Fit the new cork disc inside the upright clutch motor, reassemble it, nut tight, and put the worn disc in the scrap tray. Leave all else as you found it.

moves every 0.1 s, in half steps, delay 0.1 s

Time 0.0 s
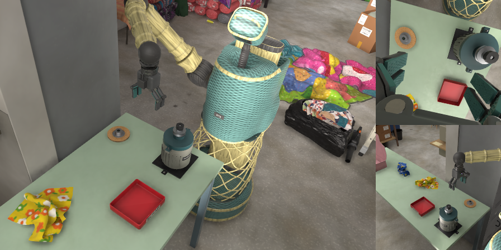C542 R481708514500600499582500443112e455649632

hold
R501498499
R501492499e500494500
R501486501e500486500
R501480501e500478500
R501474499e500472500
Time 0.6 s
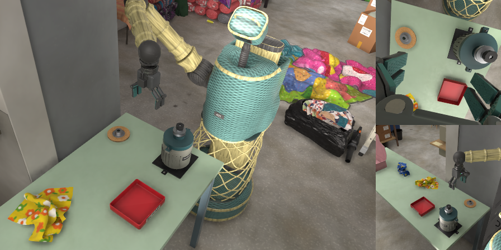C542 R481706514500600500582500443112e455648632

R501468499e500466500
R500462500e500462500
R501454501e500458500
R503450500e503456500
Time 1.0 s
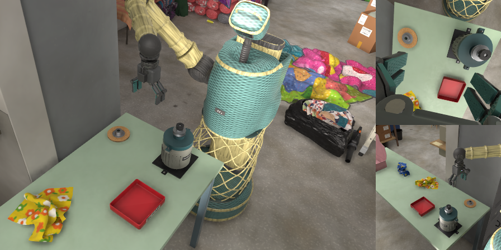C542 R481698514500600500582500443112e455638632

R501450499e503456500
R500454500e500458500
R500456500e500458500
R500458500e500458500
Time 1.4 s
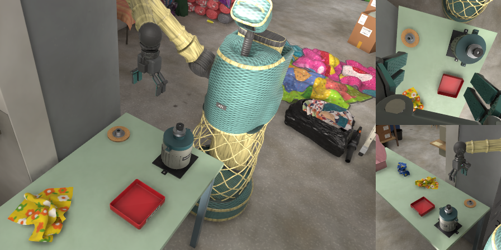C542 R481687514500600500582500443112e455629632

R501460499e500458500
R501458499e500458500
R500458500e500458500
R500456500e500458500
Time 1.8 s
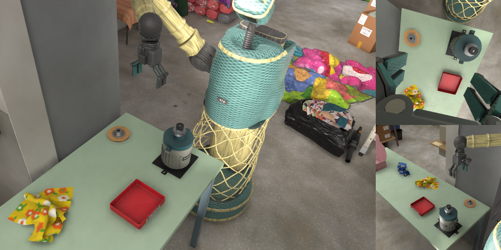C542 R481678514500600499582500443112e455620632

R503458500e500458500
R503458500e500458500
R501460499e500458500
R500460500e500458500
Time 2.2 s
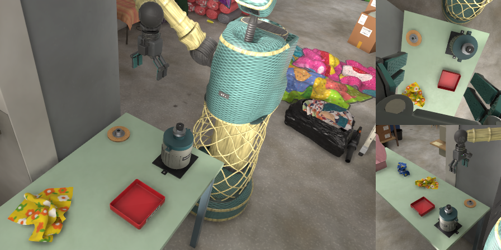C542 R481668514500600499582500443112e455610632

R500458500e500458500
R500458500e500458500
R501456499e500458500
R501458499e500458500
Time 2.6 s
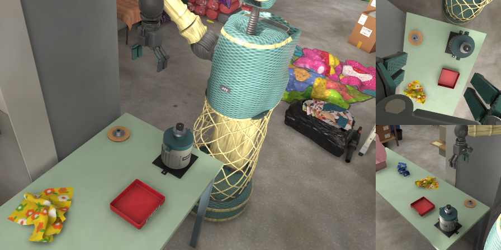C542 R481659514500600499582500443112e455601632

R503460500e500458500
R501458501e500458500
R500458500e500458500
R501456499e500458500
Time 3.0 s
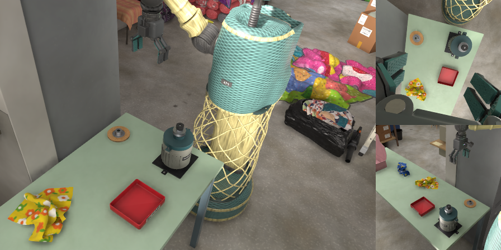C542 R481650514500600500582500443112e455592632

R501458499e500460500
R501458499e500460500
R500460500e500460500
R501460501e500460500
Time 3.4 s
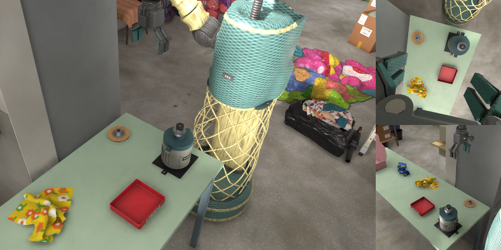C542 R481641514500600499582500443112e455583632

R501460501e500460500
R501458499e500458500
R501460499e500458500
R501460499e500458500
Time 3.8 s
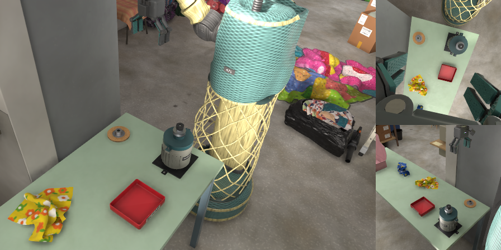C542 R481632514500600499582500443112e455574632

R500458500e500458500
R501456501e500458500
R503456500e500458500
R501458499e500458500
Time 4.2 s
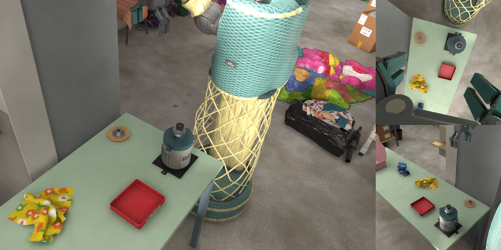C542 R481623514500600500582500443112e455565632

R501458499e500458500
R500460500e500460500
R500466500e497462500
R501474501e496466499
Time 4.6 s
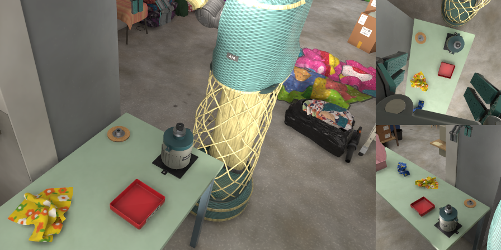C542 R481614514500600499582500443112e455556632

R503480500e497474500
R501486499e500486500
hold
hold
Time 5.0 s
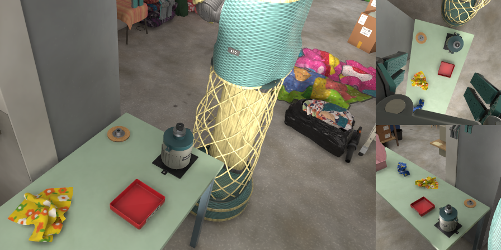C542 R481610514500600499582500443112e455552632

hold
R503500500
R507506499501502499500
R514514494503502497500
R523524492503504494500e510490484
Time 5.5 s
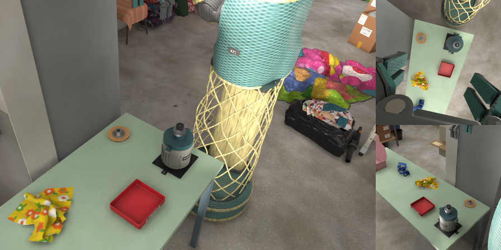C542 R482611514501600500581500442112e455552631

R530534490504506493500e514484480
R538542490507510490500e517484475
R544552490509512489500e521484468
R547560490509514489500e523484463
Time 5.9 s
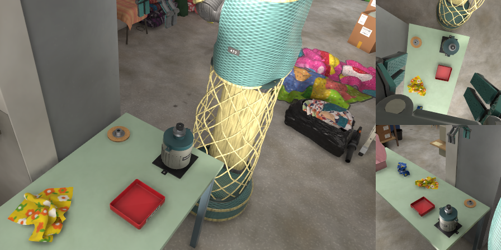C542 R489620512507600504578497437112e459548625

R551566489510518487500e526482458
R554572492511522486500e530480453
R557578494513526484500e534480452
R557582497514530486500e538480448
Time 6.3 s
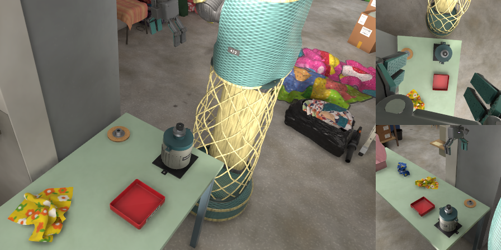C542 R499633510516598510569496428112e463545618

R554584500516534487500e541482445
R551586503514538489500e543482444
R545588506516542490500e547484442
R540588509516544493500e550486439
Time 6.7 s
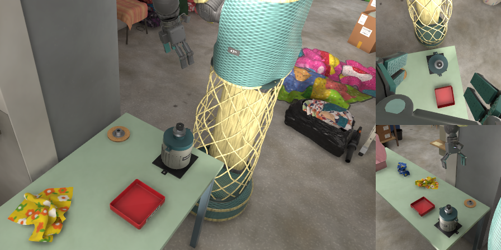C542 R512655510530594516545501411112e475540602

R533590510517548497500e552488439
R521588510517552500500e555488439
R511586511514554503500e557490441
R501582516513556507500e558492442
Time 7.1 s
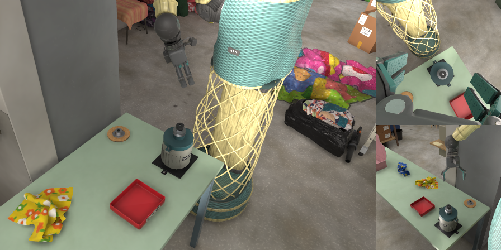C542 R518675512538591515509513401112e487538588

R490580518513556510500e560496444
R482574521513554513500e561498445
R473568521511554517500e561500448
R466562523510554518500e561502451
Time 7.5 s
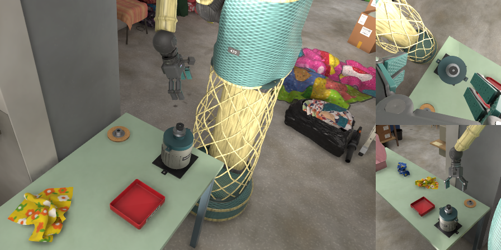C542 R515692517536593508466522408112e500538575

R459556527508550520500e561504453
R453548527507548521500e558504456
R452540528506544523500e554504461
R452532528504540524500e552506465
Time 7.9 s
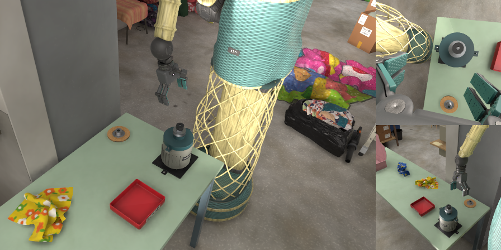C542 R507703521526596503435520427112e509539568

R453526530503536523500e550508468
R453520527503532520500e544508470
R459514524503528517500e538508473
R466510520501524516500e533506479
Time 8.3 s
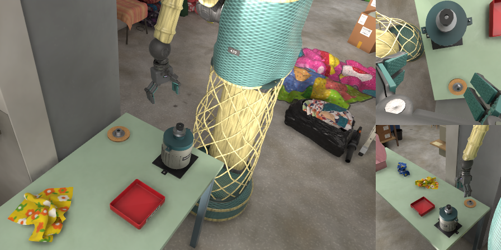C542 R495710528510600500413509452112e520541560

R473506518500518514500e528506483
R480504514500514511500e523504489
R487502510501508507500
hold
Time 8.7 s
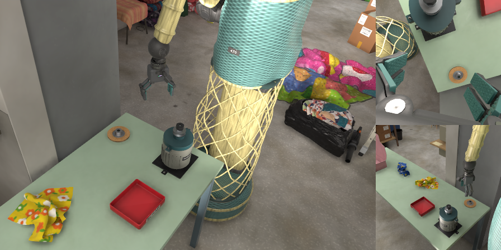C542 R490712532501600500407501464112e524542557

hold
hold
R500500500 B500500505
B500500518
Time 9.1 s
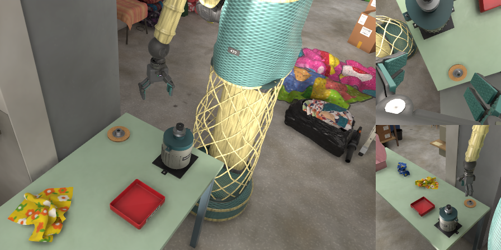C542 R489712532500600500407500464112e525542556

B500500535
R504500496 B500500550
B500500559
R503498497 B500500561
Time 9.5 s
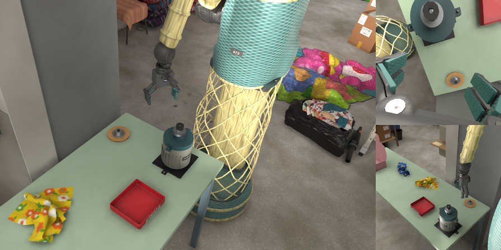C542 R500712519500600500412500453112e534542546

B500500557
B500500546
B500500530
hold
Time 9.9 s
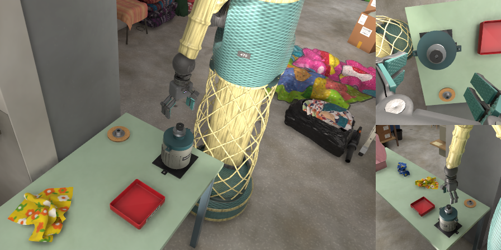C542 R517712504500600500420500440112e545542537

R496500504
hold
hold
hold
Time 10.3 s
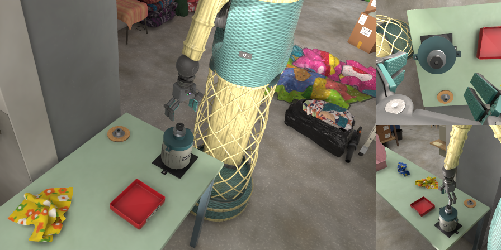C542 R517712504500600500420500439112e544542537

R503502500500502500460
R501516501500518500460
R500532506500536500460
R500546506499550501460
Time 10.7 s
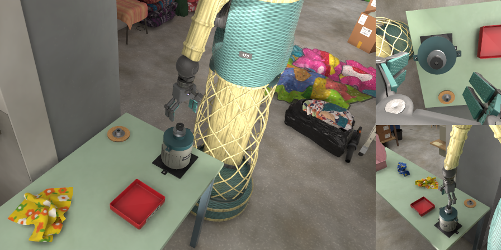C542 R518714504500600500415500447089e544544534

R503550506499552501478
R504542504500534500500
R501532501500514500500
R499528501
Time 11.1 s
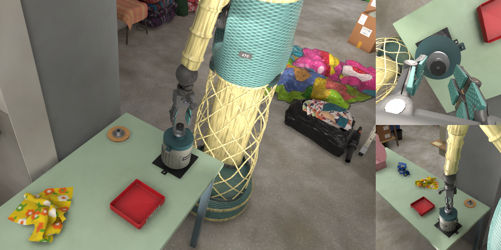C542 R518724505500600500403500475054e540551527

R501526501500500500468
R501516501
hold
hold
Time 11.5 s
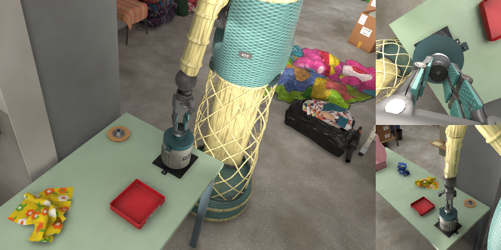C542 R518728505500600500403500476031e537553525

R499500501
hold
hold
R499500501500488500500
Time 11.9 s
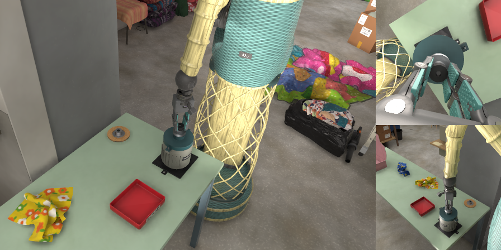C542 R518728505500600500403500476031e537553525

R499500501500474500500
R499500501500456500500
R499500501500436500500
R499500501500414500500
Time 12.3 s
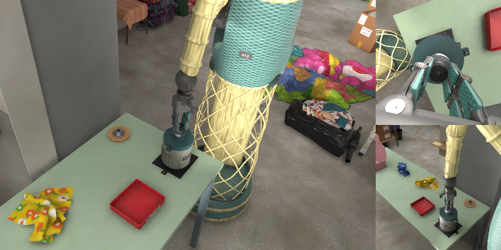C542 R518728505500600500415500447031e533553526

R499500501501396501500
R499500501501388501500
R499500501500386500500
R499500501500388500500
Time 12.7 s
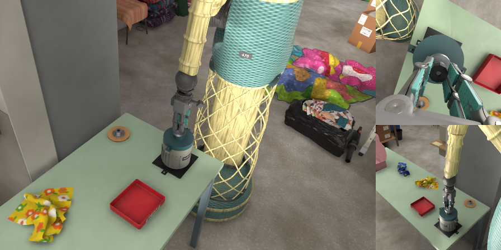C542 R518728505500600500480500402031e527552527

R500500503501388501500
R501500501501388501500
R501500501501388501500
R501500501503388500500
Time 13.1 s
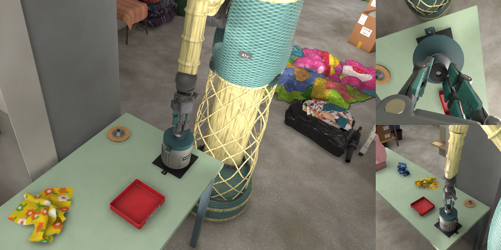C542 R518728505500600499561500420031e522552528

R501502501503390500500
R500502503501390501500e466502506
R501502501501390501500
R501502501503388500500
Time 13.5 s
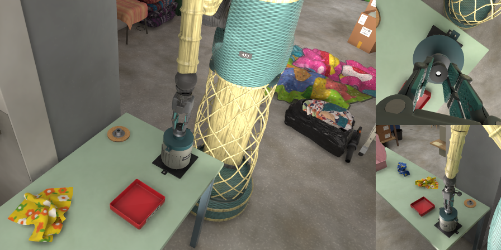C542 R518728505500600499600500492031e514553530

R501502501503388500500
R503502503501390501500
R503502503500390500500
R503502503501390499500
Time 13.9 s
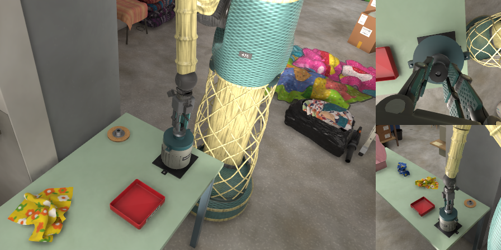C542 R518728505500600500578500562031e507553532

R503502503501390499500
R501502504501388499500
R503502503501388499500
R503504503501390499500
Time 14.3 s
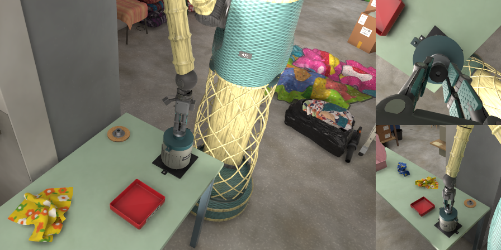C542 R518728504500600499494501600031e487559538

R503504503501390499500
R503504503501392499500
R503504503503394500500e442534518
R503504503503396500500
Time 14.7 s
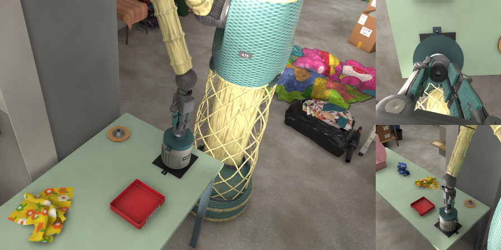C542 R518727504500600499423500564031e473565543

R503504503503398500500
R504504504503400500500e463526508
R504504504503400500500
R504504504503410500500
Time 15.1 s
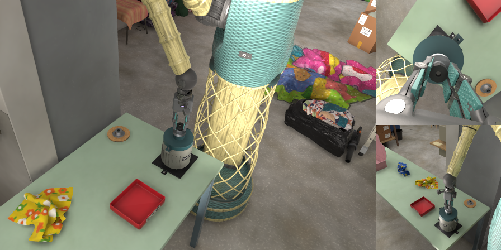C542 R518727504500600499400500492031e465570546

R504504504503428500500e483518503
R506504503503452500500
hold
hold
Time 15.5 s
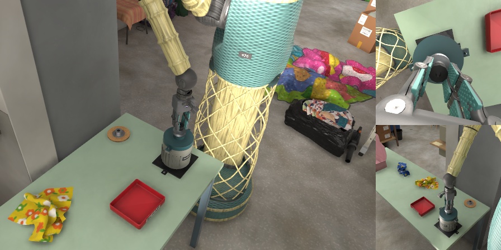C542 R518727504500600499410499455031e463572547

hold
R503500500500500500500
hold
hold
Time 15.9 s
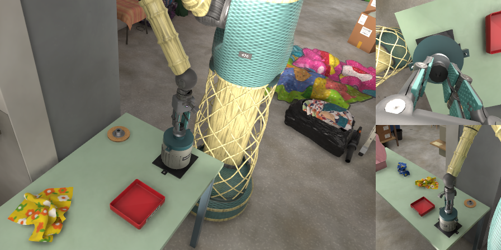C542 R518727504500600499411499455031e462572547

hold
R501500499500500500500
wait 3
R501500499500500500500
hold
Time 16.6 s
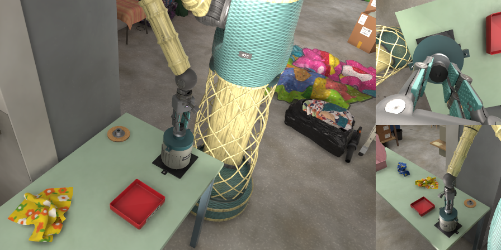C542 R518727504500600499411500454031e462572547

hold
hold
R503502500500508500516
R506504503500514500500
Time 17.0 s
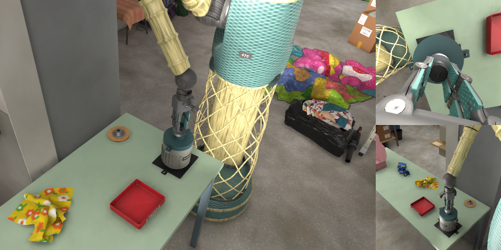C542 R518727504500600499411500455032e462572547

R506504503501522501500
R501500501501530501500
R500498500500546500500e507494499
R500500500500562500500
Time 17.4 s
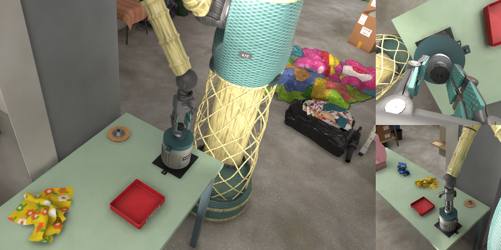C542 R518728505500600500403500477047e464571546

R500500500500582500500e520486492
R501498499500598500500
R503498500499604501500e534478489
R501498501499604501500
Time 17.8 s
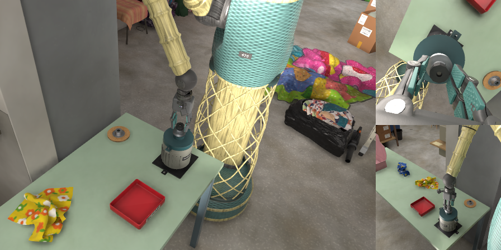C542 R518728505500600500411500545047e470567544

R499500501500606500500
R500500500500608500500
R501500499500610500500
R501498499501612501500e568472478
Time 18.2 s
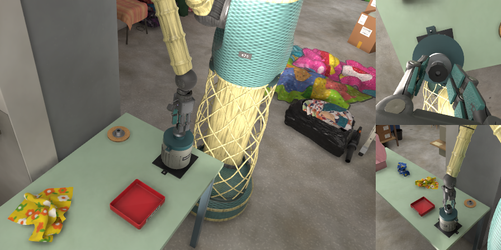C542 R518728505500600500472501596047e482561539

R500498500501614501500
R500498500500614500500
R500498500499614501500e582476475
R501500499499614501500
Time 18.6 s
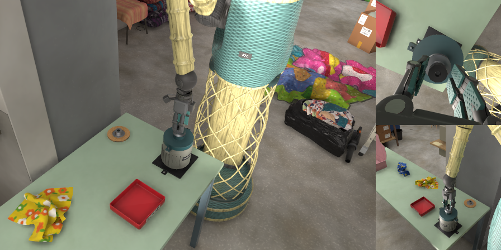C542 R518728505500600500555500583047e499555534

R501500499500614500500
R500500500500614500500
R499498501500614500500
R500498500500614500500
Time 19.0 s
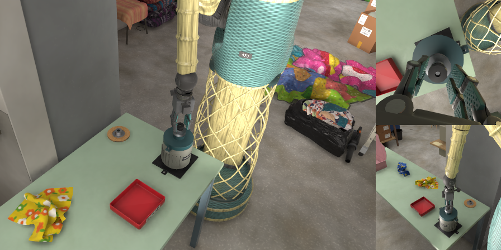C542 R518728505500600500599500511047e512553531

R500498500500614500500
R500500500500614500500
R503500500500612500500
R500500500500612500500
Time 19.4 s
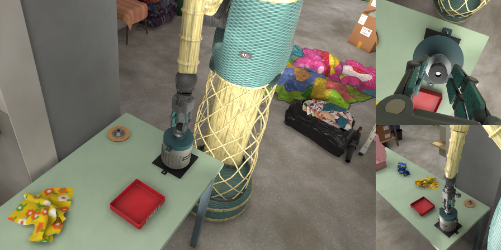C542 R518728505500600500572500431047e520552529

R500500500500614500500
R500500500500614500500
R501500501500612500500
R501500501499614501500
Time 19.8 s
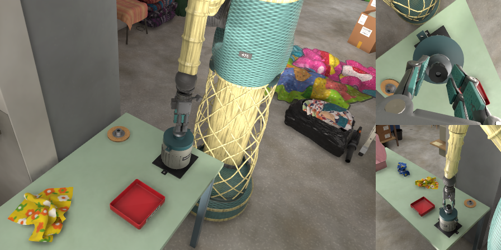C542 R518728505500600500494500400047e526552527

R500500500499614501500
R500498500500614500500
R500498500500600500500
R501500499500576500500e516502499
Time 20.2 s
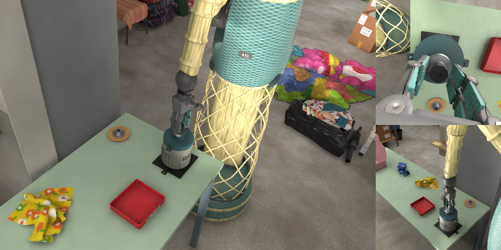C542 R518728505500600500422500438047e534553526

R500500500500546500475
R500500500500520500500
hold
hold
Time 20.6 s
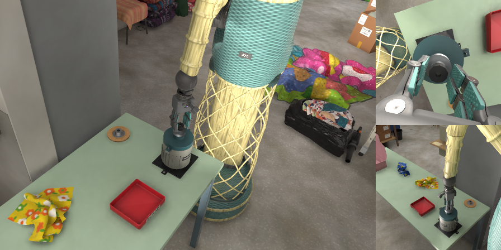C542 R518728505500600500410500456047e535553526

hold
hold
hold
R501500501
R501500501500486500500
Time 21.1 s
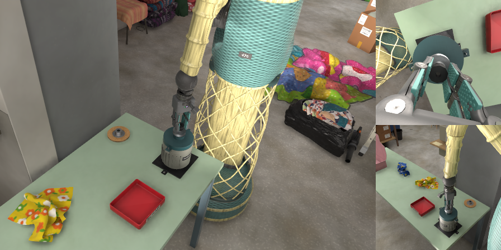C542 R518728505500600500410500456031e535553526

R501500501500464500500
R501500501500438500500
R501500501500410500500
R501500501500394500500
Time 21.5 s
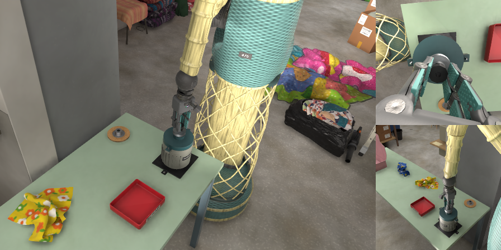C542 R518728505500600500431500428031e530553527

R500500500501392499500
R500500500501392499500
R500500500500390500500
R500500500500390500500
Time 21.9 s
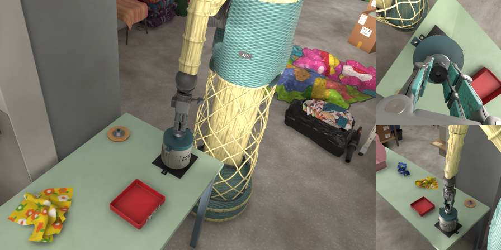C542 R518728505500600500507500400031e524552528

R500500500501390499500
R501500499503390500500
R501500499501392501500
R501500499500392500500
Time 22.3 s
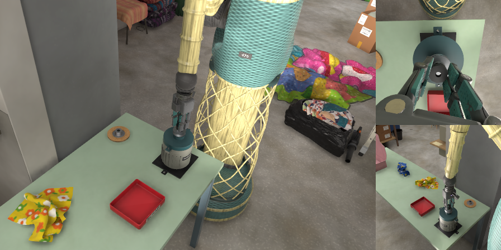C542 R518728505500600500579500439031e518552530

R501500499500392500500
R501500499500390500500
R501500499500390500500
R501500499500390500500
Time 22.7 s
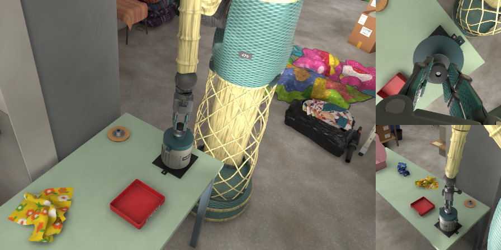C542 R518728505500600500598500518031e511553532

R503500500500390500500e439510515
R503500500500392500500
R503500500501392499500
R503500500501390499500
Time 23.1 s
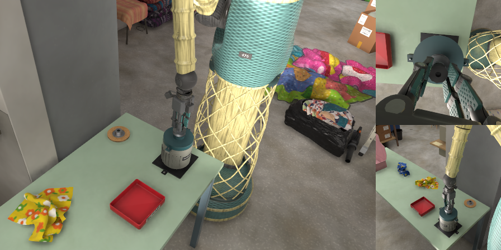C542 R518727505500600500561500579031e501554534

R503500500501390499500
R503500500501392499500
R503500500501390499500
R503500500501392499500e424538525
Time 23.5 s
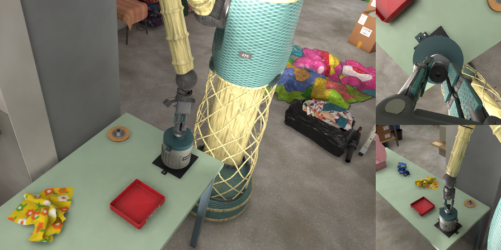C542 R518727504499600500472500596031e480561541

R503500500501394499500
R503500500503396497500
R503500500501396499500e452530517
R504500501501396499500
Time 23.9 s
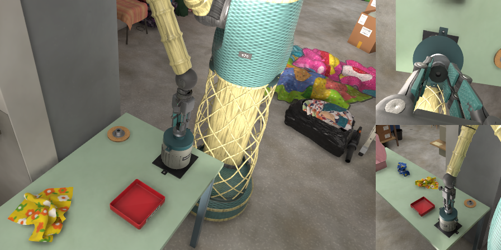C542 R518727504500600500411500546031e468568545

R503500500501394499500e465524513
R503500500501400499500
R503500500501420499500e477518508
R503500500501446499500
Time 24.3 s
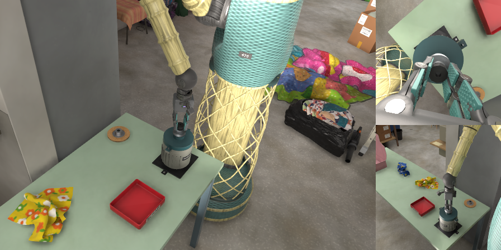C542 R518727504500600500404500472031e462572547

R501500501500472500500
hold
hold
R503500500500506500516
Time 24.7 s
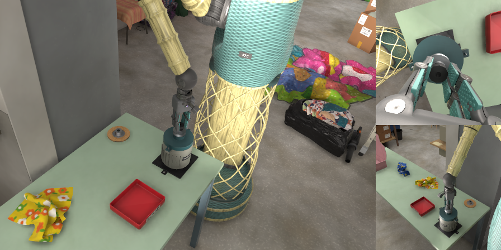C542 R518727504500600500411500455031e461572548

R503500500501510499500
R501500501500516500500e497502500
R500500500500528500500
R500500500500546500500
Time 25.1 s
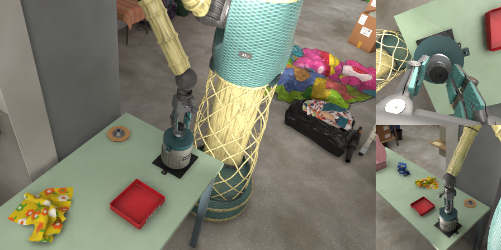C542 R518727504500600500407500464047e461572547

R500500500500562500500
R501500501500582500500e521486493
R501500501500598500500
R501498501500602500500e534478489
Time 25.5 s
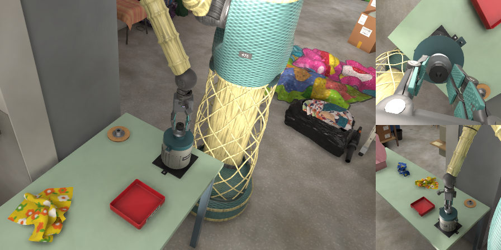C542 R518727505500600500401500517047e466569546

R501498499501604501500e535478487
R501500499501604501500e540478483
R500500500499604501500e547474482
R500498500499606501500
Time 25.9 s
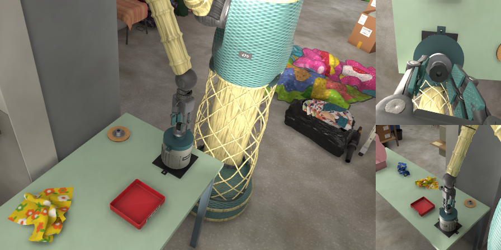C542 R518727504500600500443500582047e475564542

R501498501500606500500
R503498500500610500500
R501500499501612501500
R501500499501614501500e582474475
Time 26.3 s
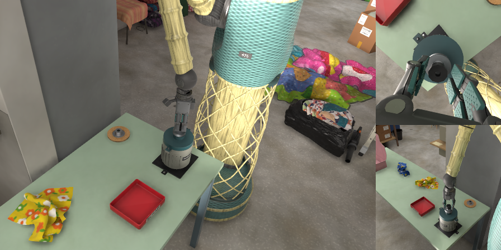C542 R518727505500600500521500598047e491557537

R500498500499614501500
R499498501499614501500
R501498501500614500500
R500500500500614500500
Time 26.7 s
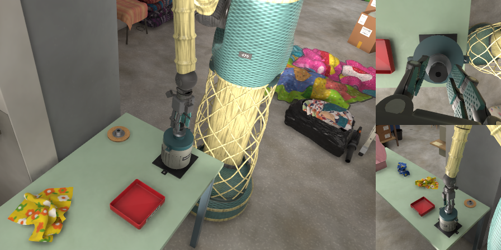C542 R518727505500600500589500546047e508553532

R499500499500614500500
R500500500500614500500
R501500501500612500500
R501500501500612500500
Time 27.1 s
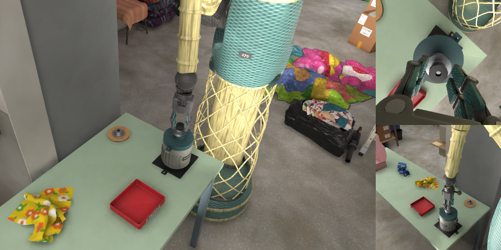C542 R518727505500600500592500462047e517552530

R501500501500614500500
R500500500500614500500
R500500500500614500500
R501500499499614501500e524500496
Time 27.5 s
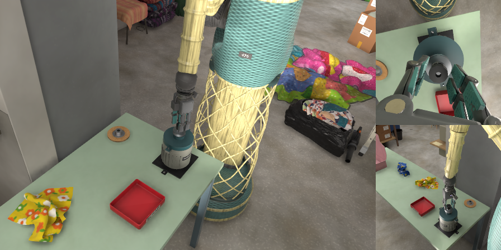C542 R518727505500600500530500405047e524552528

R503500500499614501500
R501498501500614500500
R500498500500614500500
R500500500500604500500
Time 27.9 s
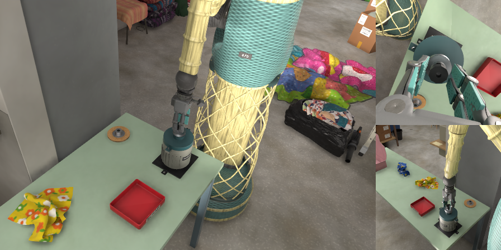C542 R518727505500600500446500416047e530552527

R501500501500580500500
R501500501500552500475
R500500500499524501500
hold
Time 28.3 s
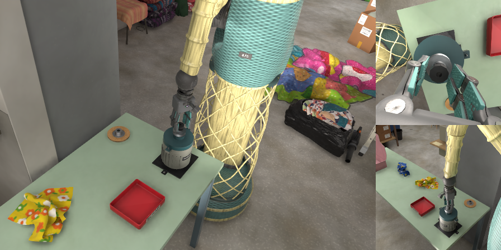C542 R518728505500600500411500455039e534553526

hold
R501500501500490500500
R501500501500470500500
R501500501501442499500
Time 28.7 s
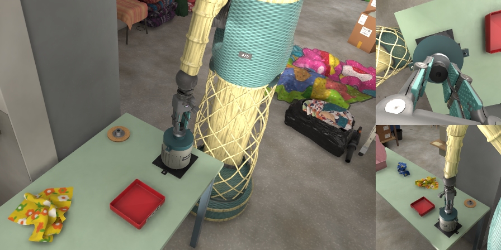C542 R518728505499600500413499451031e533552527

R501500501501414499500
R501500501501398499500
R501500501501390499500
R501500501501390499500
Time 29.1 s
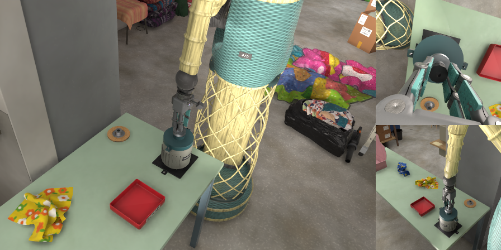C542 R518727505500600500462499408031e527552528

R501500501503390500500
R503500500503390500500
R503500500503390500500
R503500500503390500500
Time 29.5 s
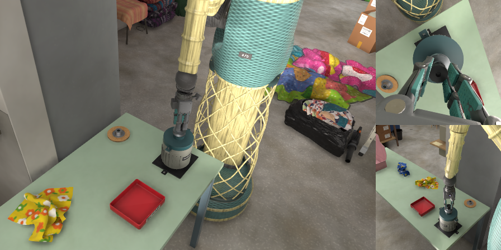C542 R518727505500600499543499410031e521552529

R501500501503390500500
R501500501503390500500
R503500500501390501500e465502507
R503500500501390501500
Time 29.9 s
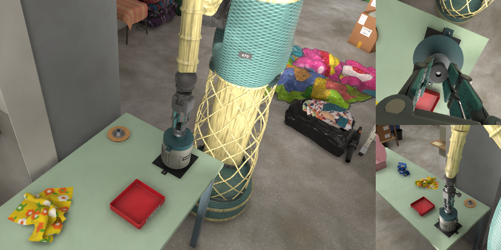C542 R518727505501600499592499462031e516552531

R503500500501390501500
R503500500501390501500
R503500500501390501500
R501500501500390500500
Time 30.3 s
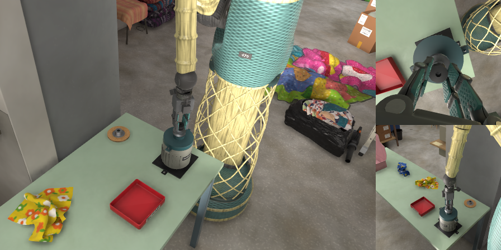C542 R518727505500600500585500553031e503554534

R501500501500390500500
R501500501500392500500e409528525
R503500500501392499500
R503500500501390499500
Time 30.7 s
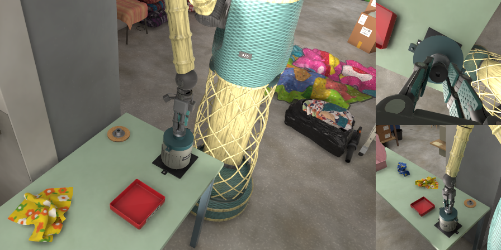C542 R518727504499600500518500598031e485559539

R503500503501392499500
R504500501501396499500
R504500501501396499500e442534521
R503500500501396499500
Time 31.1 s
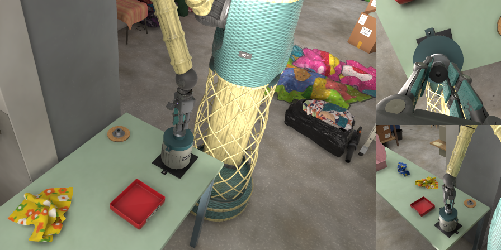C542 R518727504499600499441500581031e472565544

R503500500501396499500
R504500501503396500500e459528513
R504500501503396500500
R503500500501400499500
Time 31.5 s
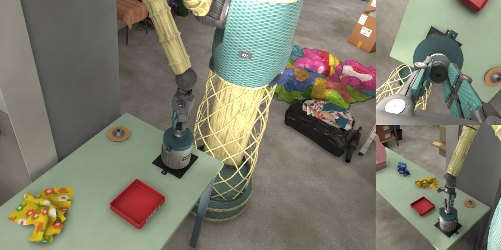C542 R518727504500600499401500514031e464570547

R503500500501416499500e477518508
R503500500501436499500
R503500500501462499500
R503500500501486499500
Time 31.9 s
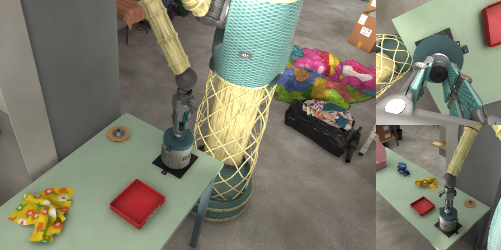C542 R518727504500600499409500458031e461573548

hold
hold
R503500500501504499516
R503500500500510500500
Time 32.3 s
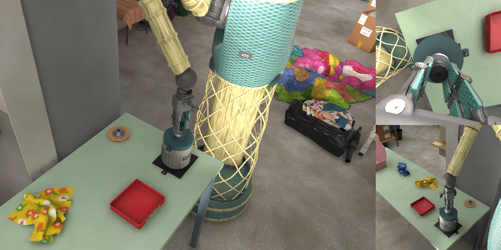C542 R518727504500600499410500456032e460573548

R503500500500518500500e499502499
R501500501501528499500
R500500503501544499500
R500500500500562500500
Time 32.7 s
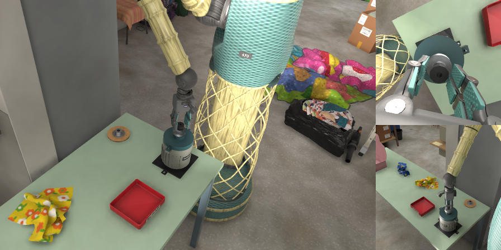C542 R518727505500600500403500477047e461572548

R501500499501582501500e521486490
R503500500501598501500
R501500501499604501500e530480490
R500498500499604501500
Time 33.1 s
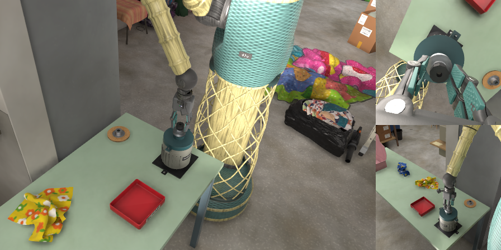C542 R518727504500600500411500545047e467568546

R499498501500604500500
R500498500500604500500
R503500500500604500500e550474482
R503500500500606500500
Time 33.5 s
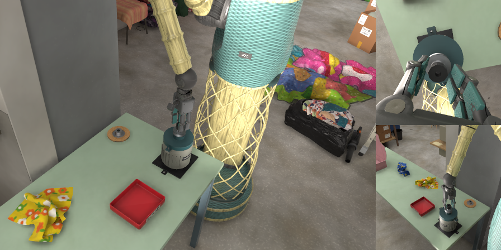C542 R518727504500600500469500595047e477563542

R500500500501610501500e567470476
R500498500501612501500
R500498500499614501500e582470475
R500498500499614501500
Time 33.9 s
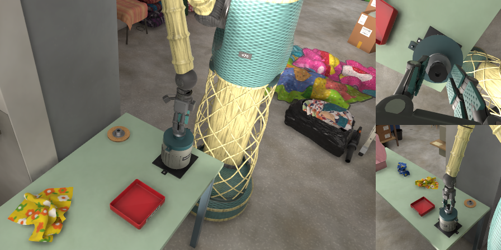C542 R518727505500600500551500586047e493556537

R501500501500614500500
R500500500500614500500
R500498500500614500500
R501498499500614500500
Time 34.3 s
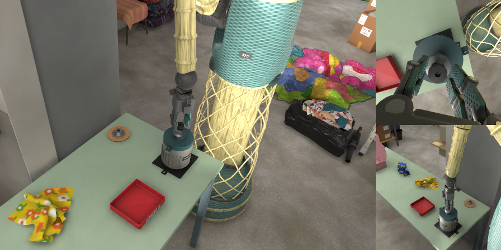C542 R518727505500600500599500515047e509553533

R500500500500614500500
R500500500500614500500
R501500501500614500500
R501500501500614500500
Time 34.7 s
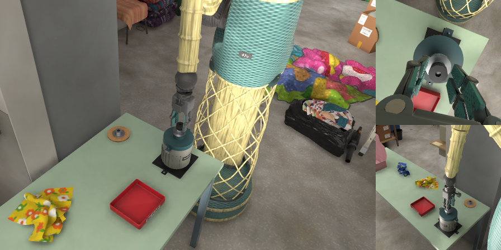C542 R518727505500600500575500434047e518552530

R501500501500614500500
R500500500500612500500
R500500500500612500500
R500500500500614500500
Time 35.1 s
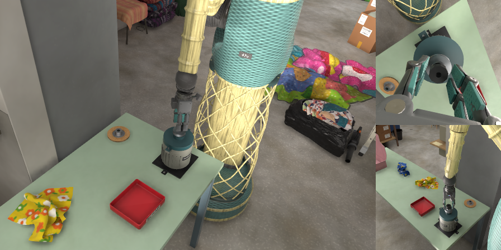C542 R518727505500600500498500400047e525552528

R500498500500614500500
R500498500499614501500e525500494
R501500501499604501500
R501500501500580500500
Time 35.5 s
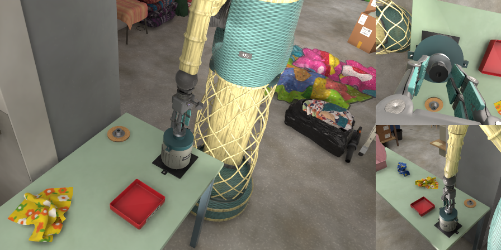C542 R518727505500600500424500435047e530552527

R501500499500552500475
R501500499500524500500
R501500501500506500500
hold
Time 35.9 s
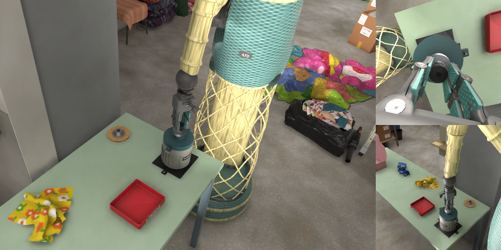C542 R518727505500600500410500456031e533552526

hold
hold
R501500501500490500500
R501500501500468500500
R501500501500442500500
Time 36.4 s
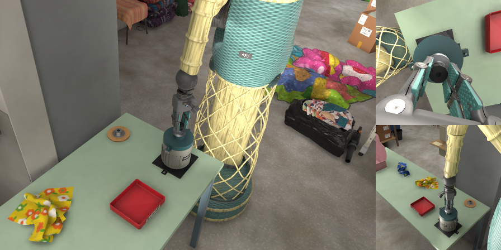C542 R518727505500600500413500451031e532552527

R501500501501416499500
R501500501501396499500
R501500501500390500500
R501500501501390499500
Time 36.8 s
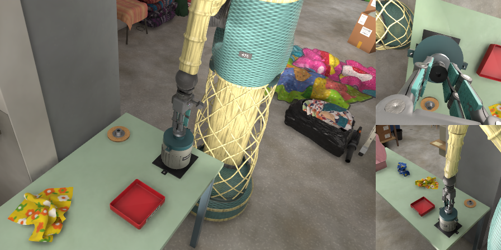C542 R518727505500600500462500407031e526552528

R501500501503390500500
R501500501501390501500
R501500501503390500500
R501500501503390500500
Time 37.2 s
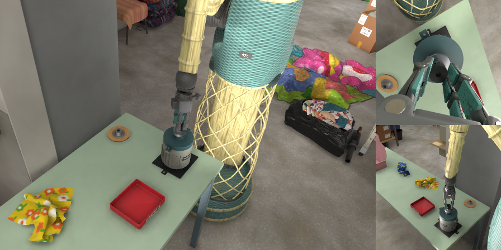C542 R518727505500600499544499410031e521551529

R501500501503392500500e465502510
R501500501503392500500
R501500501501390501500
R501500501501390501500
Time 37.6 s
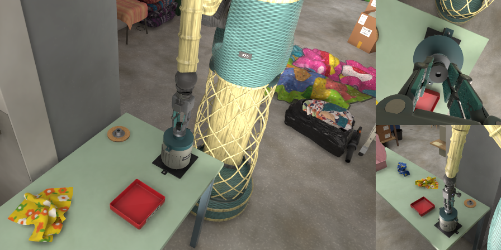C542 R518727505500600499596500472031e513552532

R503500500501392501500
R503500500501390501500e441510514
R504500501501390501500
R503500503500390500500
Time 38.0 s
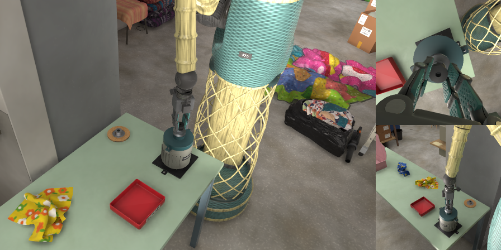C542 R518727505500600500585500553031e500554535

R503500503501390499500
R503500503501392499500
R503500503501392499500
R504500501501392499500
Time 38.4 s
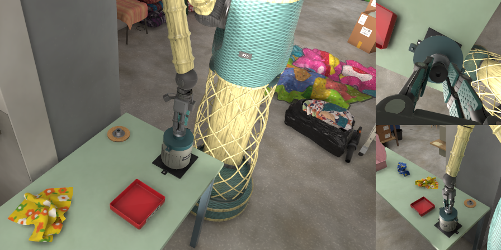C542 R518727504499600500518500598031e483559540

R504500501501392499500e425538524
R504500501501394499500
R503500503501396499500e443534520
R503500503501396499500
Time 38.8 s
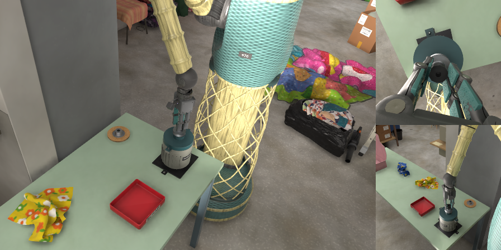C542 R518726504499600499441500580031e470566545

R504500501503396500500e456530515
R504500501503396500500
R503500503503398500500
R503500503503402500500e472522508
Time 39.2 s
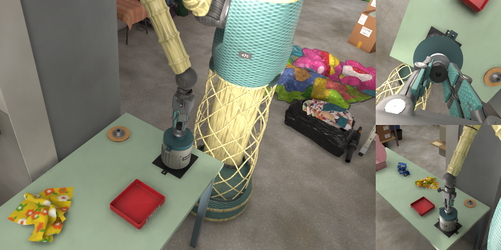C542 R518726504500600499401500514031e463571548

R503500503503416500500
R503500503501434499500
R504496501501462499500
R504490501
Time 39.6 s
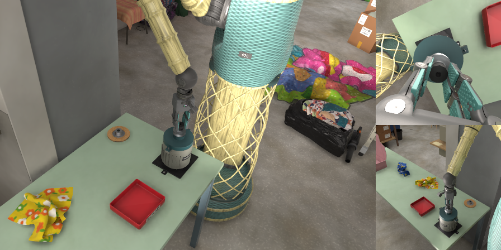C542 R518726504500600499409500458031e459573549

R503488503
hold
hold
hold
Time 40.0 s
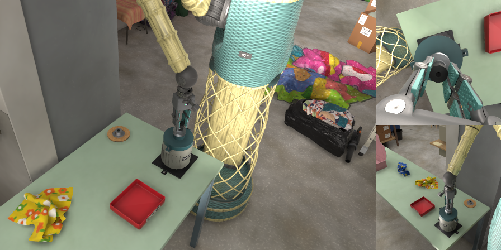C542 R518725504500600499411500455031e459572550

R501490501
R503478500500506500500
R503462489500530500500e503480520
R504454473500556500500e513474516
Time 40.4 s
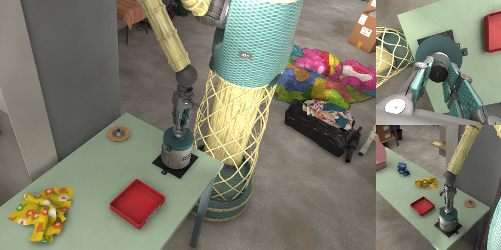C542 R518721504500600500409500459031e459570553

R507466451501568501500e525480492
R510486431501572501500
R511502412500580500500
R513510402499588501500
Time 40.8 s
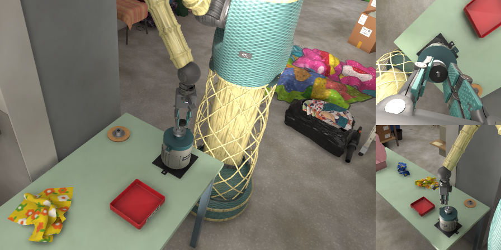C542 R520716492500600501401500511031e467567547

R512518407499594501500
R511526415497594500500
R510536425497594500500e569514434
R509546435499596501500e572518434
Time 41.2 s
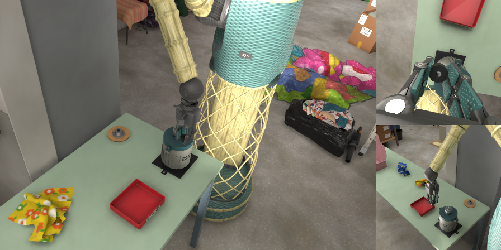C542 R522720473500600501432500573031e482569532

R506556443499596501500
R506564452499594501500
R506574463499594501500
R503582472497596503500
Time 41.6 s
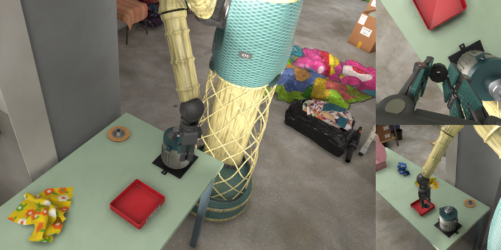C542 R524734460501600501498499600031e498576517

R501592482497594503500
R501600490499594501500
R500608497499594501500
R499608501499592501500
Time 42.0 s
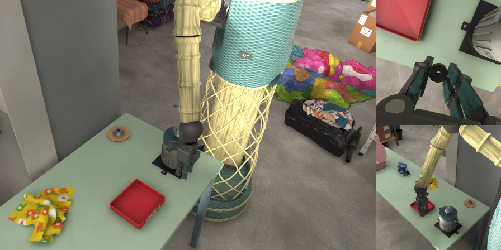C542 R525755457500600501565499576031e514590504

R499598501499576501500
R499582501499554501500
R500566503497528500500
R500550503
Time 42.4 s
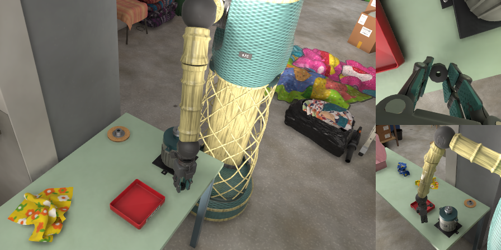C542 R525773457500600501593500537031e521602497

R500534503500500500500
R500522500
R501512501
R500508503
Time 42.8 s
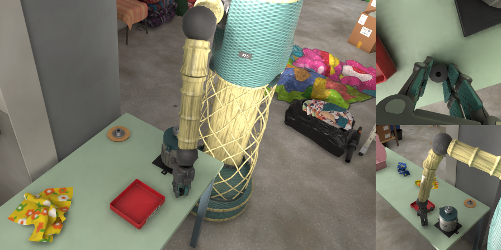C542 R524781457500600500594500534031e522610495

hold
hold
R500506503500500500521
hold
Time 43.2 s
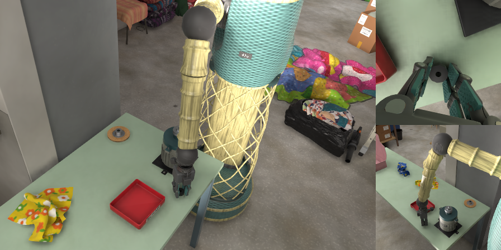C542 R524781457500600500594500534031e521610495

R501502501
hold
R500494500
R500492500
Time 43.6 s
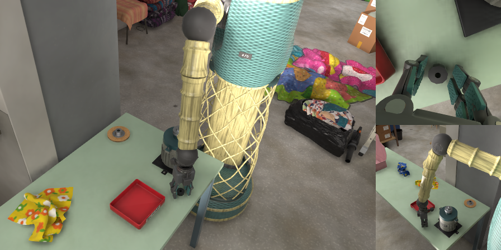C542 R525782457500600500594500534052e522610495

R500476500
R500454500500500500534
R500430500
R501412501
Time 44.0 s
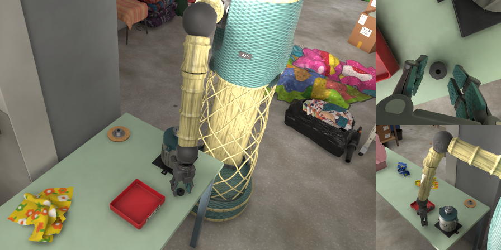C542 R524775457500600500594500534066e522601497

R501398501
R501390501
R499386507
R499388518
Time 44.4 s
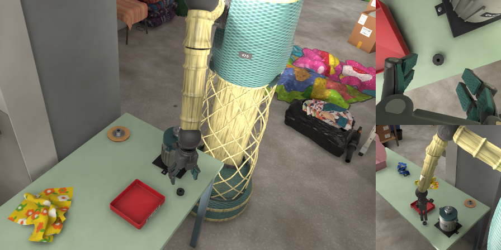C542 R524752457500600499594500534086e521581507

R497394534
R494400548
R491414568
R490430586
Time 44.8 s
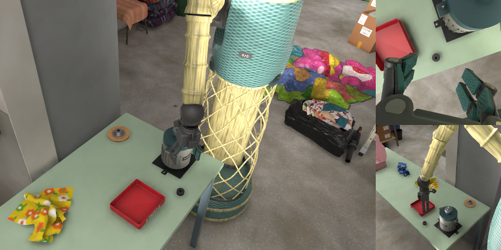C542 R523729466500600499594501534086e520561521

R488450599
R487468606
R486484607
R487494600
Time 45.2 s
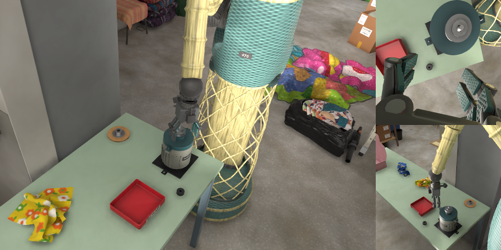C542 R521719488500600499594501534086e519549533

R490506583
R493518561
R497538534
R499554513
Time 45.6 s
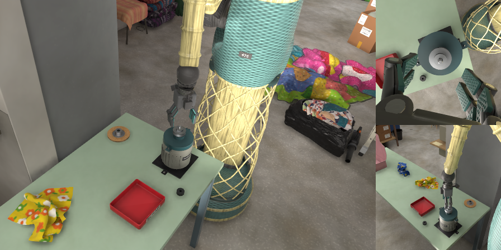C542 R518721504500600499594500534086e519549533

R499560501
R500556500
R500542503
R501526501500500500460
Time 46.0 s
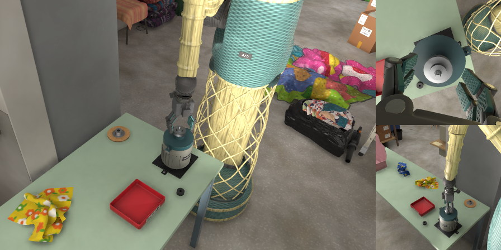C542 R518734505500600500594500534086e519558523

R500512500
hold
hold
hold
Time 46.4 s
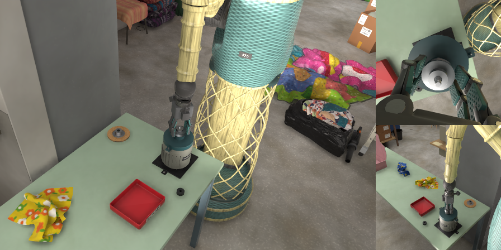C542 R518737505500600500594500534056e519560522

R503498500
hold
hold
R503476500
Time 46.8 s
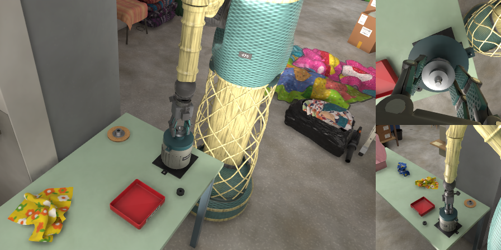C542 R518737505500600500594500534055e520560522

R503452500
R501438501
R500432503
R490436507
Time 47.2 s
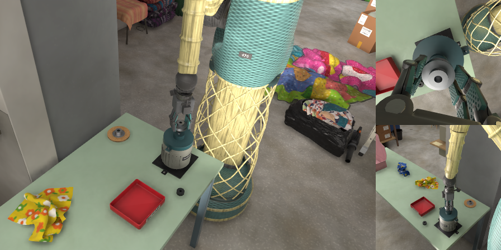C542 R518724505500600500594500534055e519550532

R477446514
R460466525
R443486537
R425502549
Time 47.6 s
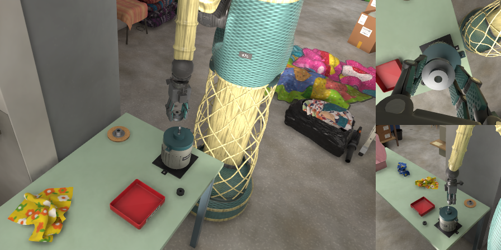C542 R510717510500600500594500535055e511543543

R412510556
R411524558
R415538556
R422558549
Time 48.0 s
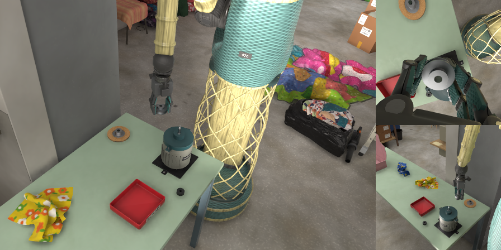C542 R491722523501600500594499534055e495546547

R433576541
R450590532
R465600524
R477606514
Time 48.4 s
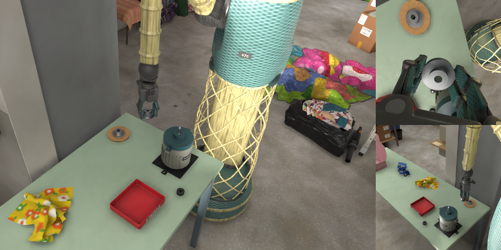C542 R479741530501600500594499534055e483563536

R490610507
R497612503
R500608500
R500596500
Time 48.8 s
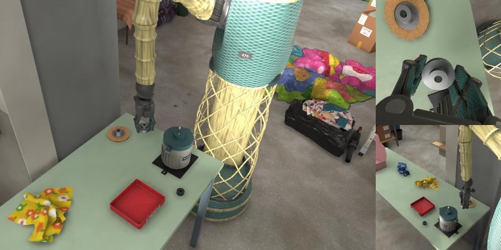C542 R477765531500600500594500534055e480588520

R501580501
R503562500
R501546499
R500532500
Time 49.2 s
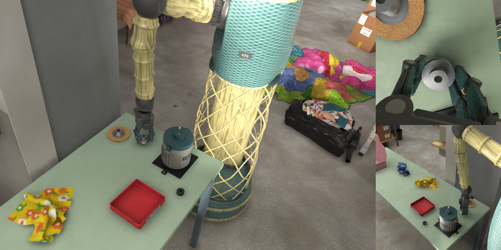C542 R477780531500600500594500534055e479604513

R500520500
R501510501
hold
hold
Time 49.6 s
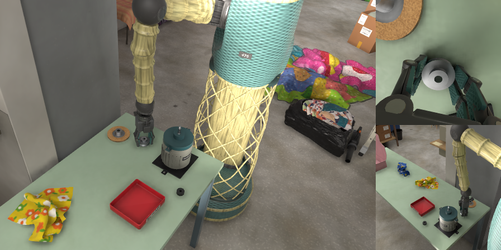C542 R477783531500600500594500534055e479606512

R501502501500500500521
hold
R500500500
R500496500
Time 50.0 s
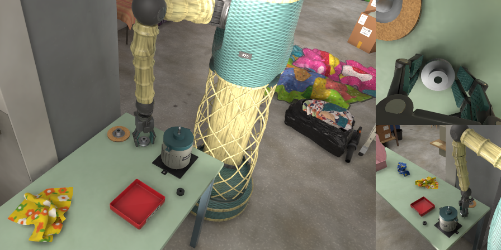C542 R477783531500600500594500534076e479607512

R500494500
R501492501
R503474500
R501452499
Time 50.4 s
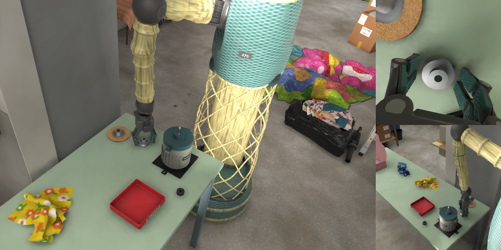C542 R477782531500600500594500534076e479606512

R500426500
R501406501
R503390500
R504384499
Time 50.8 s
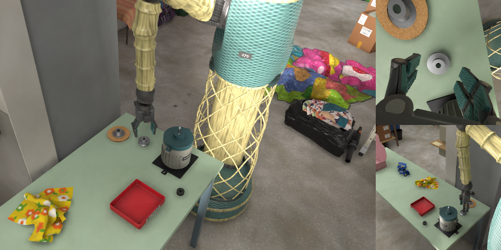C542 R477764531500600499594500534076e480590519

R511382494
R520384489
R534390477
R550398468
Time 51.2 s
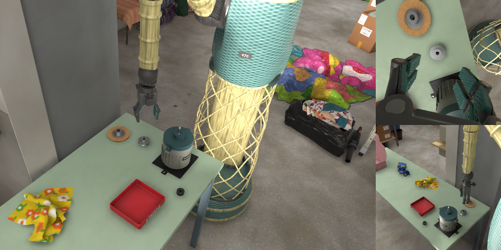C542 R481736528500600499594501534076e487558538

R568416455
R582434446
R593456441
R598472437
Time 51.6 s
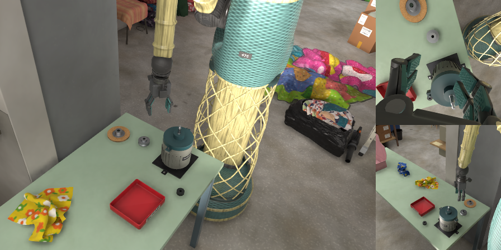C542 R498720518499600500594501534076e503545544

R592488439
R584502448
R564522459
R542542472
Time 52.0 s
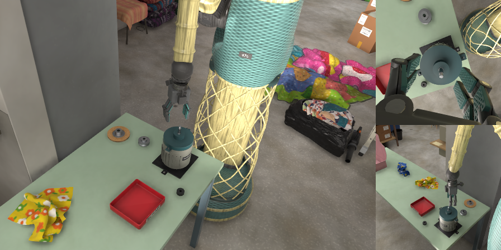C542 R516721507499600500594501534076e518546536

R521560484
R506570494
R500570500
R501562501
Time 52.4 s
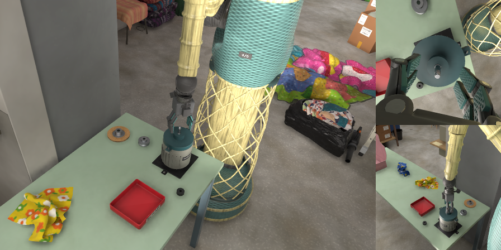C542 R518735505500600500594500534076e519558523

R501544501
R500528500500500500460
R500512500
hold
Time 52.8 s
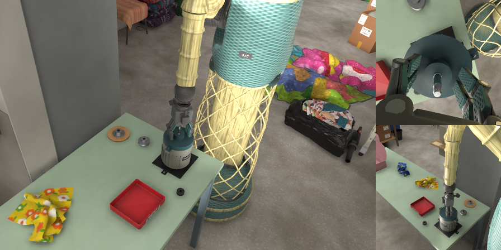C542 R518742505500600500594500534056e519565518

hold
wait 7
R503498500
hold
hold
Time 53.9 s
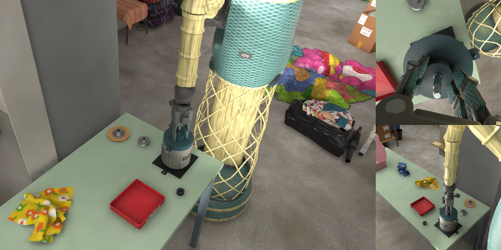C542 R518742505500600500594500534046e520565518

R503480500
R503460500
R501446501
R501440501
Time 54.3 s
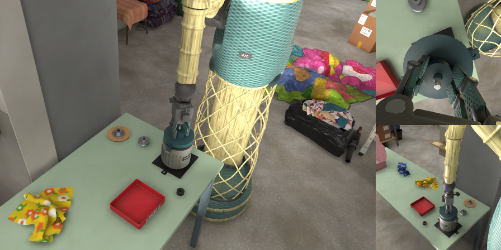C542 R518737505500600501594500534046e520561521

R501436501
R501434499
R501436501
R499438501
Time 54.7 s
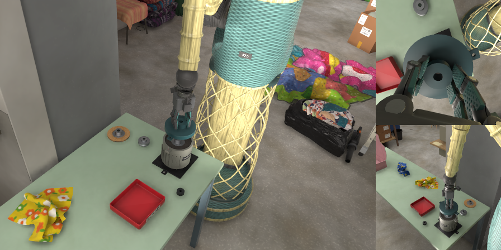C542 R519722505500600500594500534046e519547535

R486440497
R469446494
R443466491
R421486489
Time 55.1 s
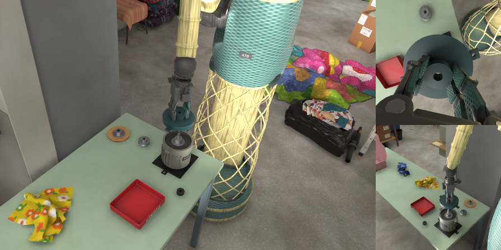C542 R512711504500600500594500535046e512541546

R398498486
R385502484
R383510484e409528520
R384520486
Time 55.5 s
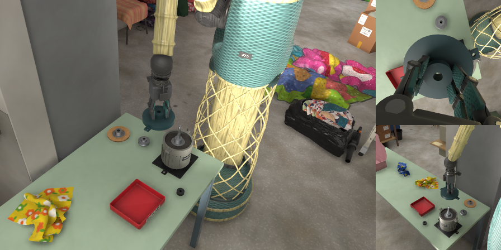C542 R488712501501600500594499534046e493545551

R390538486
R398558486
R417580487
R435596491
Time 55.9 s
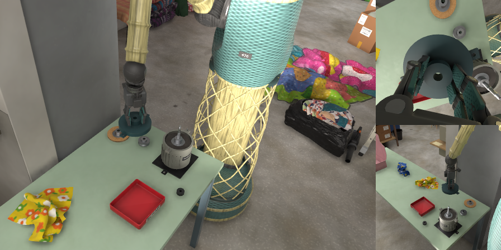C542 R465724498501600501594499534046e476558548

R458608494
R476616496
R492620497
R501618499
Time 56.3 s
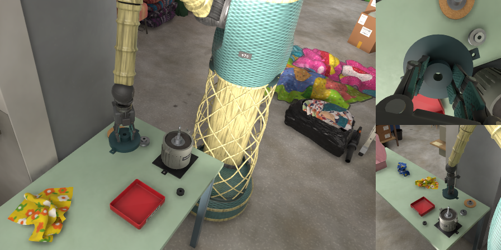C542 R458750497500600501594499534046e468579535

R506608500
R506594500
R503574500
R503558500
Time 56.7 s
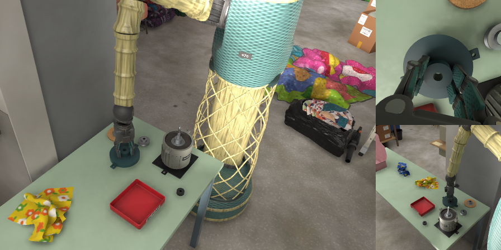C542 R458771497500600500594500534046e467597525

R504538501
R504522501
R501508499
hold
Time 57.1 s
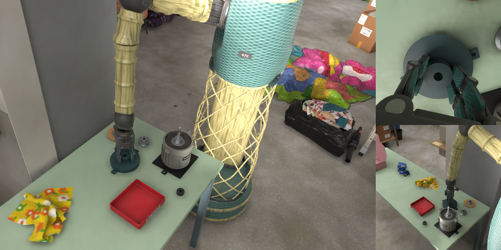C542 R459777497500600500594500534046e466602523

hold
R503504500500500500520
hold
R500502500
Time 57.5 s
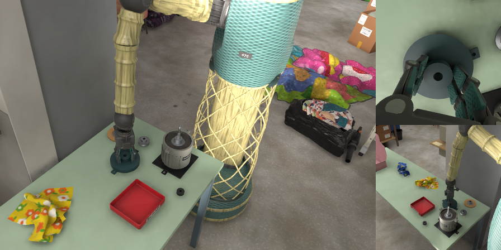C542 R459778497500600500594500534067e467603522

R500496500
hold
R501492501
R501476501
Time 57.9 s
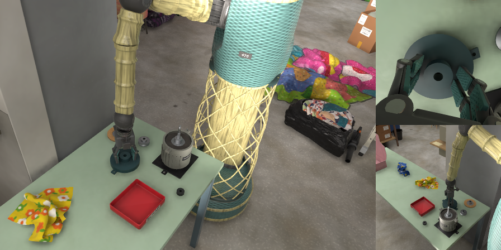C542 R459777497500600500594500534066e467602523

R501454499500500500488
R501428499
R501410501
R504398501
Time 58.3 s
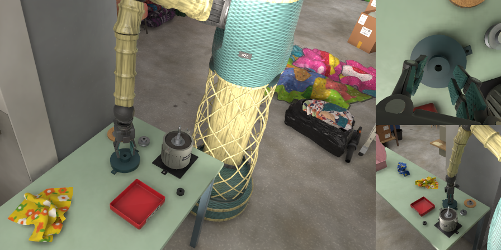C542 R459762497500600500594500534054e468589528

R507390501
R516388501
R528390503
R548398506
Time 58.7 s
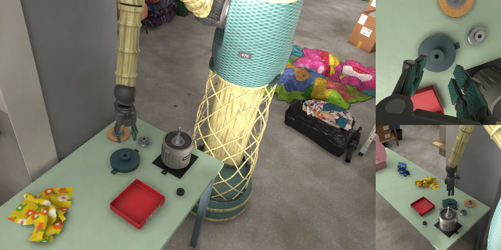C542 R462738497500600500594500534054e473568540

R566408507
R583426510
R596444512
R605464512
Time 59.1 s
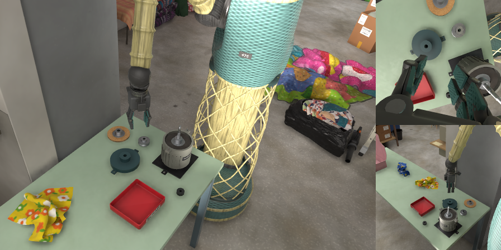C542 R479722500500600500594500534054e487553545

R610478512
R613490514
R613496514
R602500514
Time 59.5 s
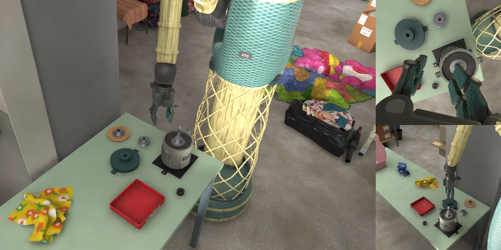C542 R503719503499600500594501534054e507547540

R585506511
R564524507
R542542506
R520550503
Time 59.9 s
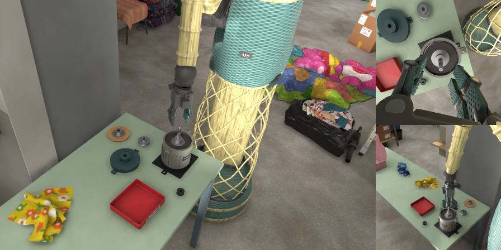C542 R518723505499600500594500534054e519549533

R506544500
R500526500
hold
hold
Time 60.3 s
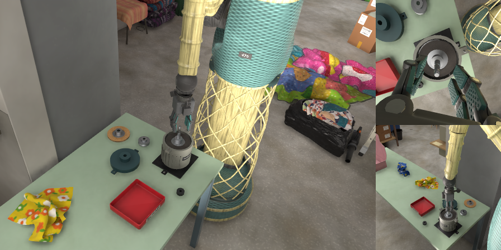C542 R519730505500600500594500534054e519554528

hold
R499518499
R499540499499500501500
R499552499
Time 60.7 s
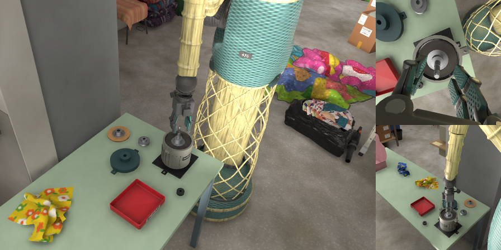C542 R518734505500600500594500534054e520557524

R499554499
R500554500
R501548501
R500534500
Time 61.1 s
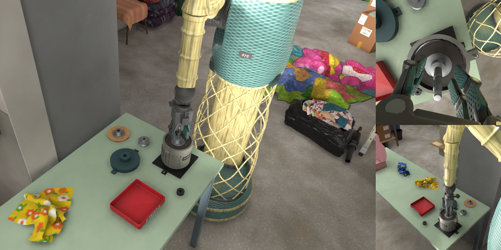C542 R518745505500600500594500534054e521568515

R500520500
R500508500
hold
R500500500500500500467
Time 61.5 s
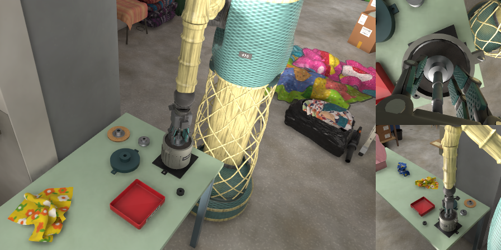C542 R518748505500600500594500534054e521571513

hold
hold
hold
hold
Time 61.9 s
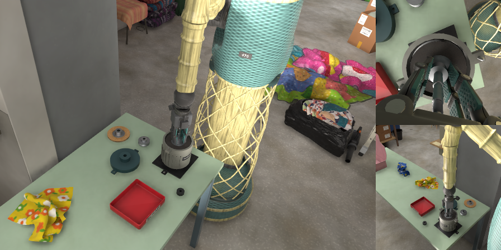C542 R518748505500600500594500534031e521571513

hold
R501478501
R501454501
R501436501
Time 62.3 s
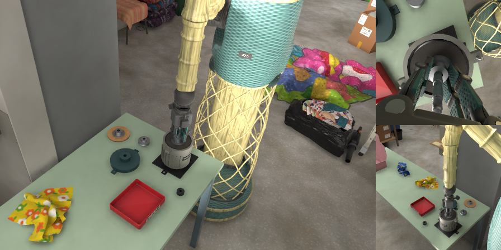C542 R518744505500600500594500534030e521566516

R501430501
R501428501
R501430501
R500430500
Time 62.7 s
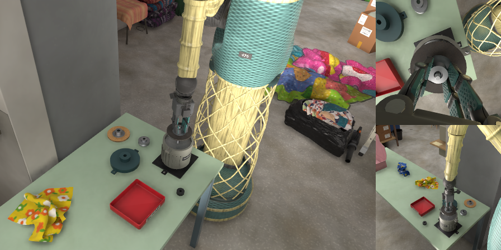C542 R518729505500600500594501534030e520553528

R500430497
R493436487
R484446473
R469466452
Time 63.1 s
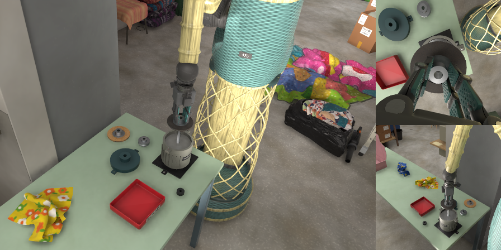C542 R517715502499600500594501534030e517543541

R456488433
R446500415
R438504404
R437508399e442546473
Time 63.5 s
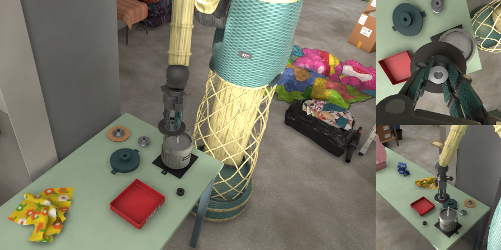C542 R505713485500600500594500534030e507548538

R437520402e444556466
R438536407e455566455
R442552411e462576448
R448568416e468584442
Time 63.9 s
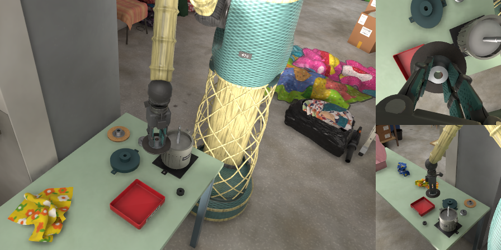C542 R491721464500600501594500534030e495563529

R453580425e470592442
R458590435e475596443
R462596442
R472602452
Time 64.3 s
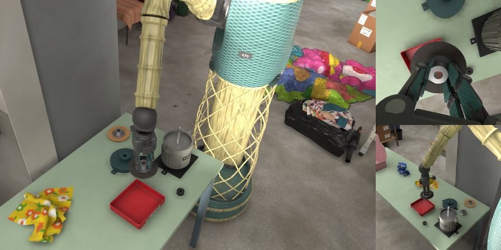C542 R481740449500600501594500534030e489584517

R482602465
R490584482
R497558492
R501528499
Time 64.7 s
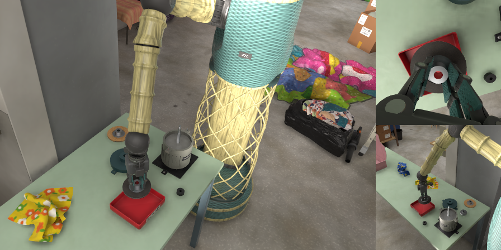C542 R478759443500600500594500534030e487601510

hold
hold
hold
R509516486
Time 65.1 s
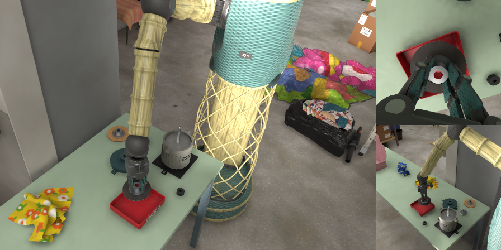C542 R478760443500600500594500534030e487602509

R513534470
R514550469
R510558476
R506556489
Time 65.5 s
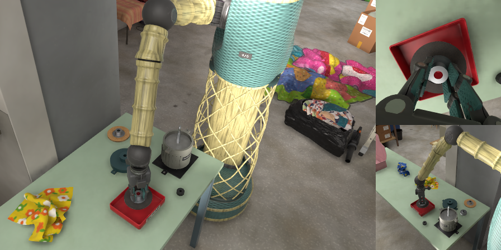C542 R481770437500600500594500534030e489613505

R501548499
R500534503
R501522501500498500500
R501508499
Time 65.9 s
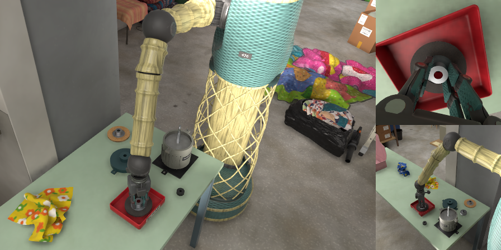C542 R481778437500600500594500534031e489620503

R501504501500500500500
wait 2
R501506501500500500521
R501504501
hold
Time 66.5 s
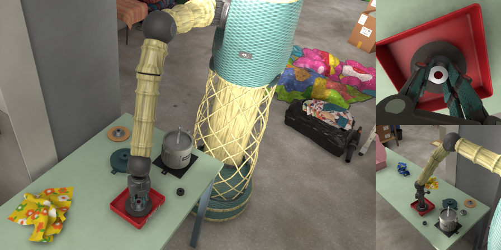C542 R481778437500600500594500535030e489620503

R501502501
R501500501
R501494501
R500472500500502500500
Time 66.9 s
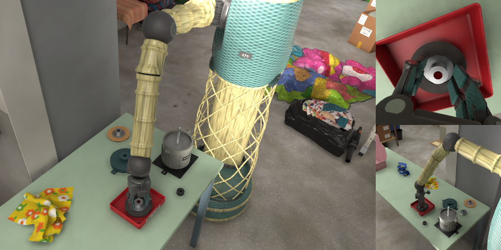C542 R481778437500600500594500535052e489620503

R500448503500504500500
R499422507500506500500
R496408518500508500511
R484420544500508500500
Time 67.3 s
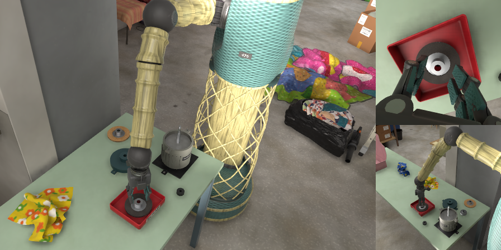C542 R480763439500600499595500530053e489606507

R476444572501508499500
R467472592501510499500
R462490603501510501500
R462500612501508501500
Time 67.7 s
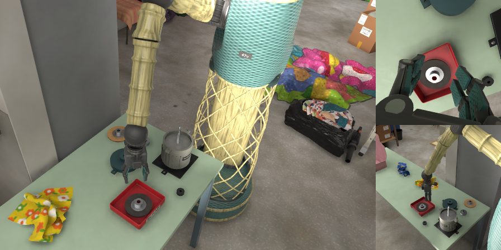C542 R475755455500600499597500524063e486594513

R462500614501508499500
R462498614501508499500
R460498616503508500500
R460500616503508500500
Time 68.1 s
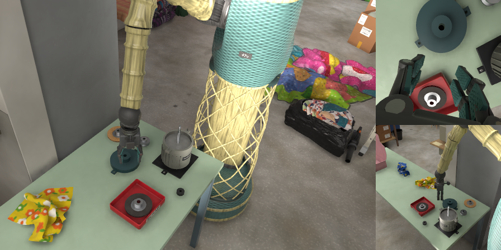C542 R465755483500600500598500518063e476585524

R462500612500508500500
R462500614500508500500
R462500614501508501500
R462500614503508500500
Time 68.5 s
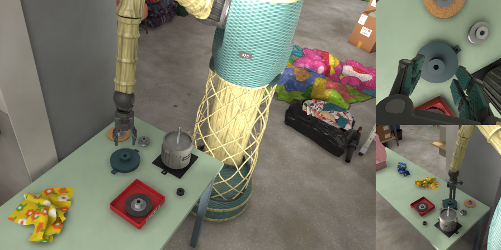C542 R456755508500600499599500512063e467581534

R462498612503508500500
R462500609500508500500
R464506603500508500500
R470526589501508501500
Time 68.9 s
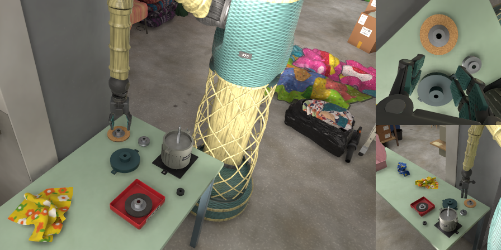C542 R447756532500600499600500506063e457579547

R477544571501508501500
R487552541503506500500
R494548517501506501500
R499530504
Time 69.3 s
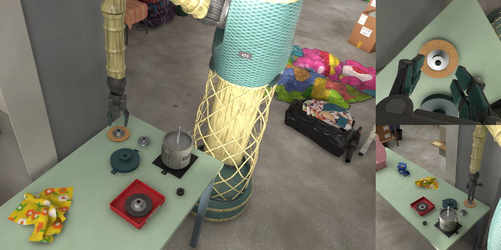C542 R444766542500600500600500500063e451588547

R501508501500500500500
hold
hold
R501518499
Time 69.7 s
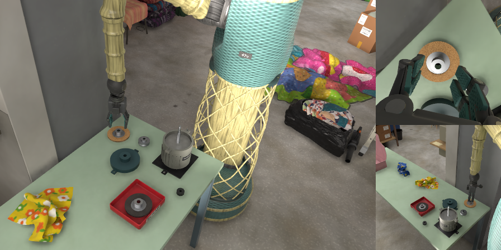C542 R444767542500600500600500500063e450590547

R503536494
R503544497
R501542499
R500532500
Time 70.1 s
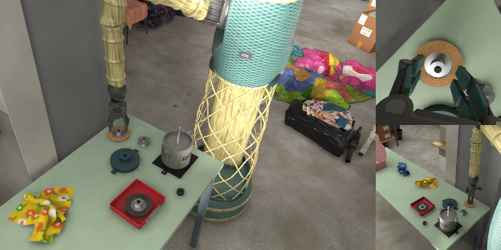C542 R444776542500600500600500500063e449598542

R501520501
R501508499
hold
hold
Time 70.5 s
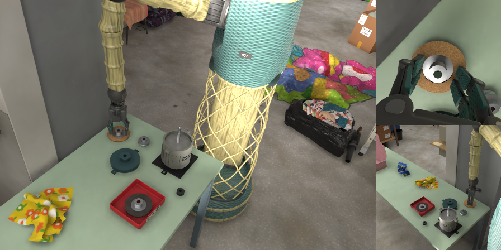C542 R444779542500600500600500500063e448601541

R501498501500500500460
R501500501500500500460
R501500499500500500460
R501498499500500500472
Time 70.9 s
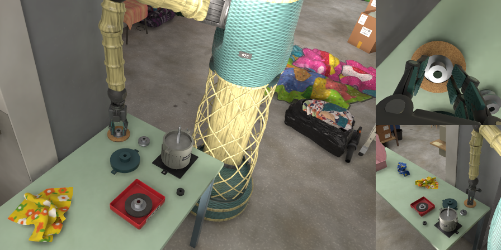C542 R444779542500600500600500500032e448601541

hold
hold
hold
hold
R500474500500498500500
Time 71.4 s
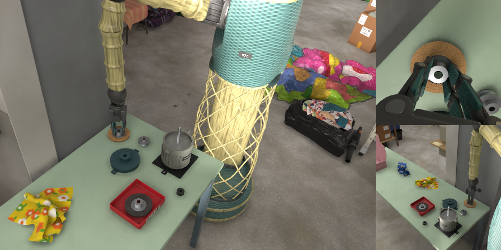C542 R444779542500600500600500500031e448601542

R501448501500496500500
R503422500500494500500
R508404500501494501500
R521392490501492501500
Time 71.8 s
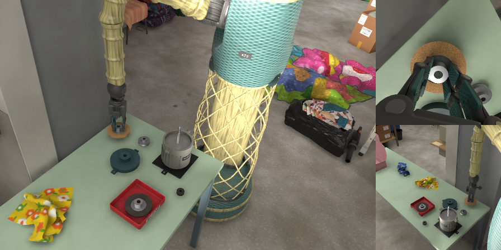C542 R444767542500600499600500504031e452586547

R537388480500490500500
R554394472500490500500
R567402468501490499500
R574408463501490499500
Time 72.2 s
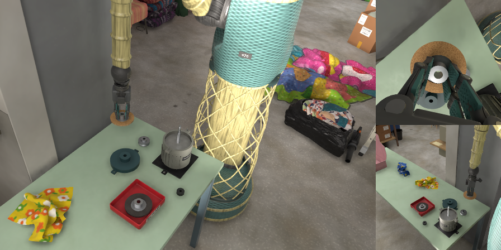C542 R453743537500600499599501511031e466564552

R576410461500490500500
R581416459500490500500
R588424455501490499500
R595438451500488497500
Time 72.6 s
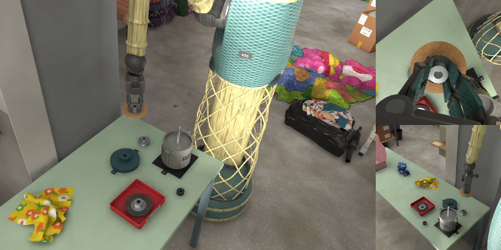C542 R470724529499600500598501518031e484548554

R601452448499488499500
R605468446499490499500
R608480444499490499500
R609492442499490499500
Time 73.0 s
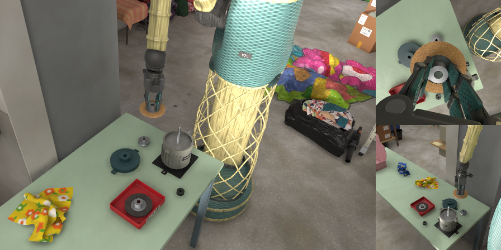C542 R492715518499600500596501526031e502542549

R608498444501490499500
R593504452501492499500
R575510462499494499500
R547522476497496497500
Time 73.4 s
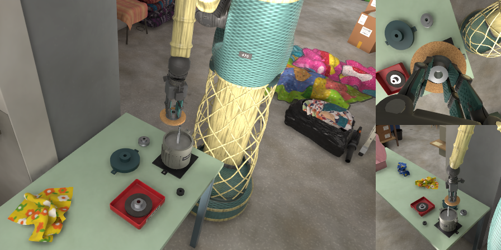C542 R513715507499600501594501533031e518543541

R524530487
R510524493
hold
hold
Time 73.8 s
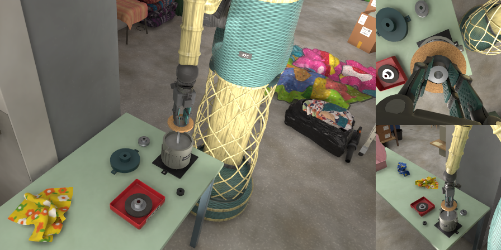C542 R518720505500600500594500534031e519546536

hold
R500504500
R500512500
R500520500
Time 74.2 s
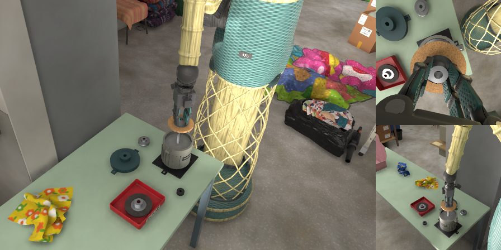C542 R518721505500600500594500534031e519547535

R500524500
R500526500
R501528501
R500526500
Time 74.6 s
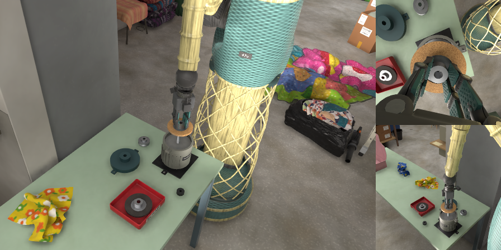C542 R518727505500600500594500534031e519552529

R500526500
R501526501
R501526501
R500526500
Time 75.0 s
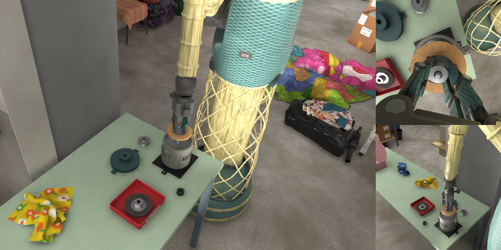C542 R518733505500600500594500534031e520557524

R501528501
R500528500
R500528500
R501528501
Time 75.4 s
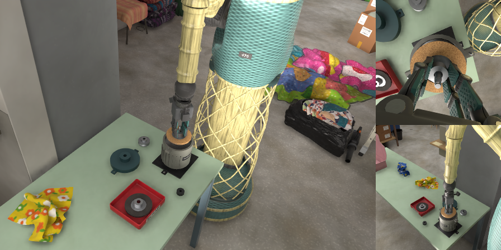C542 R518739505500600500594500534031e519563519

R503526500
R501526499
R501524501
R501522501
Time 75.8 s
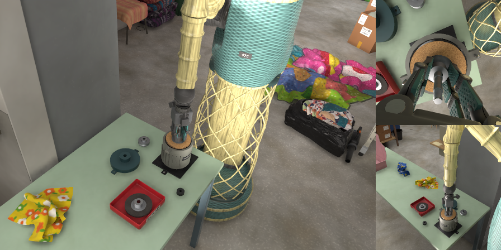C542 R518746505500600500594500534031e520569515

R500518500
hold
R500504500
hold
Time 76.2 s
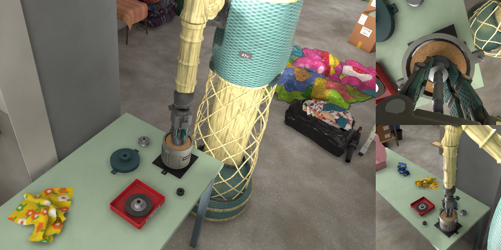C542 R518748505500600500594500534031e519571513

hold
R500504500501498501521
hold
R500502500499500501500
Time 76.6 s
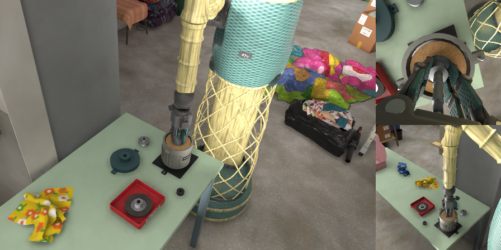C542 R518749505500600501594500535047e520571513

hold
R501496501
R501492501
R501472501
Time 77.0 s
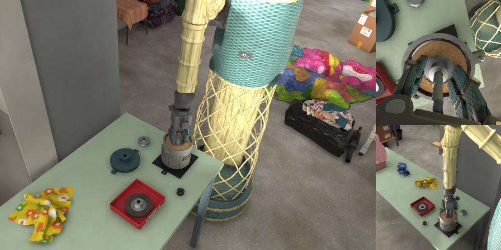C542 R518748505500600500594500534052e521570513

R500448500
R501424499
R501410501
R497408500
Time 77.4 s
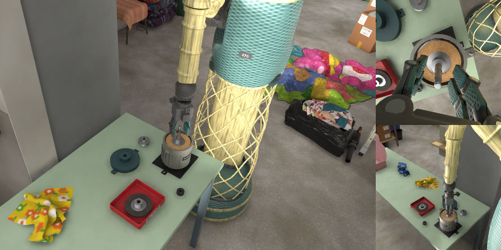C542 R518733505499600499594501534052e521556525

R487420499501500499524
R465444496
R438468491
R411486487
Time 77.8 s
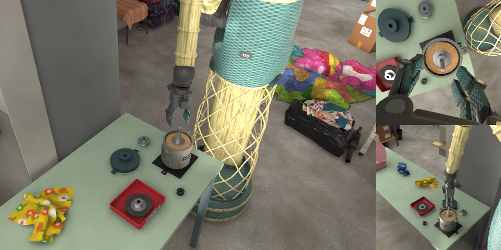C542 R511719504500600500594500534076e512547538

R395498486
R387504486
R384510486
R387524486
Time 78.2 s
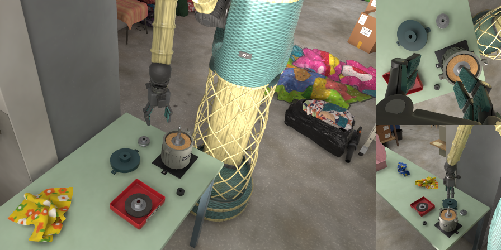C542 R487720500501600500594499535076e493550544

R393540486
R404562486
R418580489
R438598491
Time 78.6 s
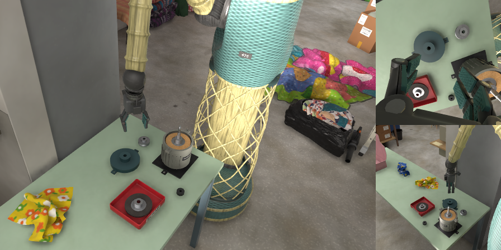C542 R465733498501600500594499534076e476564542

R458608494
R477612497
R492608497
R500586500
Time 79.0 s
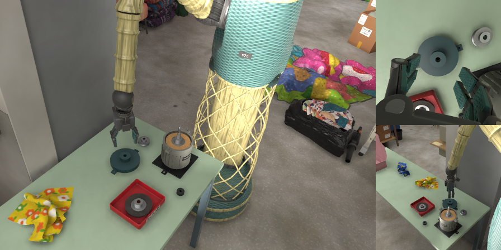C542 R458757497501600500594499534076e468584531

R503560500
R504530499
hold
R503498500
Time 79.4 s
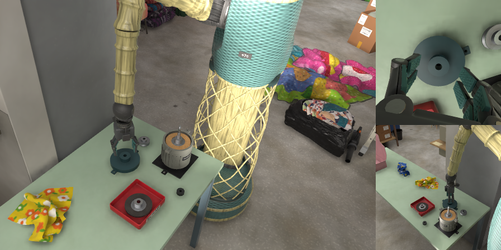C542 R458765497500600500594500534076e468591527

hold
R500502500
R501518499
R504534499
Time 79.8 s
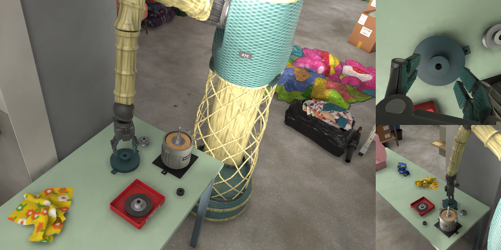C542 R459766497500600500594500534076e468592526

R504544499
R501542499
R500534500
R500520500
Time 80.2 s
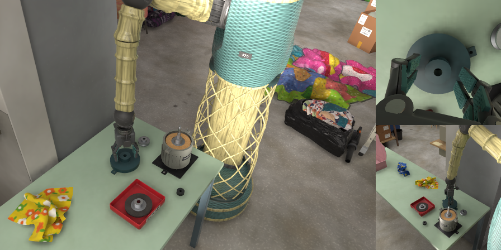C542 R459775496500600500594500534076e468599523

R501508501
hold
hold
R500500500500500500460
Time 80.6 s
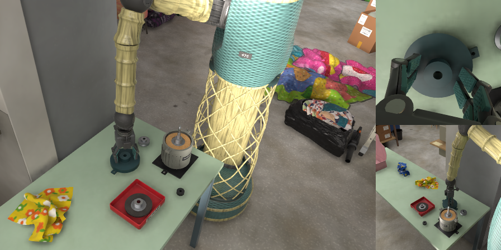C542 R459776496500600500594500534076e467601522

hold
hold
hold
hold
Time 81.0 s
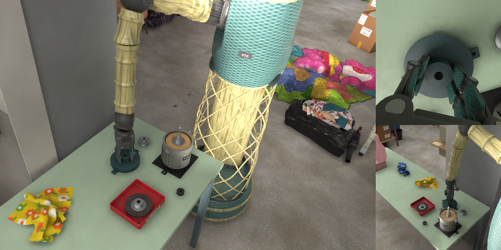C542 R459777496500600500594500534046e467602522

hold
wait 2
R501476499
R501452499
R501426499
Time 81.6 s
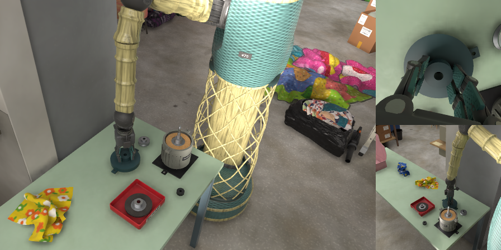C542 R459772496500600500594500534046e468597524

R503410503
R503396500
R503388500
R507384501e513408561
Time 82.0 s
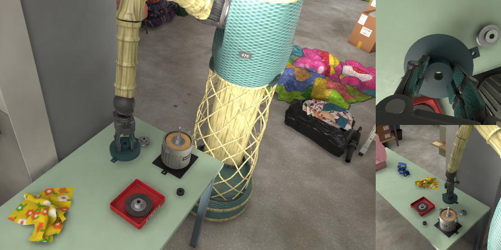C542 R459751496500600499594500534046e470579533

R516384501e520410562
R530388504e531414557
R545394506e542416551
R566406507500502500500e555424538
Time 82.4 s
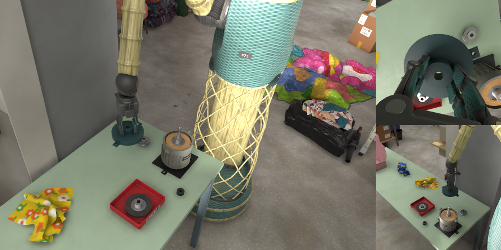C542 R465727497500600499594500534046e477559546

R583422510e565432528
R598442513e574444514
R609460513e575456502
R613476514
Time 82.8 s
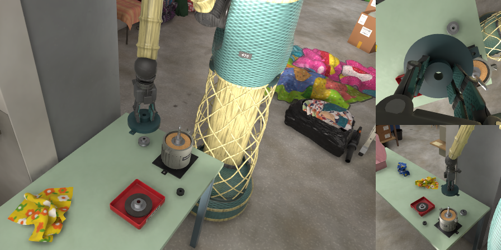C542 R485713500499600499594501534046e493546549

R613488514
R610496514
R605500514
R585508511
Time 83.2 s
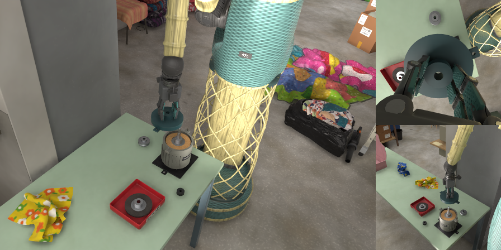C542 R509712504499600500594501534046e511541545

R564516507
R538528504
R518534501
R506522500
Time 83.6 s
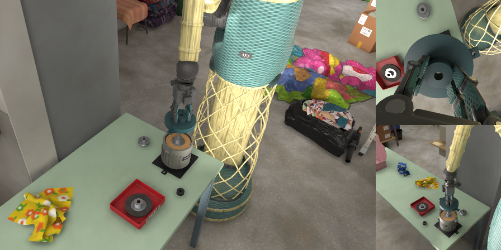C542 R518718505500600500594500534046e518545538

hold
hold
hold
R501504499500502500500
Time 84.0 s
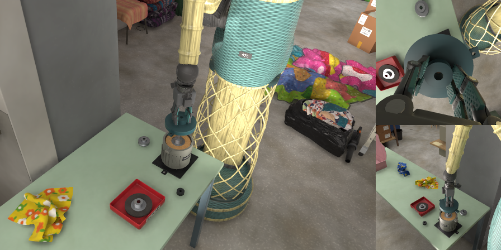C542 R518719505500600500594500534046e518545537

R501512499
R500514500500502500500
R499512501500504500500
R501516501
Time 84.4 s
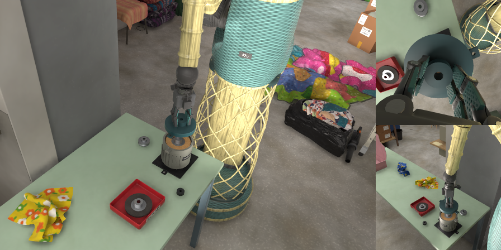C542 R518722505500600500595500531046e518548534

R501522501
R500526500
R500526500
R500524500
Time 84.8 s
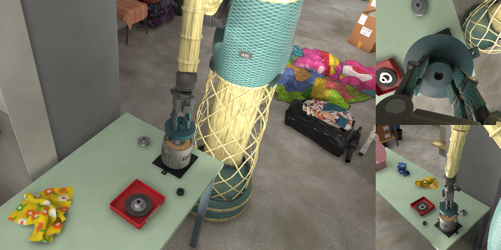C542 R518728505500600500595500531046e519552529

R501524501
R501524501
R500524500
R500524500
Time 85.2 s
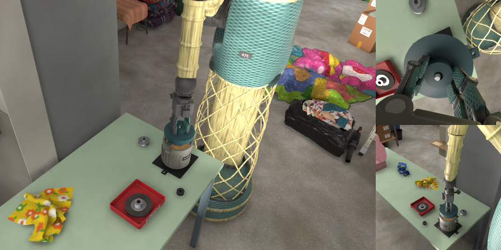C542 R518733505500600500595500531046e519556525

R500524500
R501524501
R501524501
R501520501
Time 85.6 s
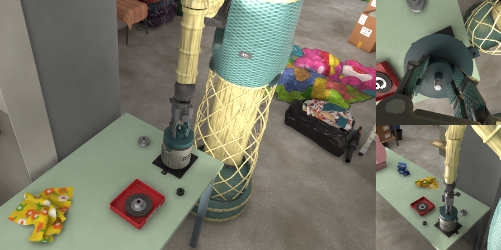C542 R518740505500600500595500531046e519563519

R501516501501498501500
R501508501
hold
hold
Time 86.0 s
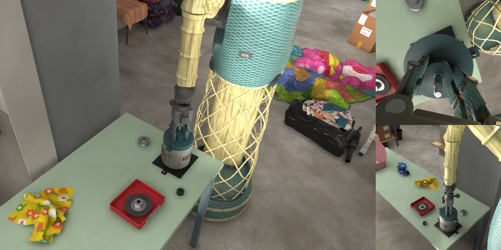C542 R518742505500600500595500531046e520565518

R501504501500498500520
hold
R500500500
R500496500
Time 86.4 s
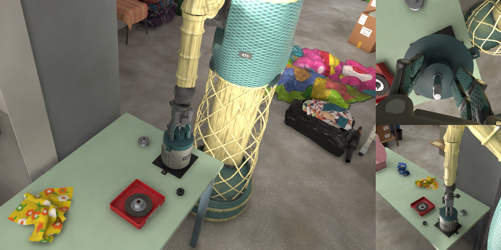C542 R518742505500600500595500531066e520565518

hold
R501492501
R500472500
R500450500
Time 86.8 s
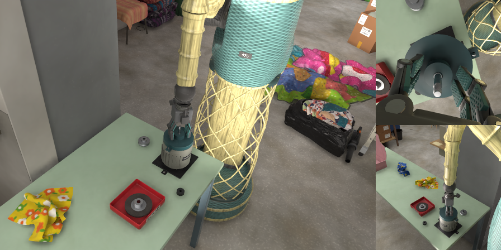C542 R518740505500600500595500531066e520562520

R501428501
R499418504500500500520
R483424511
R466444523
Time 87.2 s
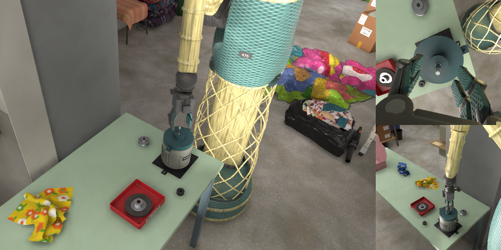C542 R517723506500600500595500532081e518548534

R443470534
R426492545
R414508555
R407522559
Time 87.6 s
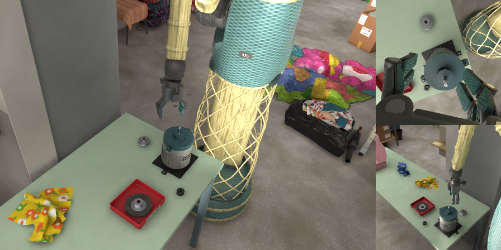C542 R504720514500600500595500532086e509545541

R409540559501498501500
R416558555
R429578545
R445594535500498503500
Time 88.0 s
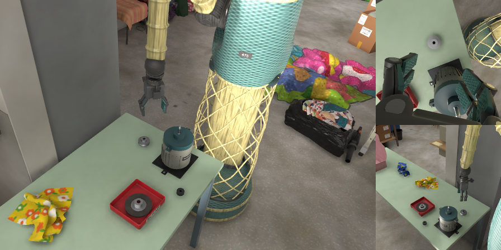C542 R483732527501600500595499533086e488555541

R462608524
R477614514
R489614506
R497608503500498500500
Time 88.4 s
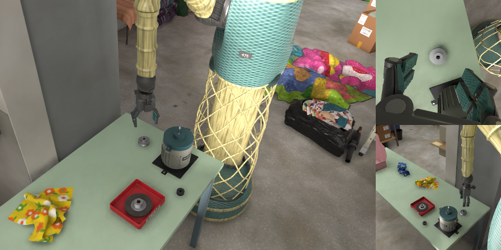C542 R477756531500600500594500533086e481579525

R501584501
R501558501
R500528500
hold
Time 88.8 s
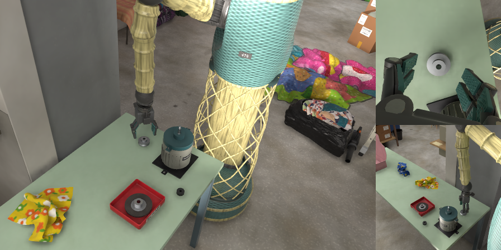C542 R477770531501600500594499534086e479593517

R503498500
hold
R500504500
R500518500
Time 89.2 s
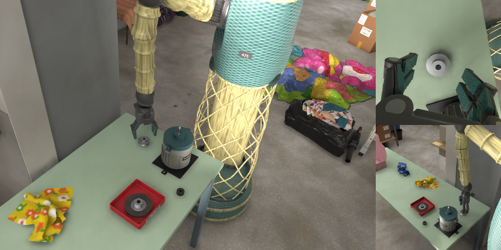C542 R477771531500600500594500534086e480593517

R503534500
R503544500
R501544499
R500534500
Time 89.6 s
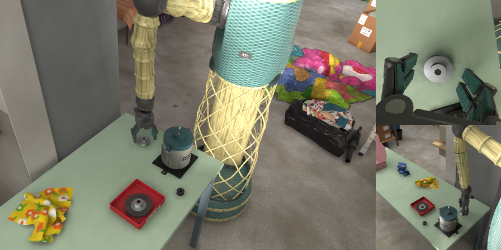C542 R478779531501600500594499534086e479603513

R500522500
hold
hold
R500498500499500501460
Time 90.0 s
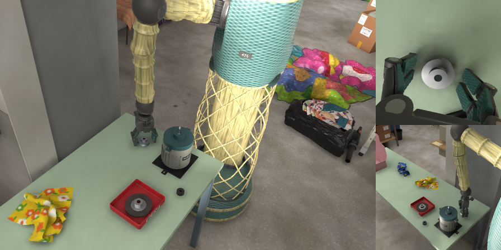C542 R478782531500600500594500534086e479606512

R500500500499500501460
R501500501501500501461
hold
hold
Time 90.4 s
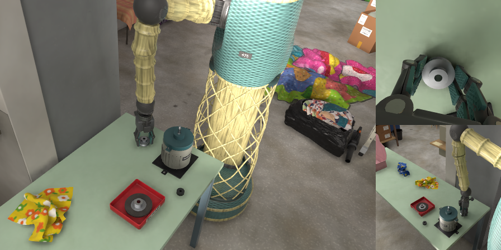C542 R478782531500600500594500534055e481606511

hold
hold
hold
R501478499
R501452499
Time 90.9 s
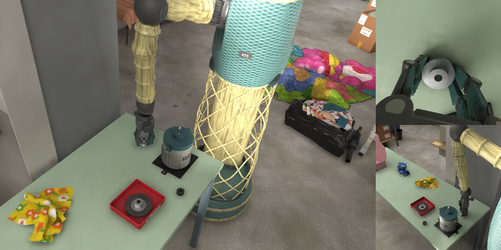C542 R478782531500600500594500534055e481606511

R501430501
R501416501
R501402499
R503392497
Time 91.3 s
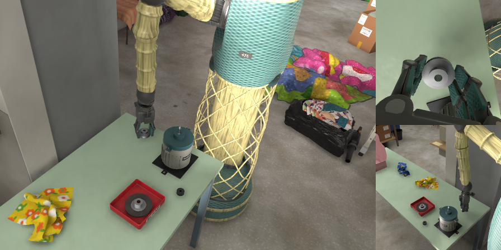C542 R478763531499600500594501534055e482585520

R506386497
R513388496
R525392486
R537398475
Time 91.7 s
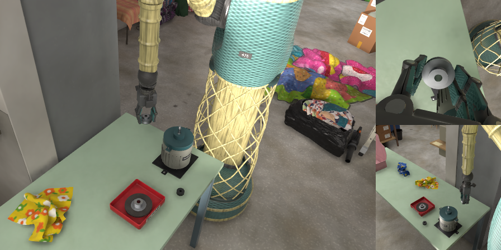C542 R480738529499600500594501534055e487561536

R552408465
R567422456
R581442448500500497500
R589460442
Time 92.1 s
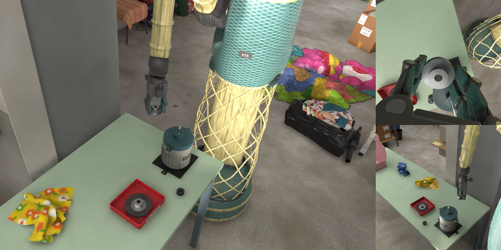C542 R494721520499600500594501534055e500546545

R591478441499500499500
R591490441
R579502449
R559510461
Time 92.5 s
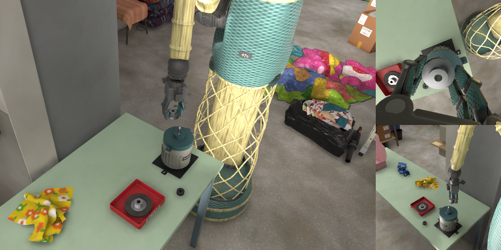C542 R513718508499600500594501534055e516544539

R535524476
R517532489
R506522494
R503506497
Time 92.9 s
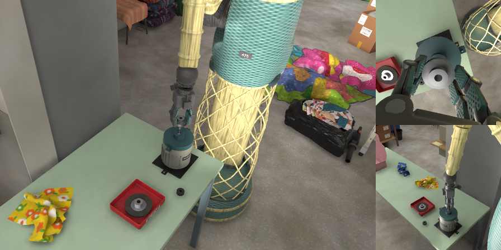C542 R518723505500600500594500534055e519548533

hold
hold
R500506500
R501514499
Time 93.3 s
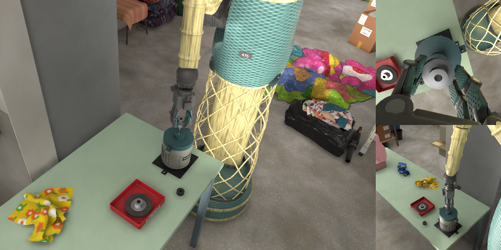C542 R518723505500600500594500534055e519549533

R501520499
R500522500
R500524500
R501524501
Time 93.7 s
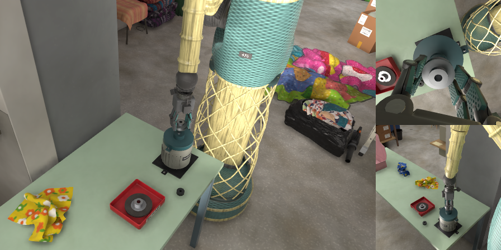C542 R518728505500600500594500534055e519553528

R501524501
R501524501
R501524501
R501522501
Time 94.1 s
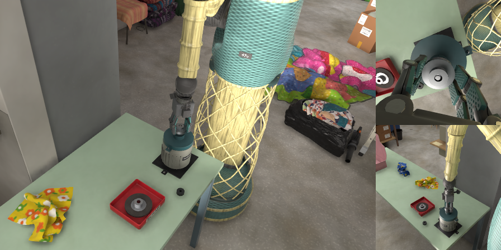C542 R518734505500600500594500534055e520557524

R501518501
R501514501
R501508501
hold
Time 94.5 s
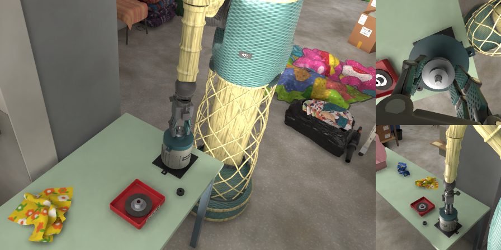C542 R518736505500600499594501534055e520560522

hold
R501508501501500499521
R501506501
R503504500
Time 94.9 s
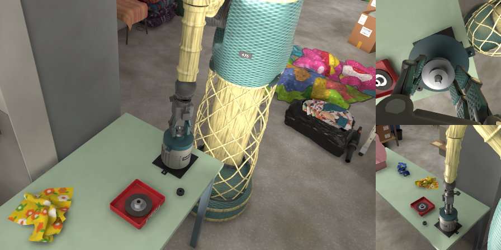C542 R518737505500600500594500534073e520560521

R501496499
hold
R501492501
R500476500
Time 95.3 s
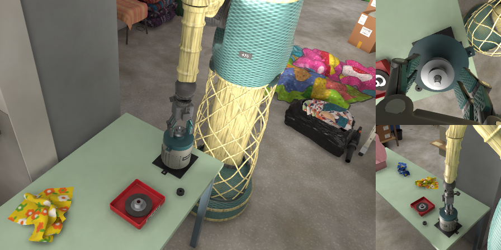C542 R519736505500600500594500534076e520560522

R500454500
R501436496
R503432489500500500486
R506446469
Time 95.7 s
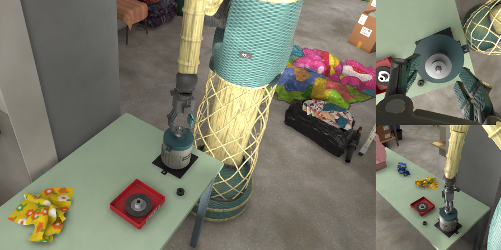C542 R519724504500600500594500534070e519549532

R507466445
R509486421
R512502404
R513516397
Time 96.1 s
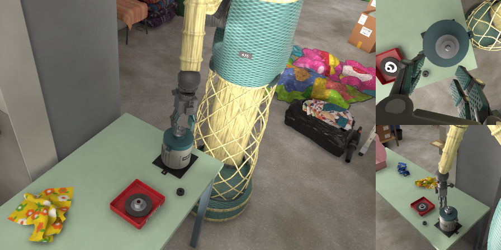C542 R521720488500600500594500534062e519550531

R513528397
R514544401
R512562410
R509582426
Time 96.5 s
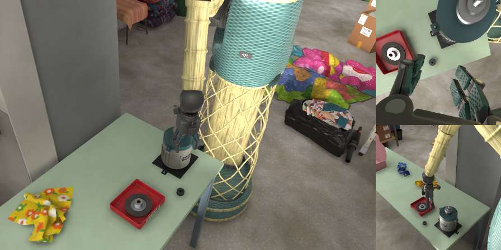C542 R523729466500600501594500534062e520563519

R507594445
R504604465
R501608479
R500608492
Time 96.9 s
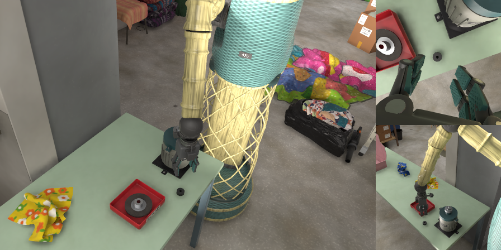C542 R524748457500600501594499534062e520578508

R500602500
R500580503
R500554503
R500526503
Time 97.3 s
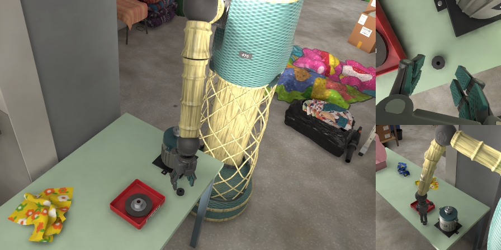C542 R524769456500600500594499534062e521598498

R501508501499498501500
hold
hold
R500516500
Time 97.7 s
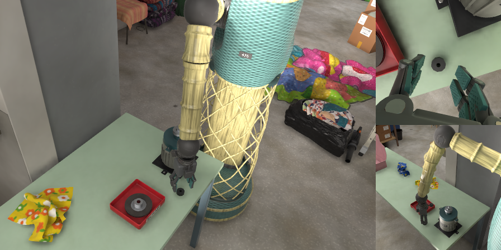C542 R525770457500600500594500534062e522599498

R500536500
R501546501
R500544500
R500534500
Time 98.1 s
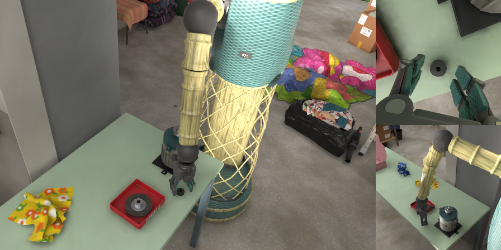C542 R525779457500600500594500534062e522607495

R500520500
hold
R500502500
R500500500
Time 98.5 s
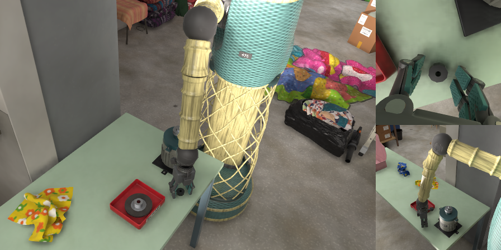C542 R525781456500600500594500534062e522609495

R501500501500500500460
hold
hold
hold
hold
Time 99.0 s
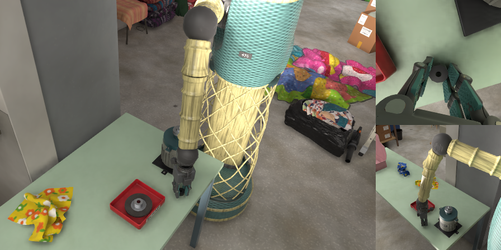C542 R525781457500600500594500534031e522609495

hold
hold
hold
R500478500500482500500
R500452500500462500500
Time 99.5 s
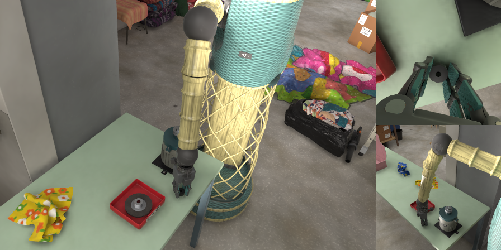C542 R525780457500600500592500540031e522608495

R500430500500444500500
R501416501500432500500
R500400500503418500500
R501390501503408500500
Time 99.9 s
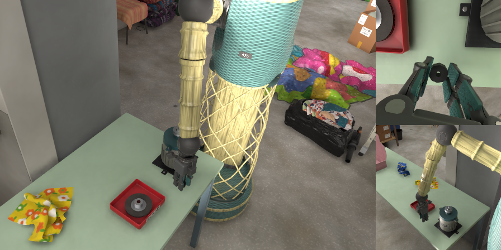C542 R525762457499600500561501580031e514593502

R500390506501406499500
R500396511501406499500
R499404518501404499500
R497414528503404500500
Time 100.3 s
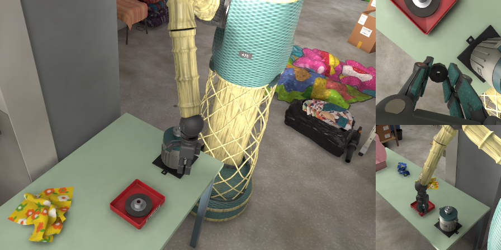C542 R524741458500600499502501600031e503581512

R494426540503404500500e411470569
R494434548501404499500
R493444561501404499500
R491454568501406499500
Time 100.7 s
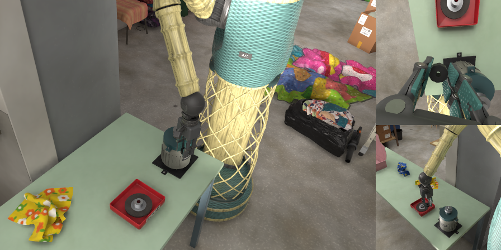C542 R523723469500600499427500569031e481571531

R491466579503406500500
R490474586503404500500
R488482596501404499500e431502569
R487492600501410499500e433506566
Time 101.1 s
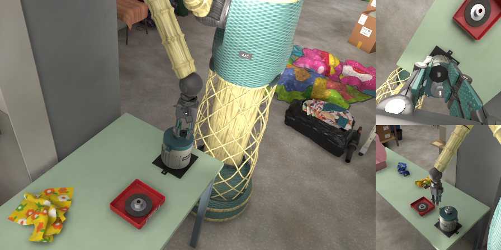C542 R520717488500600499400500503031e465569546

R487502589503424500500e449506554
R493510569503442500500e466508534
R497522542501464501500e482514510
R499530521501482501500e493516490
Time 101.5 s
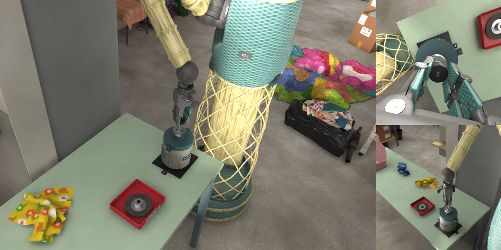C542 R518719503500600499409499459031e457571554

R500522508501492499500e500510489
Re501502496
hold
hold
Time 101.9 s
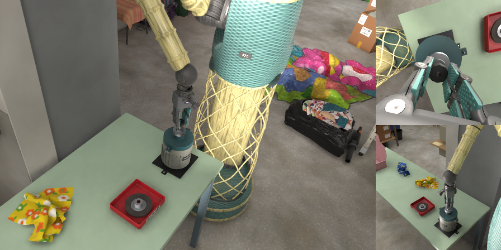C542 R518722504500600500410500456031e457572553

R500506500
R500514500
R500518500
R500518500
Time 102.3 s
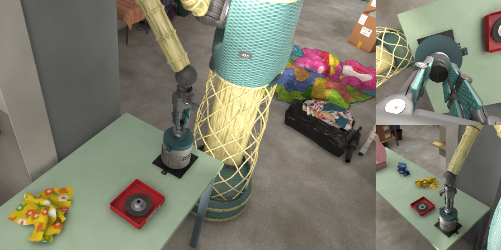C542 R518725504500600500410500456031e457574551

R500516500
R500512500
R501508501
Re500508494
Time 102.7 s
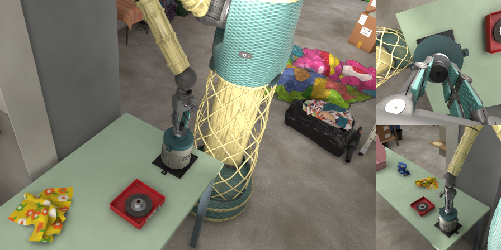C542 R518726504500600500410500456031e458574550

R501508501501500501500
hold
R500508503500504500500
R500508503500524500500
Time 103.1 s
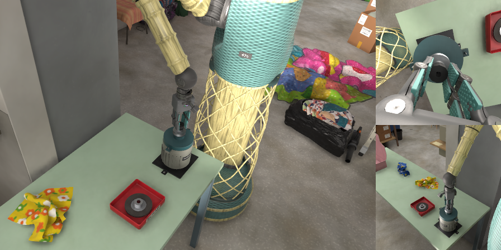C542 R518726504500600499410500457031e458575550

R501508501501548501500e509500489
R501508501501574501500e511498489
R501508501500594500500e518492487
R500508503500604500500e524488484
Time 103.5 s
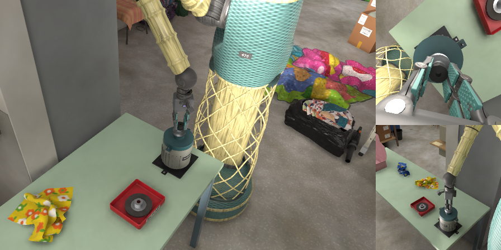C542 R518726504500600500400500507031e460573549

R500508503501604501500e525486483
R500508503501604501500e528486483
R500508503501606501500e531484483
R500508503501606501500e534484480
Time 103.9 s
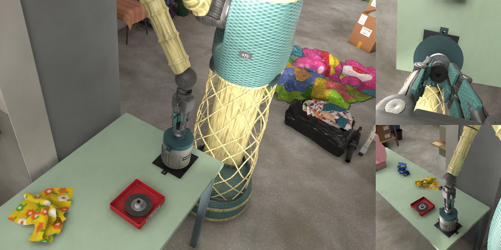C542 R518726504500600500434500575031e465569547

R500508503501606501500e537482480
R500508503501606501500e542480477
R500506503501606501500e548478477
R500506503501606501500
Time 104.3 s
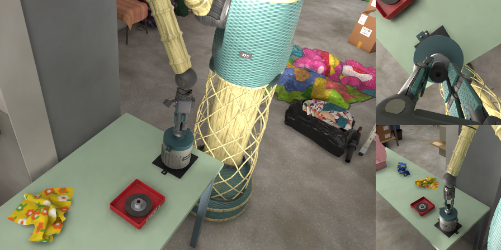C542 R518727504500600499508501600031e474564543

R500506503501608501500e561474473
R500506503501608501500
R500506503501612501500e579474469
R500506503501616501500
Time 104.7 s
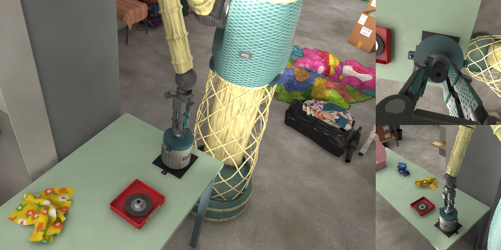C542 R518727504500600500578500563031e488558539

R500504503500616500500
R500504503500616500500e584484470
R499504501501616501500
R499504501501616501500
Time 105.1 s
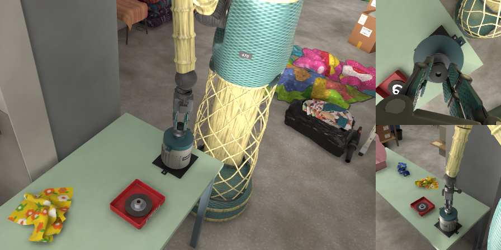C542 R518727505500600500598500481031e505553533

R499504501500616500500
R499504501500616500500
R499504501500616500500
R499504501500614500500
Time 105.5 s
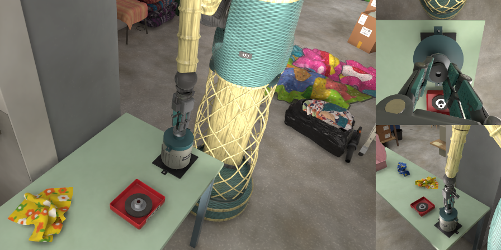C542 R518727505500600500549500413031e516552530

R499502501499614501500
R500502500499616501500e531502492
R500502500500618500500
R499502501499616501500
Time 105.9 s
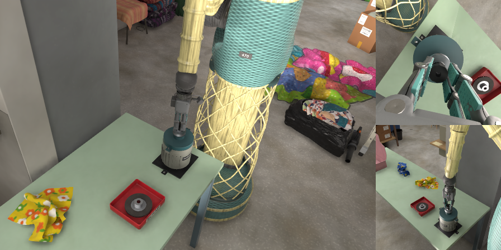C542 R518727505500600500465500406031e521552529

R499502501499616501500
R500502500499614501500
R500502500499594501500
R500502500499568501500
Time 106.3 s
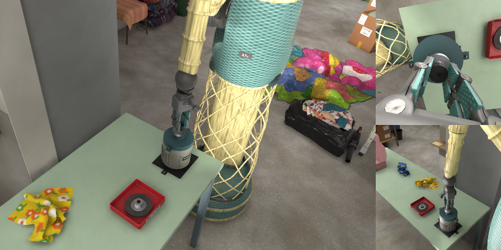C542 R518727505500600500409500460031e528552528

R500502500499538501500
hold
hold
R500500500500500500500
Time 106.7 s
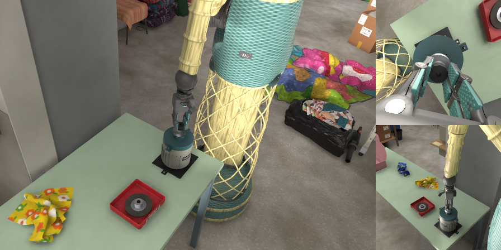C542 R518727505500600500403501475031e529552527

hold
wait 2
R500500500500496500516
R500502500499492501500
R500502500499484501500
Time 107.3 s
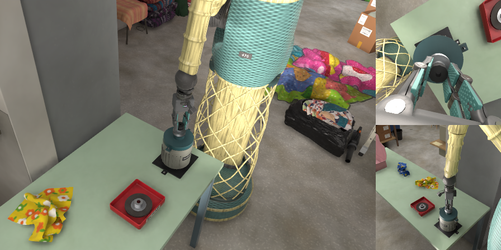C542 R518727505500600500404500472047e529552527

R501500501500474500500
R500500500501456501500
R500500500501436501500
R500500500500412500500
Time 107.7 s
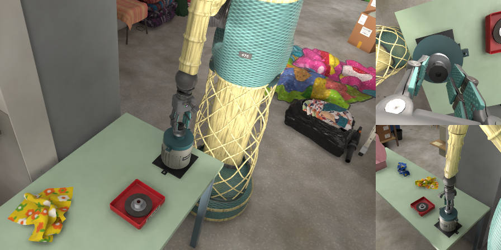C542 R518727505499600500418500442047e528552527

R500500500500396500500
R499500501501388499500
R501498501503386500500
R503500500500386500500
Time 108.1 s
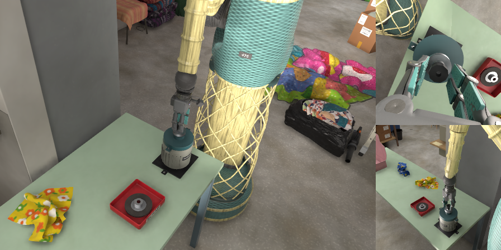C542 R518727505500600500488500401047e522552529

R503500500500386500500e466502508
R500500500500386500500
R497500500500388500500
R500500500501388501500
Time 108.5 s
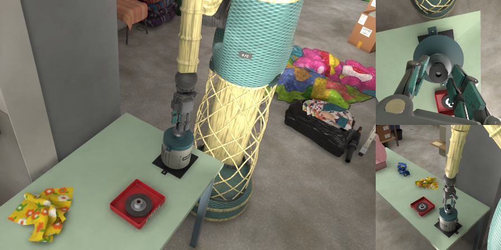C542 R518727505500600499568500427047e514552531

R503500500501386501500
R503500500501386499500e436508515
R500500500501386499500e424512520
R496500501500386500500e421516522
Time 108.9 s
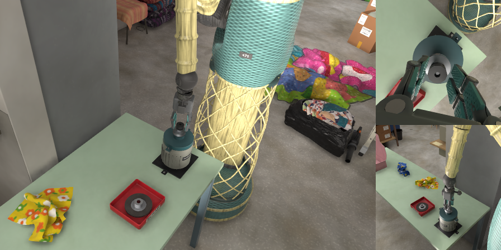C542 R518727505500600500600500505047e502554534

R499500501500386500500
R503500500500388500500
R503500500500388500500e417532527
R501500499500388500500
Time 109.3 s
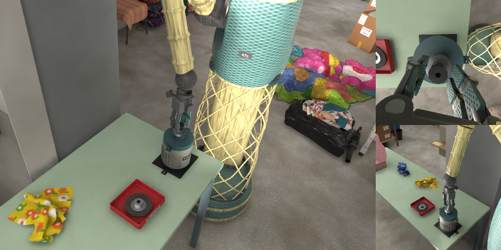C542 R518727505500600500560500580047e484560539

R500500500501390499500
R500500500501394499500e439532521
R501500501500396500500
R503500500500396500500e459524515
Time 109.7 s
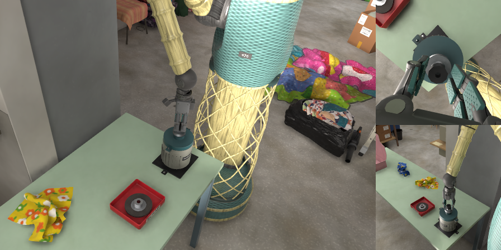C542 R518727505500600500483500599047e471566544

R503500500500396500500
R500500500500396500500e463524514
R500500500500396500500
R500500500501396499500
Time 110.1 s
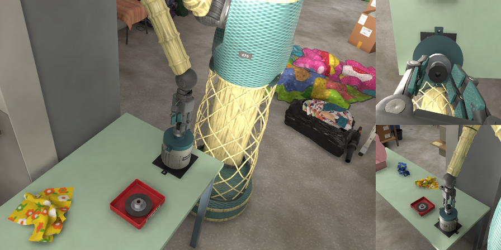C542 R518727504499600500418500557047e463571547

R500500500501398499500e475518511
R503500500500404500500
R500500500500420500500e482514507
R501498499500440500475
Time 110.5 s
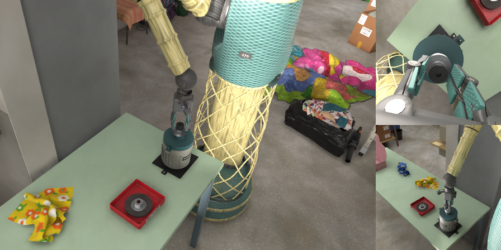C542 R518727504499600500400499490047e459574548

R500498500500466500500
R501500501
hold
R500500500500504500500
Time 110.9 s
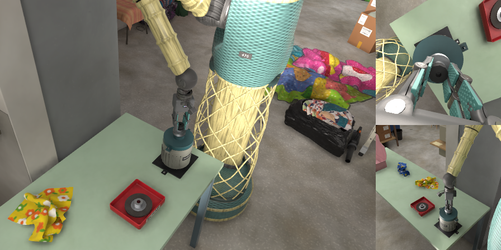C542 R518727504499600500403499475031e458575549

R500500500500524500500
R500500500500548500500e506496497
R500500500500574500500
R500500500500592500500e516488493
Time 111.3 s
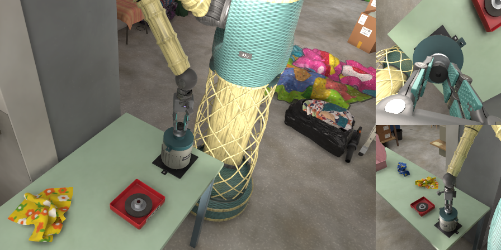C542 R518727504500600500400500509031e460573548

R500500500500598500500
R500500500500600500500e523484492
R500500500499602501500e524484490
R500500500499604501500
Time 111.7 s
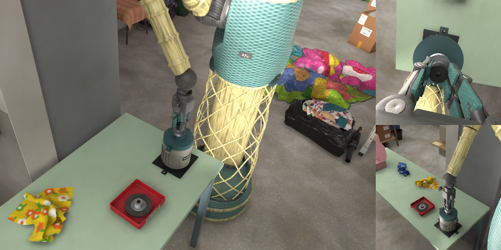C542 R518727504500600500427500568031e463571547

R500500500500604500500
R500500500500604500500e540476486
R500500500499604501500e541476485
R499500501499606501500
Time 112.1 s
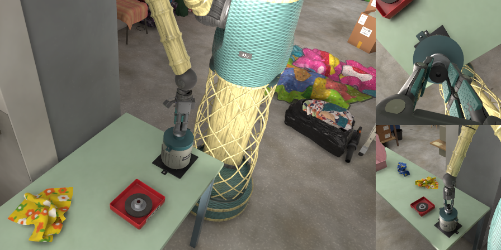C542 R518727504500600500507500600031e472565543

R499500501499606501500
R499500501500608503500
R500500500500610503500e576470475
R499500501500610503500
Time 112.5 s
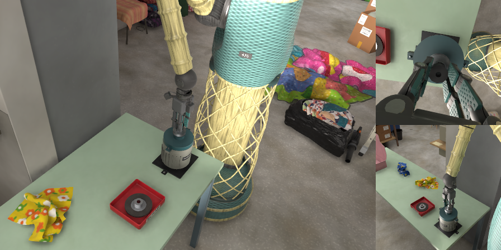C542 R518727504500600500578500563031e485559539

R499500501500610503500
R499500501500610503500
R500500500501610501500
R500500500501610501500
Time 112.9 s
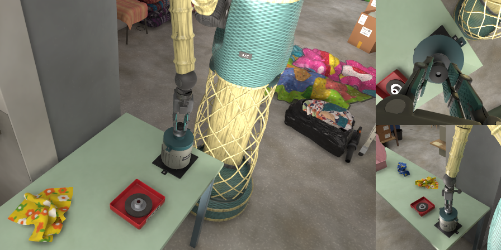C542 R518728504501600500599499484031e503554534

R499500501500608503500
R500500500500608503500
R500500500501610501500
R500500500500610500500e535496490
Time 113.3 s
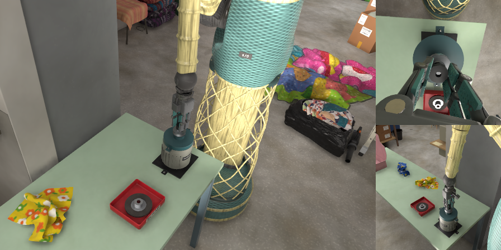C542 R518728505500600500554500416031e514553531

R500500500500610503500
R500500500501610501500
R500500500500608500500
R500500500500608500500e525500494
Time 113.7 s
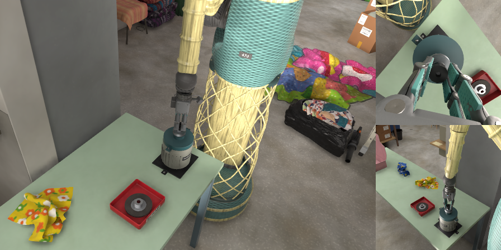C542 R518728505500600500474500403031e521552529

R500500500500610500500
R500500500499610501500
R500500500499600501500e521500496
R500500500500578500500
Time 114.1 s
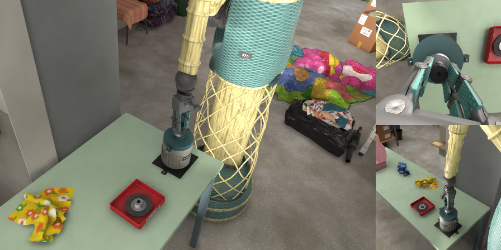C542 R518728505500600500412500453031e527552527

R500500500499552501500
R500500500499526501500
hold
hold
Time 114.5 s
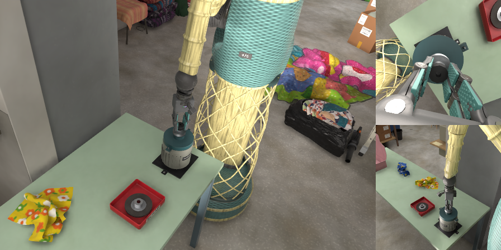C542 R518728505500600500403500476031e528552527

R500500500500496500516
R500500500500490500500
R500500500499482501500
R500500500499472501500
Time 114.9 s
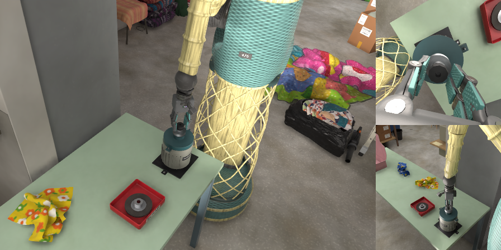C542 R518728505500600500405500469047e527552527

R500498500500456500500
R501498501501436501500
R501500501501414501500
R500500500501396499500
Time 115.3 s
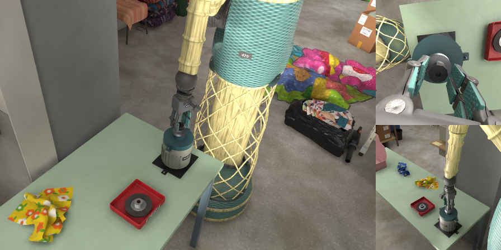C542 R518728505499600500430499428047e526552528

R500500500501388499500
R500500500500386500500
R501500501500386500500
R503500500500386500500
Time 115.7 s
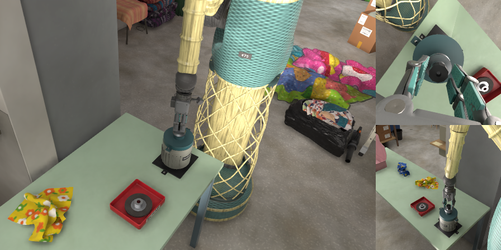C542 R518728505500600500499500400047e521552529

R501500499501386501500e462502507
R500500500501386501500
R499500501501386499500
R500500500501388499500
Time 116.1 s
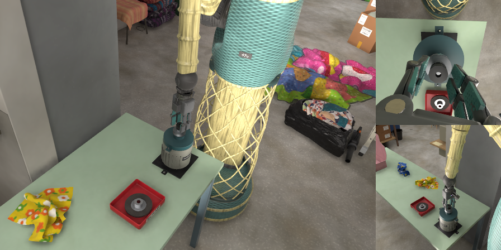C542 R518728505500600500583500444047e509553532

R500498500500388500500
R500500500500386500500
R501500501500386500500
R500500500500388500500e414526527
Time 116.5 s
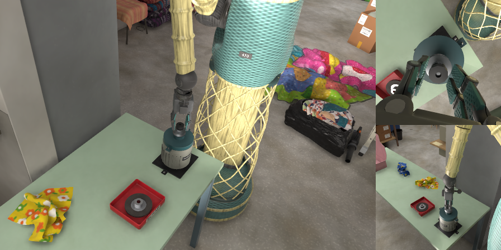C542 R518728505500600500596500527047e496556535

R500500500500388500500
R500500500500390500500
R501500501500394500500e429532522
R503500500501396499500
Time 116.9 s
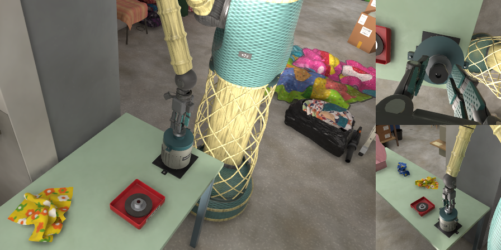C542 R518728505500600499553501585047e482561540

R501500499501396499500
R500500500500396500500e459524515
R501500501500396500500
R501500501500396500500e466522514
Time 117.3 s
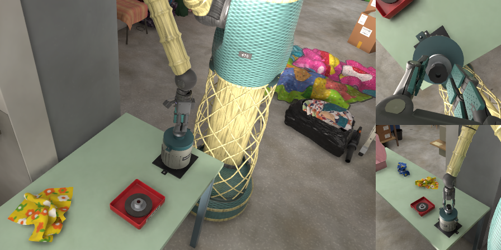C542 R518728505500600500468500595047e468568545

R501500499500396500500
R500500500500396500500e472520511
R500500500500396500500
R500500500500398500500e476518510
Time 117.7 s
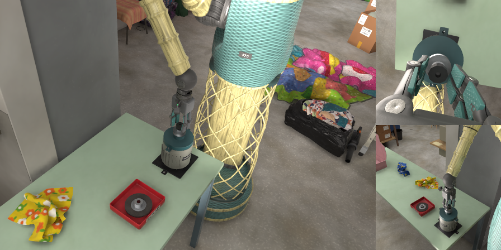C542 R518728504500600500410500543047e462572547

R503500500501402499500
R503498500501416499500e483514508
R500498500500434500475
R500500500500462500500
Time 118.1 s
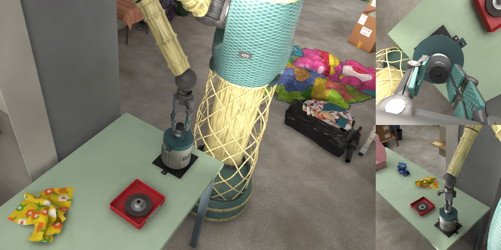C542 R518727504500600500402500481046e458575549

R500500500500486500500
R500500500
R500500500500502500500
R500500500500520500500
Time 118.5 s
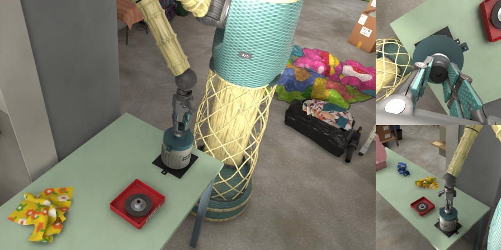C542 R518727504500600500403500475031e458575549

R500500500500544500500e507496496
R500500500500568500500e507494496
R500500500500588500500e516490493
R500500500499598501500e520486492
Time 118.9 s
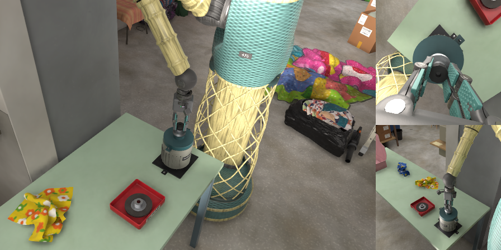C542 R518727504500600500403500523031e460573548

R500500500499600501500
R500500500500602500500e524484490
R500500500501604501500e527482487
R500500500500604503500e530480487
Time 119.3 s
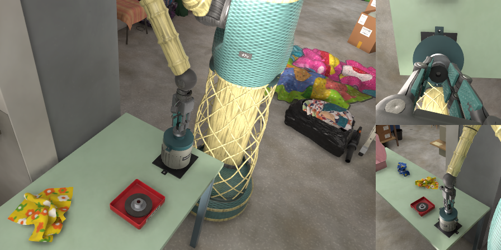C542 R518728504500600500447500585031e465570546

R500500500499604501500
R500500500500604500500
R500500500501606501500e547474482
R500500500500606503500e551474480
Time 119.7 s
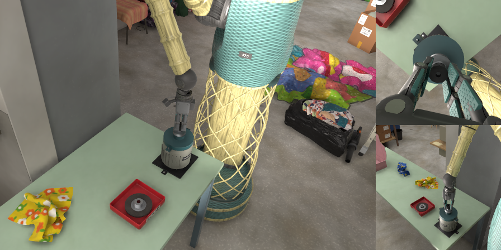C542 R518728504500600500523500597031e473565543

R499500501500608503500
R499500501501610501500
R500500500501610501500e578468473
R500500500500610503500e582470472
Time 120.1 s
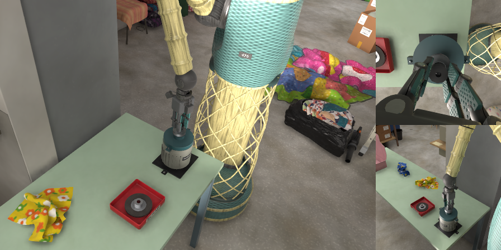C542 R518728504500600500587500549031e487559538

R499500501500610503500
R499500501500610500500
R500500500500610500500
R500500500500610503500
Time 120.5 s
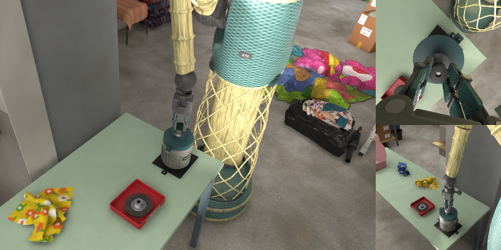C542 R518728504500600500595500468031e503554533

R500500500500610503500
R500500500500610500500
R500498500500608500500
R500498500499608501500
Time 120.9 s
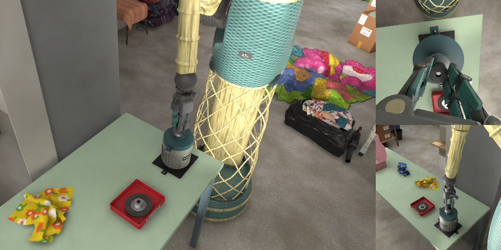C542 R518728505500600500539500408031e515553530

R500500500499610501500
R500500500500610500500e525498494
R500500500500608500500
R500500500499608501500
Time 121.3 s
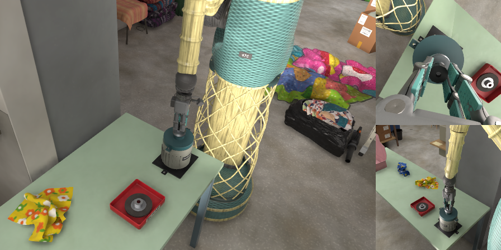C542 R518728505500600500458500409031e521553528

R500500500499610501500
R500500500499604501500e523500494
R500500500499584501500
R500500500499558501500
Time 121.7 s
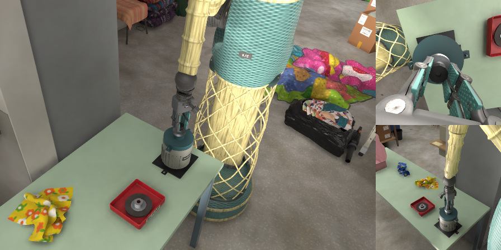C542 R518728505500600500407500463031e526553527

R500498500499530501500
hold
hold
R500498500499496501516
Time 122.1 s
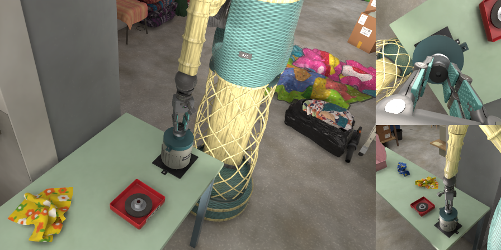C542 R518728505500600500403500476031e527553527

R500498500499490501500
R500500500500482500500
R500500500501472501500
R500500500501456501500
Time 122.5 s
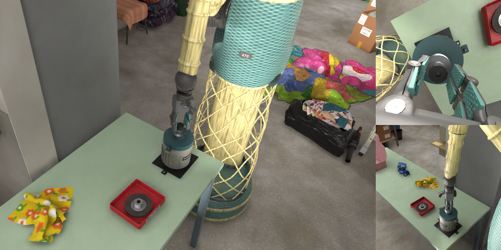C542 R518728505500600500407500463047e527553527

R503500500500436500500
R501500501500414500500
R499500501500396500500
R500500500501388499500
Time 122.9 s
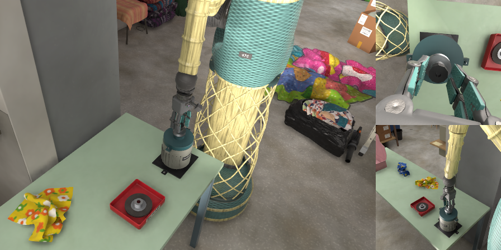C542 R518728505500600500447500415047e523553528

R501500499501386499500
R501500499500386500500e467500507
R500498500500386500500
R501498501500386500500
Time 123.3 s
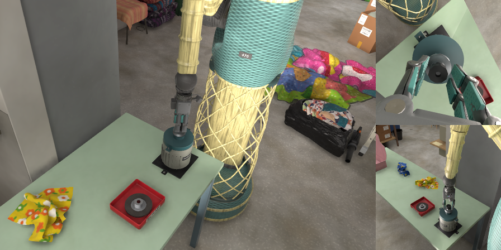C542 R518728505500600500531500405047e516553530

R500500500500386500500e460504511
R500500500501386501500
R500500500501388501500e442508515
R501500501500388500500
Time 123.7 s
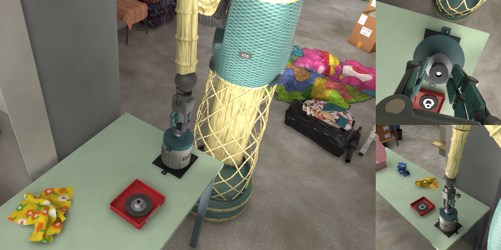C542 R518728505499600500593501463047e505554532

R499500501501386499500
R500500500501386499500
R500500500500386500500
R500500500500388500500e422530524
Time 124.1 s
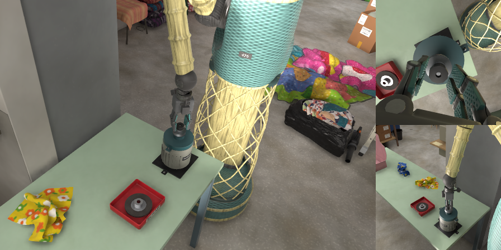C542 R518728505500600500593500537047e491557537

R503500500500392500500
R503500500500394500500e436532521
R501500501501396499500
R500500500501396499500
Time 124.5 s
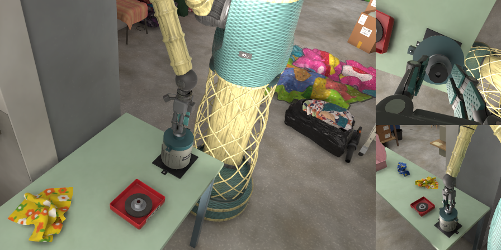C542 R518728505500600500526500596047e473565543

R500500500500396500500e462524513
R503500500500396500500
R503500500500396500500e467522513
R500500500500396500500
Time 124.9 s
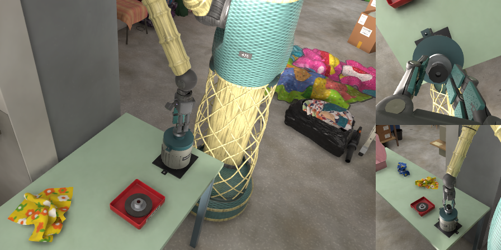C542 R518728504500600500458500591047e467569545

R500500500501398499500
R500500500501400499500e476518510
R501500499500402500500
R500500500500402500500e480516508
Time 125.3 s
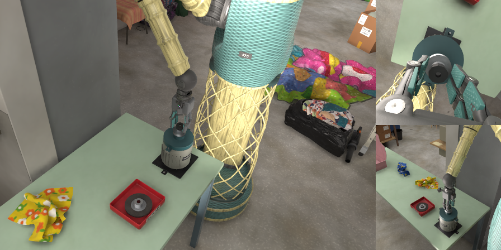C542 R518728504500600500404500527047e460574547

R503498500500414500500
R501498501500432500475
R500500500500458500500
hold
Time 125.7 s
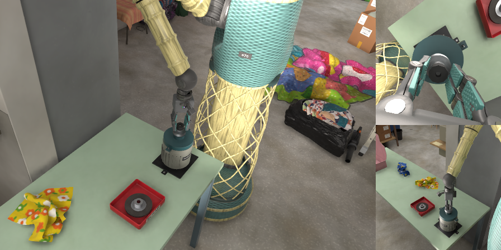C542 R518728504499600500403499476031e458575548

hold
hold
R500500500500516500500e496504501
R500500500500540500500
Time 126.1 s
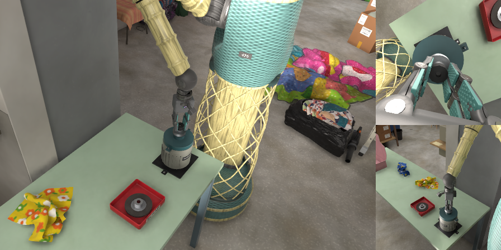C542 R518728504499600500402499480031e458576549

R500500500500566500500
R500500500500588500500e514490494
R500500500500600500500
R500500500500602500500e518486493
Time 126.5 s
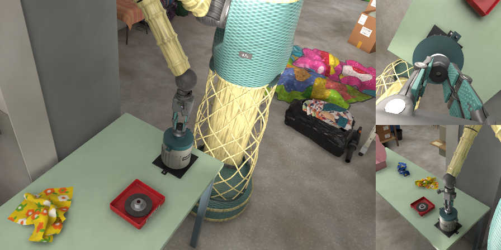C542 R518728504500600500405500531031e460574548

R500500500500602500500e520486492
R500500500499602501500e521484490
R500500500499602501500
R500500500499602501500
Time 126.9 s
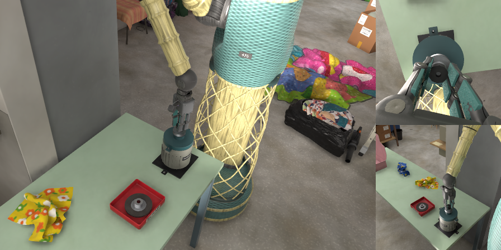C542 R518728504500600500463500593031e466570545

R500500500499602501500e535478487
R500500500499604501500
R500500500499606501500
R500500500499606501500e554472480
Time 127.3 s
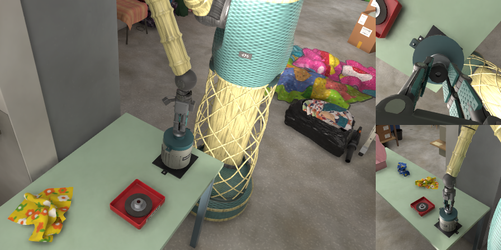C542 R518728504500600500540500592031e474565542

R500500500500606503500
R500500500500608503500e571470475
R500500500500612503500
R500500500500616503500
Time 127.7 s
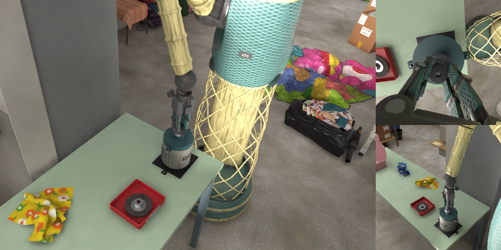C542 R518728504501600500594499533031e487559538

R500500500500616503500e596472469
R500500500500616503500
R500500500500618503500
R500500500500618503500
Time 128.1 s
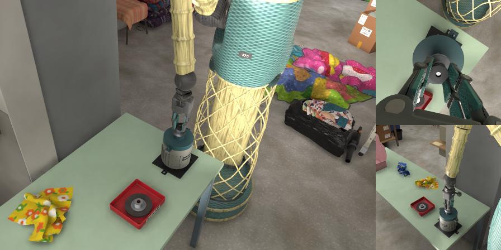C542 R518728505501600500585499447031e505554532

R500500500500616503500
R500500500501616501500
R500500500501616501500
R500500500501616501500e535498490
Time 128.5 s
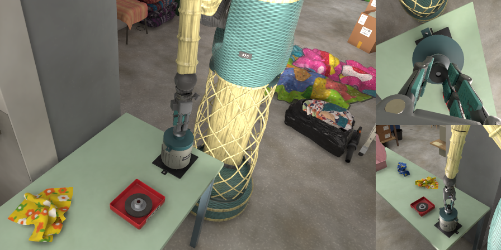C542 R518728505500600500512500401031e516553529

R500500500500616500500
R500500500500614500500
R500500500501602501500
R500500500500586500500
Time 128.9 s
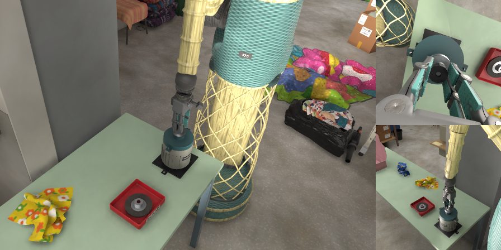C542 R518729505500600500434500425031e522553528

R500500500500570500500
R500500500500556500500
R500500500500544500500
R500500500500536500500e504500499
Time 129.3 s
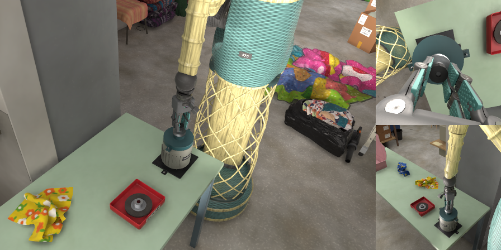C542 R518729505500600500408500460031e526553527

R500500500500528500500
R500500500500522500500
R500500500500516500500
hold
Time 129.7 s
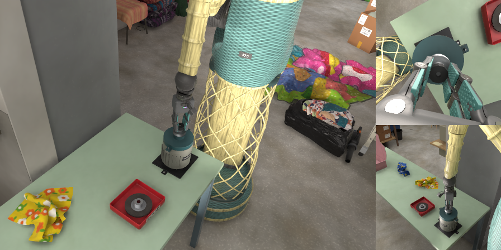C542 R518729505500600500404500472031e526553527

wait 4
R499500501
hold
hold
R499500501500508500525
R499498501
hold
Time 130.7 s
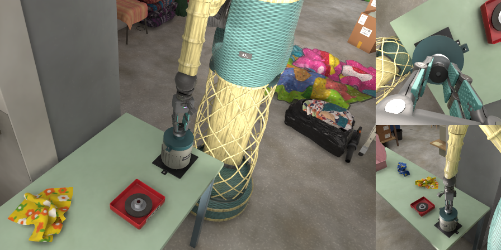C542 R518729505500600500404500473038e526553527

R500496500
hold
R501494499499502501540
R500480500500500500540
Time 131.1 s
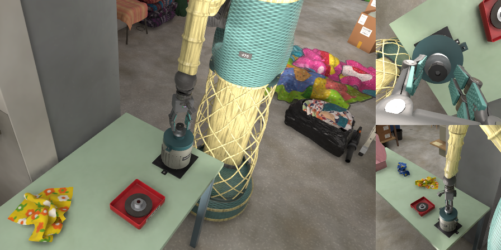C542 R518728505500600500403500475059e526552528

R501460501500500500540
R501440501500500500521e520454548
R503426500e524446561
R501420499e527444567
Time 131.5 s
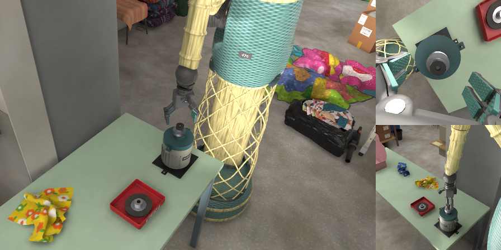C542 R518718505500600500403500475112e530543538

R500424500e528448565
R500438500e524460552
R500456500e517474537
R500480500e507488518
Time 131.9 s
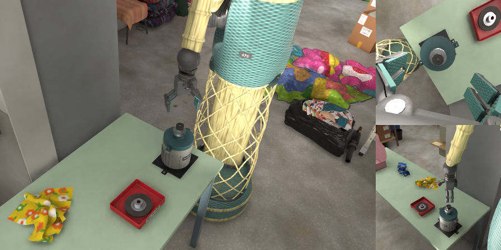C542 R518703505500600500403500475112e536534549

R501496499e501498504
R501500499
hold
hold
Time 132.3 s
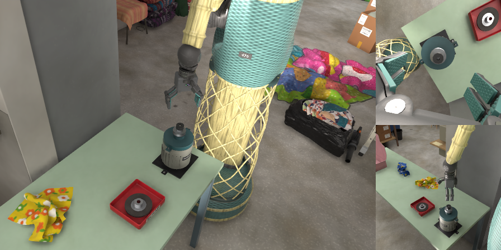C542 R518701505500600500403500475112e536533550

hold
hold
hold
hold
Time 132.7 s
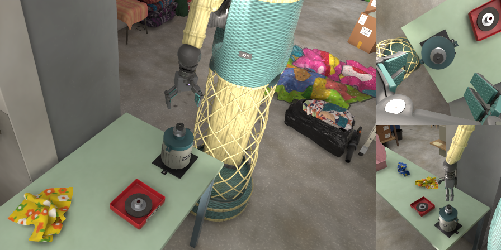C542 R518701505500600500403500475112e536533550

hold
hold
hold
hold
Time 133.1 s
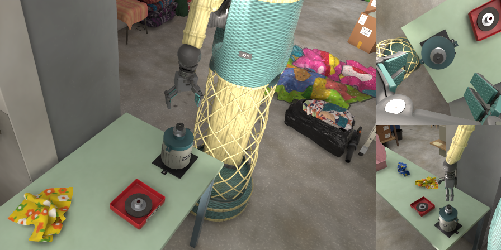C542 R518701505500600500403500475112e536533550

hold
hold
hold
hold
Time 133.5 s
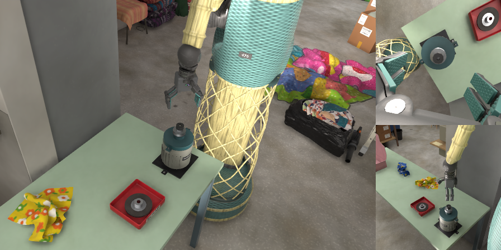C542 R518701505500600500403500475112e536533550

done
